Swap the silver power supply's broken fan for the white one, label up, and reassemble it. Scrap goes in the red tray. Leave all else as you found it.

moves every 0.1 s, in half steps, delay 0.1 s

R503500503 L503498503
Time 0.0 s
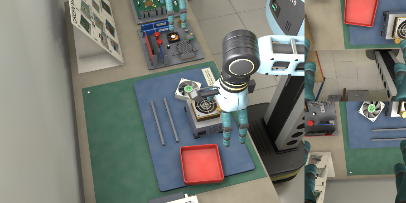C555 R508661448500600500519500402112t519434631i519566631m481566631r481434631e544619515 L536665354500600500481500598112t519566631i519434631m481434631r481566631e613615352

B501504501
B504516503
B508530505
B511541507
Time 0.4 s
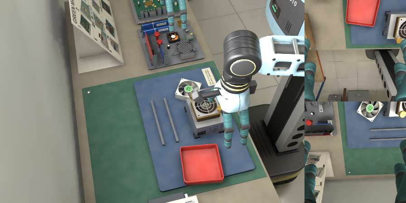C555 R507661443500600499519499402112t519434631i519566631m481566631r481434631e543619507 L536664350500600499481501598112t519566631i519434631m481434631r481566631e613615346

B512547509
B512546509
B510539507
B507527504
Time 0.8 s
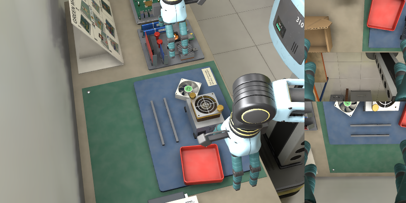C555 R507661417500600501522501402112t519434631i519566631m481566631r481434631e541619486 L538666324500600501478499598112t519566631i519434631m481434631r481566631e615615326

hold
hold
R500498513
hold
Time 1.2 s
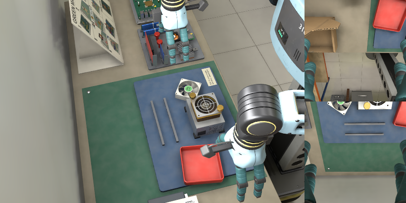C555 R507661417500600500522500402112t519434631i519566631m481566631r481434631e541619484 L538664324500600500478500598112t519566631i519434631m481434631r481566631e615615323

hold
hold
hold
hold
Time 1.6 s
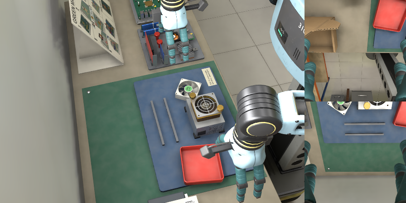C555 R507661415500600501522500402112t519434631i519566631m481566631r481434631e541619483 L538665322500600501478500598112t519566631i519434631m481434631r481566631e615615323

hold
hold
hold
hold
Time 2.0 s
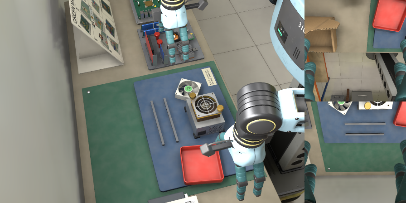C555 R507661416500600500522500402112t519434631i519566631m481566631r481434631e541619483 L538665323500600500478500598112t519566631i519434631m481434631r481566631e615615323

R506510513500498500500t500512500i500488500m500488500r500512500 L498488510500514500500t500488500i500512500m500512500r500488500
R509524532500496500500 L494474524500530500500
R514550562500490500500t500511500i500489500m500489500r500511500 L485464547500558500500t500489500i500511500m500511500r500489500
R519574589500482500500t500510499i500490499m500490499r500510499 L476464568500584500500t500489499i500510499m500510499r500490499
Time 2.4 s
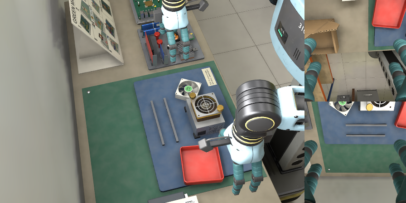C555 R508665420500600500524500403093t519446631i519555632m481555632r481445632e540620489 L537662326500600500494500600094t519554631i519445631m481445631r481555631e613614324

R524596611500476500500t500511500i500490500m500490500r500510500 L467474584500602500500t500489500i500511500m500511500r500489500
R528606621499472498500t500511500i500489500m500489500r500511500 L462486594500608500500t500489500i500511500m500511500r500489500e447502512
R530610621499474498500t500505500i500489500m500489500r500511500 L463496592500608500500t500495500i500511500m500511500r500489500e444510509
R530610611500476497500t500503500i500495500m500495500r500505500 L467500584501604502500t500495500i500505500m500505500r500496500e448510507
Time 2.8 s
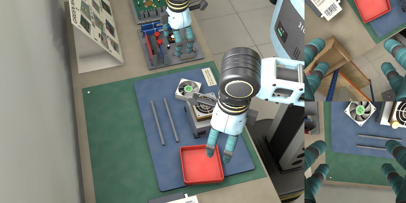C555 R512683439499600499539500408070t519457631i519544631m481544631r481456631e540626511 L530658341501600499555500584070t519543631i519456631m481456631r481544631e605614327

R525606587502482499500t500504500i500497500m500497500r500503500 L477500562501584502500t500496500i500504500m500504500r500496500e460508508
R518598561502488499500i500496500m500496500r500504500 L486500541501560502500t500497500i500503500m500503500r500497500
R510576533t500509499i500488499m500488499r500512499 L496500520503532500500t500493499i500511499m500511499r500489499
R506550513t500502500i500496500m500496500r500504500 Lt500497500i500504500m500504500r500496500
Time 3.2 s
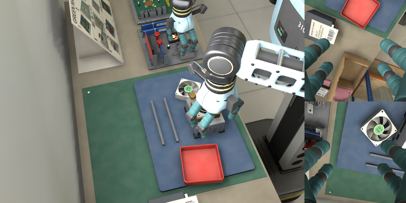C555 R515700452500600499547500412060t519462631i519538631m481538631r481462631e542634523 L527659350500600499584500554061t519539631i519461631m481461631r481539631e600615328

R503524503i500501500m500501500r500499500 Lt500500501i500500499m500500499r500500499
Rt500497500i500504500m500504500r500496500 Lt500503500i500496500m500496500r500503500
Lt500502500i500497500m500497500
hold
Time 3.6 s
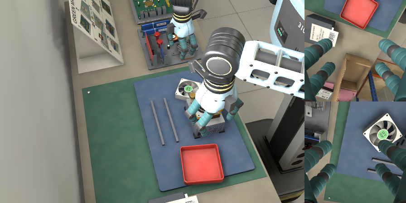C555 R515703452500600500547500412060t519461631i519538631m481538631r481462631e542635523 L527659350500600500585499553061t519539631i519462631m481462631r481538631e600615328

hold
hold
hold
hold
R503498500 L504498502
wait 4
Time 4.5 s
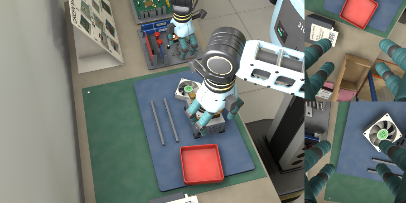C555 R515703452500600500547500412061t519461631i519538631m481538631r481462631e542635523 L527658350500600500585500553061t519539631i519462631m481462631r481538631e600615328

L503496497
L508490488501494504500
L515480477504488507500
L523472462506480513500
L532464449512474516500e557510472
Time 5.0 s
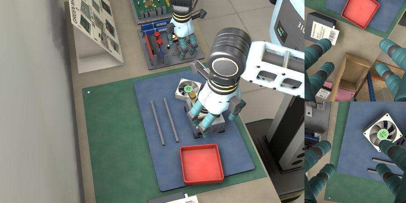C555 R515703452500600500547500412061t519461631i519538631m481538631r481462631e542635523 L529656346496600502581502558061t519539631i519462631m481462631r481538631e604615325

L542458438515468521500e574518466
L549454434521464524500e584530460
L556456433526460528500e588548456
L559462436533460529500e590566454
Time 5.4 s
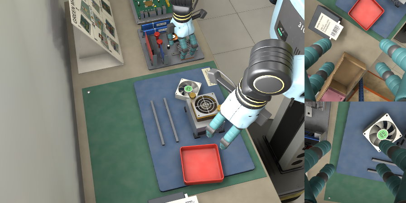C555 R515703452500600500547500412061t519461631i519538631m481538631r481462631e542635523 L536648335480597512566504575061t519539631i519462631m481462631r481538631e618621318

L558468445542462530500e587586454
L554476459549466532500e572606454
L546484479553474531500e553624457
L536504493546492526500e527630464
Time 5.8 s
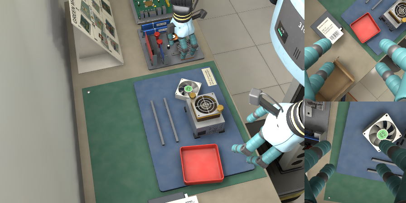C555 R515703452500600500547500412061t519461631i519538631m481538631r481462631e542635523 L545643327457585531549493587061t519539631i519462631m481462631r481538631e632639310

L525524508534514521500e499620472
L511540528520532517500e476610481
Re500498497 L494542555510548518500e447598487
L482536581502558517500e423582493
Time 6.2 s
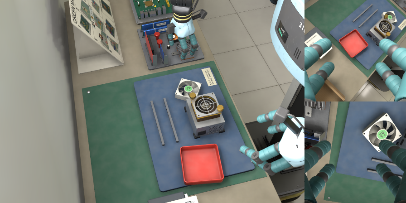C555 R515703452500600500547500412061t519461631i519538631m481538631r481462631e541635523 L547648330454572551562485577061t519539631i519462631m481462631r481538631e629660305

R503500503 L472524608494568521500
L466518629486574520500e385536507
L461518642480578520500e375512515
L465520649474580519500e379492522
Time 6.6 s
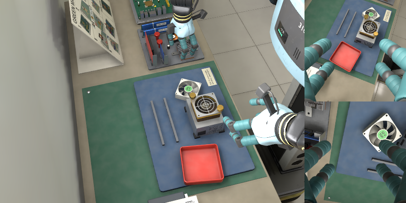C555 R515703452500600500547500412061t519461631i519538631m481538631r481462631e542635523 L542653351470572563590498544061t519539631i519462631m481462631r481538631e610668306

L473522647467580520500e383470529
L485522642463580518500e394448533
Re499502498 L496526630457574518500e409434538
L504528615455568515500e420426542
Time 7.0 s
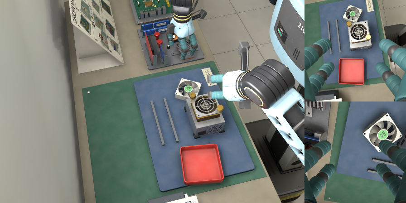C555 R515703452500600500547500412061t519461631i519538631m481538631r481462631e542635523 L538657376492583555599513495061t519539631i519462631m481462631r481538631e591661312

L508532596452562515500e436418545
L511534575452556512500e450416546
L510534555452548509500e464418544
L510532536457540508500e473428542
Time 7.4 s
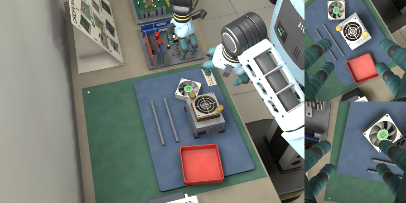C555 R515703452500600500547500412061t519461631i519538631m481538631r481462631e542635523 L540664390501596529590512457061t519539631i519462631m481462631r481538631e581646320

L508528522460532505500e482436537
L506524510466524506500e489444533
L504518505470518505500e494452529
L503512500477514504500e497464521
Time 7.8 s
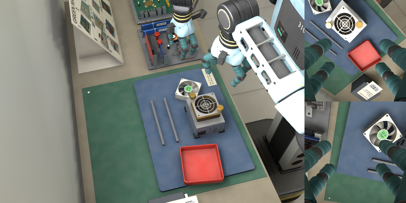C555 R515703452500600500547500412061t519461631i519538631m481538631r481462631e542635523 L541669392501600507581503441061t519539631i519462631m481462631r481538631e579636326

L502506499486508502500e497476515
L502502499493504501500
hold
L504500499
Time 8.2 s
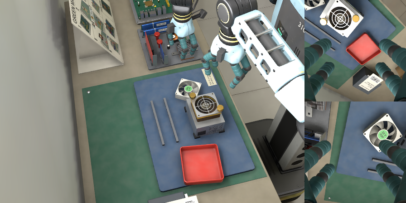C555 R515703452500600500547500412061t519461631i519538631m481538631r481462631e542635523 L540670392500600500578500438061t519539631i519462631m481462631r481538631e578632328

hold
hold
L503512500
L501528502
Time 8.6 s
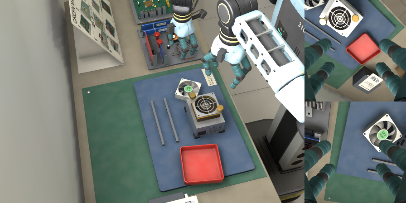C555 R515703452500600500547500412061t519461631i519538631m481538631r481462631e542635523 L541670392500600500578500438061t519539631i519462631m481462631r481538631e578633328

L501560502
L502588499
L504608499e494544484
L504616499e494542487
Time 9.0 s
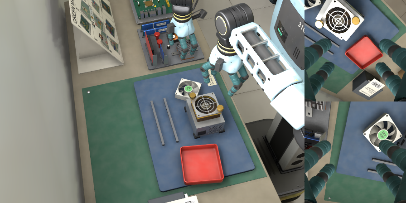C555 R515703452500600500547500412061t519461631i519538631m481538631r481462631e542635523 L540684392500600500578500438061t519539631i519462631m481462631r481538631e577638326

L503616500e492542491
L503610500e492542491
L504586502
L503558500
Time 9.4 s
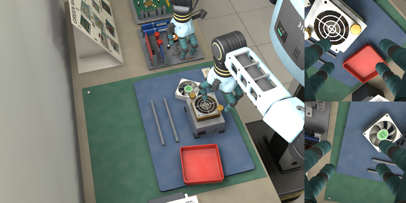C555 R515703452500600500547500412061t519461631i519538631m481538631r481462631e542635523 L541703392500600500578500438061t519539631i519462631m481462631r481538631e576645325

L503530500
hold
hold
hold
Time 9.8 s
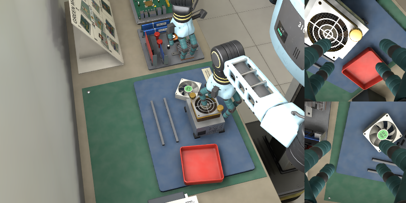C555 R515703452500600500547500412061t519461631i519538631m481538631r481462631e542635523 L541707392500600500578500438061t519539631i519462631m481462631r481538631e576647324

L501514502500510500500t500494500i500506500m500506500r500494500
L501530502500518500500t500488500i500512500m500512500r500488500
L501542502500518500500t500488500i500512500m500512500r500488500
L502544499501514502500t500488500i500512500m500512500r500488500
L502534499t500488500i500512500m500512500r500488500
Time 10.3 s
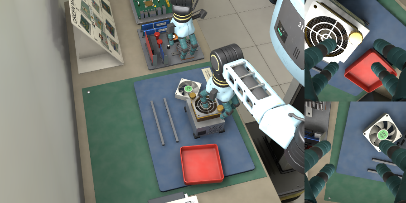C555 R515703452500600500547500412061t519461631i519538631m481538631r481462631e542635523 L540712392500600500573500431040t519528631i519471631m481471631r481528631e575650324

L503520500t500488500i500512500m500512500r500488500
L503508500t500499500i500503500m500503500r500497500
Lt500495498i500507498m500507498r500493498
Lt500491496i500513495m500513495r500487495
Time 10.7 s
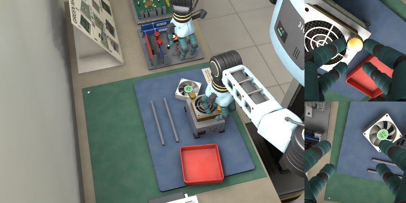C555 R515703452500600500547500412061t519461631i519538631m481538631r481462631e542635523 L541716392500600500571500430021t519518631i519481631m481481631r481518631e575651324

Lt500485495i500521492m500520492r500480492
hold
L503498500500496500500m500510496r500490496
L504498499500478500500m500507497r500493497
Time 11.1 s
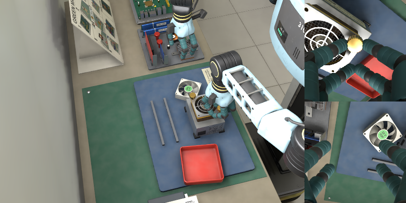C555 R515703452500600500547500412061t519461631i519538631m481538631r481462631e542635523 L540716392500600500571501430015t519515630i519484630m481494627r481506627e575651324

L509498495500450500500
L515498493500414500500e507494496
L520500493500384500500e510490494
L523500496500366500500e509490495
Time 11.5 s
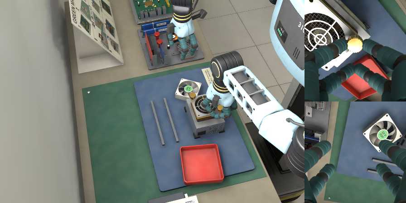C555 R515703452500600500547500412061t519461631i519538631m481538631r481462631e542635523 L542716391500600500591500458015t518515630i519484631m481494627r481506627e576651323

L524498500500358500500e506490498
L524498506500356500500
L522500510500356500500
L520500514500356500500
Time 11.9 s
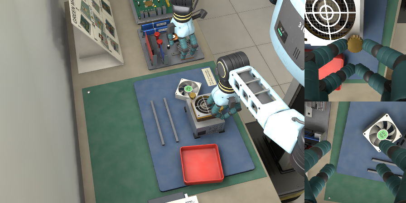C555 R515703452500600500547500412061t519461631i519538631m481538631r481462631e542635523 L546716391499600500591501541015t518515630i519484631m481494627r481506627e577649323

L517500517500356500500e491490511
L513500521500356500500e488488513
L508498522500356500500e486488515
L503500521500358500500e485490516
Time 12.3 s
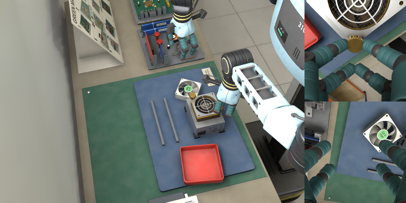C555 R515703452500600500547500412061t519461631i519538631m481538631r481462631e542635523 L548716395500600499527501596015t518515630i519484631m481494627r481506627e575647325

L498500523500358500500e483490517
L494500521500358500500e483490520
L490500519500356500500e484490519
L486500515500356500500e487488516
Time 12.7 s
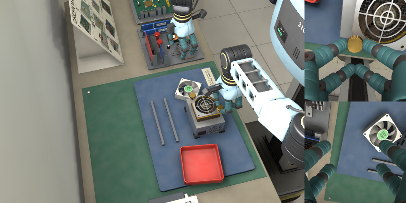C555 R515703452500600500547500412061t519461631i519538631m481538631r481462631e542635523 L548716398500600499444501583015t518515630i519484631m481494627r481506627e572645329

L484500512501356502500
L481500506501356502500
L480500501500356500500
L480500496500356500500
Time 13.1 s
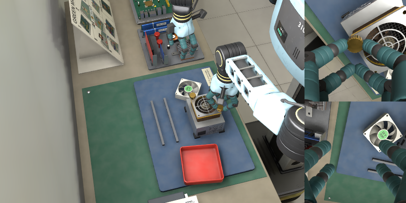C555 R515703452500600500547500412061t519461631i519538631m481538631r481462631e542635523 L544716400500600500400500510015t518515630i519484631m481494627r481506627e570644331

L481500493500358500500e500488506
L484500487500358500500e504486502
L487500485500358500500e506484500
L492500481500356500500
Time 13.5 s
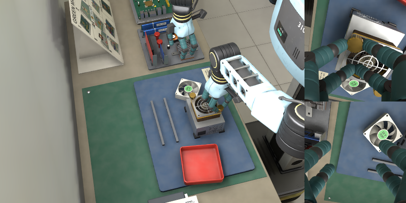C555 R515703452500600500547500412061t519461631i519538631m481538631r481462631e542635523 L540716399501600500428501430015t518515630i519484631m481494627r481506627e571642331

L494500481500364500500
L498500486498404501500
hold
hold
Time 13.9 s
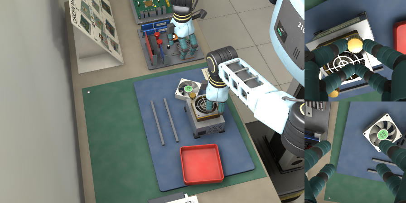C555 R515703452500600500547500412061t519461631i519538631m481538631r481462631e542635523 L539716396500600500492500400015t518515630i519484631m481494627r481506627e572640330

L503500500500498500500
hold
Lt500491497i500514495m500505498r500495498
L501500502500508500500t500497499i500505498m500502499r500498499
L503500503500522500500t500501500i500499500m500499500r500501500
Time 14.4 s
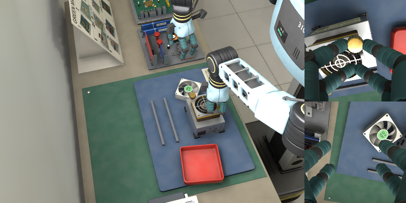C555 R515703452500600500547500412061t519461631i519538631m481538631r481462631e542635523 L539716396500600500495500400016t518516631i519484631m481494627r481506627e572640330

L506500510501562502500t500503500i500497500m500497500r500503500
L509500516501604502500t500504500i500496500m500496500r500504500
L511500519500634500500
L516498518500644500500i500499500e491510505
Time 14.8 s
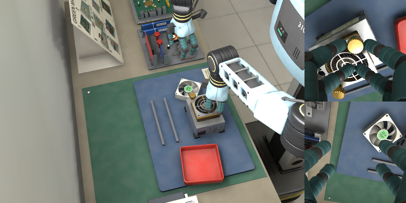C555 R515703452500600500547500412061t519461631i519538631m481538631r481462631e542635523 L540716398500600500454500411023t518519631i519481631m481491627r481509627e571642331

L519498516500646500500m500494502r500507502e494508502
L522498510500646500500i500499500m500492503r500508503e497508500
L525500505500648500500m500492503r500509503e500510494
L526500499500648500500i500499500m500494502e503510492
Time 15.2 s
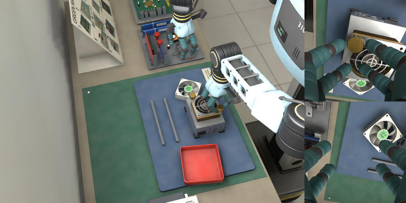C555 R515703452500600500547500412061t519461631i519538631m481538631r481462631e542635523 L543716400501600500402501480025t518520631i519480631m481485629r481515629e570644331

L525500495500646500500m500496501r500504501
L523500490500646500500m500497501
L521500485500646500500t500501500r500502501
L517500483500648500500
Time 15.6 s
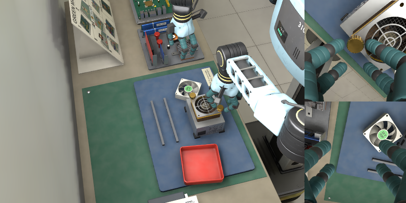C555 R515703452500600500547500412061t519461631i519538631m481538631r481462631e542635523 L547716399500600499423501564025t518520631i519479631m481480631r481520630e572646329

L513500478500648500500e517508480
L507498478500646500500e519506479
L503498476500646500500e517510483
L497500479500646500500e515508484
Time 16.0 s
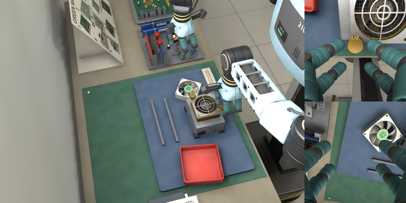C555 R515703452500600500547500412061t519461631i519538631m481538631r481462631e542635523 L548716396500600500502500600026t518521631i519479631m481479631r481521631e575647325

L492500478500648500500
L487500482500648500500
L484498485500646500500
L481498490500646500500
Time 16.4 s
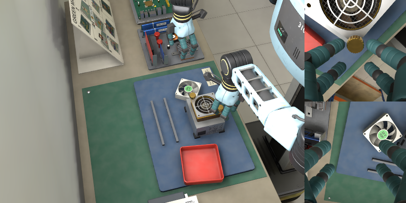C555 R515703452500600500547500412061t519461631i519538631m481538631r481462631e542635523 L547716392500600500579500561026t518521631i519479631m481479631r481521631e577649323

L480500496500646500500e494506505
L479500500500648500500e491502508
L480500504500648500500
L481498508500640500500
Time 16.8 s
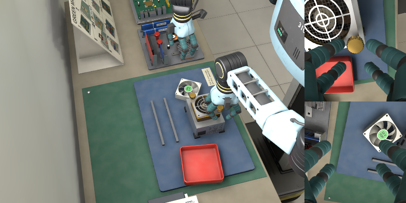C555 R515703452500600500547500412061t519461631i519538631m481538631r481462631e542635523 L543716391500600500597500476026t518521631i519479631m481479631r481521631e576650323

L488498508500598500500
hold
L501500502
hold
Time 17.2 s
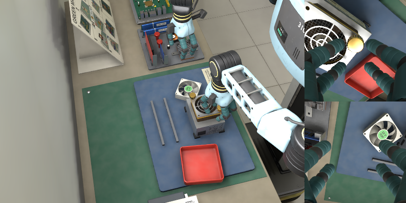C555 R515703452500600500547500412061t519461631i519538631m481538631r481462631e542635523 L540716392501600500571500430026t518521631i519479631m481479631r481521631e574651324

hold
L503500500500498503500t500496500i500504500m500505500r500495500
L503500500500496503500
L504500499498492501500t500496500i500504500r500495500
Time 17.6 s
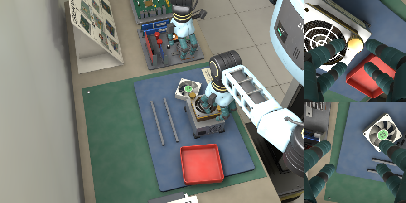C555 R515703452500600500547500412061t519461631i519538631m481538631r481462631e542635523 L540716392500600500572500430021t518519631i519481631m481482631r481518631e575651324

L506498498500480500500t500496500i500504500m500504500r500495500
L510498494500440500500t500496500i500502500m500503500
L516498491500396500500t500496499i500507498m500506498r500493498e511494491
L522500492500366500500t500492496i500514494m500513494r500487494e510490494
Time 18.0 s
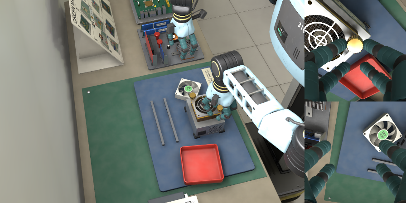C555 R515703452500600500547500412061t519461631i519538631m481538631r481462631e542635523 L542716391500600500590500456018t518517631i519482631m481486631r481513631e576651323

L524500498500356500500t500489495i500520492m500517492r500483492e507490496
L525498502500354500500i500519492r500487493e504494499
L525498508500354500500t500488496i500520492m500510496r500490495e503492497
L523498512500352500500i500519492e497490505
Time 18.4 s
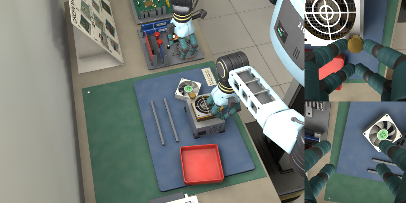C555 R515703452500600500547500412061t519461631i519538631m481538631r481462631e542635523 L546716391500600500591500541015t518516630i519484630m481494627r481506627e577649323

L520498514500352500500
L516498518500352500500
L511498522500354500500
L505498522500354500500e484488519
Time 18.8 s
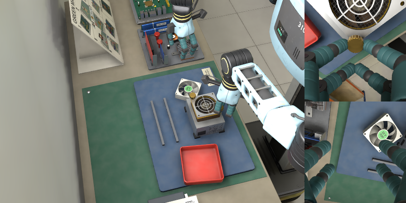C555 R515703453500600500547500412061t519461631i519538631m481538631r481462631e542635523 L548716394500600499525501597015t518516630i519484630m481494628r481506627e575648324

L501498523500352500500e483486520
L497498521500352500500e484486519
L493498519500352500500e486488517
L487498516500352500500
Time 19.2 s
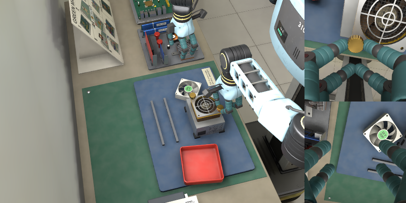C555 R515703453500600500547500412061t519461631i519538631m481538631r481462631e542635523 L548716398501600500440501580015t518516631i519485630m481494628r481506628e572646328

L485498513500352500500
L482498507498354501500
L481498503498354501500
L480498498498352501500e497486508
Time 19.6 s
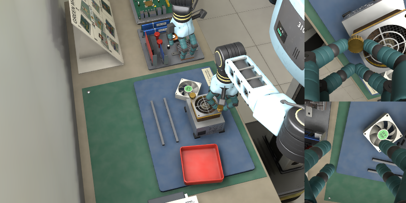C555 R515703453500600500547500412061t519461631i519538631m481538631r481462631e542635523 L544716400501600500400501503015t518516631i519485630m481494628r481506628e570644330

L481498493500352500500e501484504
L484498487500352500500e504484502
L486498483500354500500e507486496
L490498479500352500500
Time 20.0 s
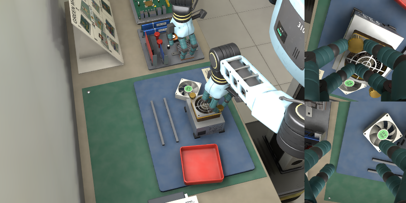C555 R515703452500600500547500412061t519461631i519538631m481538631r481462631e542635523 L540716399500600501435501424015t518516631i519485630m481494628r481506628e571642331

L495498478500360500500
L500498484500402500500
hold
L503498497
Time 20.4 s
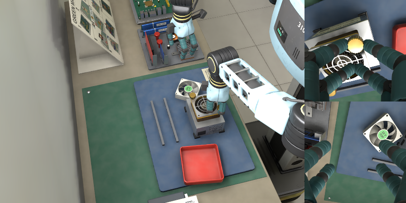C555 R515703452500600500547500412061t519461631i519538631m481538631r481462631e542635523 L539716396500600501494501400015t518516631i519484631m481494628r481506628e573640330

L503498500500498500500
hold
hold
L504498502500508500500t501490497i499514495m500507497r500493497
L504498505500522500500t500497499i500505499m500502499r500497499
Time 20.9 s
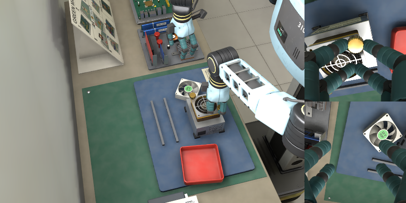C555 R515703452500600500547500412061t519461631i519538631m481538631r481462631e542635523 L539716396500600501494501400015t518516631i519484631m481494628r481506628e573640330

L506498510500562500500t500501500i500499500m500499500r500501500
L509498516500604500500t500503500i500497500m500497500r500503500
L513498518500634500500t500504500i500496500m500496500r500504500e490512506
L517498517500644500500e491508508
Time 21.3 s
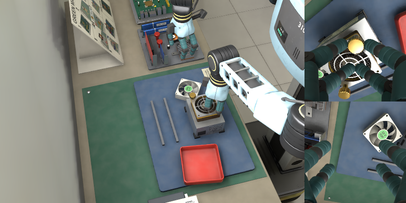C555 R515703452500600500547500412061t519461631i519538631m481538631r481462631e542635523 L540716398500600501445501416021t518519631i519482631m481492628r481508628e571642331

L520500514500646500500m500493501r500506501e494508502
L522500510501648502500m500492502r500508502e497510500
L525500505501648502500m500492502r500509502
L526498499500648500500m500493502r500507502
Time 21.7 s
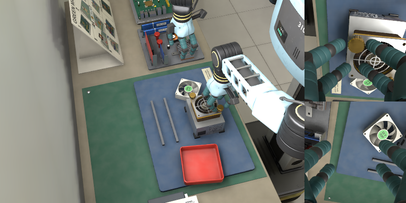C555 R515703452500600500547500412061t519461631i519538631m481538631r481462631e542635523 L543716400500600501400500491025t518521631i519480631m481484629r481516629e571643331

L525500495500646500500r500505501
L523500490500646500500m500497501r500503501
L520500486500646500500e511510485
L516500481500646500500i500499500e514508483
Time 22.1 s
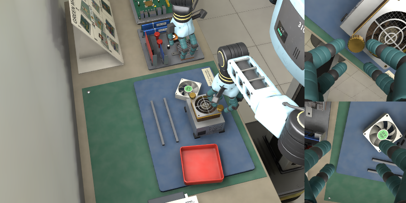C555 R515703452500600500547500412061t519461631i519538631m481538631r481462631e542635523 L547716399501600500431501572025t518521631i519480631m481480631r481520631e572646328

L513498478500646500500e517506480
L509498477500648500500m500499500e517510480
L503498476500648500500e517510480
L496500477500648500500e516512481
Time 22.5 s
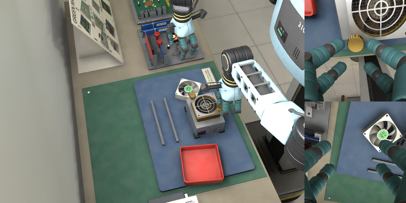C555 R515703452500600500547500412061t519461631i519538631m481538631r481462631e542635523 L549716395500600499513501599026t518521631i519479631m481479631r481521631e575647325

L490500479500646500500e511512488
L487500482500646500500e508512491
L485498486500646500500e506506492
L482500489500648500500
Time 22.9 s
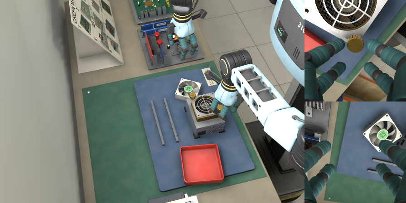C555 R515703452500600500547500412061t519461631i519538631m481538631r481462631e542635523 L546716392500600500585500552026t518521631i519479631m481479631r481521631e577649323

L480500496500648500500
L479500500500648500500
L480498507500646500500
L481498508500638500500e486502512
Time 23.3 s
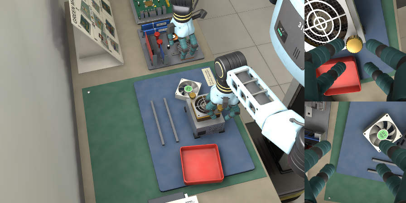C555 R515703452500600500547500412061t519461631i519538631m481538631r481462631e542635523 L542716391500600500594500466026t518521631i519479631m481479631r481521631e576651323

L488500508500598500500
hold
hold
hold
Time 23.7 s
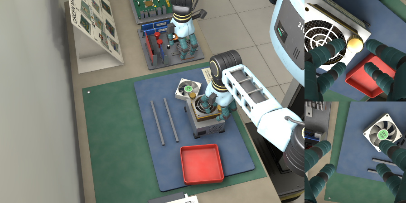C555 R515703452500600500547500412061t519461631i519538631m481538631r481462631e542635523 L541716392500600500571500429026t518521631i519479631m481479631r481521631e574651324

hold
Lt500495500i500505500m500505500r500496500
L504498499501496502500
L504498499501490502500i500505500r500495500
L506498498500478500500t500496500i500501500m500505500r500495500
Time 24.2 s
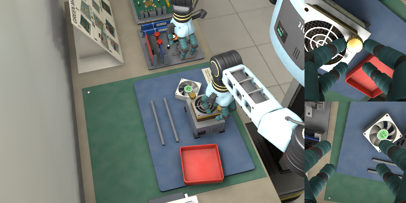C555 R515703452500600500547500412061t519461631i519538631m481538631r481462631e542635523 L541716392500600500573501431019t518517631i519481632m481483631r481517631e575651324

L510500494500440500500t500497499i500506498m500504499r500496499
L518500493500398500500t500493497i500514495m500510496r500490496
L522500495500368500500t500489495i500521491m500516493r500484493e511494491
L524498498500356500500t500489495m500515493r500486493e507490496
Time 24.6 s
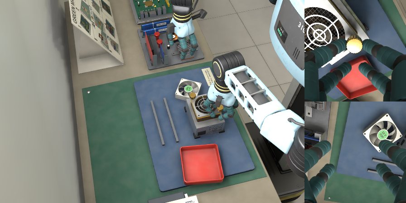C555 R515703452500600500547500412061t519461631i519538631m481538631r481462631e542635523 L543716391500600500597501475016t518515630i519483631m481492628r481508628e576651323

L525498502500354500500t500488495i500521491m500511495r500489495e504488499
L524498506500352500500r500492496e501490502
L522498510500352500500
L519498516500352500500
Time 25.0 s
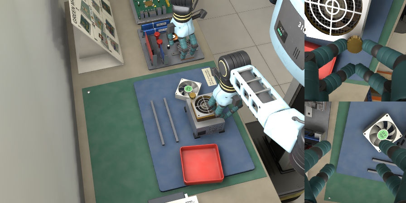C555 R515703452500600500547500412061t519461631i519538631m481538631r481462631e542635523 L547716392500600500580501560015t518515630i519484631m481494627r481506627e577649323

L514498517500354500500
L511498519500354500500e488486513
L505498522500352500500
L501498523500352500500
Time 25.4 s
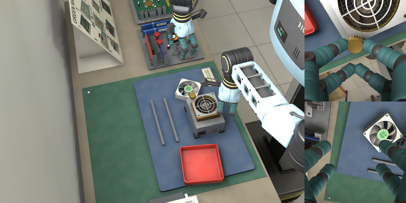C555 R515703452500600500547500412061t519461631i519538631m481538631r481462631e542635523 L548716396500600499503501600015t518515630i519484631m481494627r481506627e574647325

L496498520500352500500
L492498518501352502500e487488516
L487498516501352502500e487488519
L485496513500352500500e489484518
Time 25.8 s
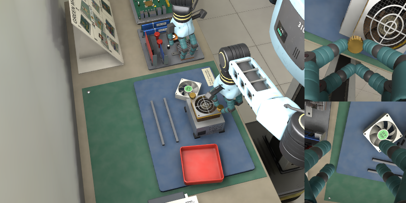C555 R515703453500600500547500412061t519461631i519538631m481538631r481462631e542635523 L547716399500600500424500564015t518516630i519484631m481494627r481506627e572645329

L482496507500354500500
L481498503500354500500
L482498497500354500500
L482498492500352500500
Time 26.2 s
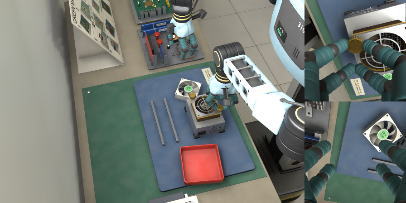C555 R515703452500600500547500412061t519461631i519538631m481538631r481462631e542635523 L543716400501600501402501481015t518516630i519484631m481494627r481506627e571644331

L484496487498352501500e503486503
L486496483498352501500e507482499
L492496481498354501500e510482497
L496498480500362500500e512486492
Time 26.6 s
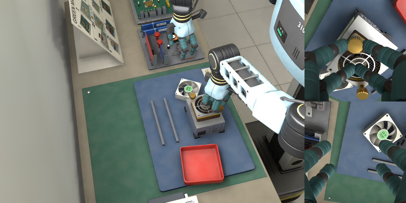C555 R515703453500600500547500412061t519461631i519538631m481538631r481462631e542635523 L540716398500600500454500411015t518516630i519484631m481494627r481506627e572641330

L500498484500402500500
L501498492
L503496497500484500500
hold
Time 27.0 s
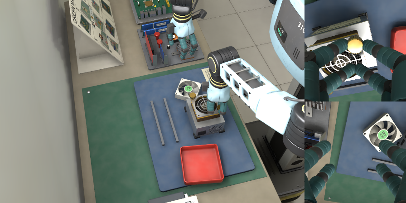C555 R515703452500600500547500412061t519461631i519538631m481538631r481462631e542635523 L539716396500600501495500400015t518516630i519484631m481494627r481506627e573640330

hold
L503498500500508500500t501490497i499515494m500506497r500494497
L503498503500524500500t500497499i500505498m500502499r500498499
L505498509500564500500t500501500i500499500m500499500r500501500
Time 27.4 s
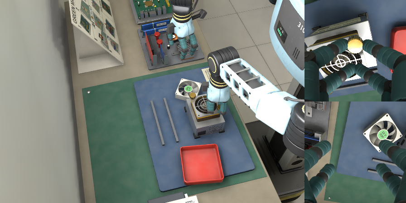C555 R515703452500600500547500412061t519461631i519538631m481538631r481462631e542635523 L539716396500600501490501400016t518516630i519483631m481494627r481506627e573640330

L509498516500604500500t500503500i500497500m500497500r500503500
L513498518500634500500t500504500i500497500m500496500r500504500
L516498518500644500500
L519500516500646500500t500501500m500494501r500506501e493510504
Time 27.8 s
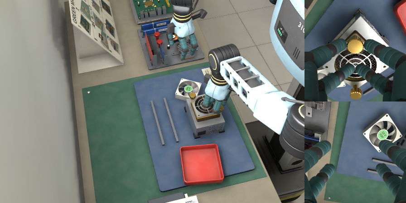C555 R515703452500600500547500412061t519461631i519538631m481538631r481462631e542635523 L541715399500600501428501431023t518520631i519480631m481490627r481510627e571643331

L523500512500646500500i500499500m500492502r500508502e496508501
L525500505500648500500t500501500m500492503r500508503e500508497
L526498499500648500500m500493503r500507503e503510492
L525500495500648500500m500495502r500505502e507512486
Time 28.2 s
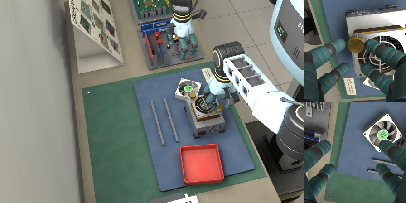C555 R515703452500600500547500412061t519461631i519538631m481538631r481462631e542635523 L545716400501600500401501513025t518521631i519480631m481483630r481517630e571644330

L523498490500646500500e510512484
L520500486500646500500e513512481
L517500483500646500500e514512480
L513500478500646500500m500499500e517512477
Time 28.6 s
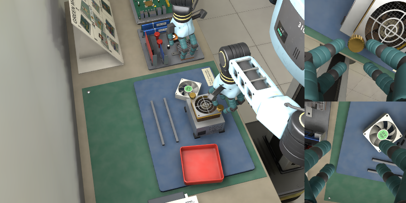C555 R515703452500600500547500412061t519461631i519538631m481538631r481462631e542635523 L548716398500600500448501586025t518521631i519479631m481480631r481520631e573646327

L509498477500646500500r500501500e517512480
L503498476500648500500e517512480
L497500479500648500500e514510485
L490500479500648500500e511510488
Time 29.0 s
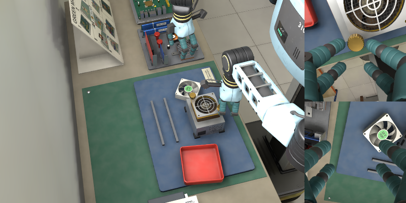C555 R515703452500600500547500412061t519461631i519538631m481538631r481462631e542635523 L548715394500600500535500594025t518521631i519479631m481479631r481521631e576648324

L487500482500646500500e509508489
L484498485500646500500
L482500489500646500500
L479500494500648500500
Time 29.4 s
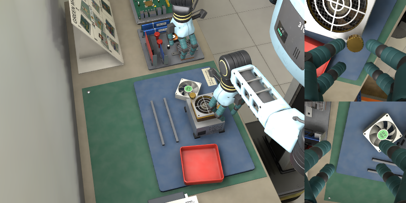C555 R515703452500600500547500412061t519461631i519538631m481538631r481462631e542635523 L545715391500600500595500532025t518521631i519479631m481479631r481521631e577650322

L479500500500648500500
L480498507500648500500e486502512
L482498510500638500500
L488498508500596500500
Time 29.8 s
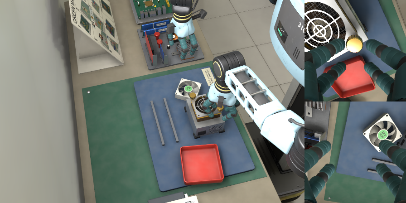C555 R515703452500600500547500412061t519461631i519538631m481538631r481462631e542635523 L541715392500600500584500446025t518521631i519479631m481479631r481521631e575651324

L495500504501550502500
hold
hold
hold
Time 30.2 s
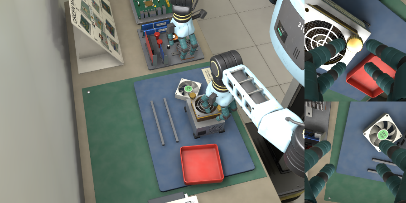C555 R515703452500600500547500412061t519461631i519538631m481538631r481462631e542635523 L541716392500600501571501429025t518521631i519479631m481479631r481521631e575651324

L503498500498496501500t500496500i500505500m500504500r500496500
L503498500497494500500
L503498500497490500500i500505500m500504500r500496500
L506500498500480500500t500496500i500500499m500504500r500496500
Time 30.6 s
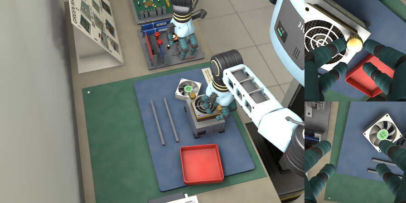C555 R515703452500600500547500412061t519461631i519538631m481538631r481462631e542635523 L541715392500600500573500431019t518518631i519482632m481482631r481518631e574651324

L510500494500440500500t501500500i500502499m500501500r500499500
L516500491500398500500t500496499i500510497m500507498r500493498
L522498495500368500500t500492497i500518494m500513495r500487495e511492491
L524498498500356500500t500488495i500521491m500517492r500483492e509488495
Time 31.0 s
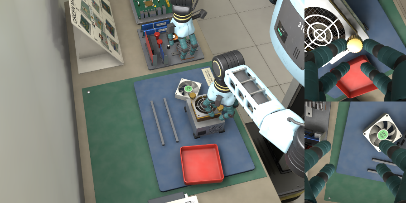C555 R515703452500600500547500412061t519461631i519538631m481538631r481462631e542635523 L543715391500600499597500475017t518517631i519484631m481488629r481512629e576651323

L525498502500354500500m500513494r500487494e506488498
L526498506500352500500t500487495i500521491m500509496r500491496e501492502
L523498512500352500500e497492505
L519498516500352500500e495492504
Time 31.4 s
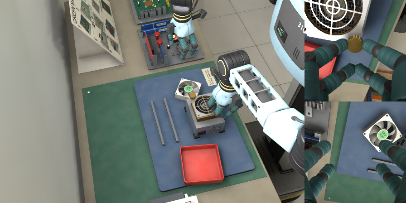C555 R515703452500600500547500412061t519461631i519538631m481538631r481462631e542635523 L547716392500600499580500560015t518516630i519484631m481494627r481506627e576649323

L516498518500354500500e491492511
L510498521500354500500e488490513
L505498522500354500500e486490515
L501498523501352502500e484492519
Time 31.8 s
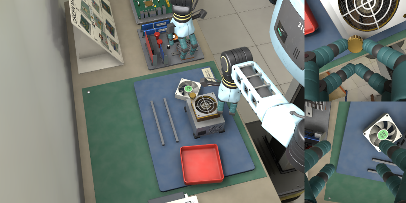C555 R515703452500600500547500412061t519461631i519538631m481538631r481462631e542635523 L548716396501600500503500600015t518516630i519484631m481494627r481506627e575647325

L495498522501352502500e484490519
L490498519500352500500e486486517
L486498515500352500500
L482498513500354500500
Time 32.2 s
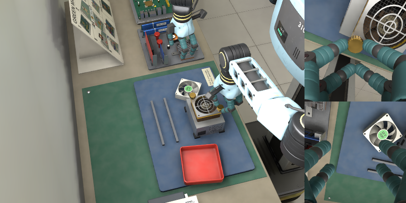C555 R515703452500600500547500412061t519461631i519538631m481538631r481462631e542635523 L547715399501600500424500564015t518516630i519484631m481494627r481506627e572645329

L481498508500354500500
L479498503500354500500
L479498497498352501500e497486508
L481498493498352501500e499482508
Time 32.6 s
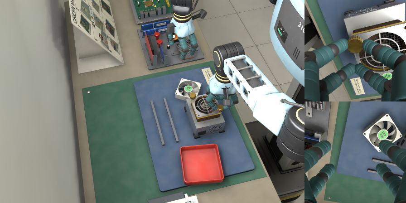C555 R515703452500600500547500412061t519461631i519538631m481538631r481462631e542635523 L543715400501600501402501481015t518516630i519484631m481494627r481506627e571644331

L484498487498352501500e504482502
L486498483500354500500e507484499
L490498479500354500500e510488494
L495498478500362500500e512488492
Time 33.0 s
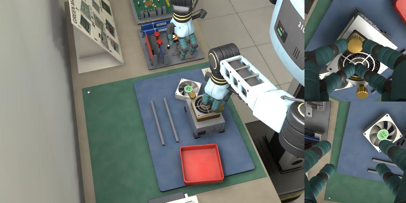C555 R515703452500600500547500412061t519461631i519538631m481538631r481462631e542635523 L540715398500600501454501411015t518516630i519484631m481494627r481506627e572641331

L497498484498402501500
hold
hold
L502498499500498500500
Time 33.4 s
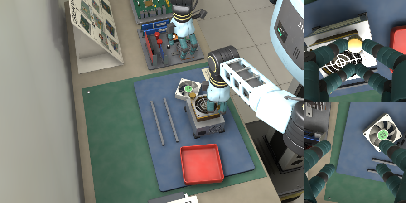C555 R515703452500600500547500412061t519461631i519538631m481538631r481462631e542635523 L539715396500600500495500400015t518515630i519484631m481494627r481506627e573640330

hold
Lt500491497i500516494m500506497r500494497
L503498500500508500500t500497499i500506498m500502499r500498499
L503498503500522500500t500501500i500499500m500499500r500501500
L505498509500564500500t500503500i500497500m500497500r500503500
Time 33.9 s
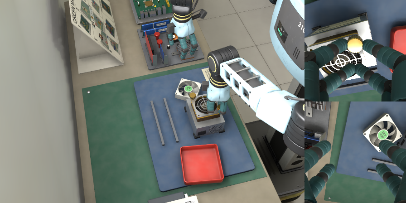C555 R515703452500600500547500412061t519461631i519538631m481538631r481462631e542635523 L539715396500600500490500400017t518516630i519483631m481493627r481507627e573640330

L507498515500604500500t500504500i500496500m500496500r500504500
L511498519500634500500
L516500518500644500500t500501500
L520500514500648500500m500493502r500507502e494510502
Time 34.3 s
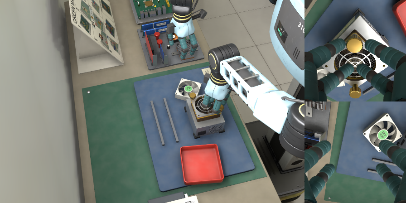C555 R515703452500600500547500412061t519461631i519538631m481538631r481462631e542635523 L540715399500600500428500431025t518520630i519479631m481490627r481510627e571642331

L525500510500646500500t500500501m500492503r500508503e497508500
L525498505501646502500t500501501m500491503r500509503e502508496
L525498502501646502500
L525500495500648500500m500496501r500504501
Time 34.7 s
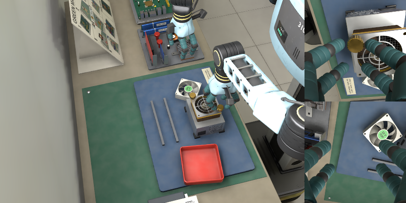C555 R515703452500600500547500412061t519461631i519538631m481538631r481462631e542635523 L544715400500600500401500513025t518520631i519479631m481482630r481519630e571644330

L523500490500648500500
L521500485500646500500
L517500483500646500500e514510483
L511500480500646500500e516508481
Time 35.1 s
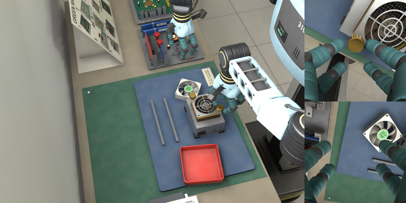C555 R515703452500600500547500412061t519461631i519538631m481538631r481462631e542635523 L548715398500600500448500586026t518521631i519479631m481480631r481520631e573646327

L507498478500648500500e515506484
L503498476500648500500
L498500476500648500500
L492500478500646500500
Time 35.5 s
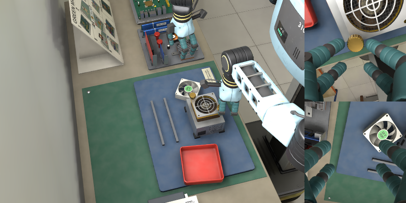C555 R515703452500600500547500412061t519461631i519538631m481538631r481462631e542635523 L548715394500600500535500594026t518521631i519479631m481480631r481520631e576648324

L487500482500646500500e508508491
L483498486500646500500e502504499
L481500490500648500500
L480500496500648500500
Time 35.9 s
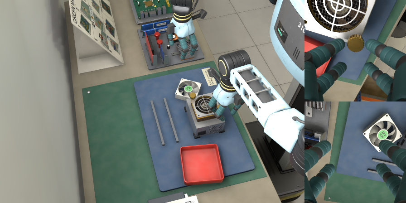C555 R515703452500600500547500412061t519461631i519538631m481538631r481462631e542635523 L545715391501600500595500532026t518521631i519479631m481480631r481520631e577649323

L479500500500648500500
L481498506500646500500e486506512
L481498508501638502500e488504510
L488500508501596502500e492500507
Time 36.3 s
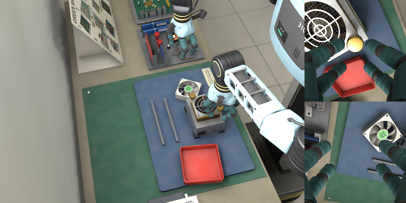C555 R515703452500600500547500412061t519461631i519538631m481538631r481462631e542635523 L541715392500600500585500447026t518521631i519479631m481480631r481520631e575651324

L495500504501550502500
L501500502498516501500
hold
hold
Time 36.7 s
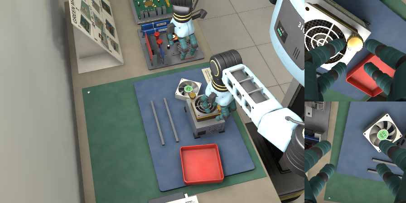C555 R515703452500600500547500412061t519461631i519538631m481538631r481462631e542635523 L540715392500600500571500429026t518521631i519479631m481480631r481520631e574651324

L503498500500498500500t500494500i500506500m500504501r500496501
L503498500500494500500
L503498497500490500500t500494499m500504500r500496500
L506500498500480500500t500498499i500502499m500501499r500499499
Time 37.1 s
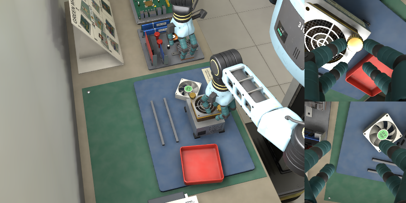C555 R515703452500600500547500412061t519461631i519538631m481538631r481462631e542635523 L541715392500600499573500431018t518517632i519482632m481483631r481517631e575651324

L512500495500440500500t500494497i500509496m500508497r500492497
L518500493500398500500t500489496i500517493m500514494r500486494
L523498493500366500500t501486494i500521491m500518492r500482492
L524498498500356500500t501487495r500487494e511492491
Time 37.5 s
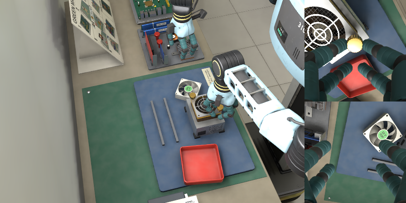C555 R515703452500600500547500412061t519461631i519538631m481538631r481462631e542635523 L543715391500600499597500475016t518515631i519483631m481494627r481507627e576651323

L525498502500354500500m500508496e506488498
L524498506500352500500e503488500
L522498513500352500500e500490500
L519498516501352502500e495492507
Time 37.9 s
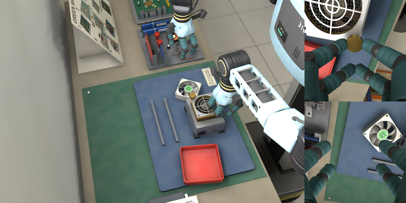C555 R515703452500600500547500412061t519461631i519538631m481538631r481462631e542635523 L547715392500600499580500560015t519515630i519483631m481494627r481506627e577649323

L514498520500354500500e489490512
L510498521500354500500e488490513
L505498522500352500500e484490519
L501498523500352500500e484490519
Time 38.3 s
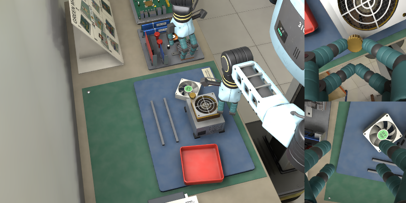C555 R515703453500600500547500412061t519461631i519538631m481538631r481462631e542635523 L549715396501600500503500600015t519515631i519484631m481494627r481506627e575647325

L494498521500352500500e484488519
L490498519500352500500
L486498515498352501500
L484498512498352501500
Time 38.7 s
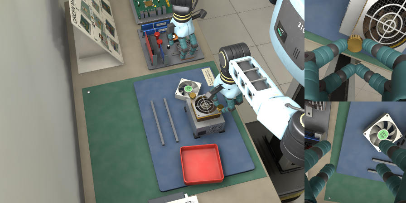C555 R515703453500600500547500412061t519461631i519538631m481538631r481462631e542635523 L547715399501600500424501565015t519515631i519484631m481494627r481506627e572645329

L481498508500354500500e490484516
L480498501501354502500e495484512
L479496497501352502500
L481498493498352501500
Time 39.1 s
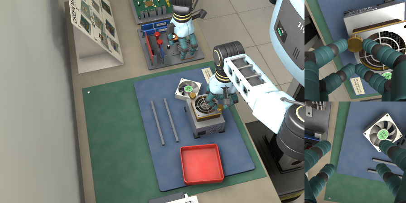C555 R515703452500600500547500412061t519461631i519538631m481538631r481462631e542635523 L543715400500600501402500481015t519515631i519484631m481494627r481506627e571643331

L484498487500352500500
L486496483500354500500
L490494479500354500500i501520491e510484497
L495492478500362500500
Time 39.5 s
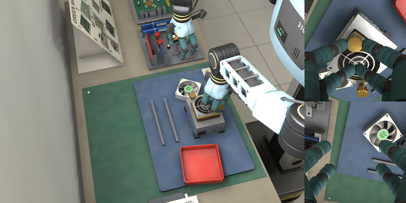C555 R515703452500600500547500412061t519461631i519538631m481538631r481462631e542635523 L540715398500600501454500411015t519515631i519484631m481494627r481506627e572641330

L498492486500402500500i501520491
Lt499487495i501520491
L500498497500484500500i501520491
Lt500489496i502518493m500505498r500495498
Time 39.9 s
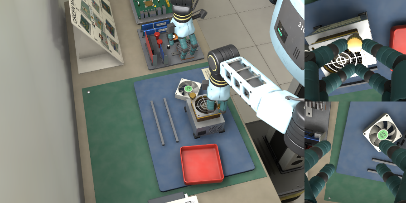C555 R515703452500600500547500412061t519461631i519538631m481538631r481462631e542635523 L539714396500600501495501400015t518515631i519484631m481494627r481506627e573639330

Lt500493498i502512496m500499501r500501501
R503498497 L503496500t500495499i502510497m500498502r500502502
R504498483 L503488500i502510496m500498501
R506498464 L504480499500506500500i502510496
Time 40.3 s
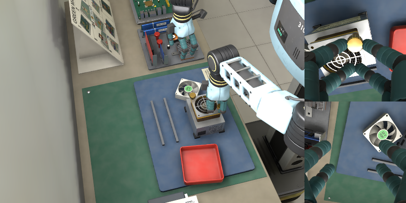C555 R515703452500600500547500412061t519461631i519538631m481538631r481462631e541635523 L539714396500600501495501400017t518516631i519483631m481492628r481508628e573639330

R508500427 L506482495500530500500i502510497
R511500393 L509490489500560500500t500493498i502510497
R512500366500502500500 L516496479500592500500i502511496m500501499r500499499
R512500358 L521498466500612500500t500491497i502513495m500503499r500497498
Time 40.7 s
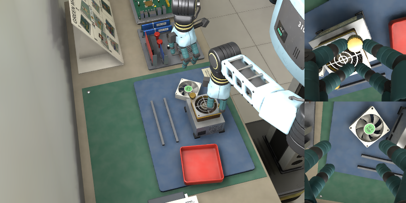C555 R516703436500600501546500411061t519461631i519538631m481538631r481462631e535633508 L540711394500600501466500406016t518516631i519483631m481492628r481508629e575640328

R514504356498502501500 L530498456500624500500t500490496i502515494m500505498r500495497e539514459
R515510364498502501500 L538500449500628500500t500489496i502517493m500506498r500494497e547514457
R512518392 L541500444498630501500t500488495i502519492m500507497r500493497
R510522426 L541500441498630501500t500487495i502521491m500508496r500492496
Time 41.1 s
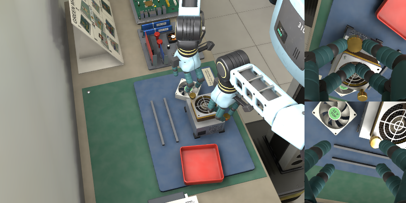C555 R518705412501600501545501411061t519461631i519538631m481538631r481462631e532634485 L546711385500600501410500456016t518515631i519483631m481494627r481506627e583643320

R504518462 L540500442497630500500i501521491r500492496
L541508444497630500500i501521491
R502502499 L541530444499632498500i501521491e565532462
L541558444499632498500i501521491e564540467
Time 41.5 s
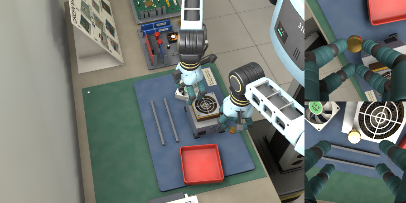C555 R518707407500600501545500411061t519461631i519538631m481538631r481462631e532636480 L552713375500600501406500533015t518515631i519483631m481494627r481506627e595648312

L537586447499630498500i501521491e553544476
Re502498499 L533604453498628501500i501521491e545546482
L527608467498622501500i501521491e526538488
L522598476498610501500i501521491
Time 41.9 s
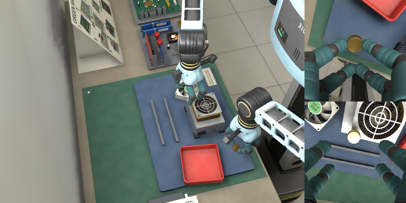C555 R518707407500600500545500411061t519461631i519538631m481538631r481462631e532635480 L558730366501600501456500590015t518515631i519483631m481494627r481506627e604656308

L514572488498578501500i501521491
L506542495500544500500i501521490
L503518500i501521490
Lt500490496i501518492m500505498r500495498
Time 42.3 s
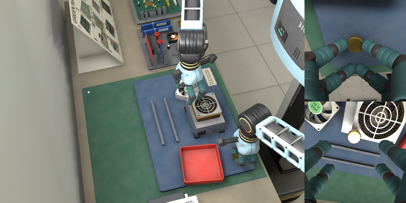C555 R518707407500600500545500411061t519461631i519538631m481538631r481462631e532635480 L559740364501600500491500600015t518515631i519484631m481494627r481506627e603659307

Lt500493498i501512496m500499501r500500501
L501500502498500501500t500495498i501510496m500498501r500502501
Li501510497
Li501510496
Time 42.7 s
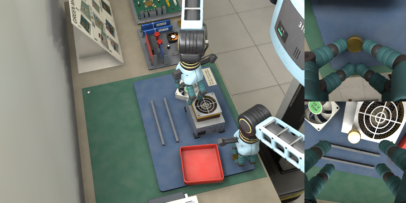C555 R518707407500600500545500411061t519461631i519538631m481538631r481462631e532635480 L560740364500600500491500600016t518516631i519483631m481492628r481508628e603659307

Li501510496
Li501510497
Li501510497
R501498504
hold
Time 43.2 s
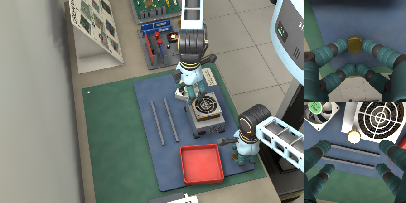C555 R518707407500600500545500411061t519461631i519538631m481538631r481462631e532635480 L560740364500600500491500600016t518516631i519483631m481492628r481508628e603659307

hold
R501500504
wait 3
R501512504500512500500t500512500i500488500m500488500r500512500 Lt500497499i501505498
R501526507500522500500 L501496502t500501500i500501500
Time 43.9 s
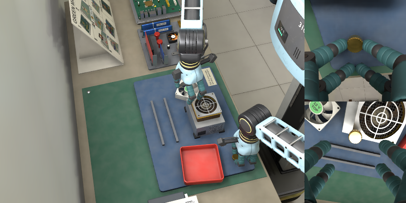C555 R518707407500600500545500411060t519461631i519538631m481538631r481462631e532635480 L559740364500600500491500600016t518516631i519483631m481492628r481508628e603659307

R501540507498524501500t500512500i500488500m500488500r500512500 L501484502t500502500i500498500m500498500r500502500
R500542506498518501500t500512500i500488500m500488500r500512500 L501466502t500504500i500496500m500495500r500505500
R501532504t500512500i500488500m500488500r500512500 L500432503500496500500t500510500i500489500m500486502r500514502
R501518504500504500500t500511500i500488500m500488500r500512500 L496404501500488500500t500522500i500478500m500473503r500526503
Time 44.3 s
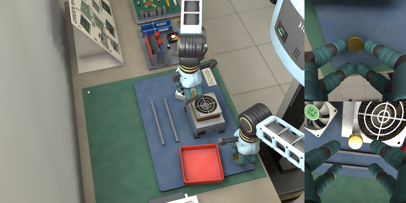C555 R518714408500600500533500406030t519477631i519524631m481524631r481476631e531637480 L559737364500600500491500600022t518519631i519480631m481490628r481511628e605658307

R501506504500502500500t500503499i500493498m500493498r500507498 L482386494500458500500t501531500i500469500m500463503r500536503
R500502503500502500500t500500501i500499500m500495500r500505500 L463384484500424500500t501536500i500463500m500458502r500542502
R500500503500504500500t500504499i500493498m500495498r500505498 L438404474500396500500t501529500i500470500m500465500r500536500e485462507
Rt500510497i500486495m500489496r500511496 L419430467502380499500i500481499m500477499
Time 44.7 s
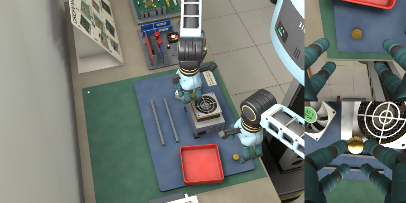C555 R518716408500600500532500405019t519483631i519518631m481515631r481485631e531638480 L555718362500600500462500593091t519555632i519448633m481451633r481549633e607653307

Rt500514494i500479491m500483492r500517492 L406460462500372497500
L405480460499370498500i500497499m500495499r500504499
Rt500513495i500478491 L409494462497370500500
L420498466498376501500e453486519
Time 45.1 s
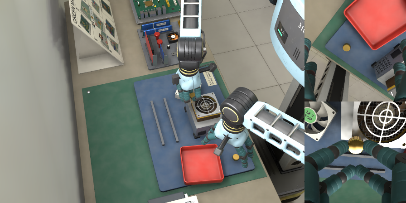C555 R518716408500600500531500405015t519485630i519517631m481506627r481494627e531638480 L539711355501600501408501540112t519566631i519435631m481434631r481566631e599649310

Rm500491496r500509496 L439498476498396501500
L462498483498424501500
L481500493497458503500
L494500500500482503500
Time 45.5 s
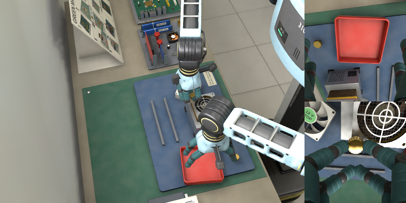C555 R518716408500600500531500405015t519485631i519517631m481506627r481494627e531638480 L529711350501600501402501482112t519566631i519434631m481434631r481566631e594647312

hold
hold
L501498502498500501500
hold
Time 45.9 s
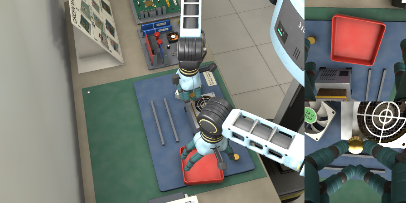C555 R518716408500600500531500405015t519485631i519516631m481506627r481494627e531638480 L528711350500600501403500478112t519566631i519434631m481434631r481566631e595648312

hold
R504500499500478500500
R506500495500450500500
R511498491500412500500
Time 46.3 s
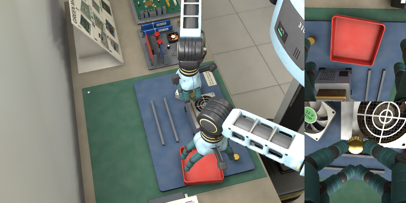C555 R518716408500600500537500407015t519485631i519516631m481506627r481494627e531638480 L528711350500600500403500477112t519566631i519434631m481434631r481566631e595647312

R514498488500384500500
R519498489500366500500
R523500493500358500500
R524498498500356500500
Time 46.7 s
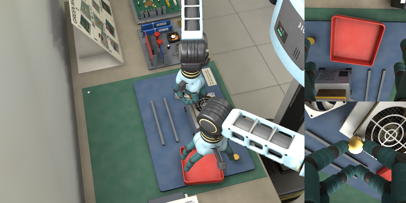C555 R520716405500600500588500452015t519485631i519516631m481506627r481494627e530642479 L528711350500600500403500478112t519566631i519434631m481434631r481566631e595647312

R525500502500356500500
R525500508499358498500
R525500513499358498500
R520500517500358500500e496510517
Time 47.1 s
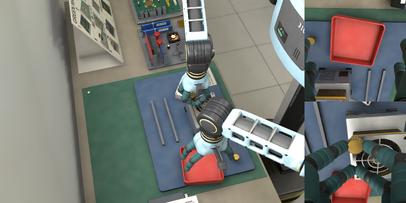C555 R524716405500600500593500537015t519485631i519516631m481506627r481494627e529645480 L528711350500600500403500477112t519566631i519434631m481434631r481566631e595647312

R518500521500356500500e496510517
R514500525500356500500e496510520
R509500526500358500500e495512522
R504500526500358500500
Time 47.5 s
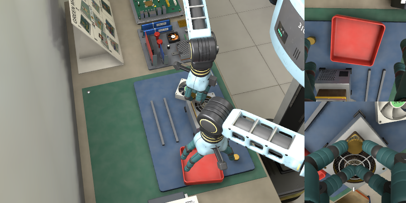C555 R527716408500600500531500595015t519484631i519515631m481506627r481494627e528646484 L528711350500600500403500478112t519566631i519434631m481434631r481566631e595648312

R499500527500358500500
R494500526500356500500
R490500525502356499500
R486500520502358499500
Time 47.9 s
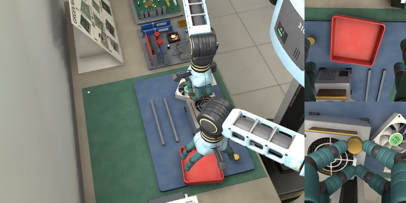C555 R526716412500600500447500585015t519484631i519515631m481506627r481494627e528649488 L528711350500600500403500478112t519566631i519434631m481434631r481566631e595648312

R482500516500358500500
R481500511500358500500e498510507
R478500508500356500500e498508501
R479500503500356500500e499508496
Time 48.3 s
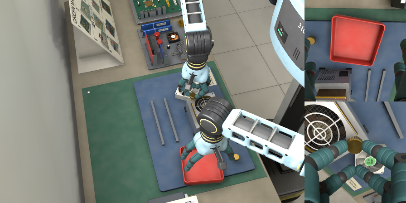C555 R523716414500600500401500514015t519484631i519516631m481506627r481494627e527651490 L528711350500600500403500478112t519566631i519434631m481434631r481566631e595647312

R479500497500358500500e499508493
R482500492500358500500
R485500489500366500500
R491500492500404500500
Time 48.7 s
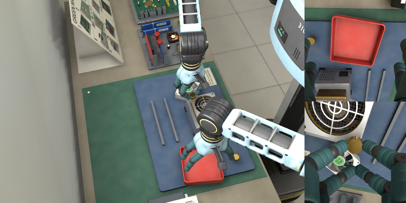C555 R519716413500600500425501434015t519484631i519516631m481506627r481494627e527653488 L528711350500600500403500478112t519566631i519434631m481434631r481566631e595648312

hold
R500500503498484501500
hold
hold
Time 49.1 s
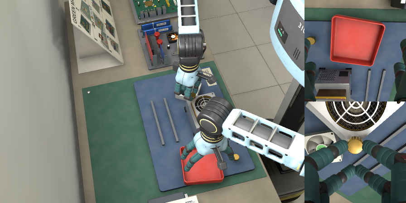C555 R518716412500600500450500414015t519484631i519516631m481506627r481494627e527653488 L528711350500600500403500478112t519566631i519434631m481434631r481566631e595648312

R501500504500508500500t500510497i500484494m500493497r500507497
R504500507501524502500t500503499i500494498m500498499r500502499
R508500512501564502500t500499500i500501500m500501500r500499500
R513500515500604500500t500497500i500503500m500503500r500497500
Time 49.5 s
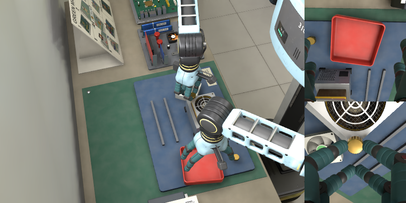C555 R519716412500600500442500418016t519484631i519517631m481506628r481494628e527653488 L528711350500600500403500478112t519566631i519434631m481434631r481566631e595648312

R519500516500634500500t500495500i500505500m500505500r500495500
R523500512500644500500
R526498506500646500500t500498500i500502500m500506501r500494501e501488502
R527498501500646500500m500508502r500493502e502486496
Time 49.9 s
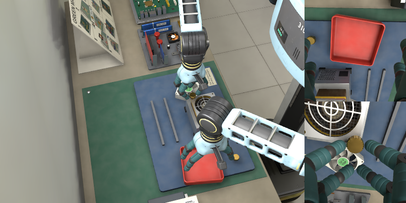C555 R522716414500600501401500483026t519479631i519521631m481511628r481489628e527652490 L528711350500600500403500478112t519566631i519434631m481434631r481566631e595648312

R526498496500648500500m500508503r500492503e502486493
R522500492500648500500m500507502r500493502e502486487
R518498487498648501500e503486485
R515498484500646500500m500503501r500497501e503486479
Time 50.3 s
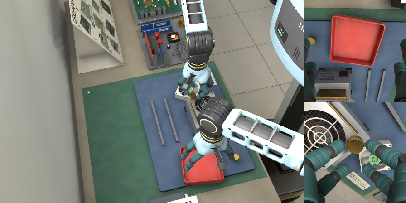C555 R526716413500600500425500566026t519479631i519521631m481519630r481481630e528649488 L528711350500600500403500478112t519566631i519434631m481434631r481566631e595647312

R513498481500646500500
R506498479500648500500
R500500479500648500500
R496500480500648500500
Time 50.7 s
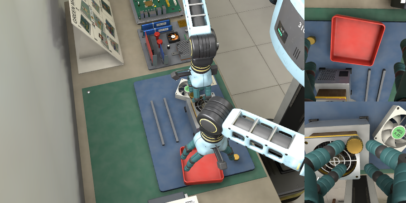C555 R527716409500600500505500600026t519479631i519521631m481521631r481479631e528647484 L528711350500600500403500478112t519566631i519434631m481434631r481566631e595647312

R493500482498646501500
R487498485498646501500e506486479
R482498489498646501500e507482481
R481498493500646500500
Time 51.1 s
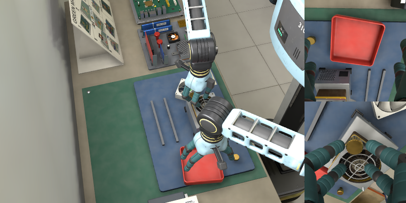C555 R525716406500600500581500558026t519479631i519521631m481521631r481479631e529644480 L528711350500600500403500478112t519566631i519434631m481434631r481566631e595648312

R479498497500646500500
R480500504500646500500
R479498510500648500500
R480498514500648500500
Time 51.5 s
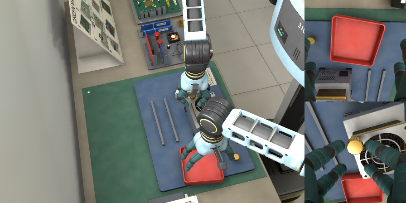C555 R521716405500600500596500473026t519479631i519521631m481521631r481479631e530642479 L528711350500600500403500478112t519566631i519434631m481434631r481566631e595648312

R483498517500648500500
R487500519500638500500
R493498514500596500500
R498498510500550500500
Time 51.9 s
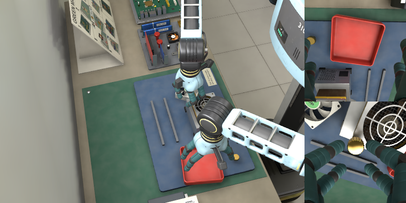C555 R518716407500600500542500409026t519479631i519521631m481521631r481479631e531639480 L528711350500600500403500478112t519566631i519434631m481434631r481566631e595648312

hold
hold
hold
R501500502500496500500t500505500i500494500m500495500r500505500
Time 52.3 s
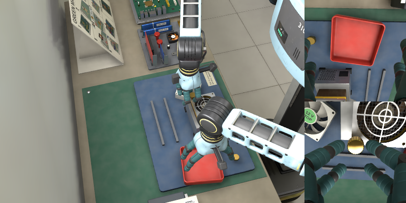C555 R518716408500600500530500405026t519479631i519521631m481521631r481479631e531638481 L528711350500600500403500478112t519566631i519434631m481434631r481566631e595648312

R501500502500494500500
R503500500500490500500t500505500i500494500m500495500r500505500
R503498500500480500500t500501500i500497499m500499500r500501500
R507498496500440500500t500505498i500490496m500493497r500507497
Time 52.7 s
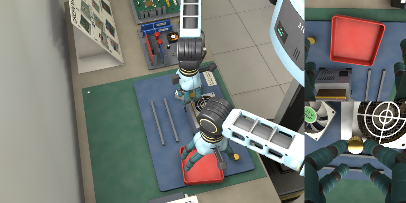C555 R518716408500600500534500406018t519483631i519518632m481516631r481484631e531639480 L528711350500600500403500478112t519566631i519434631m481434631r481566631e595648312

R512500490498398501500t500510496i500483493m500486494r500514494e498510491
R516500488498366501500t500513495i500479491m500482492r500518492
R521498490500356500500t500512495m500487494r500513494
R523498493500354500500t500513495i500479491m500491496r500509496
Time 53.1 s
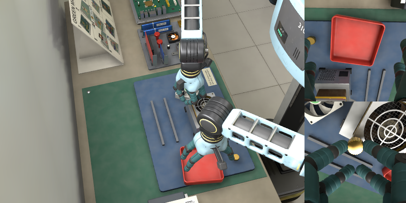C555 R520716406500600500582500442015t519485631i519516631m481506627r481494627e530641479 L528711350500600500403500478112t519566631i519434631m481434631r481566631e595648312

R524498498500354500500
R525498505500352500500
R525498510500352500500
R523498515500354500500
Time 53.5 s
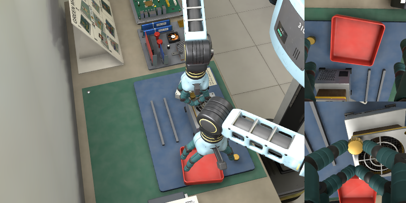C555 R524716405500600500596500528015t519484631i519516631m481506627r481494627e529644480 L528711350500600500403500478112t519566631i519434631m481434631r481566631e595648312

R521498519500354500500
R517498523500354500500
R511498525500352500500e495510522
R507498526500352500500e497506524
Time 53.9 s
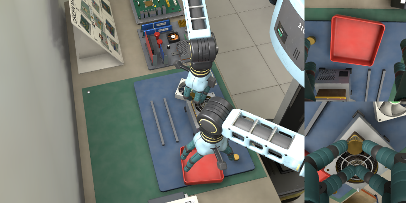C555 R527716408500600500539500592015t519484631i519516631m481506627r481494627e528647484 L528711350500600500403500478112t519566631i519434631m481434631r481566631e595648312

R501498526500354500500
R495498525500354500500
R491498523500354500500
R487498522500352500500
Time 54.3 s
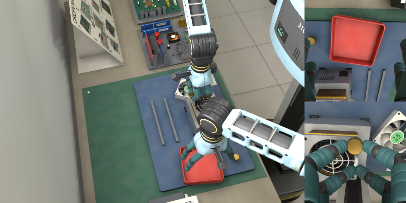C555 R526716411500600500452500588015t519484631i519516631m481506627r481494627e528649488 L528711350500600500403500478112t519566631i519434631m481434631r481566631e595648312

R483498517500354500500
R479498513500354500500
R478498508500354500500
R479498503500352500500e499508496
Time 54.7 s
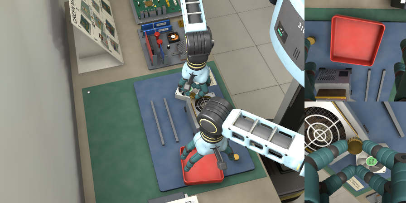C555 R523716414500600500402500518015t519484631i519516631m481506627r481494627e527652490 L528711350500600500403500478112t519566631i519434631m481434631r481566631e595648312

R479498497500352500500e499506490
R481498493498352501500e500504487
R484498490498362501500
R491498492498404501500
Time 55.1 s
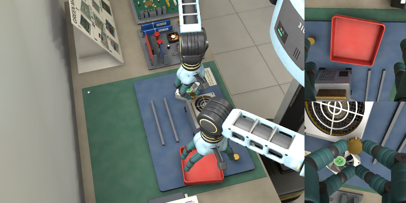C555 R519716413500600500425500434015t519484631i519516631m481506627r481494627e527653488 L528711350500600500403500477112t519566631i519434631m481434631r481566631e595648312

R496498498500450500500
hold
hold
hold
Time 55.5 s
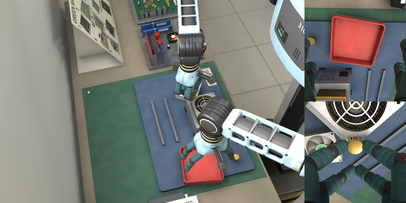C555 R518716412500600500450500413015t519484631i519516631m481506627r481494627e527653488 L528711350500600500403500478112t519566631i519434631m481434631r481566631e595648312

R501498504500508500500t499510496i501485494m500494497r500506497
R502498506500524500500t500503499i500495498m500498499r500502499
R508498512500564500500t500499500i500501500m500501500r500499500
R513498515500606500500t500497500i500503500m500503500r500497500
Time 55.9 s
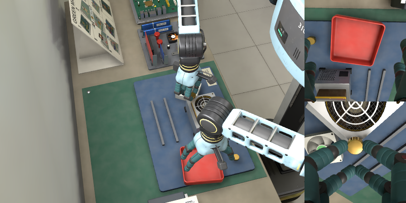C555 R519716412500600500443501418017t519484631i519517631m481506627r481494627e527653488 L528711350500600500403500478112t519566631i519434631m481434631r481566631e595648312

R519498516501636502500t500496500i500504500m500504500r500496500
R523498512500646500500
R525498508500646500500m500506501r500494501
R525498502500646500500m500508503r500492503e502488499
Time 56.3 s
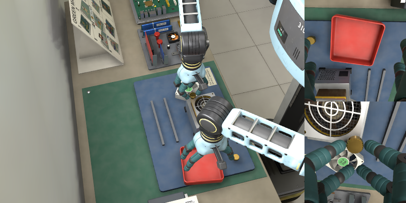C555 R522716414500600500401500483024t519480631i519520631m481510627r481490627e527652490 L528711350500600500403500478112t519566631i519434631m481434631r481566631e595648312

R524500498500646500500m500508503r500492503e502486493
R522500492500648500500t499500500m500507503r500493503e502484487
R520498486500648500500e503486482
R517498483500648500500m500503501r500497501e503486479
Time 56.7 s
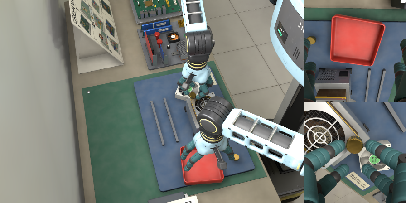C555 R525716413500600500425500566025t519479631i519521631m481518630r481482630e528649488 L528711350500600500403500478112t519566631i519434631m481434631r481566631e595648312

R513500481500646500500r500498500
R507498481500646500500
R500498479500646500500m500501500r500499500
R494498481500648500500
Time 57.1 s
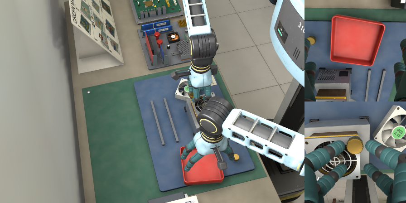C555 R527715409501600500505500600025t518479631i519521631m481520631r481480631e528647484 L528711350500600500403500478112t519566631i519434631m481434631r481566631e595647312

R490500482501648502500
R487500485501648502500e507482478
R484498487498646501500
R481498493498646501500
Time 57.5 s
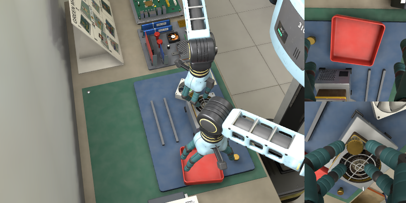C555 R525716406500600500581500558025t518479631i519521631m481521631r481479631e529644480 L528711350500600500403500478112t519566631i519434631m481434631r481566631e595648312

R480498498498646501500
R480500504500646500500
R479498510500648500500
R479498513500648500500
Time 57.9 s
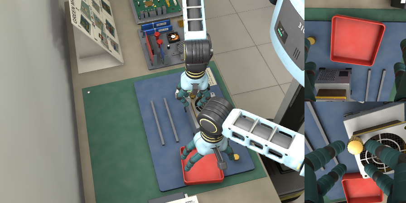C555 R521716405500600500596500473025t518479631i519521631m481521631r481479631e530642479 L528711350500600500403500478112t519566631i519434631m481434631r481566631e595648312

R483498517500648500500
R487498519500638500500
R493498516500596500500
R498500510500548500500
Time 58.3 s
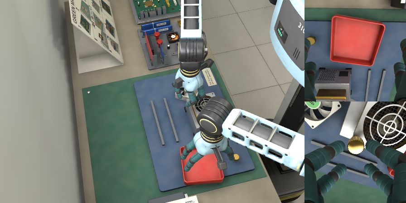C555 R518716407500600500542500409025t518479631i519521631m481521631r481479631e531639480 L528711350500600500403500478112t519566631i519434631m481434631r481566631e595648312

hold
hold
R501498502500500500500
Rt500505500i500494500m500495500r500505500
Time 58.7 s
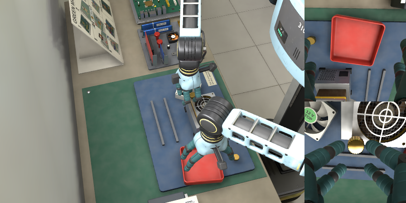C555 R518716408500600500530500405025t518479631i519521631m481521631r481479631e531639481 L528711350500600500403500478112t519566631i519434631m481434631r481566631e595648312

R503498503500498500500
R503500503498496501500m500495500
R503500500498490501500t501500500i500498499m500499500r500501500
R503500500500480500500t500504498i500491496m500493497r500507497
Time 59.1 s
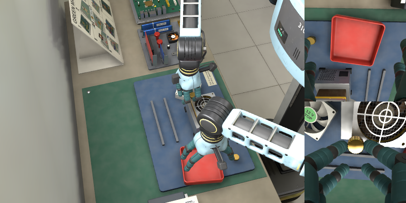C555 R518715408500600500532500405019t518483631i519518632m481516631r481484631e531639481 L528711350500600500403500478112t519566631i519434631m481434631r481566631e595648312

R508500493500440500500t500509496i500484493m500487494r500513494
R512498490500398500500t500513495i500480491m500482492r500517492e497514490
R516498488500366500500m500487494r500513494e497514490
R521498490500356500500i500480492m500492497r500508497
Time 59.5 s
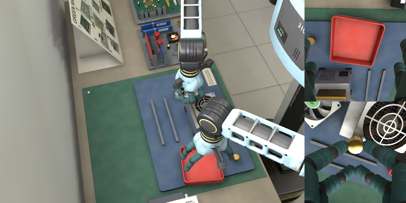C555 R519716406500600500575500433016t519485630i519517631m481506627r481494626e530641479 L528711350500600500403500478112t519566631i519434631m481434631r481566631e595647312

R525498495500354500500
R526498499500354500500
R525498505500352500500
R525498510500352500500
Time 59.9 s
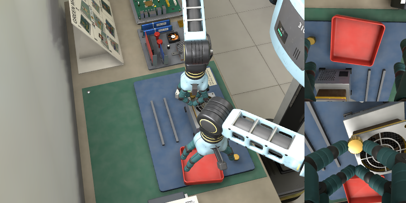C555 R523716405500600500599500516016t519484630i519516631m481506627r481494627e529644479 L528711350500600500403500477112t519566631i519434631m481434631r481566631e595647312

R521498516500352500500
R520498520500354500500
R515498524500354500500
R511498525500354500500
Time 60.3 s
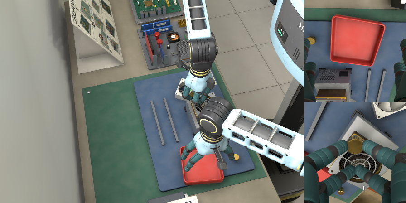C555 R527716407500600500549500587016t519484630i519516631m481506627r481494627e528646483 L528711350500600500403500478112t519566631i519434631m481434631r481566631e595647312

R505498527500354500500
R499498527500354500500e497510521
R494498526500352500500e498506523
R490498525500352500500
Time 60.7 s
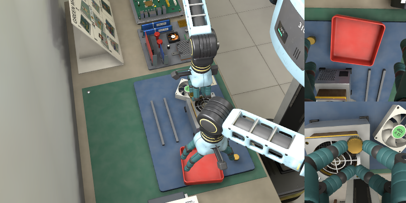C555 R527716411500600500462500593015t519484630i519516631m481506627r481494627e528648487 L528711350500600500403500478112t519566631i519434631m481434631r481566631e595648312

R486496520500352500500
R483498517500354500500
R479498513500354500500
R478498508500354500500
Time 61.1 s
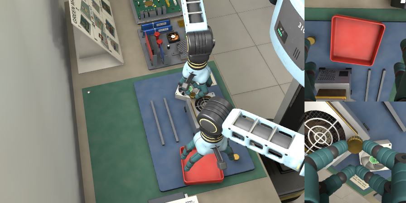C555 R524715414500600500404500528015t519484630i519516631m481506627r481494627e527651490 L528711350500600500403500478112t519566631i519434631m481434631r481566631e595648312

R477498501500354500500
R479498497500352500500
R482498492498352501500e499506490
R485498489498360501500e500502484
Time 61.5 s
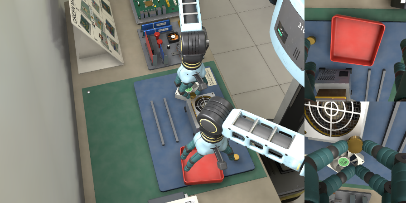C555 R520715413500600500418500443016t519484630i519516631m481506627r481494627e527653489 L528711350500600500403500478112t519566631i519434631m481434631r481566631e595648312

R492496491500402500500
hold
R501498502
R503498503498498501500
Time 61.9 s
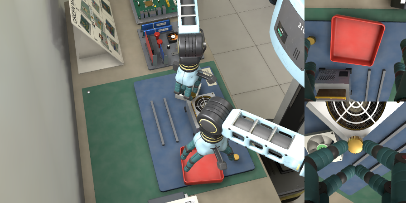C555 R518715412500600501449501414016t519484630i519516631m481506627r481494627e527653488 L528711350500600500403500478112t519566631i519434631m481434631r481566631e595648312

Ri501481491
Ri501480491
Rt500509496i501485494m500494497r500506497
R503498503500508500500t500503499i500495498m500498499r500502499
R504498507500522500500t500499500i500501500m500501500r500499500
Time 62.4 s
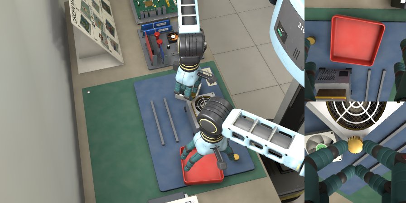C555 R518715412500600500449500414016t519484630i519516631m481506627r481494627e527653488 L528711350500600500403500478112t519566631i519434631m481434631r481566631e595648312

R509498511500562500500t500497500i500503500m500503500r500497500
R515498514500604500500t500496500i500504500m500504500r500496500
R520498514500634500500
R522498513500644500500t500499500
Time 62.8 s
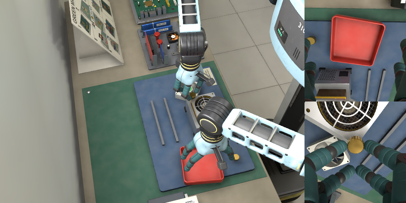C555 R520715413500600500418500442023t519481630i519520631m481509627r481491627e527652489 L528711350500600500403500478112t519566631i519434631m481434631r481566631e595648312

R524498506500646500500m500507502r500493502
R524498500500646500500t500500501m500508503r500492503e502488499
R525500495500648500500m500509503r500492503e502486493
R522500492500648500500t500499500r500494502e502486487
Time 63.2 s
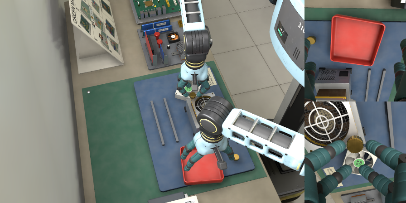C555 R524715414500600501404500527025t519480631i519521631m481515629r481484629e527650489 L528711350500600500403500478112t519566631i519434631m481434631r481566631e595647312

R519500489500648500500t500499500m500504501e503486485
R515498484498646501500r500497501
R513498481500646500500
R507498481500646500500
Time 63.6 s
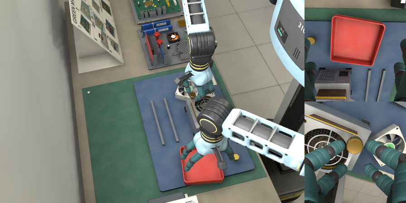C555 R527715411500600500461500592026t519479631i519521631m481520631r481480631e528648486 L528711350500600500403500478112t519566631i519434631m481434631r481566631e595647312

R500498479500648500500
R496498480498648501500
R492500481498646501500e506484476
R487500485500646500500
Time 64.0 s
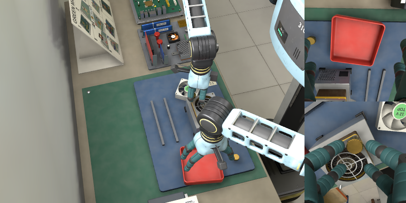C555 R526715407500600500548500588026t519479631i519521631m481520631r481479631e528646482 L528711350500600500403500478112t519566631i519434631m481434631r481566631e595647312

R482498489500646500500
R481498493500648500500
R480498498500648500500
R479498503500646500500
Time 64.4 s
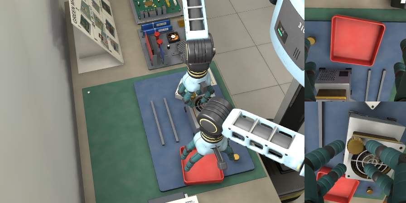C555 R523715405500600500598500517026t519479631i519521631m481520631r481479631e529643480 L528711350500600500403500478112t519566631i519434631m481434631r481566631e595648312

R479500510500646500500
R480498514500646500500
R483498517501648502500e508474503
R487498519500638500500
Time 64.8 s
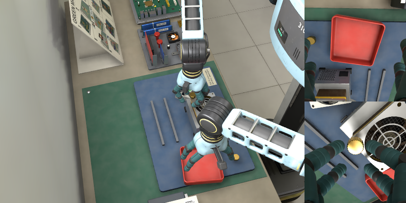C555 R519715406500600500575500434026t519479631i519521631m481520631r481479631e530641480 L528711350500600500403500478112t519566631i519434631m481434631r481566631e595648312

R493498516500596500500
R498498510500550500500
hold
hold
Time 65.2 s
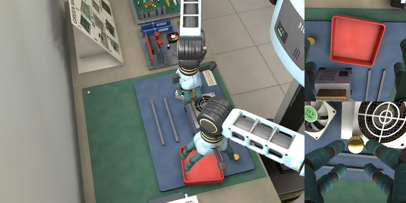C555 R518715408500600500530500405026t519479631i519521631m481520631r481479631e531638481 L528711350500600500403500478112t519566631i519434631m481434631r481566631e595648312

hold
R501500502500498500500t500505500i500495500m500496500r500505500
R501500502498494501500
R501500502498490501500t500505500i500495500r500505500
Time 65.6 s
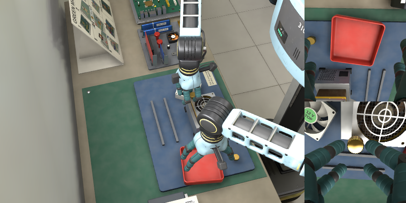C555 R518715408500600500531500405020t519482631i519519631m481518631r481482631e531638480 L528711350500600500403500478112t519566631i519434631m481434631r481566631e595648312

R503500500500478500500t500504500i500498500m500496500r500504500
R509500495500440500500t500503499i500495498m500497499r500504499
R512500490500398500500t500507497i500487495m500491496r500510496
R518498487500368500500t500511495i500480492m500485493r500516493
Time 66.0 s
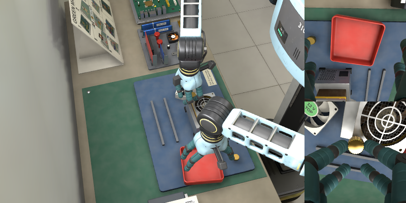C555 R519715407500600500559500419017t519484631i519517631m481514630r481487630e531640480 L528711350500600500403500478112t519566631i519434631m481434631r481566631e595648312

R519498489500356500500t500512494i500480491m500485493r500516492
R523498493500354500500t500513495i500479491m500489495
R524498498498352501500m500491497r500508496
R525496505498352501500
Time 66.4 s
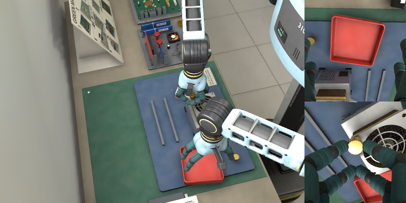C555 R522715405500600500600500494015t519485630i519516631m481507627r481495627e530643480 L528711350500600500403500478112t519566631i519434631m481434631r481566631e595648312

R525496508500352500500
R522498513500354500500
R520498517500354500500e496510514
R517496523500354500500e496510520
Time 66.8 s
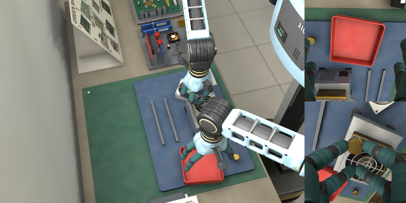C555 R526715406500600500567500574015t519485631i519516631m481506627r481494627e529646482 L528711350500600500403500478112t519566631i519434631m481434631r481566631e595648312

R512496524500354500500e496510520
R507498526500354500500e495512522
R501498526500354500500
R495496525500352500500
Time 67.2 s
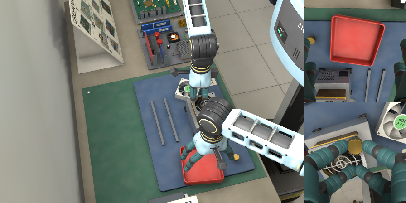C555 R527715410500600500484500599015t519484631i519516631m481506627r481494627e528648486 L528711350500600500403500478112t519566631i519434631m481434631r481566631e595648312

R491496523500352500500
R487498522500352500500
R483498517500354500500
R479496513500354500500
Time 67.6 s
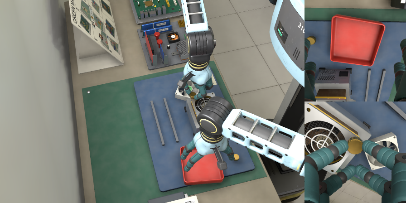C555 R525715413501600500413501549015t519484631i519516631m481506627r481494627e527651489 L528711350500600500403500478112t519566631i519434631m481434631r481566631e595648312

R478496508498354501500e500504503
R479498503498352501500
R479496497498352501500
R481496493500352500500
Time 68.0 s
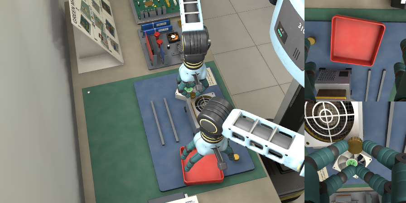C555 R521715413500600500407500462015t519484631i519516631m481506627r481494627e527652490 L528711350500600500403500478112t519566631i519434631m481434631r481566631e595648312

R484496490500362500500
R489498494498404501500
R496498498498450501500
R498496501
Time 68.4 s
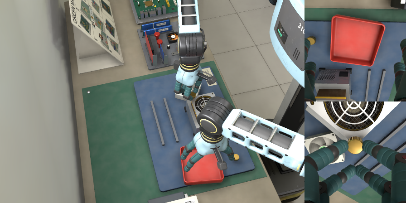C555 R519715412500600500448500414015t519485631i519516631m481506627r481494627e527654488 L528711350500600500403500478112t519566631i519434631m481434631r481566631e595648312

hold
hold
R501498504500510500500t499510496i501485494m500494497r500507497
R502498506500524500500t500503499i500495498m500498499r500502499
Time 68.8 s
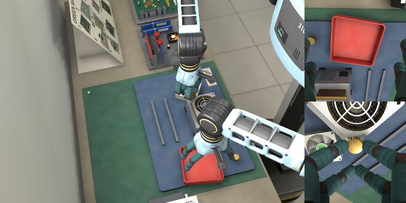C555 R519715412500600500449500414015t519485631i519516631m481506627r481494627e527654488 L528711350500600500403500478112t519566631i519434631m481434631r481566631e595648312

R508498512500564500500t500499500i500501500m500501500r500499500
R513498515498606501500t500497500i500503500m500503500r500497500
R519498516498634501500t500496500i500504500m500505500r500496500e501488510
R523498512500646500500m500504500e502482509
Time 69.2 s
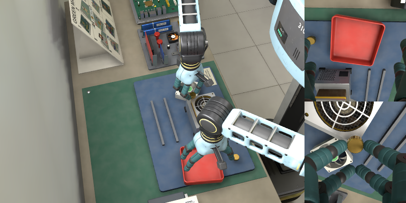C555 R520715414500600500413500451021t519481631i519519631m481509628r481492628e527653490 L528711350500600500403500478112t519566631i519434631m481434631r481566631e595648312

R525498508500648500500i500501500m500504501r500496501
R525500502500648500500i500501500m500507502r500493502
R525500495500646500500m500508502r500492502
R522500492500646500500m500507502r500492502
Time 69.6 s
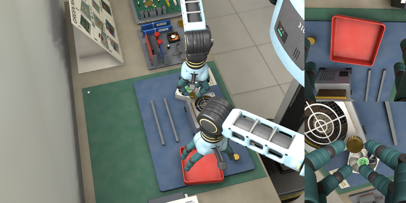C555 R524715414500600501407500538025t519480631i519521631m481515629r481486629e527650489 L528711350500600500403500478112t519566631i519434631m481434631r481566631e595648312

R521498487500646500500m500505502r500494502
R515498484500648500500
R513498481498648501500m500502501e503486476
R506500479498648501500e505482478
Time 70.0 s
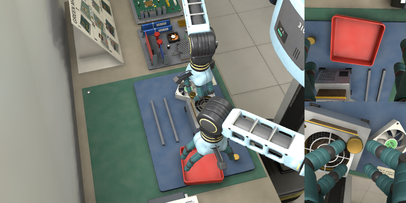C555 R527715411500600501472500596025t519480631i519521631m481520631r481480631e528649486 L528711350500600500403500478112t519566631i519434631m481434631r481566631e595648312

R502500480498646501500m500501500r500499500
R496500480500646500500
R493498482500646500500
R487498485500648500500
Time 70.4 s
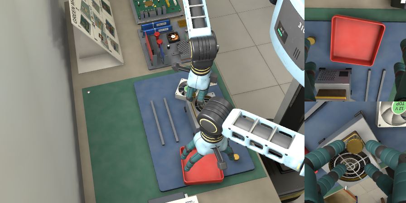C555 R526715407500600500557499582025t519480631i519521631m481521631r481479631e529646482 L528711350500600500403500478112t519566631i519434631m481434631r481566631e595648312

R482498489498648501500
R481500493498646501500
R479500497498646501500e505486490
R479500503500646500500e506480492
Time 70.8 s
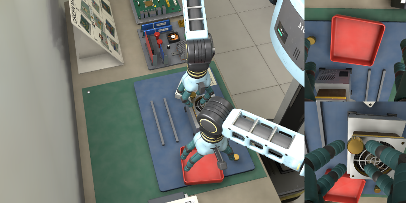C555 R523715405500600500600500506025t519480631i519521631m481521631r481479631e529644480 L528711350500600500403500478112t519566631i519434631m481434631r481566631e595648312

R478498508500646500500
R482498513500646500500
R484498519500648500500
R489498520500640500500
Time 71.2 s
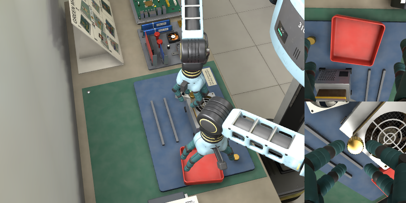C555 R519715406500600500567500426025t519480631i519521631m481521631r481479631e530640480 L528711350500600500403500478112t519566631i519434631m481434631r481566631e595647312

R493498516500598500500
hold
hold
R501500502500502500500
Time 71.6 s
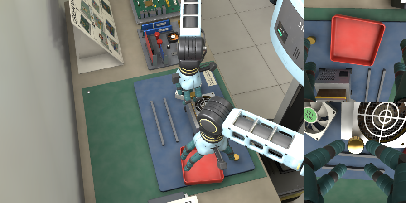C555 R518715408500600500530500405025t519480631i519521631m481521631r481479631e531639481 L528711350500600500403500478112t519566631i519434631m481434631r481566631e595647312

hold
Rt500505500i500495500m500495500r500505500
R503498503498498501500
R501498502498496501500i500495500
R501498502500490500500t499500500i500498500m500496500r500504500
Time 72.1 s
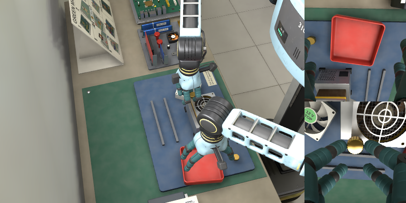C555 R518715408500600500531500405019t519483631i519518631m481517631r481483631e531639481 L528711350500600500403500478112t519566631i519434631m481434631r481566631e595647312

R503498500500480500500t500504498i500493497m500494498r500506498
R506498495500440500500t500509496i500485494m500488495r500513495
R512498490500398500500t500513495i500480491m500483492r500517492
R516498488500366500500m500487494
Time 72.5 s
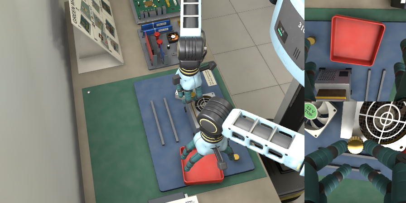C555 R518715407500600500551500414016t519484630i519517631m481509628r481491629e530640480 L528711350500600500403500478112t519566631i519434631m481434631r481566631e595647312

R521498490500356500500t500512496i500480492m500491496r500509496
R523498493500354500500
R526498499500354500500
R525498505500352500500
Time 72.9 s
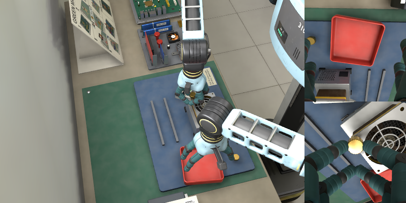C555 R522715405500600500599500483015t519485630i519516631m481506627r481494627e529644480 L528711350500600500403500477112t519566631i519434631m481434631r481566631e595647312

R525498510500352500500
R521498516500352500500e496510511
R518498518500354500500e497506515
R514498522499354498500
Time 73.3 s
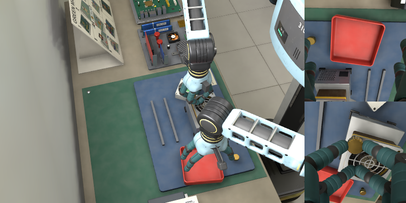C555 R526715406500600500574500567015t519484630i519516631m481506627r481494627e529646482 L528711350500600500403500477112t519566631i519434631m481434631r481566631e595648312

R511498525500354500500
R504498526500354500500
R499498527500354500500
R495498525500354500500
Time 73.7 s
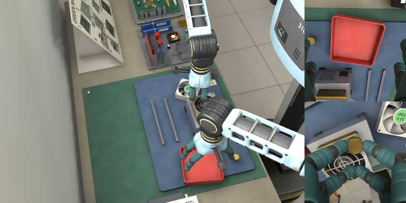C555 R527715410500600500495500600015t519484631i519516631m481506627r481494627e528648486 L528711350500600500403500478112t519566631i519434631m481434631r481566631e595648312

R488498523500352500500
R486498520500352500500
R482498516500352500500e499506511
R479498513500354500500
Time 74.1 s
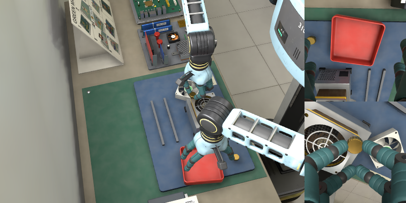C555 R525715413501600500419500558015t519484631i519516631m481506627r481494627e527651489 L528711350500600500403500478112t519566631i519434631m481434631r481566631e595648312

R478498505500354500500
R477498501500354500500
R479498497498352501500
R482494492498352501500
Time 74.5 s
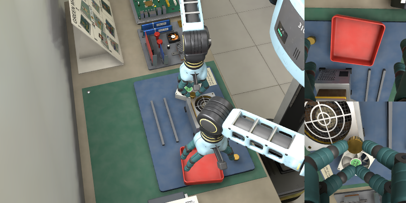C555 R521715414500600501404501473015t519484631i519516631m481506627r481494627e527652490 L528711350500600500403500478112t519566631i519434631m481434631r481566631e595648312

R485492489498362501500
R492494491500404500500
R496496495500450500500
hold
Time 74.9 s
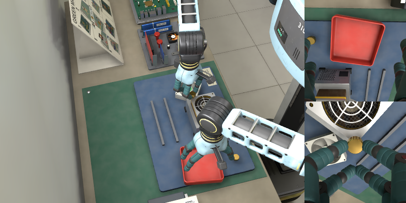C555 R518714412500600500447500416015t519484631i519516631m481506627r481494627e527654488 L528711350500600500403500478112t519566631i519434631m481434631r481566631e595648312

hold
hold
R503488503498502501500 L503498516
R500480506498508501500 L504498536
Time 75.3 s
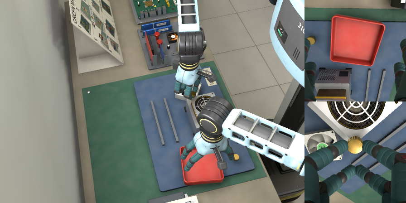C555 R518714412500600500450500414015t519484631i519516631m481506627r481494627e527654488 L528711350500600500403500477112t519566631i519434631m481434631r481566631e594648312

R492480518500536500500 L507498570
R480490535500568500500e502484527 L509500600
R461496559500600500500e502488543 L511500623
R447502580500620500500 L512498634
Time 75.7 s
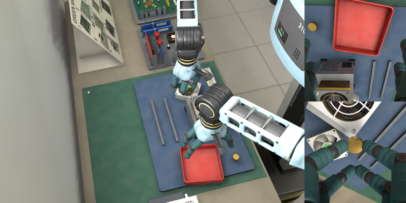C555 R515711417500600500423500436015t519484631i519516631m481506627r481494627e527651492 L530711365500600500403500478112t519566631i519434631m481434631r481566631e587646316

R439518592500632500500 L514498639e428478557
R436542597500634500500 L514498639e425478567
R436576600500636500500 L512498634502502499500e428480573
R437602596500634500500 L512498624
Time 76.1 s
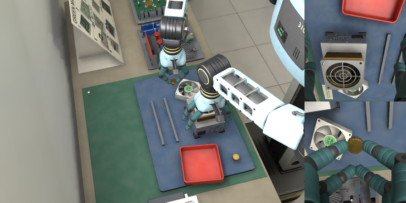C555 R504718433500600500401500511015t519484631i519516631m481506627r481494627e529654505 L532711389500600499403500478112t519566631i519434631m481434631r481566631e574642327

R444614585501630502500 L511500599
R455610570501620502500 L508500567
R472582548501588502500 L506500534
R487552525501552502500
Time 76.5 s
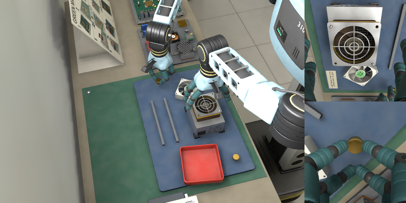C555 R495737446501600500433501574015t519484631i519516631m481506627r481494627e530662511 L533711403501600499402500478112t519566631i519434631m481434631r481566631e567641336

R497524508501522502500
hold
R502502499
hold
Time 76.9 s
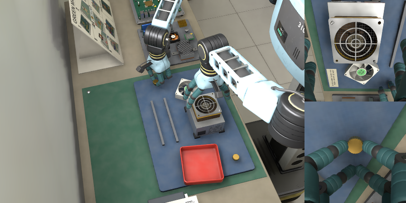C555 R494740447501600501441500581015t519484631i519516631m481506627r481494627e530663511 L533711403500600500402500478112t519566631i519434631m481434631r481566631e567641337

hold
hold
hold
R503500497
hold
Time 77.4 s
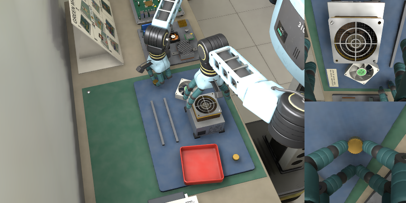C555 R494740447501600501441500580015t519484631i519516631m481506627r481494627e530663511 L533711403501600500402501478112t519566631i519434631m481434631r481566631e567641336

hold
hold
L503516497t500494500i500506500m500506500r500494500
L502536496t500488500i500512500m500512500r500488500
L502552496
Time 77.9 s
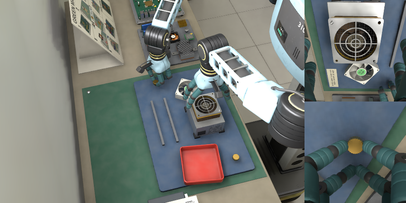C555 R494740447500600500441500580015t519484631i519516631m481506627r481494627e530663511 L533713403501600500402501478110t519563632i519437631m481437632r481563632e567642336

L502556496t500490499i500511499m500510499r500490499
L502544496t500490499i500511499m500510499r500490499
L502526499t499500500i500502500m500501500r500499500
Lt500494501i500510501m500510501r500490501
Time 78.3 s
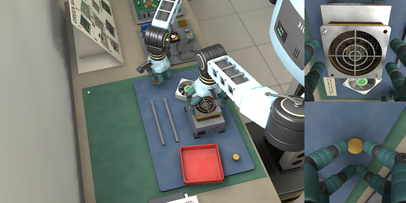C555 R494740447500600500441500580015t519484631i519516631m481506627r481494627e530663511 L533721402501600500402501478083t519549631i519450631m481450631r481550631e566645337

Lt500499500i500502500m500502500r500498500
Lt500492500i500511500m500510500r500489500
Lt500488500i500518500m500517500r500482500
Lt500485500i500524499m500523499r500477499
hold
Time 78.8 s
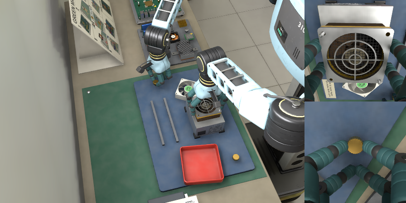C555 R494740447500600500441500580015t519484631i519516631m481506627r481494627e530663511 L533722402501600500402501478078t519547631i519453631m481453631r481547631e565646337

L503492500
L503482500
L502466499
L502456499
L502458499
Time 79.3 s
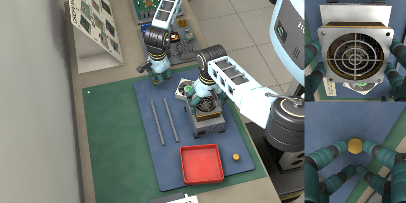C555 R494740447501600500441500580015t519484631i519516631m481506627r481494627e530663511 L533719402500600500402500478078t519547631i519453631m481453631r481547631e566644336

L503468500
L503480500
hold
hold
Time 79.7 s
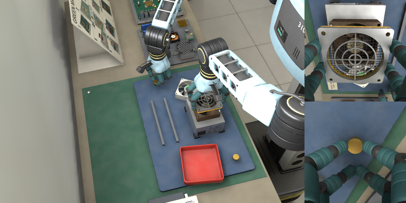C555 R494740447501600500441500580015t519484631i519516631m481506627r481494627e530663511 L533713402500600500402500478078t519547631i519453631m481453631r481547631e567642336

hold
R502498499t500509497i500485494m500494497r500506497 L489500496
R502496499t500503499i500495498m500498499r500502499 L471500491
R502484499t500499500i500501500m500501500r500499500 L439500481
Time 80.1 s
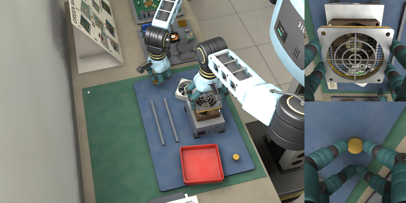C555 R494740447501600501441500580016t519484631i519516631m481506627r481494627e530663511 L531713402501600500402501478078t519547631i519453631m481453631r481547631e567642336

R502468499t500497500i500503500m500503500r500497500 L410500472
R503438500500504500500t500495500i500505500m500505500r500495500 L389502466
R504410502500510500500t500482500i500517500m500520503r500479503 L381510463
R510390502500536500500t500473500i500527500m500533504r500466504e508450512 L388534465e465534546
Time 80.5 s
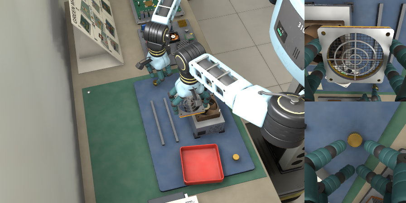C555 R494731447500600500442500582029t519477631i519522631m481512628r481488628e531659512 L513714397502600500402502478078t519547631i519453631m481453631r481547631e563646341

R517386501500566500500t500465500i500535500m500543503r500457503e508446512 L406562470e468544546
R531402502500596500500t499469500i500536499m500543501r500457501 L436588481500500503500e473552539
R542426503502614499500t499477499i500525499 L467604489e479558528
R553456507502624499500m500518499 L488606495e486556520
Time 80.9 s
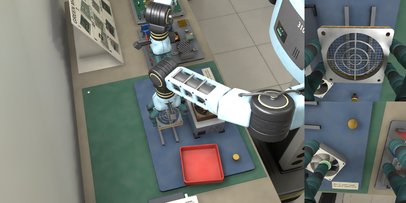C555 R498714448500600500488500599106t519439631i519560632m481559632r481441632e533651516 L500728393502600500402502479078t519547631i519453631m481453631r481547631e558654348

R561478506500626497500r500493499 L499596498e492546515
R563494509500626497500t500499500i500502500 L502570499e494534511
R562498508502626499500 L503542500e495522507
R556500507502626499500e505498506 Le498512504
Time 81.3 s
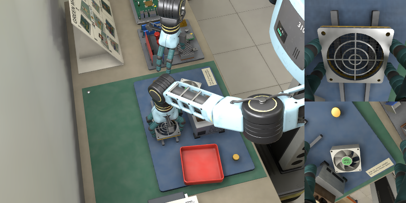C555 R508711449500600500560500580112t518434631i519566631m481566631r481434631e535649520 L499741393501600500402502478078t519547631i519453631m481453631r481547631e557661350

R545498503500620500500e508492512 L504506499
R532500504499598498500e506492510
R520500502499570498500
R511500501500540497500 L502500499
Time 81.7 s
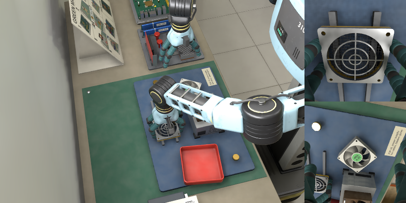C555 R514711450500600499596501529112t518434631i519566631m481566631r481434631e537647523 L499742393501600500402501478078t519547631i519453631m481453631r481547631e557661350

hold
hold
hold
hold
Lt500493500i500511500m500511500r500489500
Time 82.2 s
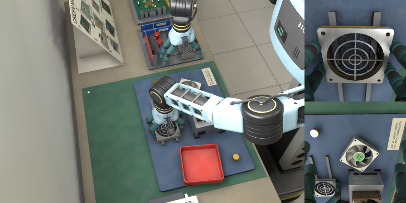C555 R515711450501600499598500522112t518434631i519566631m481566631r481434631e537647523 L499742393501600500402501478078t519547631i519453631m481453631r481547631e557661350

L502496499t500499500i500499500m500499500r500499500
L502486499t500502500i500498500m500498500r500502500
L503472500t500504500i500496500m500496500r500504500
L503442500t500511500i500490500m500490500r500511500
L504416499t500518500i500482500m500483500r500518500
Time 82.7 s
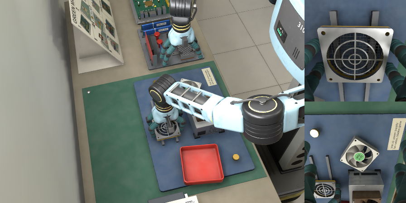C555 R515711449501600499598499522112t518434631i519566631m481566631r481434631e537647523 L499738393501600500402501478088t519552631i519448631m481448631r481551631e557659349

L508396501t500514500i500486500m500486500r500515500
L520392504
L547404512
L576422521
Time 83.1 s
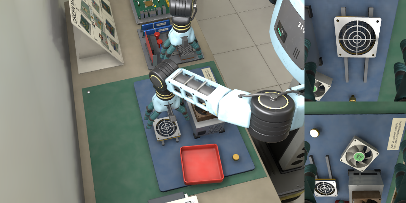C555 R515711450501600499598499522112t518434631i519566631m481566631r481434631e537647523 L502720394500600500402500478112t519566631i519434631m481434631r481566631e560650345

L601450529
L615474533500500500500
L619492535
L614498531e521478479
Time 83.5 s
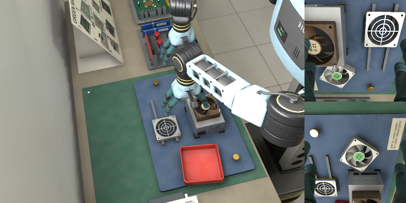C555 R515711450501600499598499522112t518434631i519566631m481566631r481434631e537647523 L520713399499600500402499478112t519566631i519434631m481434631r481567631e565644338

L589500524
L561500516
L533500508500500497500
hold
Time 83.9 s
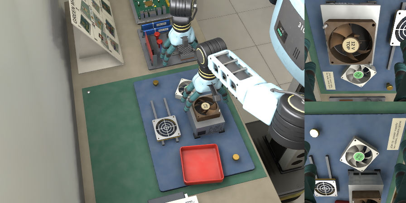C555 R515711450501600499598500522112t518434631i519566631m481566631r481434631e537648523 L532714402499600500402499478112t519566631i519434631m481434631r481567631e567641336

hold
L503500500
hold
L503502500t500494500i500506500m500506500r500494500
L503516500t500488500i500512500m500512500r500488500
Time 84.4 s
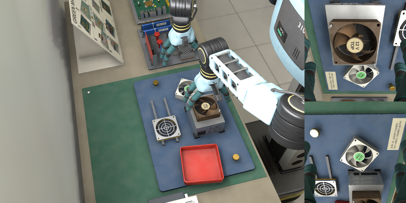C555 R515711450501600499598500522112t518434631i519566631m481566631r481434631e537648523 L533714402500600500402500478112t519565631i519435631m481435631r481566631e567641336

L503532500i500512500
L503546500t500489499i500511499m500510499r500490499
L503550500t500489499i500511499m500510499r500490499
L503538500t500489500i500511500m500511500r500489500
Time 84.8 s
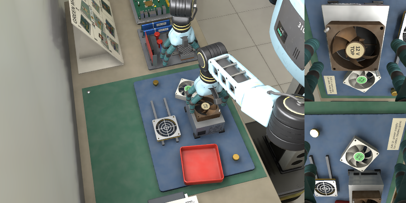C555 R515711450501600499598500522112t518434631i519566631m481566631r481434631e537648523 L533721403500600500402500478085t519550631i519449631m481448631r481552631e566644337

L502522499t500495500i500505500m500505500r500495500
L503508500t500499500i500501500m500505500r500495500
Lt500496500i500505500m500504500
Lt500490500i500514500m500513500r500488500
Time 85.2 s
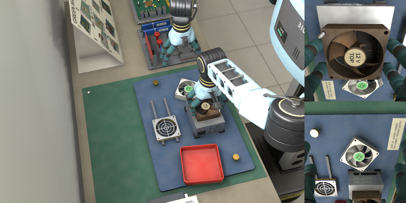C555 R515711450501600499598500522112t518434631i519566631m481566631r481434631e537648523 L533723403500600500402500479076t519546631i519453631m481454631r481546631e565646337

Lt500485499i500522499m500520499r500480499
Lt500484500i500523499m500522499r500478499
Lr500479499
L503488500i500523499
L503474500
L502448499
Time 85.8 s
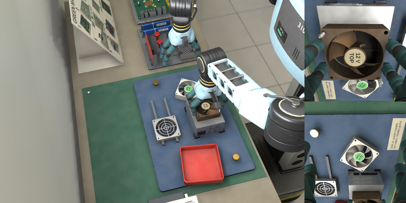C555 R515711449501600499598499522112t518434631i519566631m481566631r481434631e537648523 L533722403500600500402500479074t519545631i519454631m481454631r481545631e566645337

L503432500
L502432499
L503448500
L501470502
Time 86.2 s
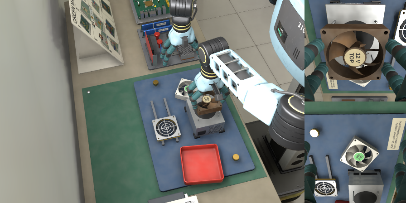C555 R515711450501600499598500522112t518434631i519566631m481566631r481434631e537648523 L533711402500600500402500478074t519545631i519454631m481454631r481545631e568641336

hold
hold
hold
L501500483
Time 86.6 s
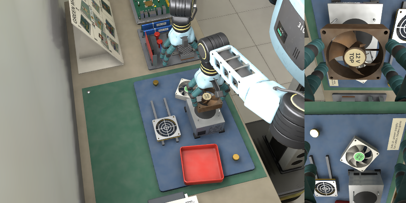C555 R515711450501600499598500522112t518434631i519566631m481566631r481434631e537648523 L533710403500600500402500478074t519545631i519454631m481454631r481545631e568640336

L499500462500502500500
L492500423500506500500
L487504390501510502500
L483526367501514502500e564524427
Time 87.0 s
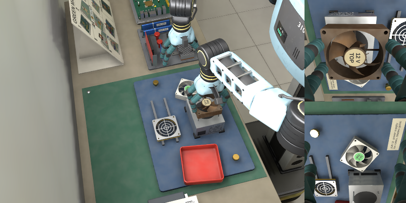C555 R515711450501600499598500522112t518434631i519566631m481566631r481434631e537648523 L531710392500600501402500481074t519545631i519454631m481454631r481545631e573642328

L484550358501516502500e566534430
L484576358501516502500e560546441
L485588366500514500500e552548453
L490576393500510500500e536540469
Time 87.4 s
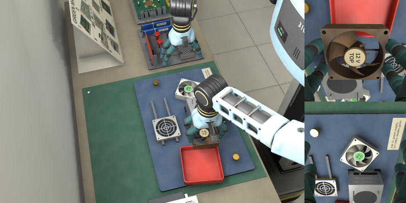C555 R515711449501600499598500522112t518434631i519566631m481566631r481434631e537647523 L528721367500600503400500491074t519545631i519454631m481454631r481545631e584649317

L494552426e524522482
L497524460e513508491
Le502506499
hold
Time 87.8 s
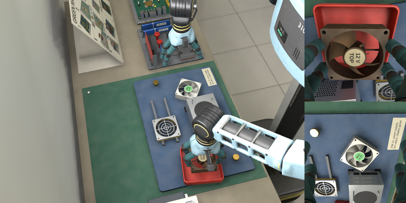C555 R515711449501600500598500522112t518434631i519566631m481566631r481434631e537647523 L527728357500600503400500493074t519545631i519454631m481454631r481545631e588652314

hold
hold
L501504502497500500500
L500510503496502501500
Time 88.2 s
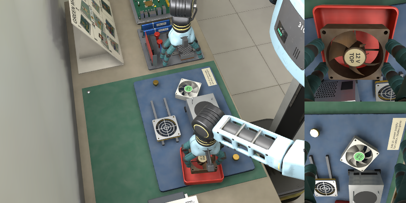C555 R515711449501600500598500522112t518434631i519566631m481566631r481434631e537647523 L526728357500600502400500493074t519545631i519454631m481454631r481545631e588652314

L501524504494502500500
L501534504
L500542503497500500500
L501542502
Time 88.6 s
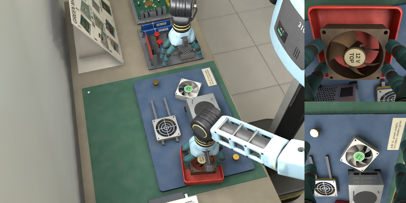C555 R515711449501600500598500522112t518434631i519566631m481566631r481434631e537647523 L526734358500600499400500494074t519545631i519454631m481454631r481545631e585654316

L501532502
L503522500
L503510500
hold
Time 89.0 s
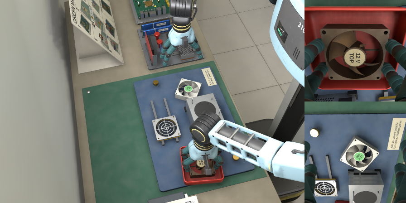C555 R515711449501600500598500522112t518434631i519566631m481566631r481434631e537647523 L526738358500600499400500494074t519545631i519454631m481454631r481545631e584656316

hold
hold
R505508490500510500500 Lt500493500i500512500m500511500r500490500
R511518480500524500500 L503498500t500501500i500501500m500501500r500501500
R520542456500548500500 L503490500t500502500i500498500m500498500r500502500
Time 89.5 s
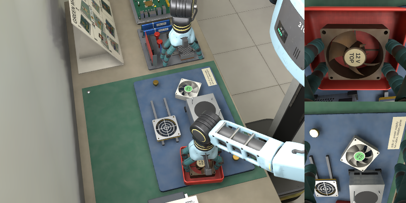C555 R515713448501600500599500516112t518434631i519566631m481566631r481434631e536648521 L526738358500600499400500494076t519545631i519454631m481454631r481546631e584656316

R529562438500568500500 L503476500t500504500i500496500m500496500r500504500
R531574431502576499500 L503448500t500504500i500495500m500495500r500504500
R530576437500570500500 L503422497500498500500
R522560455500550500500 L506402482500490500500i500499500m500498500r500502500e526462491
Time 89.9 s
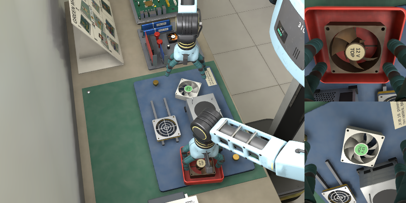C555 R520724437501600501597499475112t518434631i519566631m481566631r481434631e531651510 L526731357500600499400500493084t519550631i519449631m481449631r481550631e586653315

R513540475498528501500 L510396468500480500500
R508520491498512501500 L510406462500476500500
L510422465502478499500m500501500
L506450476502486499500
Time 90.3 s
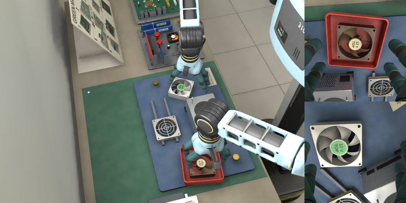C555 R522730433501600500593500463112t518434631i519566631m481566631r481434631e529653507 L528715352499600500402499482085t519550631i519449631m481449631r481550631e593648312

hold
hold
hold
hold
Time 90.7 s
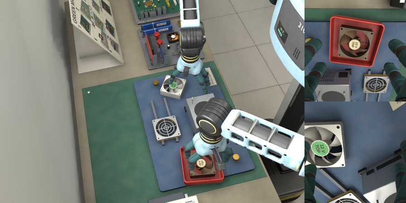C555 R521730433501600500593499463112t518434631i519566631m481566631r481434631e529654507 L528712350500600500402500479085t519550631i519449631m481449631r481550631e594648312

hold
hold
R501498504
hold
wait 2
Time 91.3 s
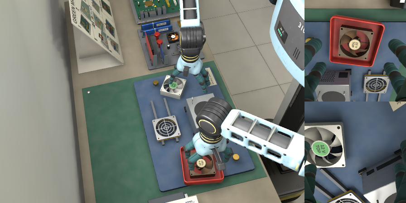C555 R521730434501600500593500463112t518434631i519566631m481566631r481434631e529653507 L528712350500600500402500479085t519550631i519449631m481449631r481550631e594648312

R501500502
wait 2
R490500506t500512500i500488500m500488500r500512500
R475500511t500504502i500494502m500494502r500505502
R450498519500498500500t500503500i500497500m500497500r500503500e502496506
R431498525500496500500t500503499i500497499m500498499r500502499
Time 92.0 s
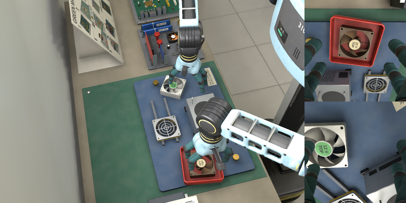C555 R519730435501600500593499463103t518440632i519559632m481559632r481441632e530654508 L528712350500600500402500479085t519550631i519449631m481449631r481550631e594648312

R434498525t500502499i500498499m500499499r500501499
R450500519500498503500t500503499i500497499m500498499r500502499
R474500512t500503500i500496499m500497499r500503499
hold
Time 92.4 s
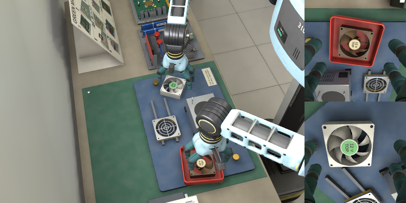C555 R508730438501600500594499465098t518443631i519557631m481558632r481442632e530654509 L528712350500600500402500479085t519550631i519449631m481449631r481550631e594648312

Rt500501500i500499500r500502500
Rt500507501i500491502m500491502r500509502
Rt500501500i500499500m500499500r500501500
R503502500t500505501i500491501m500492501r500508501
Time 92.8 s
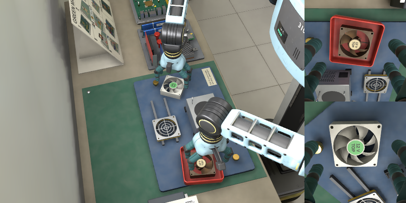C555 R507730439500600500594500465088t518448632i519552632m481553632r481447632e530654509 L528712350500600500402500479085t519550631i519449631m481449631r481550631e594648312

R503516500t500498499i500503499m500502499r500498499
R503532500
R501546502
R500548500
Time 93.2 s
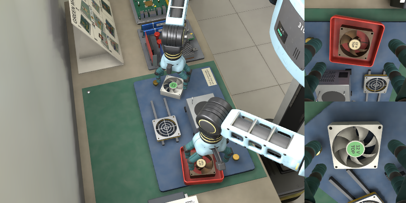C555 R507734439500600500594500465089t518447631i519552631m481553631r481447631e530656508 L528712350500600500402500479085t519550631i519449631m481449631r481550631e594648312

R501538502500498500500t500499500
R503522500
hold
R501502502
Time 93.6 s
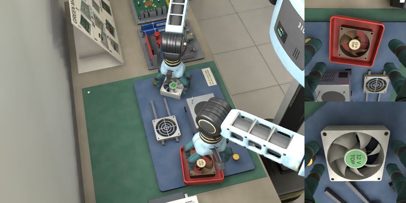C555 R507740439500600500594500466091t518446631i519554631m481554631r481446631e529658507 L528712350500600500402500479085t519550631i519449631m481449631r481550631e594648312

hold
hold
Rt500511500i500489500m500489500r500511500
Rt500505501i500494501m500494501r500505501
Rt500504500i500496500m500496500r500503500
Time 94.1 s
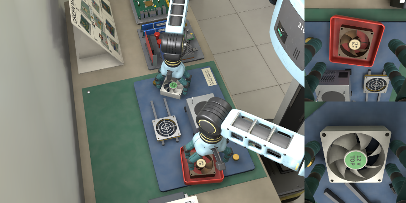C555 R507740439500600500594500466079t518452631i519548631m481548631r481452631e529658507 L528712350500600500402500479085t519550631i519449631m481449631r481550631e594648312

Rt500505500i500495500m500496500r500504500
Rt500504500i500496500r500503500
Rt500505500i500496500
Rt500503500i500495500m500496500r500503500
Rt500509500i500487500m500488500r500512500
Rt500514500i500479499m500479499r500520499
Rt500515500i500477499m500478499r500521499
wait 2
R501486502
R501468502
R503438500
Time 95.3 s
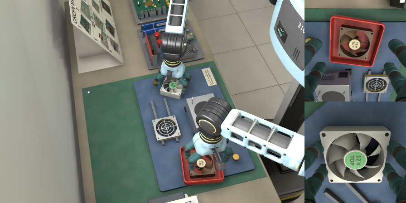C555 R507739439500600500594500466074t518455631i519545631m481545631r481455631e529657508 L528712350500600500402500479085t519550631i519449631m481449631r481550631e594648312

R509412495500498500500
R520394477500492500500
R536386456500482500500
R554392427500468500500e495452449
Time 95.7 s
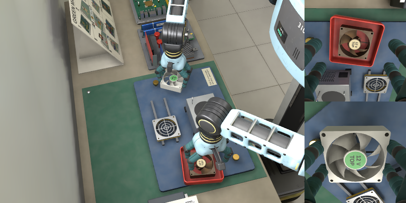C555 R509724436500600500595500468074t518455631i519545631m481545631r481455631e530651508 L528712350500600500402500479085t519550631i519449631m481449631r481550631e594648312

R569402409502456499500e494452426
R576432398502448499500
R580462397502444499500
R577494399499448498500
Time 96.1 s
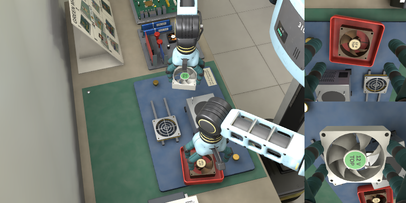C555 R520708420500600501600501494074t518455631i519545631m481545631r481455631e529644494 L528712350500600500402500479085t519550631i519449631m481449631r481550631e594648312

R572512406499454498500
R557522428497468500500
R539522453497480500500
R520516477497490500500
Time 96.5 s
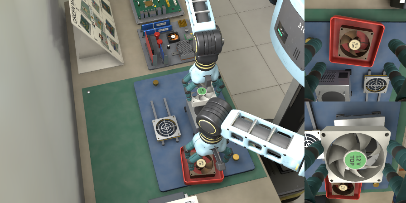C555 R531710405500600501598500519074t518455631i519545631m481545631r481455631e529646480 L528712350500600500402500479085t519550631i519449631m481449631r481550631e594648312

hold
hold
R503500503
hold
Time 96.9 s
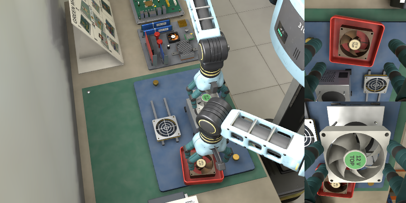C555 R533712403500600500597500522074t518455631i519545631m481545631r481455631e529646479 L528712350500600500402500479085t519550631i519449631m481449631r481550631e594648312

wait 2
R503500503
R503504503
R503508503
R501512502
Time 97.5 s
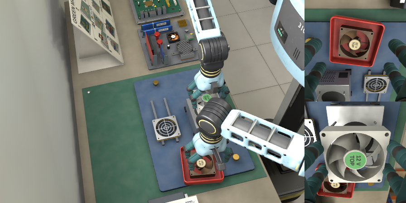C555 R533713403500600500597500522074t518455631i519545631m481545631r481455631e529647479 L528712350500600500402500479085t519550631i519449631m481449631r481550631e594648312

R501512502
R501512502
R503512503
R503512503
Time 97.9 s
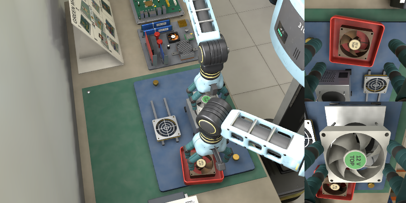C555 R533715403500600500597500522074t518455631i519545631m481545631r481455631e529648478 L528712350500600500402500479085t519550631i519449631m481449631r481550631e594648312

R503512503
R503510503
R501510502
R500512503
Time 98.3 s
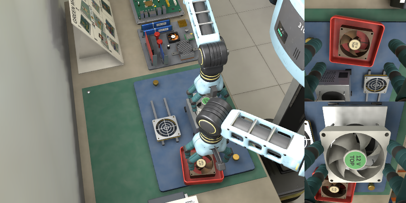C555 R533717403500600500597500522074t518455631i519545631m481545631r481455631e529649478 L528712350500600500402500479085t519550631i519449631m481449631r481550631e594648312

R500512503
R503512503
R503512503
R503512503
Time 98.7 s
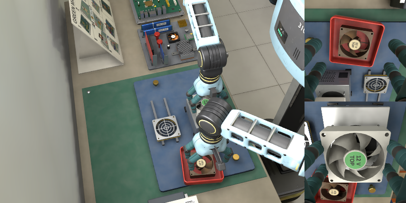C555 R533720403500600500597500522074t518455631i519545631m481545631r481455631e528650478 L528712350500600500402500479085t519550631i519449631m481449631r481550631e594648312

R501512502
R501512502
R503512503
R503512503
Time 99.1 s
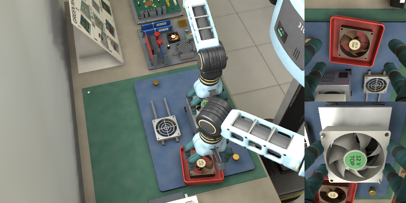C555 R533722403500600500597500522074t518455631i519545631m481545631r481455631e528651477 L528712350500600500402500479085t519550631i519449631m481449631r481550631e594648312

R503510503
hold
R501502502
hold
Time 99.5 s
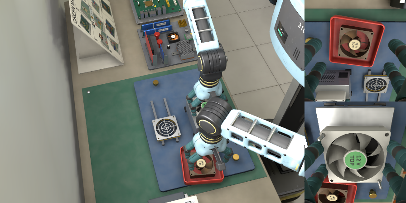C555 R533724403500600500597500522074t518455631i519545631m481545631r481455631e528652477 L528712350500600500402500479085t519550631i519449631m481449631r481550631e594648312

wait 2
Rt500507500i500489500m500489500r500510500 Lt500512500i500489500m500489500r500512500
R501494504t500499500i500499500m500499500r500499500 L501498504500502500500t500516500i500485500m500485500r500516500
R501484504t500498500i500502500m500502500r500498500 L495498515i500486500m500486500r500514500
R501472504500498500500t500496500i500504500m500504500r500496500 L484498530t500506500
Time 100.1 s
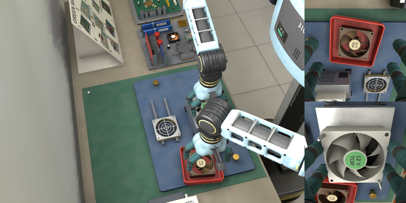C555 R533723403500600500597500522077t518453631i519546631m481546631r481453631e528651478 L528712350500600500402500479108t519563631i519439631m481439631r481562631e594648312

R500462506500494500500t500492500i500508500m500508500r500493500 L464498557
R492456512501486502500i500508500m500508500r500492500 L445498584
R475466532500458500500t500495500i500505500m500505500r500495500 L432498605
R455482555500428500500t500499500r500498500 L427500615e402486582
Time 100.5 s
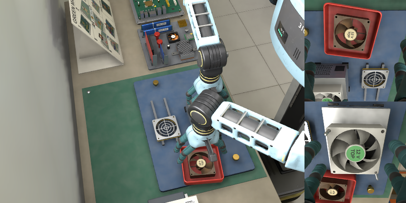C555 R532717404500600500596500528091t518446631i519553631m481553631r481447631e528649480 L521712360500600500402500479112t519566631i519434631m481434631r481566631e581646320

R435496577500400500500 L424502618e405490592
R422500593500386500500 L424506618e410502598
R416500601500380500500 L429526611
R414504603500380500500 L436550600500498503500
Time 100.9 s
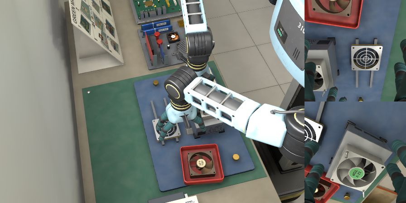C555 R520716417500600500564500577092t518446631i519554631m481554631r481446631e528650495 L507713380501600500402501479112t519566631i519434631m481434631r481566631e565646337

R413522601501378502500 L453576574
R414544600501378502500 L472588548
R417566597501378502500e511530556 L489576520
R424574589501384502500 L497554505
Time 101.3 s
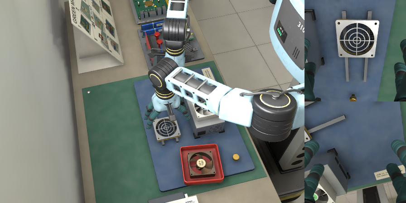C555 R505721435501600500495501600092t518446631i519554631m481554631r481446631e530655508 L499726393501600499402501479112t519566631i519434631m481434631r481566631e558654348

R441560569500406503500 L502528499
R461540547500432503500
R481520524500462503500
hold
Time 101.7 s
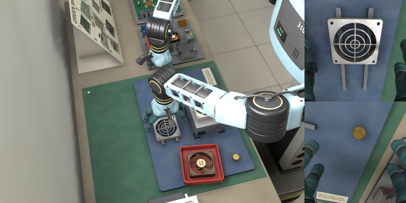C555 R495731447500600499444501583092t518446631i519554631m481554631r481446631e531659513 L499731393500600500402500479112t519566631i519434631m481434631r481566631e558656348

hold
R502498499
hold
L503502500t500494500i500506500m500506500r500494500
L503518497t500488500i500512500m500512500r500488500
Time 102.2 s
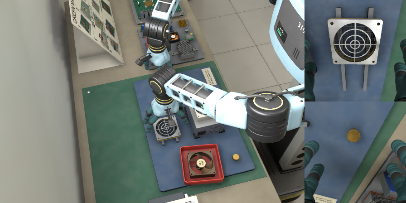C555 R494731447500600500441500581092t518446631i519554631m481554631r481446631e531659513 L499731393500600500402500479112t519566631i519434631m481434631r481566631e558656348

L503536497t500489500i500512500m500512500
L503552497t500489500i500511500m500511500r500489500
L502556499t500489500i500511500m500511500r500490500
L502542499t500499500i500501500m500502500r500499500
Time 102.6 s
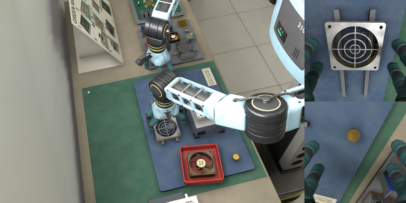C555 R494731447500600500441500581092t518446631i519554631m481554631r481446631e531659513 L499737393500600500402500479089t519552631i519447631m481447631r481553632e557660349

L503526500t500495500i500509501m500509501r500492501
Lt500501500i500499500m500499500r500497500
Lt500501499r500497499
L503500497t500498500i500504500m500504500r500497500
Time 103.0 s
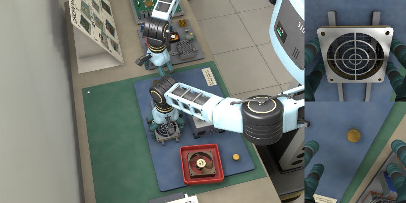C555 R494731447500600500441500581092t518446631i519554631m481554631r481446631e531659513 L499742393500600500402500479082t519549631i519451632m481451632r481549632e557661349

Lt500492500i500513500m500514500r500489500
Lt500486500i500522499m500522499r500480500
Lt500486500m500521499r500479500
Li500520500
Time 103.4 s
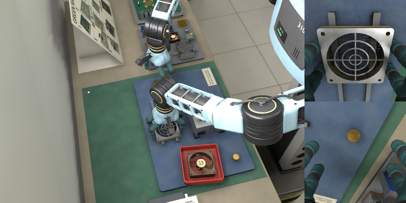C555 R494731447500600500441500581092t518446631i519554631m481554631r481446631e531659513 L499742393500600500402500479079t519548631i519453631m481453631r481548631e557661349

Rt500512500i500489500m500489500r500511500 L503490500
L503476500
R503498500500502500500t500512500i500489500m500489500r500511500 L503450500
R503498500500504500500t500505500i500491500m500491500r500509500 L507420502
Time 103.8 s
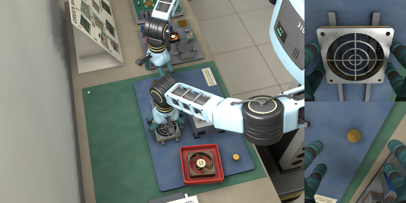C555 R494731447500600500441500581074t518456631i519546631m481546632r481454632e531659513 L499740393500600500402500479078t519547631i519453631m481453631r481548631e557660348

Rt500504500i500496500m500496500r500504500 L524394506
R503498500500504500500t500503500i500496500m500496500r500504500 L551382514
Rt500503500i500497500m500497500r500503500 L582384522e530428464
Rt500508499i500489499m500489499r500511499 L608394531500502497500e536432462
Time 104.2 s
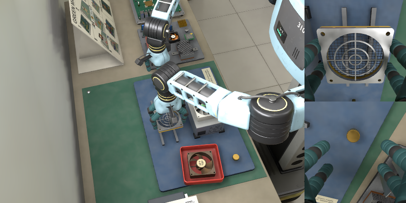C555 R494731447500600500443500582063t518461631i519540631m481540632r481460632e531659513 L504722394499600500402499478078t519547631i519453632m481453631r481548631e561649343

Rt500503500i500497500m500497500r500503500 L622428535e534446466
Rt500499500i500501500m500501500r500499500 L628476535
Ri500504500r500496500 L611514531
L583528523
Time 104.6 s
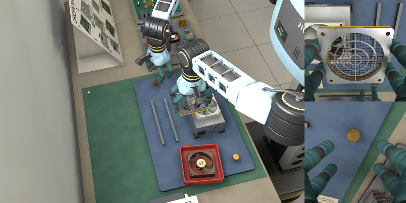C555 R494731447500600500443500582057t518464631i519536631m481536631r481463631e531659513 L524712400499600500402499479078t519547631i519453632m481453631r481548631e567641337

L551524514
L526514506
hold
hold
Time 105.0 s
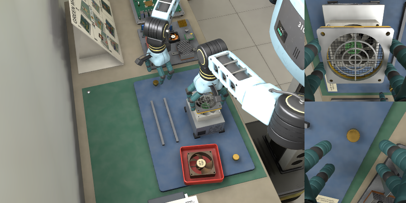C555 R494731447500600500443500582060t518462631i519538631m481538631r481462631e531659513 L533715402500600500402500479078t519547631i519453632m481453631r481548631e567642336

hold
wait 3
L503500500
L503504503498500501500
L503508500
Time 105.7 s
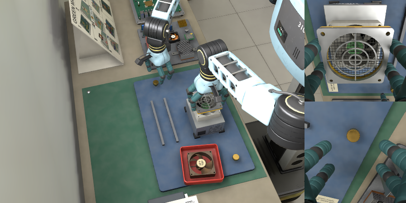C555 R494731447500600500443500582060t518462631i519538631m481538631r481462631e531659513 L533716403500600500402500479078t519547631i519453632m481453631r481548631e567642337

L503510500
L503510500
L503512500
L503512500501500502500
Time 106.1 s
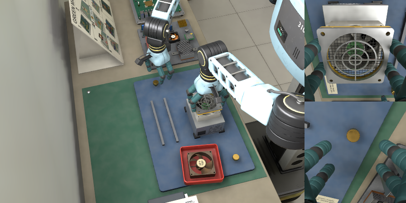C555 R494731447500600500443500582060t518462631i519538631m481538631r481462631e531659513 L533718403500600499402500479078t519547631i519453632m481453631r481548631e566643337

L503512500
L502510499
L502512499
L502512499
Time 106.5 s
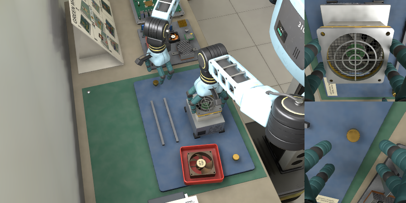C555 R494731447500600500443500582060t518462631i519538631m481538631r481462631e531659513 L533720403500600500402499479078t519547631i519453632m481453631r481548631e566644337

L503512500
L503512500
L503510500
hold
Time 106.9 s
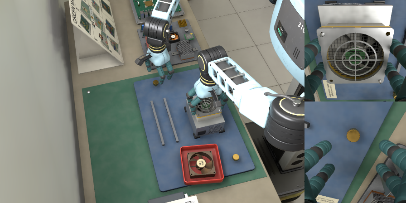C555 R494731447500600500443500582060t518462631i519538631m481538631r481462631e531659513 L533723403500600500402500479078t519547631i519453632m481453631r481548631e565645337

hold
hold
R503514497500498500500t500512500i500488500m500488500r500512500
R502528496500496500500
R502542496t500512500i500488500m500488500r500512500
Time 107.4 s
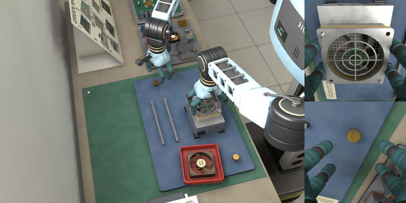C555 R494734447500600500443500582045t518470631i519532631m481532632r481468631e531660512 L533723403499600500402499479078t519547631i519453632m481453631r481548631e565645337

R500544497500496500500t500512500i500488500m500487500r500513500
R502534499t500512500i500487500m500487500r500513500
R502520499t500511500i500488500m500488500r500512500
Rt500504499i500493498m500493498r500507498
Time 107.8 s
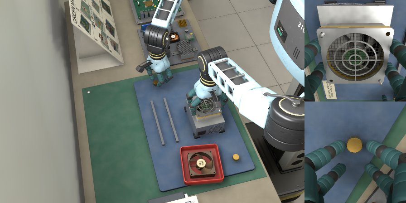C555 R494740447501600500441500581019t518483631i519518632m481518632r481482632e530663511 L533723403499600500402499479078t519547631i519453632m481453631r481548631e565645337

Rt500508497i500487495m500487495r500513495
Rt500513495i500481492m500482492r500517492
Rt500513495i500481492m500484493r500516493
Rt500514495i500481492m500489495
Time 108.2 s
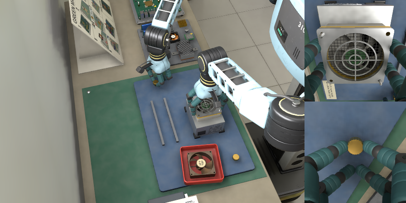C555 R494740447500600500441500581015t518485631i519516631m481506627r481494627e530663511 L533723403499600500402499479078t519547631i519453632m481453631r481548631e565645337

R503496500t500513495 Lt500491500i500515500m500515500r500485500
R503484500 Lt500497500i500505500m500505500r500495500
R502466499501498502500i500480492 L501496502t500501500i500499500m500499500r500501500
R503434497500492500500 L503488500t500503500i500497500m500497500r500503500
R506406492500480500500 L503474500t500505500i500495500m500495500r500505500
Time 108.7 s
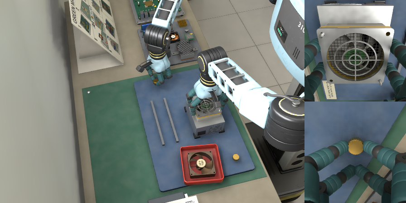C555 R494737447500600500441500580015t518485631i519517631m481506627r481494627e530661512 L533722403500600500402499479081t519549631i519451631m481452631r481549631e565645337

R517388477500448500500 L503448497500504500500t500507500i500493500m500493500r500507500
R530388461500416500500t500512495m500491496r500509496 L506426495500510500500t500505500i500495500r500505500
R543410439502390499500i500481492 L516410479500532500500m500497500r500502500
R553438423502376499500 L530414458499558498500
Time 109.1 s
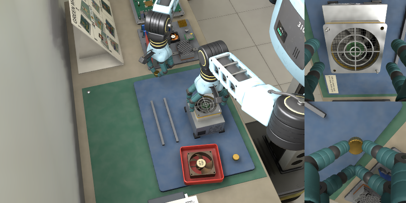C555 R497719442500600499417500556013t518486630i519516631m481505627r481494627e530654510 L533713402499600500401499483094t519555631i519445631m481445631r481555631e568641335

R559468415502372499500e486484438 L546440434499584498500e559488439
R562486413500370500500 L559478418499600498500e571508426
R562494413500372500500 L567526409499610498500e578532419
R562498413500372500500 L568562404499612498500e584552420
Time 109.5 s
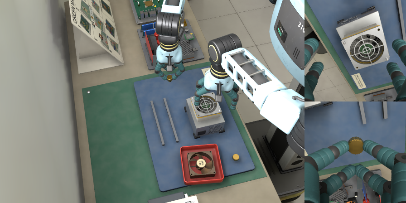C555 R507713428500600501402500481015t518485630i519517631m481506628r481494627e528652499 L541704391499600500405499533094t519555631i519445631m481445631r481555631e580641322

R556500421499372498500 L570588403499614498500e591562427
R551500430499376498500 L570600406499612498500e597566435
R536498450499398498500 L566600414499610498500e596560449
R524498469500426500500 L560592425499602498500
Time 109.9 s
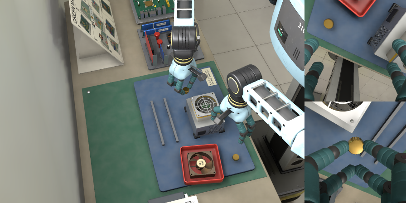C555 R516713414500600501442500418015t518485630i519517631m481506628r481494627e527653488 L552719374499600501448499585094t519555631i519445631m481445631r481555631e597652310

R512500487500458500500 L542568448499578498500
L526544469497550500500
R501500502497496500500 L512522487497524500500
hold
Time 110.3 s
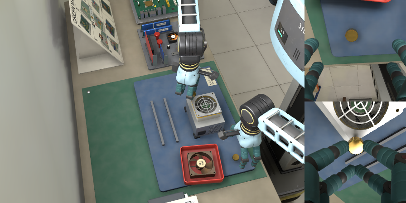C555 R518713410500600501465501406015t518485630i519517631m481506628r481494627e527654486 L559731364500600500490500599094t519555631i519445631m481445631r481555631e606657307

L501502502500502500500
hold
R503498503 L501498502
hold
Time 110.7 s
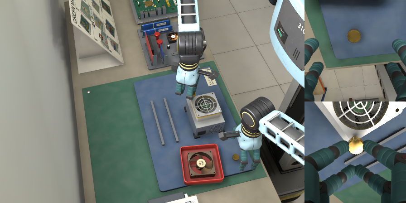C555 R518713410500600500465500406015t518485630i519517631m481506628r481494627e527654487 L559732364500600500492500600094t519555631i519445631m481445631r481555631e607658307

hold
R502500506
R502502509i500478490
R502504509
R501506507
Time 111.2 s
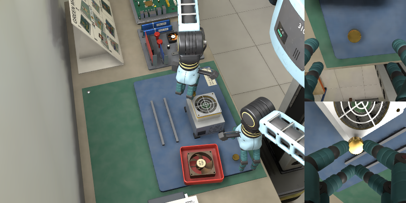C555 R518713411500600500465500407015t518485630i519517631m481506628r481494627e527654488 L559732364500600500492500600094t519555631i519445631m481445631r481555631e607658307

R501508504
R501510502
R501510502
R501512502
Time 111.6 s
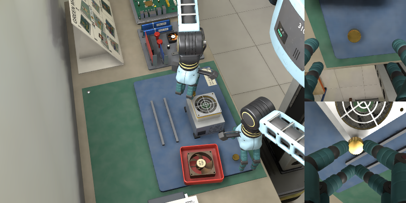C555 R518714411500600500464500407015t518485630i519516631m481506628r481494627e527654488 L560732364500600500492500600094t519555631i519445631m481445631r481555631e607658307

R501498502
hold
hold
hold
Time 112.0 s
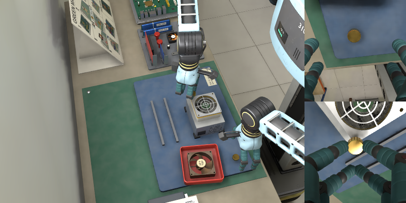C555 R518714411500600500464500407015t518485630i519516631m481506628r481494627e527654488 L559732364500600500492500600094t519555631i519445631m481445631r481555631e607658307

R503500503
hold
hold
hold
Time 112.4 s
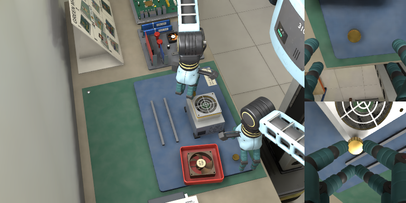C555 R518714411500600500464500407015t518485630i519516631m481506628r481494627e527654488 L559732364500600500492500600094t519555631i519445631m481445631r481555631e607658307

R501504502
R501506502
R503510503
R503512503
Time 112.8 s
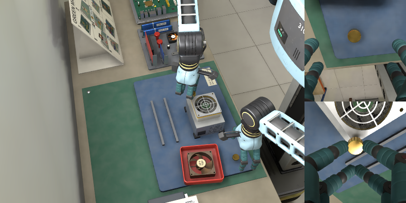C555 R518714411500600500464500407015t518485630i519516631m481506628r481494627e527654488 L560732364500600500492500600094t519555631i519445631m481445631r481555631e607658307

R500514503
R500498503
hold
hold
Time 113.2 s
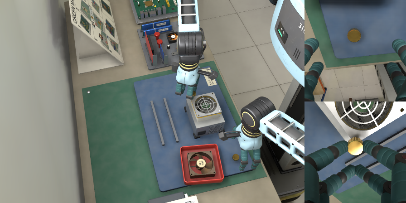C555 R518714412500600499464500407015t518485630i519516631m481506628r481494627e527654488 L560732364500600500492500600094t519555631i519445631m481445631r481555631e607658307

hold
hold
hold
R501496502
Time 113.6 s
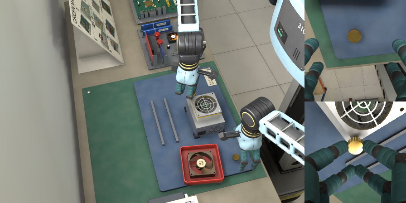C555 R518714412500600500464500407015t518485630i519516631m481506628r481494627e527654488 L559732364500600500492500600094t519555631i519445631m481445631r481555631e607658307

R501494502
hold
hold
hold
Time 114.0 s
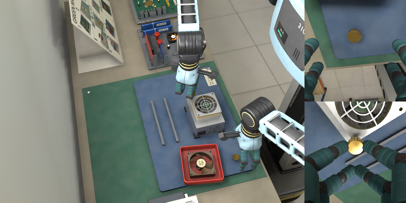C555 R518713411500600500464500407015t518485630i519516631m481506628r481494627e527654488 L559732364500600500492500600094t519555631i519445631m481445631r481555631e607658307

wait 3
R501504502
R503508503
R503512503
R503512503
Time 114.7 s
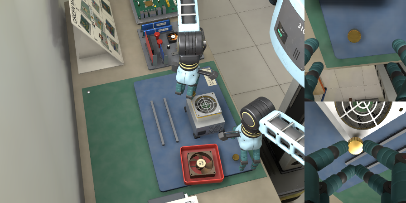C555 R518714411500600500464500407015t518485630i519516631m481506628r481494627e527655488 L559732364500600500492500600094t519555631i519445631m481445631r481555631e607658307

hold
hold
hold
R503502510502548499500 Lt500494500i500505500m500506500r500495500
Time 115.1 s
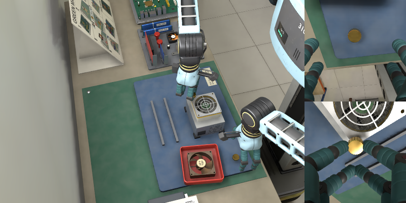C555 R518715411500600500464500407015t518485630i519516631m481506628r481494627e527655488 L560732364500600500492500600094t519555631i519445631m481445631r481555631e607658307

R509502516502598499500 L501498502500498500500t500488500i500511500m500512500r500489500
R514502520500634500500 L501498502500496500500t500488500r500489500
R518502518501644502500 Lt500488500i500511500m500511500r500489500
R520502514500646500500 L500500503500496500500t500495500i500509500m500504500r500496500
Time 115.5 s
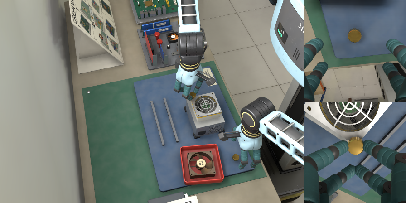C555 R520715413500600500420500440015t518485630i519516631m481506628r481494627e527654490 L560732364500600500490500600074t519544631i519454631m481455631r481546631e607658307

R523502509502646499500e501488502 Lt500496500i500504500m500505500r500496500
R522502505500646500500e502486499 L501500504500496500500t500499500i500499500m500501500r500500499
R523502499500646500500e502486493 Lt500495500i500504500m500507500r500494500
R522502495500648500500e502486490 Lt500499500i500502500m500502500r500497500
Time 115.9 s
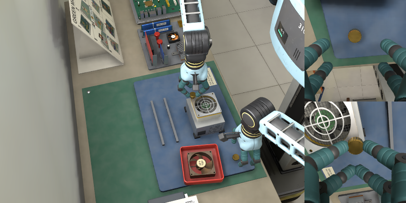C555 R524715414500600500403500523015t518485630i519516631m481506628r481494627e527652490 L559732364500600501488499599065t519539631i519459632m481459631r481542631e607658307

R519502492500648500500 L501498502t500495500i500508500m500507500r500493500
R515502487502646499500 Lt500501500i500501500m500499500r500499500
R511502485502646499500 Lm500499500
R506502482500646500500
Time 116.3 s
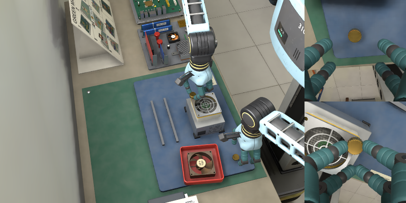C555 R526715411500600500456500590015t518484630i519516631m481506628r481494627e528650487 L560732364500600501488499599057t519536631i519463632m481463631r481537631e607658307

R503502482500648500500
R497502481500648500500 Lr500501500
R491502484500646500500
R488502486500646500500
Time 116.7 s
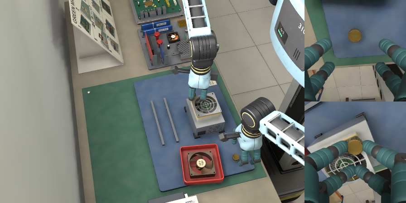C555 R526715407500600500542500591015t518484630i519516631m481506628r481494627e528649483 L559732364500600501488499599060t519538631i519462632m481462631r481538631e607658307

R484502490498646501500e504486483
R481502493498646501500e505484485
R479500497498646501500e505484488
R479500503500648500500e505486493
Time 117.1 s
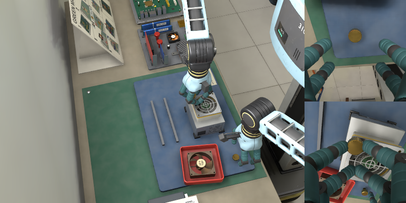C555 R524716405500600500597500526015t518485630i519516631m481506628r481494627e529646480 L560732364500600501488499599060t519538631i519462632m481462631r481538631e607658307

R478502508500648500500
R479502513500646500500
R482500518498646501500
R486500520498646501500
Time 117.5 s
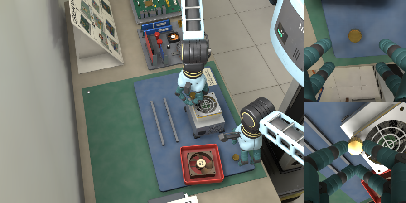C555 R520716406500600500581500441015t518485630i519516631m481506628r481494627e529644480 L560732364500600501488499599060t519538631i519462632m481462631r481538631e607658307

R488500523498636501500
R494502518500596500500
hold
R500502506500516500500
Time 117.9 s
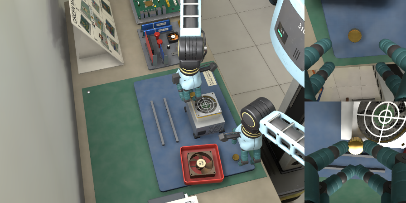C555 R518716409500600500521500402015t518485630i519516631m481506628r481494627e530641482 L560732364500600501488499599060t519538631i519462632m481462631r481538631e607658307

hold
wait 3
Rt500512496i499478490 L500498503
L498498504
hold
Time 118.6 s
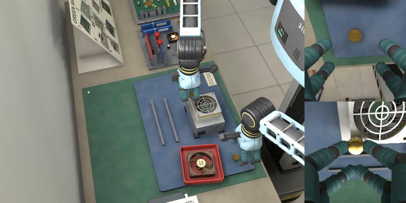C555 R518716409500600500517500402015t518485630i519516631m481506628r481494627e530641482 L559732364500600501488499599060t519538631i519462632m481462631r481538631e607658307

hold
hold
R500500503500492500500t500509497i499483493m500493497r500507497
R500500500500476500500t500503499i500494498m500498499r500502499
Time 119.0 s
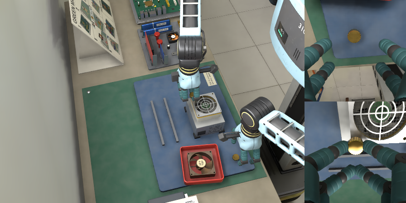C555 R518715409500600500518500402015t518485631i519516631m481506628r481494627e530641482 L559732364500600501488499599060t519538631i519462632m481462631r481538631e606658307

R503502495500436500500t500499500i500501500m500501500r500499500
R508502488498394501500t500497500i500503500m500503500r500497500
R514500485498364501500t500495500i500504500m500505500r500495500
R518498487500354500500m500504500r500496500
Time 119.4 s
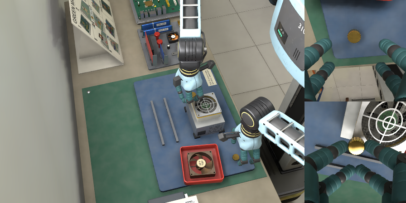C555 R519716407500600500566500425021t518482631i519520631m481508628r481491628e529644481 L559732364500600501488499599060t519538631i519462632m481462631r481538631e606658307

R522498492500352500500t500498500
R525500495500354500500i500500499m500505501r500495501e498512494
R526500499498352501500i500499500m500507502r500493502e498506501 L503500503
R525500505498352501500t500499500m500508502r500493502e497510505
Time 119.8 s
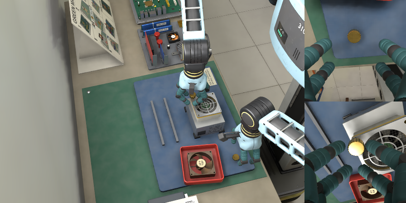C555 R522716405500600500600500504025t518480631i519521631m481514629r481486629e529646480 L559732364500600501488499599060t519538631i519462632m481462631r481538631e606658307

R523498512500352500500m500507502r500494502e496512511
R521498516500354500500
R517498520500354500500r500497501
R514500522500354500500
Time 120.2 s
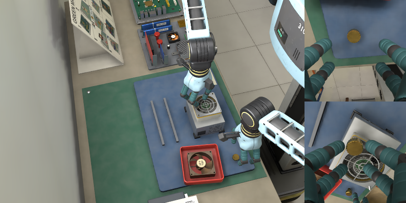C555 R526716407500600500559500581025t518479631i519521631m481520631r481481630e528648483 L559732364500600501488499599060t519538631i519462632m481462631r481538631e606658307

R508498525500352500500i500501500
R504498526500352500500m500501500
R498498525500352500500
R494500524500354500500
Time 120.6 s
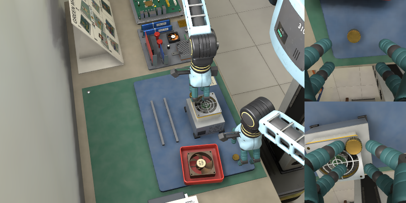C555 R527715411500600500473500596026t518479631i519521631m481521631r481480631e527651487 L559732364500600501488499599060t519538631i519462632m481462631r481538631e606658307

R489500520500354500500e499506517
R484500519500352500500
R480498514500352500500
R479500510500352500500
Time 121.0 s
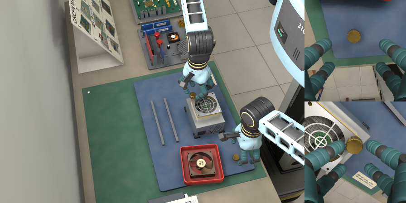C555 R524716414500600500408500539026t518479631i519521631m481521631r481480631e527652490 L559732364500600501488499599060t519538631i519462632m481462631r481538631e606658307

R479498503500352500500
R479500500500352500500
R479498494500352500500
R484500490500362500500
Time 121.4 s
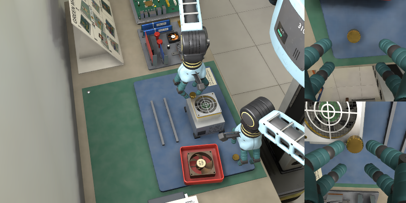C555 R520716414500600500412501452026t518479631i519521631m481521631r481480631e527655490 L559732364500600501488499599060t519538631i519462632m481462631r481538631e606658307

R489498491500404500500
R496500498500450500500
hold
hold
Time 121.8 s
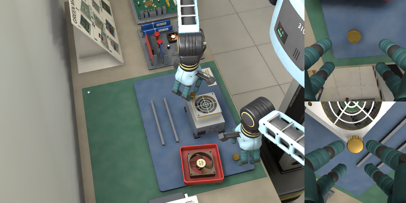C555 R518716413500600501440501420026t518479631i519521631m481521631r481480631e527656488 L559732364500600501488499599060t519538631i519462632m481462631r481538631e606658307

hold
R501498502498504501500t500504500i500495500m500496500r500504500
R501498502498506501500
R503498503498510501500t500504500i500495500m500496500r500504500
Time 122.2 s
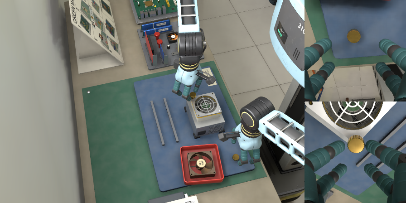C555 R518715413500600500439500421021t518482631i519519631m481519631r481482631e527655489 L559732364500600501488499599060t519538631i519462632m481462631r481538631e606658307

R504500505500520500500t500504500i500495500m500496500r500504500
R511500509500560500500t501500500i500498499m500499500r500500501e501490504
R516500513500602500500t500503499i500493497m500495498r500505498
R522500513500634500500t500507497i500488495m500490496r500510496
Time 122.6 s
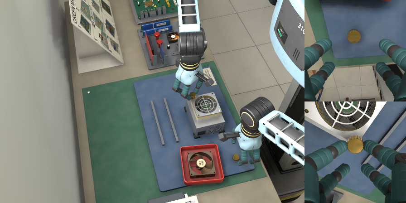C555 R520716413500600500418500443018t519483631i519517631m481516631r481484631e527654490 L559732364500600501488499599060t519538631i519462632m481462631r481538631e606658307

R523498509500644500500t500510496i500483493m500485494r500515493
R527498503500648500500t500511496i500482493m500487494r500514494
R524498498500648500500t500511496i500482493m500491496
R525498492500648500500t500513495i500481492m500492496r500508496e502484490
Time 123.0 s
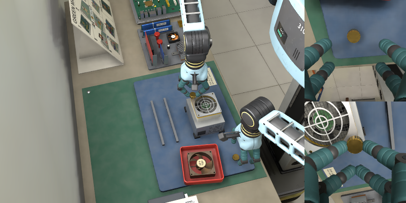C555 R524716414500600500404500528015t518484630i519516630m481506627r481494627e527653490 L559732364500600501488499599060t519538631i519462632m481462631r481538631e606658307

R521498487500646500500
R517498483500648500500
R511498480500648500500
R506498479500648500500
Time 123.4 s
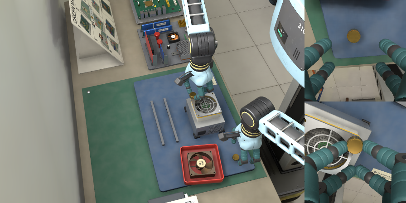C555 R527716411500600501462500592015t518484630i519516631m481506627r481494627e528651487 L559732364500600501488499599060t519538631i519462632m481462631r481538631e606658307

R500498479498648501500
R495498478498648501500
R490498479498648501500
R486498483500648500500e505486478
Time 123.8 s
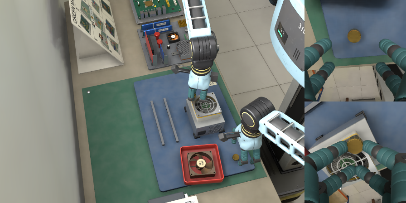C555 R527716407501600500548500587015t518484630i519516631m481506627r481494627e528649483 L559732364500600501488499599060t519538631i519462632m481462631r481538631e606658307

R481498487500648500500e504486480
R478498493501648502500e505484485
R475498498501648502500e505486490
R475498505500648500500
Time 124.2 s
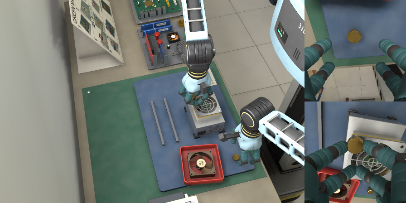C555 R523716404501600500599499516015t518484630i519516631m481506627r481494627e529647480 L559732364500600501488499599060t519538631i519462632m481462631r481538631e606658307

R477498510498648501500
R479498515498648501500
R482498518501646502500
R485498523500646500500
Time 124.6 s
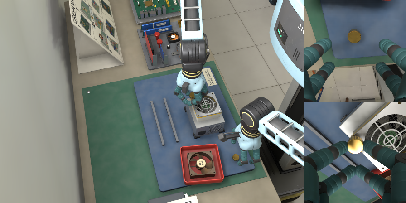C555 R519716406500600499574500433015t518485630i519516631m481506627r481494627e529644481 L559732364500600501488499599060t519538631i519462632m481462631r481538631e606658307

R490498525500638500500
R494498521500598500500
hold
R501498507502516499500
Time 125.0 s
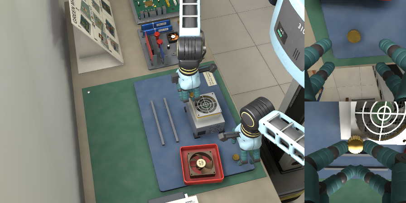C555 R517716409500600499519499402015t518485630i519516631m481506627r481494627e530642483 L559732364500600501488499599060t519538631i519462632m481462631r481538631e606658307

hold
hold
R503498503500492500500t500509497i500485494m500494498r500506498
R503498500500476500500t500503499i500495498m500498499r500502499
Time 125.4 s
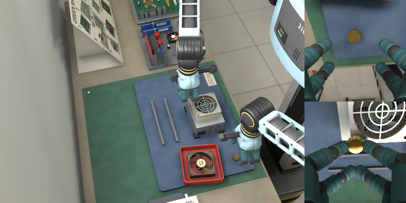C555 R517716409500600500518500402015t518485630i519516631m481506627r481494627e530642482 L559732364500600501488499599060t519538631i519462632m481462631r481538631e606658307

R506498495500436500500t500499500i500501500m500501500r500499500
R511500488500394500500t500497500i500503500m500503500r500497500
R515500484500366500500t500496500i500503500m500504500r500496500
R518500487498354501500m500503500r500497500e498512489
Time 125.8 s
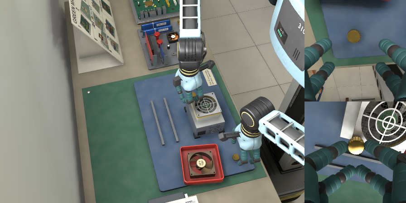C555 R519716407500600500566500425021t518482630i519520631m481509627r481492627e529644481 L559732364500600501488499599060t519538631i519462632m481462631r481538631e606658307

R522500489500352500500t500499500e498514491
R525500495500352500500t500499500m500506502r500494502e497512497
R524498500500354500500m500508503r500492503
R526498506500354500500t500499501m500508503r500491503
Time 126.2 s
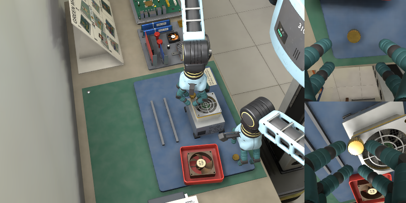C555 R522716405500600500600500504024t518480630i519521631m481514629r481487629e529646480 L559732364500600501488499599060t519538631i519462632m481462631r481538631e606657307

R523500512500352500500t500499501m500506502r500493502
R521500516500352500500m500504501
R517500520499352498500m500503501r500497501
R514498522499354498500
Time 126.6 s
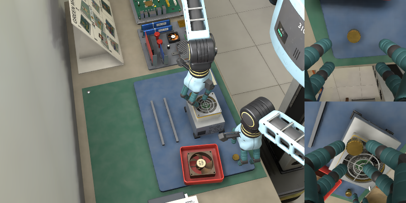C555 R526716407500600500559500581025t518479631i519521631m481520631r481480630e528649483 L559732364500600501488499599060t519538631i519462632m481462631r481538631e606657307

R508498525500354500500
R504500526500354500500
R498500525500352500500e498506523
R492500525500352500500
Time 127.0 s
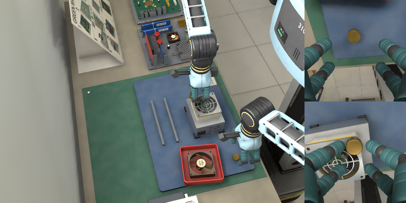C555 R527716411500600500473500596025t518479631i519521631m481521631r481479631e527651487 L559732364500600501488499599060t519538631i519462632m481462631r481538631e606657307

R487500522500352500500
R484500519500352500500
R482500513500352500500
R479500510500354500500
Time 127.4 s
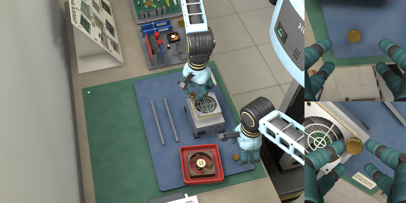C555 R524716414500600500408500539025t518479631i519521631m481521631r481479631e527653490 L559732364500600501488499599060t519538631i519462632m481462631r481538631e606658307

R479498503500354500500
R479500500500352500500
R481500493500352500500e499506490
R484500490500360500500e500502484
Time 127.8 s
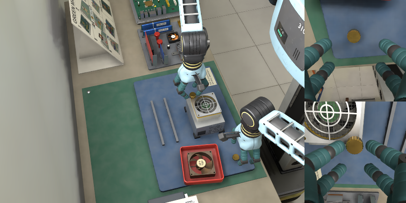C555 R520716414500600500412500452025t518479631i519521631m481521631r481479631e527655490 L559732364500600501488499599060t519538631i519462632m481462631r481538631e606658307

R489498491500402500500
hold
R500498500
hold
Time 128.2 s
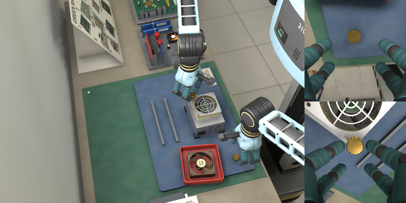C555 R518716412500600500440500420025t518479631i519521631m481521631r481479631e527655488 L559732364500600501488499599060t519538631i519462632m481462631r481538631e606658307

hold
Rt500505500i500495500m500495500r500505500
R503498503498504501500
R504498505498510501500t500506500i500495500m500495500r500505500
R504498505500522500500t500501500i500499500m500499500r500501500
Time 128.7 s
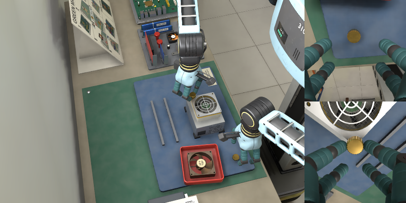C555 R519716412500600500438500421019t518483632i519518631m481517631r481483631e527655489 L559732364500600501488499599060t519538631i519462632m481462631r481538631e606658307

R508500509500560500500t500506497i500492497m500493497r500507497
R513500512500602500500t501510495i500484493m500486494r500513494
R519500513500632500500t501513494i500480491m500482492r500518492
R523498509500644500500i500482492m500487494r500513494
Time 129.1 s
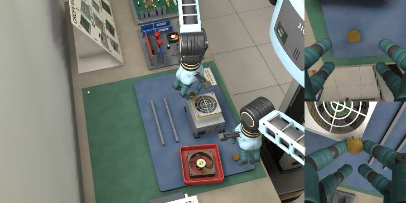C555 R520716414500600500408500461016t519484630i519516630m481506627r481493627e527654490 L559732364500600501488499599060t519538631i519462632m481462631r481538631e606658307

R524498503500648500500t500513495i500482492 L501498502
R524498498500648500500i500482493e502486496
R522498495500648500500
R519498489498648501500
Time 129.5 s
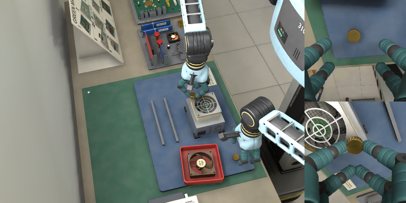C555 R525716414500600501412500548015t518484630i519516630m481506627r481494627e527652489 L559732364500600501488499599060t519538631i519462632m481462631r481538631e606658307

R515498487498648501500
R511498482500648500500
R506498482500648500500
R502498480500648500500
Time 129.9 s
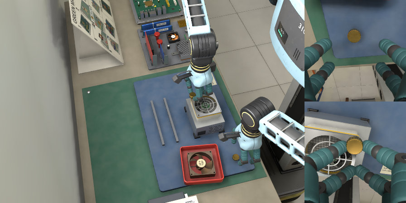C555 R527716410501600501483500598015t518484631i519515631m481506627r481494627e527651486 L559732364500600501488499599060t519538631i519462632m481462631r481538631e606658307

R494498481498650501500e503488476
R491498484498650501500e505484478
R485498486500648500500e505484478
R482500489500648500500
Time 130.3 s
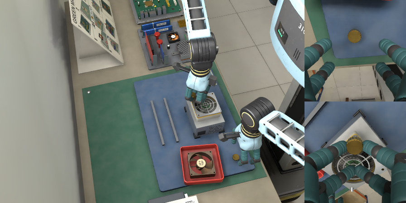C555 R526716406501600500566500575015t518484631i519515631m481506627r481494627e528649482 L559732364500600501488499599060t519538631i519462632m481462631r481538631e606657307

R479498494500648500500
R479500500501648502500
R477500504501648502500
R478500508501648502500
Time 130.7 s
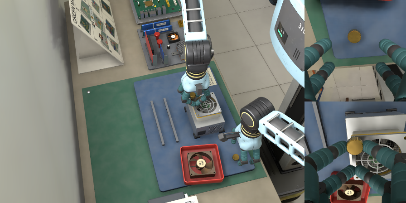C555 R522716405501600500600499494015t518484630i519516631m481506627r481494627e529647480 L559732364500600501488499599060t519538631i519462632m481462631r481538631e606657307

R480498514500648500500
R483498520500648500500
R485500523500648500500e505480509
R490500525500640500500
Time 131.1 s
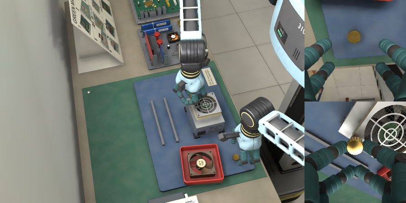C555 R518716407500600499558499418015t518484630i519516631m481506627r481494627e529644481 L559732364500600501488499599060t519538631i519462632m481462631r481538631e606657307

R496498520500598500500
R500498513500550500500
hold
Rt500512496i500481492
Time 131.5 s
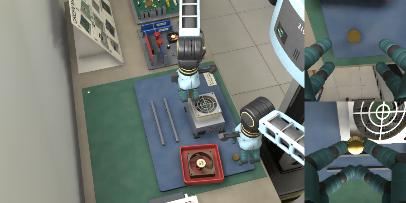C555 R517716409500600499517499402015t518485630i519516631m481506627r481494627e530642483 L559732364500600501488499599060t519538631i519462632m481462631r481538631e606658307

hold
Rt500509497i500485494m500494498r500506498
R504500502502490499500t500503499i500495498m500498499r500502499
R504500499502476499500t500499500i500501500m500501500r500499500
R508500493500436500500t500497500i500503500m500503500r500497500
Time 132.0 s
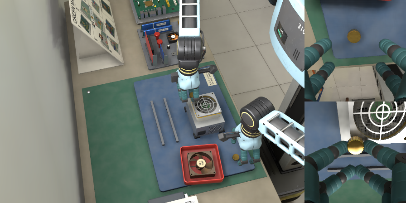C555 R518716408500600500522500403017t518484631i519518631m481507627r481493627e530642482 L559732364500600501488499599060t519538631i519462632m481462631r481538631e606658307

R511500488500394500500t500496500i500504500m500504500r500496500
R515498487500366500500
R516498488500356500500i500501500
R521500490498354501500m500506502r500494502
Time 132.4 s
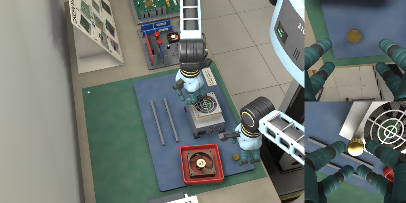C555 R520716406501600500581499441024t518480631i519521631m481510627r481490627e529646481 L559732364500600501488499599060t519538631i519462632m481462631r481538631e606658307

R523500496498352501500m500508503r500492503
R524500500500352500500t501499500m500509503r500492503
R524498506500352500500r500494502
R525498510500352500500m500504501r500496501e498504510
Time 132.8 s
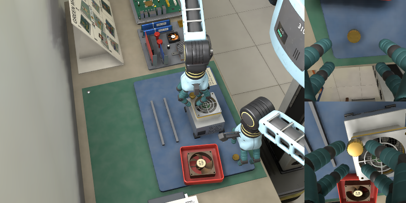C555 R524716405500600500596500527025t519479631i519521631m481518630r481482630e528648481 L559732364500600501488499599060t519538631i519462632m481462631r481538631e606658307

R521500516500352500500m500503501r500497501
R517500520500354500500
R514500522500354500500
R508498525499354498500
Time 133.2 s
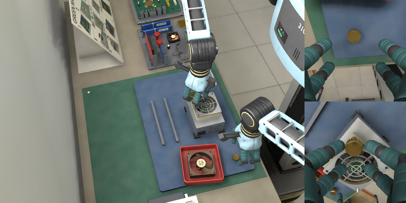C555 R527716408500600500539500592025t519479631i519521631m481521631r481479631e528649483 L559732364500600501488499599060t519538631i519462632m481462631r481538631e606658307

R504498526500352500500
R498500525500352500500
R493500522500352500500
R487500522500352500500
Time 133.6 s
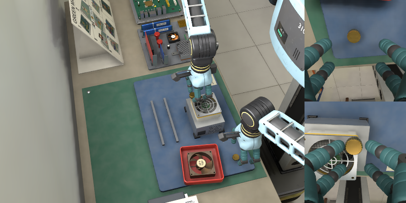C555 R526716412500600500452500588025t519479631i519521631m481521631r481479631e527652488 L559732364500600501488499599060t519538631i519462632m481462631r481538631e606658307

R484498519500354500500
R480498514500354500500e499504508
R479498510500352500500
R480500504500352500500
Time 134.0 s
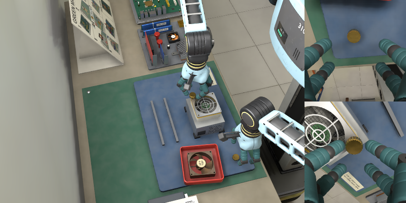C555 R523716414500600500402500518025t519479631i519521631m481521631r481479631e527653490 L559732364500600501488499599060t519538631i519462632m481462631r481538631e606658307

R480500498500352500500
R479500494500352500500
R482500492500360500500
R488498492500402500500
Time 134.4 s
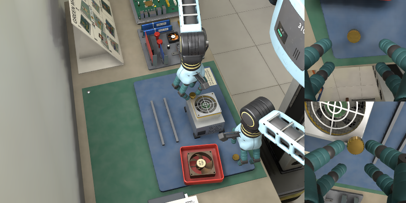C555 R519716413500600500424500435025t519479631i519521631m481521631r481479631e527655489 L559732364500600501488499599060t519538631i519462632m481462631r481538631e606658307

hold
hold
hold
hold
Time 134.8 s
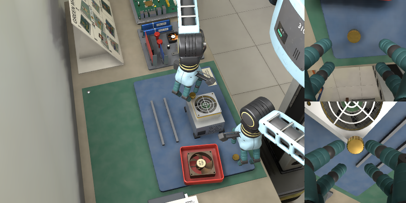C555 R518716412500600500440500420025t519479631i519521631m481521631r481479631e527656488 L559732364500600501488499599060t519538631i519462632m481462631r481538631e606658307

Rt500504500i500495500m500495500r500505500
R503500503498504501500
R503500503498510501500t500504500i500495500m500495500r500505500
R505500506500522500500t500504500i500500499m500495500r500504500
R511498509500560500500t500502499i500495498m500496498r500504498
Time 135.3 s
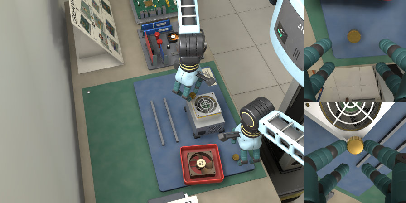C555 R519716413500600500436500423019t519483631i519518631m481516631r481484631e527656489 L559732364500600501488499599060t519538631i519462632m481462631r481538631e606658307

R516498513500602500500t500506498i500488496m500490496r500509496e501490507
R520498511500632500500t500509496i500481493m500486493r500514493e501488507
R525500510500644500500t500511495i500479491m500485493r500515493e501490504
R525498505500648500500t500512495m500489495r500512495e501490502
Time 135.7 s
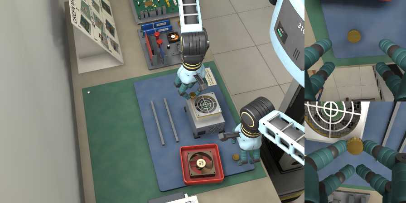C555 R521716414500600500401500483016t519484630i519516631m481506627r481494627e527654490 L559732364500600501488499599060t519538631i519462632m481462631r481538631e606657307

R527498501500648500500i500480492e502488496
R525498495500648500500r500509497
R521498490500648500500
R517498486498648501500
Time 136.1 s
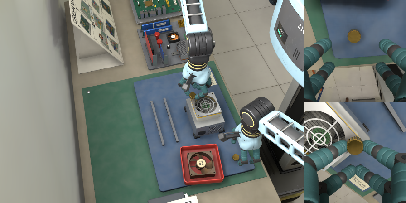C555 R526716413500600501425499567015t519484630i519516631m481506627r481494627e527652489 L559732364500600501488499599060t519538631i519462632m481462631r481538631e606658307

R513500484498648501500
R508500482498648501500
R503498479500648500500
R497498479500648500500e503490473
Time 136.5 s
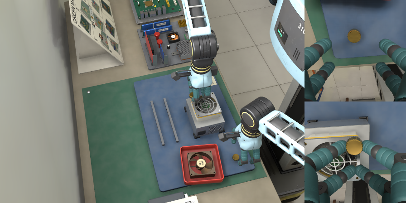C555 R527717409500600501506499600015t519483630i519515631m481506627r481495628e528651485 L559732364500600501488499599060t519538631i519462632m481462631r481538631e606658307

R492498481500648500500e505486478
R487500485498648501500e504486480
R484500487498648501500
R481498493498648501500
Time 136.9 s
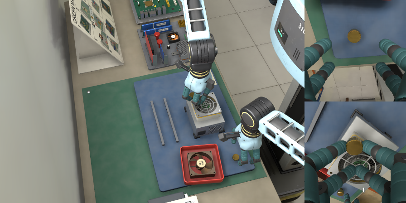C555 R525717406500600500582499558015t519483630i519515631m481506627r481495628e528649481 L559732364500600501488499599060t519538631i519462632m481462631r481538631e606658307

R479498497500648500500
R476500502500646500500
R477500507500646500500
R478500514500646500500
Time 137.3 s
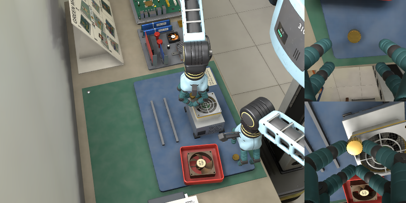C555 R521717405501600500596499472015t519484630i519515631m481506627r481495628e529647480 L559732364500600501488499599060t519538631i519462632m481462631r481538631e606658307

R482500518500648500500
R485500523501648502500e505476509
R490500525501640502500
R494498521501598502500
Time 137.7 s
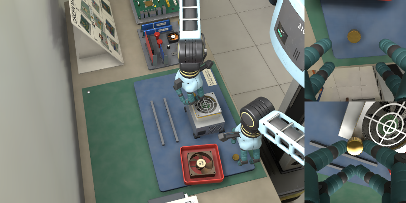C555 R518717407500600500539500408015t519484630i519515631m481506627r481495628e529644482 L559732364500600501488499599060t519538631i519462632m481462631r481538631e606658307

R498500513500550500500
R501500507
hold
hold
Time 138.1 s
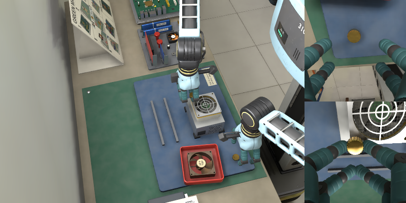C555 R518717408500600500517500401015t519484630i519516631m481506627r481495628e530643482 L559732364500600501488499599060t519538631i519462632m481462631r481538631e606658307

R503500503500490500500t500509497i500485494m500493497r500506497
R503500500500476500500t500503499i500495498m500498499r500502499
R506500495500436500500t500499500i500501500m500501500r500499500
R509500489500396500500t500497500i500503500m500503500r500497500
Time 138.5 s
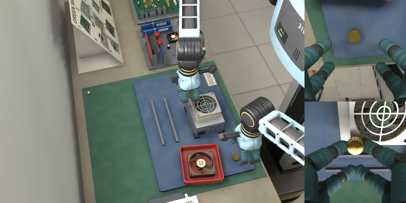C555 R518717408500600500531500405017t519484630i519517631m481507628r481494628e529643482 L559732364500600501488499599060t519538631i519462632m481462631r481538631e606658307

R515498487500366500500t500496500i500503500m500504500r500496500
R518498487500356500500
R523498490498354501500t500499500
R525500495498354501500i500501499m500505501r500493501
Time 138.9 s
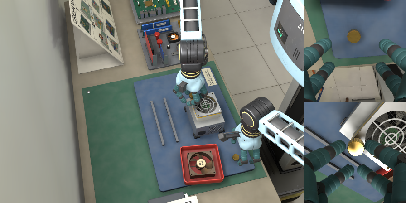C555 R520717405501600500591499460024t519480630i519520631m481511628r481490628e529647480 L559732364500600501488499599060t519538631i519462632m481462631r481538631e606658307

R526498499500354500500m500507502r500491502
R524498506500354500500t500499501i500501500m500508503r500491503
R523498512500354500500m500507502
R521500516500356500500r500496502
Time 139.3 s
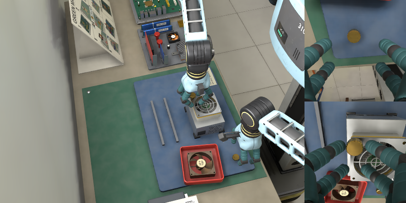C555 R524717406500600500589499546025t519480631i519521631m481518630r481482630e528649481 L559732364500600501488499599060t519538631i519462632m481462631r481538631e606658307

R518500518500356500500m500503501e497506515
R514500522500354500500e497504518
R508498525500354500500r500499500
R504498526500354500500
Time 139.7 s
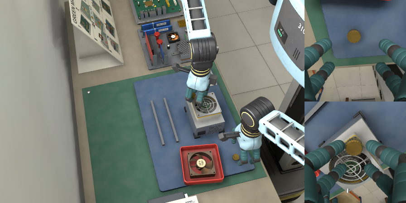C555 R527716409500600500521500598026t519479631i519521631m481521631r481480631e528650484 L559732364500600501488499599060t519538631i519462632m481462631r481538631e606657307

R500498524500354500500
R494498524500354500500
R490500522500354500500
R486500520502354499500
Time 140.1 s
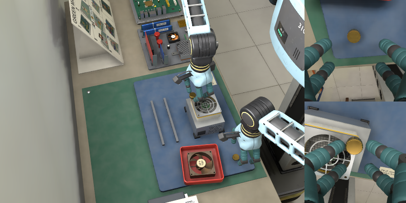C555 R526716413500600500437499578026t519479631i519521631m481521631r481479631e527652489 L559732364500600501488499599060t519538631i519462632m481462631r481538631e606657307

R480500514500354500500
R479498510500356500500
R480500504500356500500e500504503
R480498501500354500500
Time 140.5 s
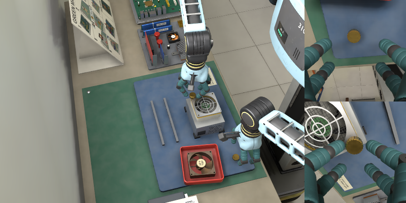C555 R522716414500600500400500501026t519479631i519521631m481521631r481479631e527654490 L559732364500600501488499599060t519538631i519462632m481462631r481538631e606657307

R479498494500354500500
R481498490500354500500
R485500486500354500500
R490500485500362500500
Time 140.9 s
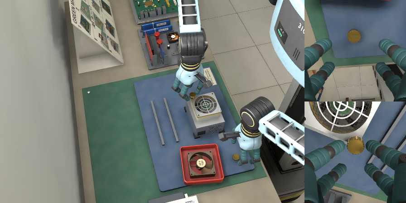C555 R519716413500600500437500423026t519479631i519521631m481521631r481479631e527655489 L559732364500600501488499599060t519538631i519462632m481462631r481538631e606658307

R494500490500404500500
R498498494498450501500
R500498500
hold
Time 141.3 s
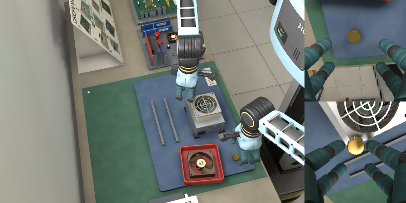C555 R518716411500600500475500403026t519479631i519521631m481521631r481479631e527656487 L559732364500600501488499599060t519538631i519462632m481462631r481538631e606658307

hold
R503498503500504500500t500505500i500495500m500495500r500505500
R503498503502506499500
R503498503502510499500t500505500i500495500m500495500r500505500
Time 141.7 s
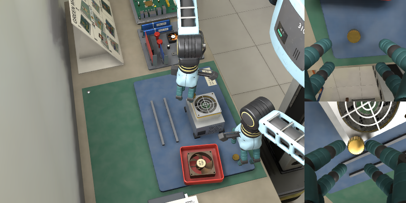C555 R518716411500600500473500404020t519483631i519519631m481518631r481482631e527656487 L559732364500600501488499599060t519538631i519462632m481462631r481538631e606658307

R502500506500520500500t500501500i500498500m500499500r500501500
R505500512500558500500t500505498i500491497m500493497r500507497
R510500518500602500500t500510496i500484494m500486494r500514494
R516498518500632500500t500512495i500480491m500482492r500518492e500490513
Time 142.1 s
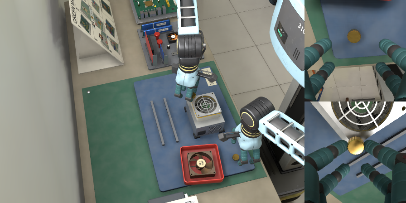C555 R518716412500600500445500416017t519484631i519517631m481512629r481489629e527656488 L559732364500600501488499599060t519538631i519462632m481462631r481538631e606658307

R520498517500642500500m500487494r500513494e502482514
R522498513500646500500t500513495i500480491m500491496r500509496e501488507
R523498509500646500500i500480492e501490504
R524498503500646500500
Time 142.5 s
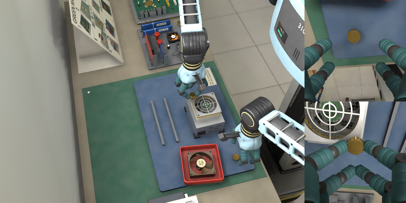C555 R522717414500600500401500488015t519485630i519516631m481506627r481494627e527654490 L559732364500600501488499599060t519538631i519462632m481462631r481538631e606657307

R523498499500646500500
R522498495500646500500
R519498489500646500500
R515498487500646500500
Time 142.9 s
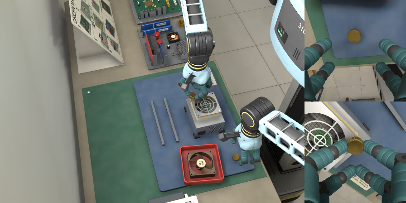C555 R526717413500600500428500569015t519485630i519516631m481506627r481494627e527653489 L559732364500600501488499599060t519538631i519462632m481462631r481538631e606658307

R511498482500646500500e503484479
R506498482500646500500e503484476
R502498480500648500500
R496498483498648501500
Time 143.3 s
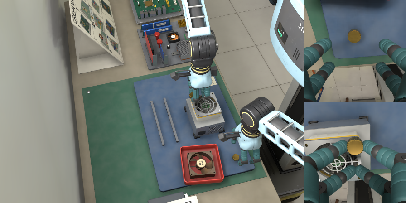C555 R527717409501600500508500600015t519484631i519516631m481506627r481494627e528650485 L559732364500600501488499599060t519538631i519462632m481462631r481538631e606657307

R491498484498648501500
R488498486501646502500
R484498490500646500500
R482498494500646500500
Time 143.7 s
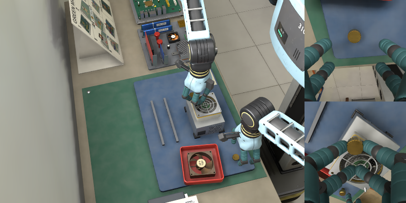C555 R525717405500600500583500556015t518484631i519516631m481506627r481494627e528649481 L559732364500600501488499599060t519538631i519462632m481462631r481538631e606657307

R479498500500646500500
R477498504500646500500e505482490
R478498508501646502500e505482496
R480498514501646502500e504482499
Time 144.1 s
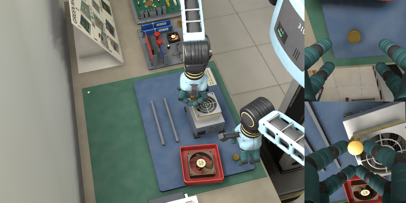C555 R521717405500600500596500471015t518485631i519516631m481506627r481494627e529647480 L559732364500600501488499599060t519538631i519462632m481462631r481538631e606657307

R483498517500646500500
R487498522500646500500
R491498523500638500500
R496498520500598500500
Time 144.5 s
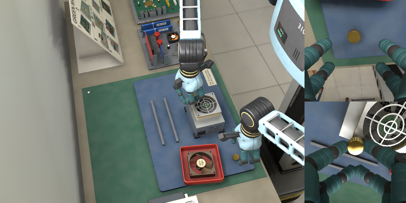C555 R518717408500600500539500408015t518485630i519516631m481506627r481494627e529644482 L559732364500600501488499599060t519538631i519462632m481462631r481538631e606658307

R499498511500550500500
hold
hold
hold
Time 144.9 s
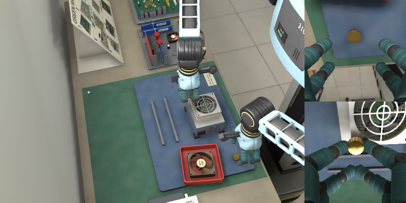C555 R518717409500600500518500402015t518485630i519517631m481506627r481494627e529643483 L559732364500600501488499599060t519538631i519462632m481462631r481538631e606658307

R501498504500500500500 L503514500498502501500t500494500i500505500m500506500r500494500
L504528499498506501500t500488500i500512500m500512500r500488500
L506540500t500488500m500512500r500488500
L506542500497504500500t500488500i500512500m500512500r500488500
L503532500498502501500t500488500i500513500m500513500r500488500
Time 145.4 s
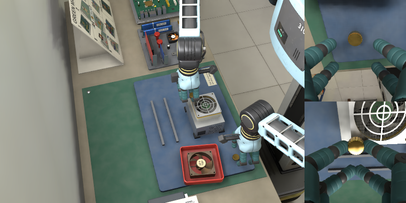C555 R518717409500600500518500402015t518485630i519517631m481506627r481494627e529643483 L560737364500600500490500600039t519527631i519472632m481472631r481528631e605659307

L501520502t500488500i500513500m500513500r500488500
Lt500498499i500505499m500504499r500496499
Ri499479490 Lt500493498i500511497m500511497r500489497
Lt500490496i500517493m500516494r500484494
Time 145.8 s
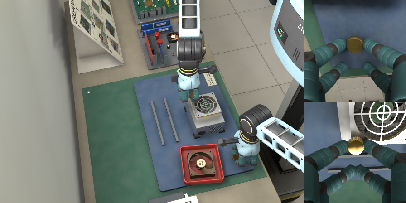C555 R518717409500600500518500402015t519485630i519517631m481506627r481494627e529643483 L560741363500600500491500600020t519518631i519482632m481483631r481518631e605660307

Lt500486495i500520491m500519492r500481492
Ri499479490 Lm500513494r500487494
Rt500509497i499484494m500494497r500506497 L503496503t500487495i500520491m500508496r500491496
R503496503t500503499i500494498m500498499r500502499 L503482503i500519492
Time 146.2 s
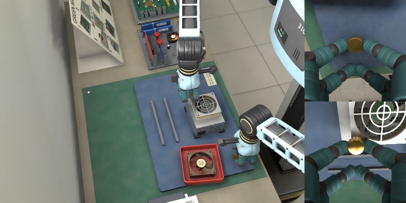C555 R518717409500600500518500402015t519485630i519517631m481506627r481494627e529643483 L560741363500600500491500600015t519516630i519484631m481494627r481506627e605660307

R503494503t500499500i500501500m500501500r500499500 L501464502
R503484503t500497500i500503500m500503500r500497500 L500432503500492500500
R503470503t500495500i500505500m500505500r500495500 L500404506500476500500
R502442506t500482500i500516499m500520503r500480503 L496386514499442498500e501462502
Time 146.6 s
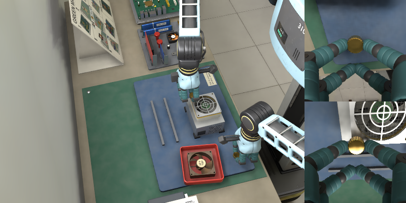C555 R518715409500600500518500402020t519483631i519520632m481508627r481492627e530642483 L560733364499600500489500599015t519516630i519484631m481494627r481506627e607658307

R503418513500498500500t500473500i500527499m500533504r500467504 L490388522499408498500e482458507
R504404539500494500500t500465500i500534499m500543503r500457503 L480414535500384497500e458456515
R505406567500488500500t500465500i500535499m500543501r500457501 L471444546502372499500e443462520
R508432598500480500500r500469500 L466472556502366499500e428464530
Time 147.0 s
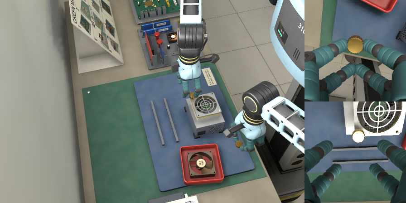C555 R518701412500600500520500402078t518452632i519547632m481542632r481459632e532635490 L557715367500600500439500579015t519516630i519484631m481494627r481506627e602651309

R511458620502472499500i500514499m500518499r500482499 L461486562500366500500
R513482631502466499500 L461496565500366500500
R512492634502464499500 L461498565500366500500
R513498629502466499500 L463500564500366500500
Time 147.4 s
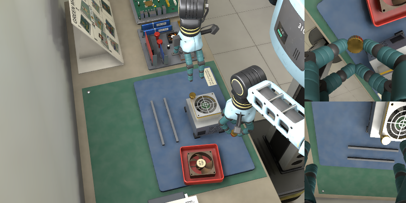C555 R520694432499600499536499407112t518434631i519566631m481566631r481435631e536635511 L550713378500600500400501509015t519516630i519484631m481494627r481506627e589646315

R514500620503472497500 L463498564500366500500e432476550
R511500593504480499500 L463498561501366502500e439476552
R508500564503488500500 L464498557501366502500e448474553
R505500533502492499500 L469500547501366502500e458484544
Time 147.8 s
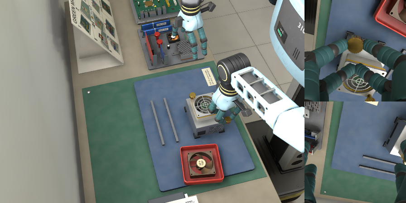C555 R522694452499600499551499414112t518434631i519566631m481566631r481434631e542639527 L543713389501600500425501434015t519516630i519484631m481494627r481506627e578642324

L476500536501372502500e467486539
R503500503502496499500 L484500524501394502500
L492498515500422500500
R504500499 L498498507500454500500
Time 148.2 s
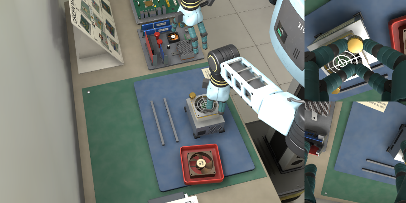C555 R522694455500600499553499415112t518434631i519566631m481566631r481434631e543640528 L539713395501600500488500401015t519516630i519484631m481494627r481506627e573639330

hold
L503500500501494502500
hold
hold
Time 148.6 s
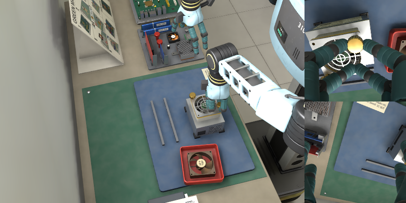C555 R522694455500600500554500416112t518434631i519566631m481566631r481434631e543640528 L539713396500600500502500400015t519516630i519484631m481494627r481506627e573639330

hold
hold
L503498497
R503500497
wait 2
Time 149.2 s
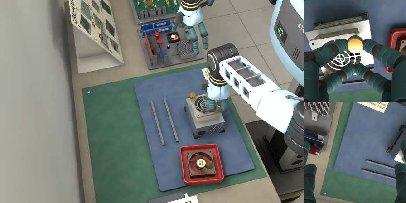C555 R522694454500600500554500416112t518434631i519566631m481566631r481434631e543639528 L539713396500600501502501400015t519516630i519484631m481494627r481506627e573639330

hold
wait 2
L503500497
L503504497
L503508497
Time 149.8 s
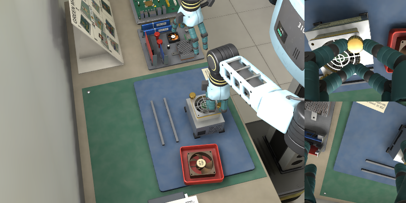C555 R522694454500600500554500416112t518434631i519566631m481566631r481434631e543639528 L539713396500600501502501400015t519516630i519484631m481494627r481506627e573639330

L504510499
L503512500
L503510500
hold
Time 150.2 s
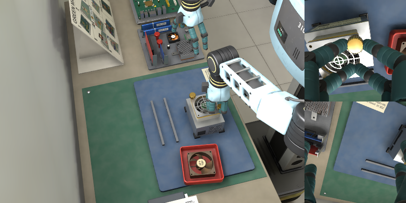C555 R522694454500600500554500416112t518434631i519566631m481566631r481434631e543639528 L539715396500600501502501400015t519515630i519484631m481494627r481506627e573640330

hold
hold
R503498500 L505498506498550501500
L506498513498598501500
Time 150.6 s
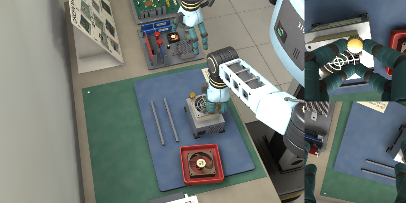C555 R522694454500600500554500416112t518434631i519566631m481566631r481434631e543639528 L539716396500600501496501400015t519515630i519484631m481494627r481506627e573641330

L510500518500634500500
L514500517500644500500e489510509
L519498516500646500500
L522498510500646500500
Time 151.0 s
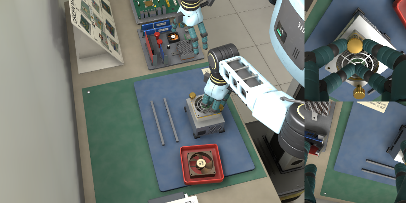C555 R522694455500600500554500416112t518434631i519566631m481566631r481434631e543640528 L541716399500600500423500436015t519515630i519484631m481494627r481506627e571642331

L524500506500646500500
L525498502500646500500
L526498496500646500500e505510490
L525498492500646500500e508506488
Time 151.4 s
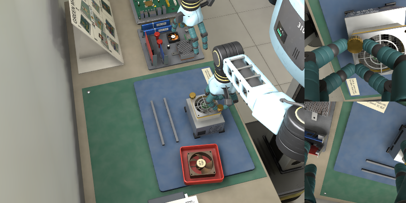C555 R522694454500600500554500416112t518434631i519566631m481566631r481434631e543640528 L544716400501600500402501518015t519515630i519484631m481494627r481506627e571645330

L522498486500646500500
L520498483501646502500
L516500479501646502500
L512498477501646502500
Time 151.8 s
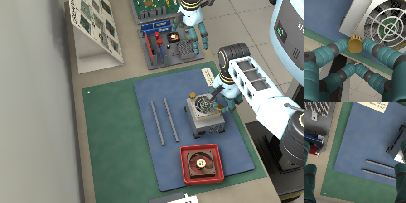C555 R522694454500600500554500416112t518434631i519566631m481566631r481434631e543640528 L548716398500600500452500588015t519516630i519484631m481494627r481506627e573647327

L505498475500644500500e519506479
L500498476500644500500
L495498475500644500500
L492498478500646500500
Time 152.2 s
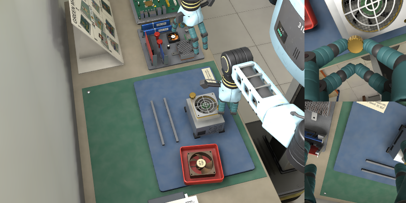C555 R522694454500600500554500416112t518434631i519566631m481566631r481434631e543640528 L548716394500600500537500593015t519516630i519484631m481494627r481506627e576649324

L486498480500646500500e508508491
L484498485501644502500e505508496
L481498490501644502500e500506500
L479498494501644502500e497510500
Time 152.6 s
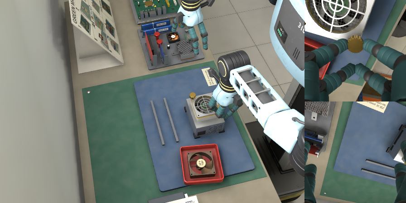C555 R522694454500600500554500416112t518434631i519566631m481566631r481434631e543640528 L545716391500600500595500530015t519516630i519484631m481494627r481506627e577650322

L479498500501646502500e491506508
L480498504500646500500e486504512
L482498510500644500500
L485498513500636500500
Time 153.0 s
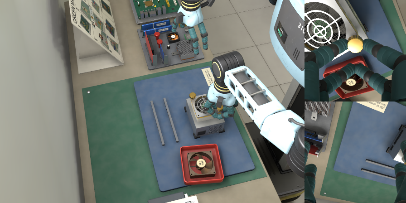C555 R522694454500600500554500416112t518434631i519566631m481566631r481434631e543640528 L541716392501600500584500445015t519516630i519484631m481494627r481506627e575651324

L491498511501596502500
hold
hold
L503498500500502500500
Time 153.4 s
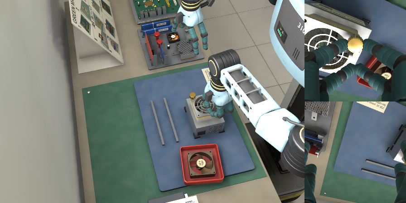C555 R522694454500600500554500416112t518434631i519566631m481566631r481434631e543640528 L540716393500600501554500416015t519516630i519484631m481494627r481506627e574652325

hold
Lt500490496i500514494m500506497r500494497
L503498497500492500500t500497499i500505498m500502499r500498499
L505498496500478500500t500501500i500499500m500499500r500501500
L509498492500438500500t500503500i500497500m500497500r500503500
L515498490500396500500t500504500i500496500m500496500r500504500e512494490
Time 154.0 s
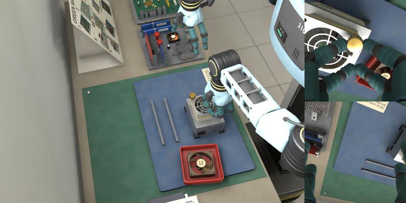C555 R522694454500600500554500416112t518434631i519566631m481566631r481434631e543640528 L540716393500600500561500420018t519517631i519482631m481493627r481507627e574652324

L519500489500366500500e512492492
L523500490500356500500i500499500m500495501r500505501e513488491
L526498496500352500500m500493502r500507502
L527498501500352500500i500499500m500492503r500508503
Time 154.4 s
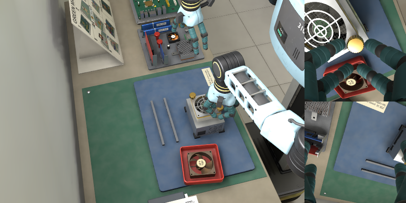C555 R522694454500600500554500416112t518434631i519566631m481566631r481434631e543640528 L543716391500600500599500487025t519520631i519479631m481489628r481511628e577651322

L525498508500352500500m500492503r500507503
L523500512500352500500i500499500r500506502e497490505
L519500516500352500500e494484508
L514498520500352500500
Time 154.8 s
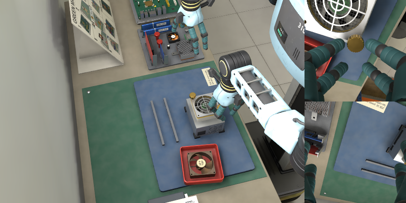C555 R522694454500600500554500416112t518434631i519566631m481566631r481434631e543640528 L547716392499600500572500570025t519520631i519479631m481481631r481519631e577649323

L510498521500354500500m500499500
L505498525500352500500m500499500
L500500524500352500500e482492518
L495498522500352500500e483486520
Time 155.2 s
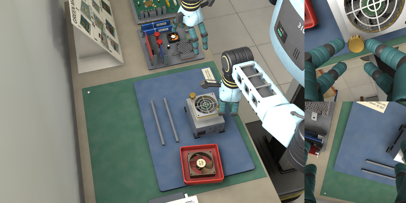C555 R522694454500600500554500416112t518434631i519566631m481566631r481434631e543640528 L548715396500600500490500600026t519520631i519479631m481480631r481521631e574647326

L490498519500354500500e483488523
L487498516500354500500e486486520
L482500513500352500500e487490516
L481500508501352502500e490488516
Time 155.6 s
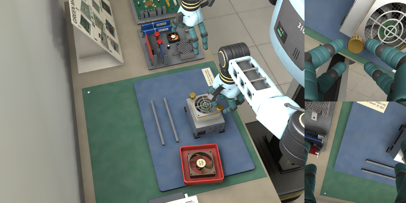C555 R522694454500600500554500416112t518434631i519566631m481566631r481434631e543640528 L546715399500600499416501555026t519520631i519479631m481479631r481521631e571645330

L479498503501352502500
L479498497500352500500
L481498493500354500500
L482500489500354500500
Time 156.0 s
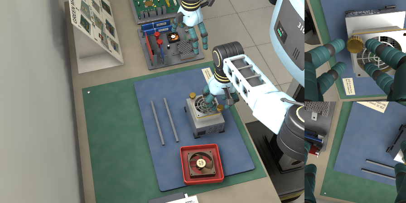C555 R522694454500600500554500416112t518434631i519566631m481566631r481434631e543640528 L542715400501600500405501468026t519520631i519479631m481479631r481521631e571643331

L486498483500354500500e507484499
L490498482500360500500
L495498485500402500500
L499500493498450501500
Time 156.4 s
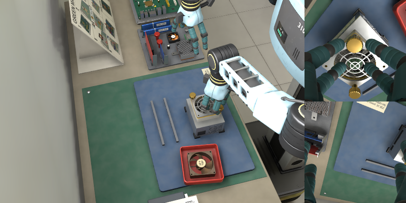C555 R522694454500600500554500416112t518434631i519566631m481566631r481434631e543640528 L539715397500600500463501407026t519520631i519479631m481479631r481521631e572641330

L500500497
hold
L503498500500500500500
L503498500
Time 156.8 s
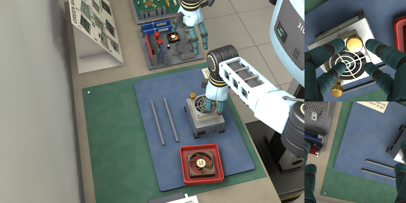C555 R522694454500600500554500416112t518434631i519566631m481566631r481434631e543640528 L539715397500600500475500403026t519520631i519479631m481479631r481521631e572641331

Lt500496500i500505500m500505500r500496500
L503500500500502500500
L503500500500506500500r500496500
L503500500500510500500t500496500i500502500m500504500r500496500
L503500503500520500500t500499500i500504499m500503499r500498499
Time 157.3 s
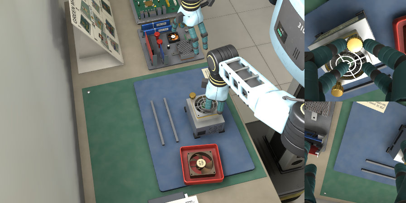C555 R522694454500600500554500416112t518434631i519566631m481566631r481434631e543640528 L539715397500600500473500404019t519517631i519482631m481484631r481517631e572641331

L507500508500560500500t500494498i500511496m500510497r500491497
L512500514500602500500t500490495i500519492m500515493r500485493
L517500517500634500500t500489495i500520491m500516492r500484493
L520498514500644500500t500488495i500521491m500512494e494510502
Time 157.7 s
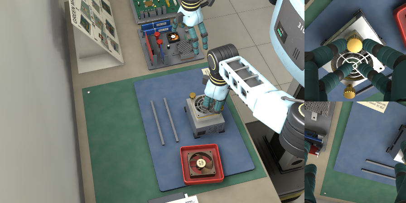C555 R522694454500600500554500416112t518434631i519566631m481566631r481434631e543640528 L540715398500600500437500422016t519515630i519483631m481494627r481507627e571643331

L525498510500648500500t500488496i500520492m500509496e497508500
L525498505500648500500e500508497
L526498499502648499500e505510490
L526498493502648499500
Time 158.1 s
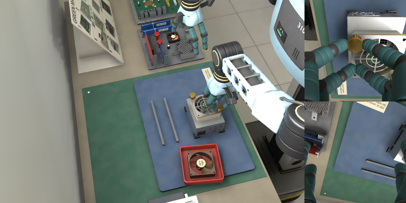C555 R522694454500600500554500416112t518434631i519566631m481566631r481434631e543640528 L544715400500600500400500501016t519516630i519484631m481495627r481507627e571644331

L525500489500646500500
L522500486500646500500
L518500482500646500500
L513500478500648500500e516510481
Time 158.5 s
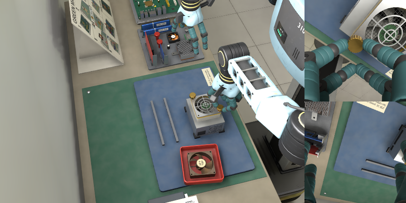C555 R522694454500600500554500416112t518434631i519566631m481566631r481434631e543640528 L547716399500600500438500578015t519516630i519484631m481495627r481507627e573647327

L509500477500648500500e517508480
L503500476500648500500e517510480
L498500476500648500500e517512480
L493500477500648500500e514512485
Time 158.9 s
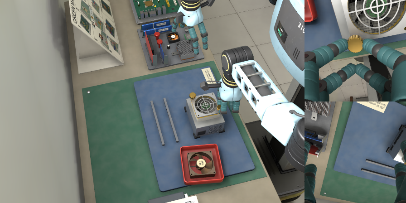C555 R522694454500600500554500416112t518434631i519566631m481566631r481434631e543640528 L548716395500600500523500597015t519516630i519484631m481495627r481507627e576649324

L489500481500648500500e509510489
L486500483500646500500e506510492
L481500487500646500500e498508501
L481500493500648500500
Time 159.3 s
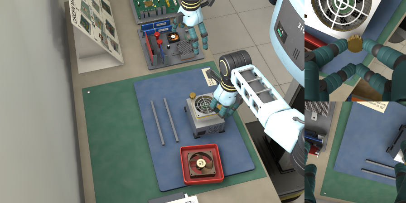C555 R522694454500600500554500416112t518434631i519566631m481566631r481434631e543640528 L546716391500600500590500543015t519516630i519484631m481495627r481507627e577650322

L477500498498648501500
L479500503498648501500
L481500508500648500500
L484500512500640500500e483506514
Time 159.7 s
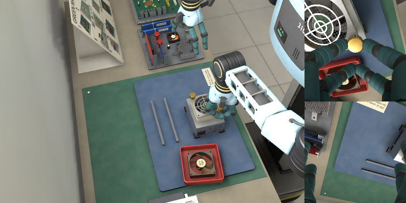C555 R522694454500600500554500416112t518434631i519566631m481566631r481434631e543640528 L542716391500600500590500456015t519515630i519484631m481495627r481507627e575652324

L489500509500598500500e489498509
L497500505501550502500
hold
hold
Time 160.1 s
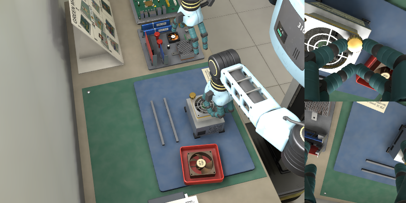C555 R522694454500600500554500416112t518434631i519566631m481566631r481434631e543640528 L540716393500600500554500416015t519515630i519484631m481495627r481507627e574652325

hold
L503500497500492500500t500491496i500515494m500506497r500494497
L505500496500478500500t500497499i500505498m500502499r500498499
L509500492500436500500t500501500i500499500m500499500r500501500
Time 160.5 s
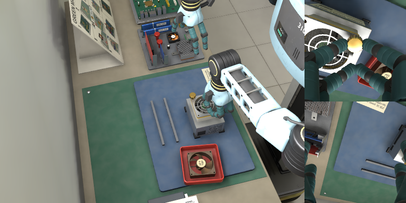C555 R522694454500600500554500416112t518434631i519566631m481566631r481434631e543640528 L540716393500600501556500417016t519515630i519484631m481495627r481507627e574652325

L515500487498394501500t500503500i500497500m500497500r500503500
L521500487498366501500t500504500i500496500m500496500r500504500
L525498492500356500500e512490492
L524498498500354500500t500501500m500496501r500503501e509486495
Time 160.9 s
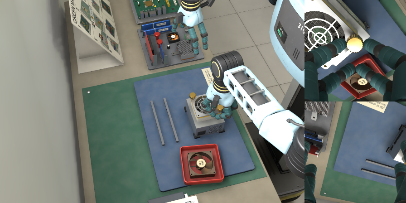C555 R522694454500600500554500416112t518434631i519566631m481566631r481434631e543640528 L542716391500600500594500465023t519519630i519480631m481492627r481510627e576652323

L525498502500352500500t500501500m500492502r500506502
L525500508500352500500m500491503r500508503
L522500513500352500500t500501501m500491503r500508503
L518500518500352500500e492490507
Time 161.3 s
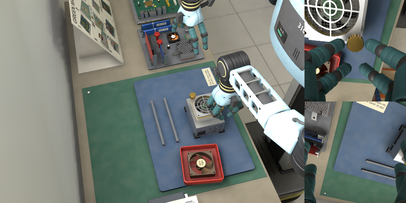C555 R522694454500600500554500416112t518434631i519566631m481566631r481434631e543640528 L546716391500600500586501552025t519520630i519479631m481484629r481516629e577650323

L515498521500352500500m500496501r500504501e488488513
L511498522500352500500r500502501e488484513
L505498522500352500500
L500500521500354500500
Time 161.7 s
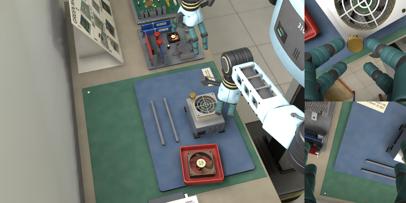C555 R522694454500600500554500416112t518434631i519566631m481566631r481434631e543640528 L548716395500600499513501599026t519521631i519479631m481480631r481520631e575648325

L495500522501354502500
L491500521501354502500e484488521
L486498517500352500500
L482498513500352500500
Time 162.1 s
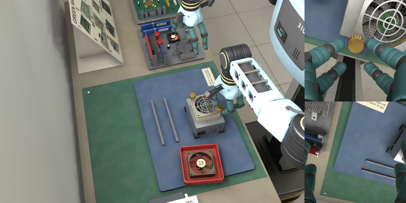C555 R522694454500600500554500416112t518434631i519566631m481566631r481434631e543640528 L547716399500600500431500572026t519521631i519479631m481479631r481521631e572646329

L481500508500352500500
L479500503500352500500
L479500497500352500500e497486508
L479498491500352500500
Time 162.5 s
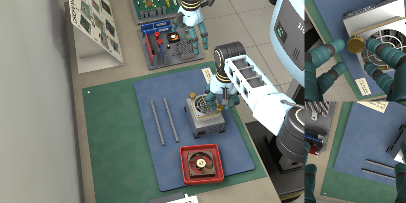C555 R522694454500600500554500416112t518434631i519566631m481566631r481434631e543640528 L543716400501600500401501490026t519521631i519479631m481479631r481521631e571644331

L482498489498354501500
L486498483500354500500
L490500482500362500500
L495500485500402500500
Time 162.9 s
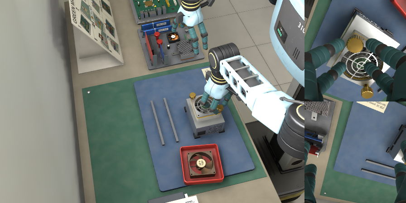C555 R522694454500600500554500416112t518434631i519566631m481566631r481434631e543639528 L540716398500600500445500416026t519521631i519479631m481479631r481521631e572642330

L499500493500450500500
hold
hold
hold
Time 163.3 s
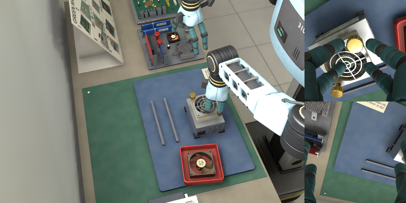C555 R522694454500600500554500416112t518434631i519566631m481566631r481434631e543639528 L539716397500600500475500403026t519521631i519479631m481479631r481521631e572642330

L503498500498502501500t500494500i500505500m500504500r500495500
L503498500498504501500
L503498500498510501500t500494500i500505500m500504500r500495500
L503500503500522500500t500499500i500502500m500504500r500496500e498496504
L508500509500560500500t500496499i500504499r500497499
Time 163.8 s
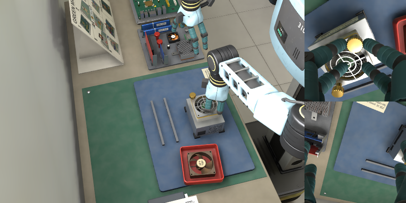C555 R522694454500600500554500416112t518434631i519566631m481566631r481434631e543639528 L539716397500600500471500404019t519516632i519482631m481483631r481516631e572642330

L512500514500602500500t500492497i500512496m500509497r500490496
L516500515500632500500t500487494i500519492m500515493r500484492
L520500514500644500500t499486494i500520491m500516492r500484492
L522498510500648500500t499486494i500521491m500512494r500488494e497510500
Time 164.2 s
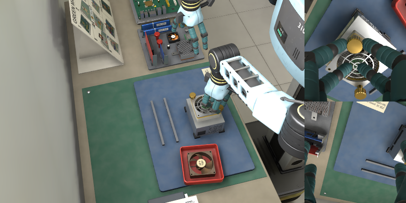C555 R522694454500600500554500416112t518434631i519566631m481566631r481434631e543640528 L541716399500600500422500438016t519515631i519483631m481493628r481506627e571644331

L525498508500648500500m500509496r500491496e500506497
L527498501500648500500
L526498496500648500500
L523498490500648500500
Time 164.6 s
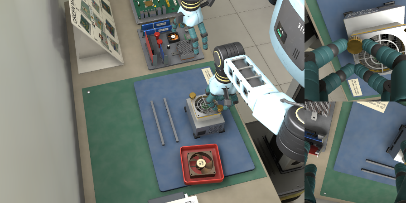C555 R522694454500600500554500416112t518434631i519566631m481566631r481434631e543640528 L545716400500600500403500523015t518515631i519484631m481493627r481505627e571645330

L522498486500646500500
L518498482500646500500e516510481
L515498477500646500500e517508483
L509498477500648500500e517506483
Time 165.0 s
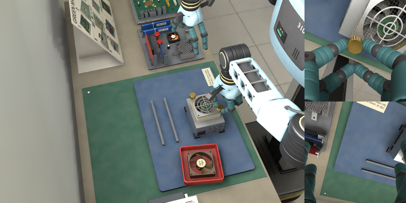C555 R522694454500600500554500416112t518434631i519566631m481566631r481434631e543640528 L547716398500600500457500590015t518515631i519484631m481493627r481505627e574647326

L505498475500648500500
L498498476500648500500
L493498477500646500500
L487498479500646500500e508510491
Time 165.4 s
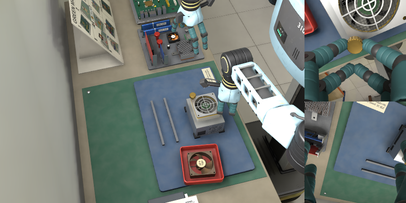C555 R522694454500600500554500416112t518434631i519566631m481566631r481434631e543640528 L548716394500600500544499590015t518515631i519484631m481493627r481505627e576650323

L484498482498646501500e503506497
L481500487498648501500e498502501
L479500491500648500500
L477500498500648500500
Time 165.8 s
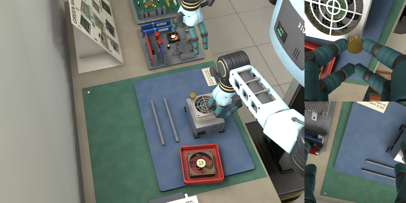C555 R522694454500600500554500416112t518434631i519566631m481566631r481434631e543640528 L545716391500600500598500521015t518515631i519484631m481493627r481505627e577651323

L479498503500646500500
L480498507501646502500
L482500510501638502500e486506512
L489500509501598502500e489498512
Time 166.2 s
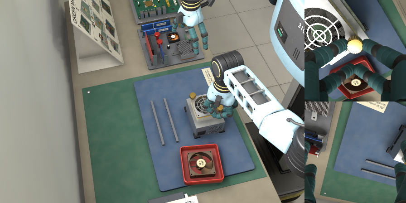C555 R522694454500600500554500416112t518434631i519566631m481566631r481434631e543640528 L541716392500600500578500437015t518515631i519484631m481493627r481505627e574653324

L494498505e492496509
L498498501498516501500
hold
hold
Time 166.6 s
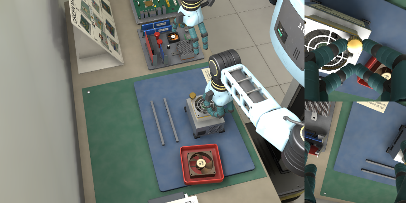C555 R522694454500600500554500416112t518434631i519566631m481566631r481434631e543640528 L540716393500600500553500415015t518515631i519484631m481493627r481505627e574652325

L500498497500490500500t500489496i499516494m500507497r500494497
L502498496500476500500t500496499i500505498m500502499r500498499
L506498492500436500500t500501500i500499500m500499500r500501500
L511500488500394500500t500503500i500497500m500497500r500503500
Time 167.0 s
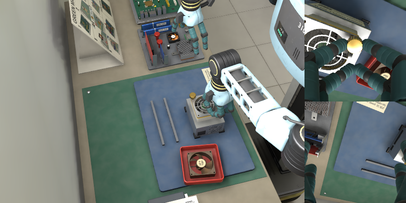C555 R522694454500600500554500416112t518434631i519566631m481566631r481434631e543640528 L540716393500600500560500420016t518516631i519483631m481493628r481505627e574652325

L518500487501364502500t500505500i500495500m500495500r500505500
L525500492501354502500i500496500m500496500r500504500e515490490
L527498498500352500500i500499500
L525498502500352500500m500495502r500507502
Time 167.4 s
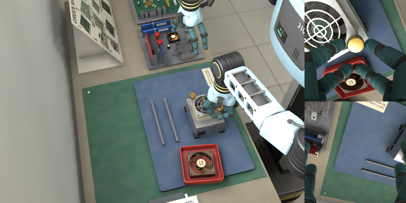C555 R522694454500600500554500416112t518434631i519566631m481566631r481434631e543640528 L543716391500600500599500487026t518520631i519479631m481488628r481510627e577651323

L524498506500352500500i500501500m500493503r500508503
L522500510500352500500m500493503r500509503
L519500516500352500500m500494502e492490509
L515500521500354500500r500504501e488486513
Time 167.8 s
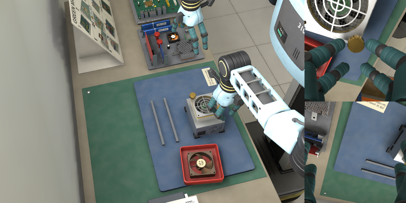C555 R522694454500600500554500416112t518434631i519566631m481566631r481434631e543640528 L547716392500600500572500570025t518521631i519479631m481482630r481517630e577650323

L511498522500354500500r500503501e484486519
L507498523500352500500e485490516
L500500524500352500500e483490517
L495500522500352500500e483488520
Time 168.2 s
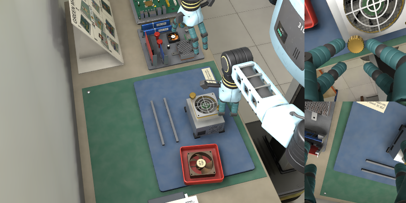C555 R522694454500600500554500416112t518434631i519566631m481566631r481434631e543640528 L548716396500600500491500600025t518521631i519479631m481480631r481521631e574648326

L490500519500352500500e484488519
L486498517500352500500e486488517
L482498513501352502500e489490515
L481498508501354502500e492490512
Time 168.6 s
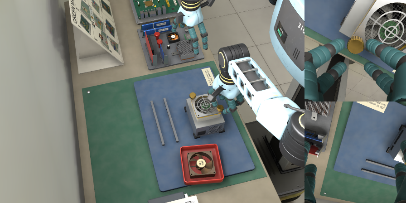C555 R522694454500600500554500416112t518434631i519566631m481566631r481434631e543640528 L546716399501600500416500554025t518521631i519479631m481480631r481521631e571646329

L480500501500354500500e494490511
L479500497500352500500
L481500493500352500500
L482498489500352500500
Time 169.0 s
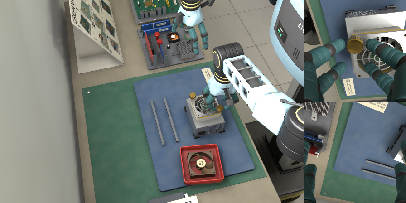C555 R522694454500600500554500416112t518434631i519566631m481566631r481434631e543639528 L542716400500600500405500468025t518521631i519479631m481480631r481521631e571644331

L486498483500354500500
L489498481500362500500e509486498
L494500487500402500500
hold
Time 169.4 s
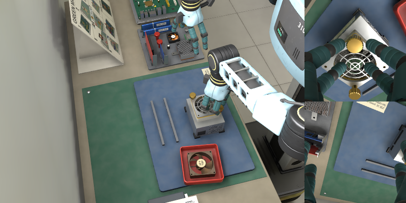C555 R522694454500600500554500416112t518434631i519566631m481566631r481434631e543640528 L539716397500600500463500407025t518521631i519479631m481480631r481521631e572642330

hold
L502498499
hold
Lt500495500i500505500m500505500r500495500
hold
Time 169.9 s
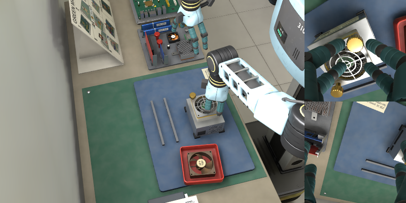C555 R522694454500600500554500416112t518434631i519566631m481566631r481434631e543640528 L539716397500600500475500403025t518521631i519479631m481480631r481521631e572642330

L503500500498504501500t500495500i500505500
L504500502498510501500i500501500m500502500
L504500502500522500500t500495498i500508497m500506498r500494498
L508500509500560500500t500491496i500516494m500513495r500487495
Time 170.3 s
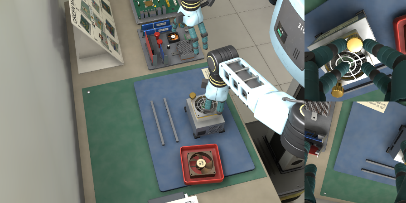C555 R522694454500600500554500416112t518434631i519566631m481566631r481434631e543640528 L539716397500600500471500404019t518517632i519482632m481484631r481516631e572642330

L512500514500602500500t500487494i500521491m500518492r500482492
L517500517500632500500m500514493r500486493
L522498513500644500500t500487495i500521491m500509496r500491496
L525498510500648500500e497508500
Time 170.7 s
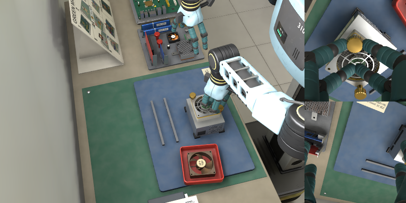C555 R522694454500600500554500416112t518434631i519566631m481566631r481434631e543640528 L541716399500600500422500438016t518515630i519483631m481494627r481506627e571644331

L528498505500648500500e502506496
L527498498500648500500e506506489
L528500492500648500500e508510488
L524498488500646500500
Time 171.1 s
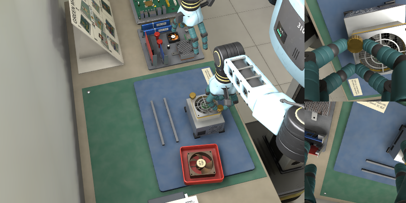C555 R522694454500600500554500416112t518434631i519566631m481566631r481434631e543640528 L545716400500600500403500523015t518515631i519484631m481494627r481506627e571645330

L521498482500646500500
L517500477500646500500
L513500475500648500500
L508500475500648500500e517508480
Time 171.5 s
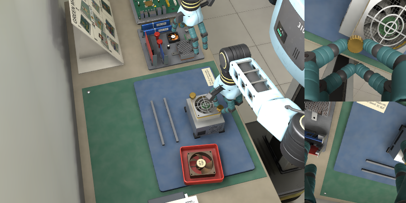C555 R522694455500600499554500416112t518434631i519566631m481566631r481434631e543640528 L548716398500600500457500590015t518516631i519484631m481494627r481506627e574648326

L503500473500648500500e517506483
L496500474500646500500e515506484
L490500477500646500500e512510487
L485500479500646500500e508512491
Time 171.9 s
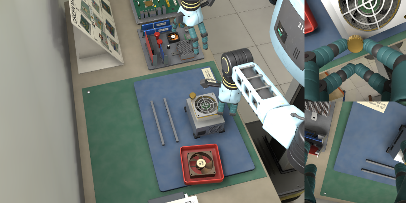C555 R522694454500600500554500416112t518434631i519566631m481566631r481434631e543640528 L548716393500600500544500590015t519516631i519484631m481494627r481506627e577649323

L483500483500648500500e503512495
L480500489500648500500e499508498
L478500493500648500500e496506501
L477500498501648502500
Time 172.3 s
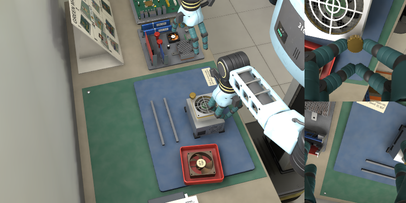C555 R522694454500600500554500416112t518434631i519566631m481566631r481434631e543640528 L545716391501600500598499521015t519516631i519484631m481494627r481506627e577651323

L477500504501646502500
L479500510500646500500
L483500514498638501500
L491498511498598501500e488502510
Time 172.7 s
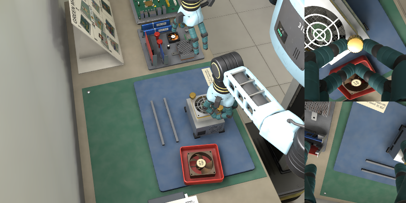C555 R522694454500600500554500416112t518434631i519566631m481566631r481434631e543640528 L541716392501600500578499437015t519515631i519484631m481494627r481506627e574653324

L497500505501550502500e495494507
hold
hold
L502498499500500500500
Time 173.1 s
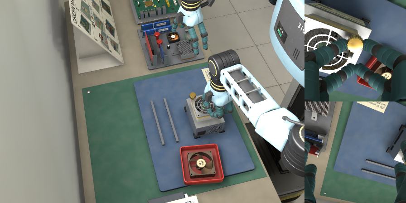C555 R522694454500600500554500416112t518434631i519566631m481566631r481434631e543640528 L540716393500600500554500416015t519516631i519484631m481494627r481506627e574652325

hold
hold
L503500497500492500500t500490497i500515494m500506497r500493497
L505500496500478500500t500497499i500505498m500502499r500498499
L509500492500438500500t500501500i500499500m500499500r500501500
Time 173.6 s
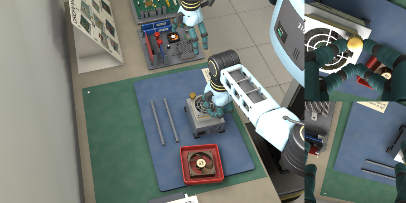C555 R522694454500600500554500416112t518434631i519566631m481566631r481434631e543640528 L540716393500600500558500418016t519516631i519483631m481494627r481506627e574652325

L514500488500396500500t500503500i500497500m500497500r500503500
L521500487500368500500t500504500i500496500m500496500r500504500
L525498492500358500500
L526498496500354500500i500498500m500496501r500504501e510490494
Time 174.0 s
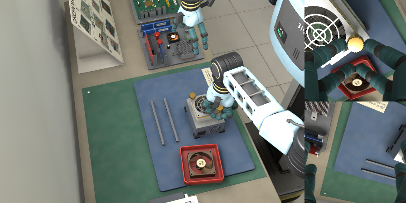C555 R522694454500600500554500416112t518434631i519566631m481566631r481434631e543640528 L542716391500600500597500475024t519520631i519480631m481491628r481510628e576652323

L525498502500354500500m500493502r500507502
L525500508500354500500m500491503r500508503
L523498512500354500500r500508502
L519498516500354500500m500494502r500506502e494490508
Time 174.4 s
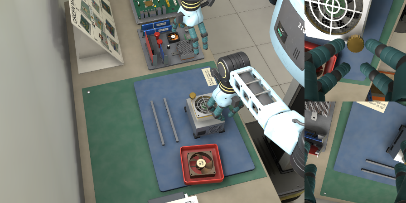C555 R522694454500600500554500416112t518434631i519566631m481566631r481434631e543640528 L546716392500600500580500559025t519520631i519479631m481483630r481517630e577650322

L516498518500354500500e491488511
L511500522500354500500e486488515
L507500523500354500500e485488516
L500500524500354500500m500499500e482492518
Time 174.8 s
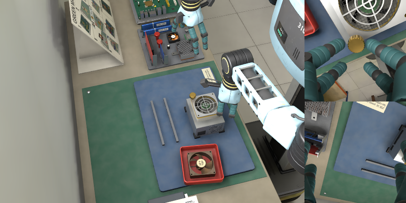C555 R522694454500600500554500416112t518434631i519566631m481566631r481434631e543640528 L548716395500600500504500600025t519520631i519479631m481480631r481520631e575648325

L495498522500354500500e481490521
L490498519500354500500t500501500e483488520
L487498516500354500500e486488517
L485498513500354500500e487490516
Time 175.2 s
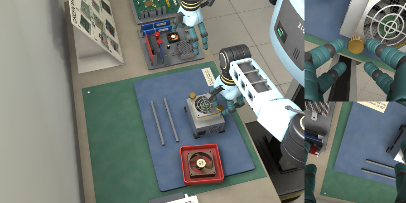C555 R522694454500600500554500416112t518434631i519566631m481566631r481434631e543639528 L547716399500600500425500566026t519521631i519479631m481479631r481520631e572646328

L482500510500354500500e489490515
L480500504500354500500e492490512
L479498500500356500500e495490510
L479498494500356500500e498490507
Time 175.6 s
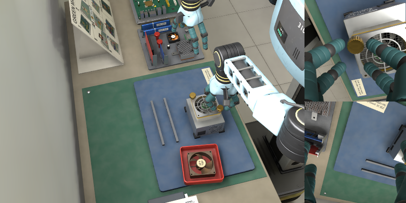C555 R522694454500600500554500416112t518434631i519566631m481566631r481434631e543640528 L543716400500600500401500484026t519521631i519479631m481479631r481520631e571644331

L482498489498354501500
L484500485498354501500
L489498481498354501500
L495498478500354500500
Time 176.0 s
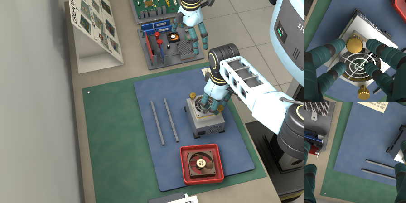C555 R522694454500600500554500416112t518434631i519566631m481566631r481434631e543640528 L540716398500600500450500413026t519521631i519479631m481479631r481520631e571643331

L497498479500362500500e513486491
L500500484500404500500
hold
L502500499500486500500
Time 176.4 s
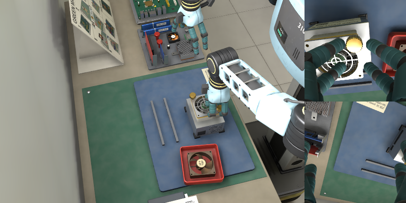C555 R522694454500600500554500416112t518434631i519566631m481566631r481434631e543640528 L539716395500600500512500401026t519521631i519479631m481479631r481520631e573641329

hold
hold
L503498500501502502500t500495500i500505500m500505500r500495500
L503498500501504502500
L503498500500510503500i500505500r500495500
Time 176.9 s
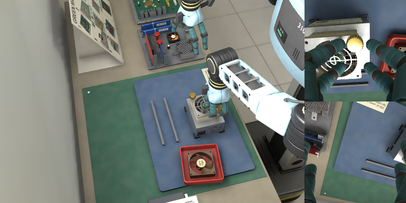C555 R522694454500600500554500416112t518434631i519566631m481566631r481434631e543640528 L539716395500600500513500401022t519519631i519481631m481481631r481519631e573641329

L503500503498520501500t500495500i500501500m500504500r500496500
L502500509500560500500t500496499i500508498m500506498r500494498
L505500515500602500500t500492497i500515494m500513495r500487495
L508500519500632500500t500489495i500521491m500517492r500483492
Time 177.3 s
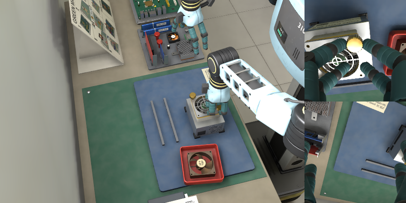C555 R522694454500600500554500416112t518434631i519566631m481566631r481434631e543640528 L539716396500600500490500400017t519516631i519482632m481487630r481513630e572642330

L513498521500642500500
L517498517500646500500t500488495i500522490m500510495r500489495e491508508
L522498513500646500500i500522491e494506505
L523498509500646500500e499506498
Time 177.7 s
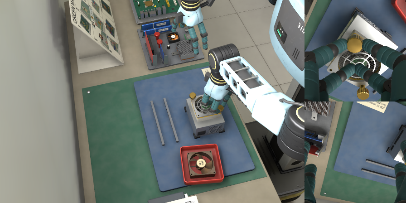C555 R522694454500600500554500416112t518434631i519566631m481566631r481434631e543640528 L541716399500600500418500442015t519515630i519483631m481494627r481505627e571644331

L525498505500646500500e502510493
L527498498500646500500e505512490
L526498493500646500500e508512485
L524498488500646500500e511512482
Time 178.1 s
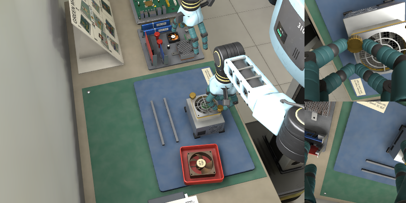C555 R522694454500600500554500416112t518434631i519566631m481566631r481434631e543640528 L545716400500600500404500527015t519515630i519484631m481494627r481505628e571646329

L520498483500646500500e514512480
L517498480500646500500e514512483
L513498478500644500500e516510481
L506498476500644500500e516510481
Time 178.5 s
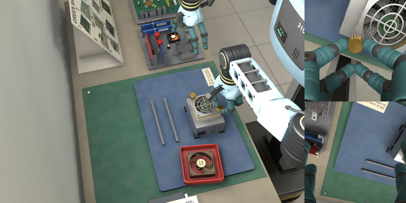C555 R522694454500600500554500416112t518434631i519566631m481566631r481434631e543640528 L548716397500600500461500592015t519516630i519484631m481494627r481505628e574648326

L502498475500646500500e515510484
L498498476500646500500e515510484
L492498478500646500500e511512488
L489498481500646500500e508510491
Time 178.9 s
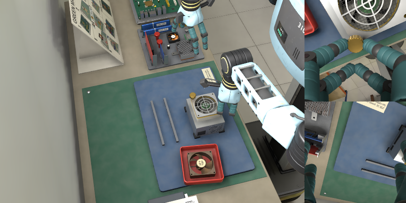C555 R522694454500600500554500416112t518434631i519566631m481566631r481434631e543640528 L548716393501600500546500589015t519516631i519484631m481494627r481505628e576650323

L484498485500646500500e503510495
L482498489501646502500e502506499
L481498493501646502500
L480498498501646502500
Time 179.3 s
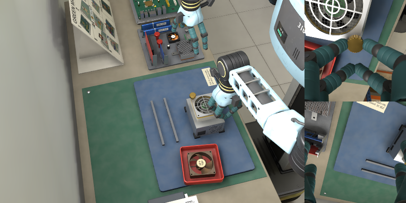C555 R522694454500600500554500416112t518434631i519566631m481566631r481434631e543640528 L545716391500600500598500520015t519516631i519484631m481494627r481505628e577651322

L480498504500646500500
L481498508500646500500
L484498512500638500500e483504514
L491498508501596502500e489498512
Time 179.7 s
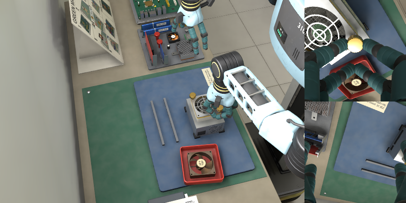C555 R522694454500600500554500416112t518434631i519566631m481566631r481434631e543640528 L541716392500600500578500437015t519516630i519484631m481494627r481505628e574653324

L498498504500550503500
hold
L502498499500504500500
hold
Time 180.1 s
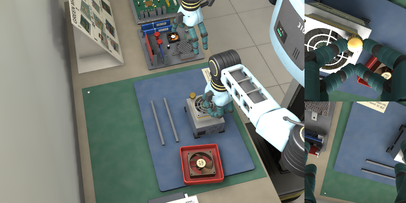C555 R522694454500600500554500416112t518434631i519566631m481566631r481434631e543640528 L540716393499600500554500416015t519516630i519484631m481494627r481505628e574652325

hold
Lt500490497i500516494m500507497r500493497
L503494497t500497499i500506498m500502499r500498499
L504480499t500501500i500499500m500499500r500501500
L503462497t500503500i500497500m500497500r500503500
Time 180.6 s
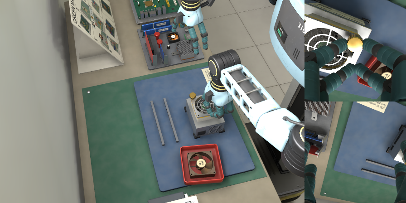C555 R522694454500600500554500416112t518434631i519566631m481566631r481434631e543640528 L540716393500600500554500416017t519516631i519483632m481493628r481506628e574652325

L505430493500496500500t500505500i500496499m500495500r500505500
L504406480500486500500t500517500i500485499m500480502r500521502
L507398447500464500500t500527500i500474499m500467503r500534503
L513410410500438500500t499535500i500465500m500458503r500543503
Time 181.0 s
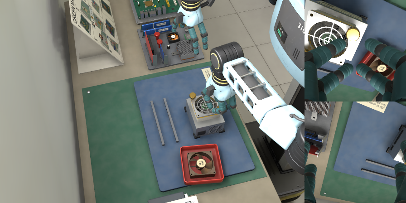C555 R522694454500600500554500416112t518434631i519566631m481566631r481434631e543640528 L540703391499600500558500419035t519526631i519475631m481483629r481516629e578647322

L518442379499418498500t499532501i500463500m500457502r500543502
L519472362499406498500t499524500r500531500e602504441
L519492357499402498500m500482499
L519498365499406498500r500507498
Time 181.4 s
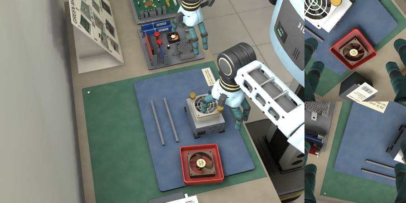C555 R522694454500600500554500416112t518434631i519566631m481566631r481434631e543640528 L542694370499600500589501455111t518564632i519437632m481438632r481562633e595647312

L517500393499424498500
L513500426499446498500
L507500459497470500500
hold
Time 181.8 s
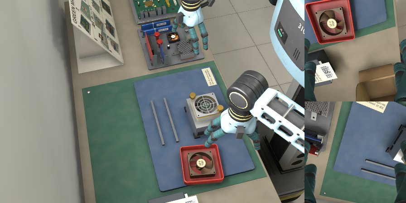C555 R522694454500600500554500416112t518434631i519566631m481566631r481434631e543640528 L544694352500600501600500497112t518567631i519434631m481434631r481566631e606651308

hold
hold
hold
hold
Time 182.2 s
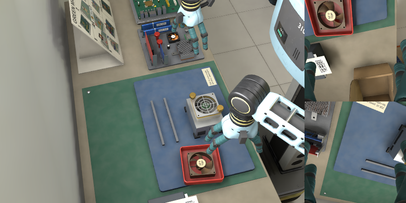C555 R522694454500600500554500416112t518434631i519566631m481566631r481434631e543640528 L544694351500600500600500500112t518567631i519434631m481434631r481566631e606651308

hold
hold
hold
hold
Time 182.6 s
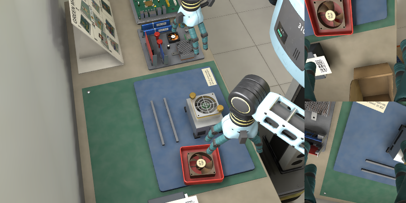C555 R522694454500600500554500416112t518434631i519566631m481566631r481434631e543640528 L544694351500600500600500500112t518567631i519434631m481434631r481566631e606651308

hold
hold
hold
hold
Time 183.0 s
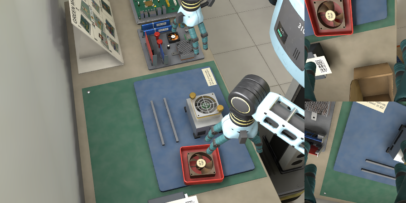C555 R522694454500600500554500416112t518434631i519566631m481566631r481434631e543640528 L544694351500600500600500500112t518567631i519434631m481434631r481566631e606651308

done
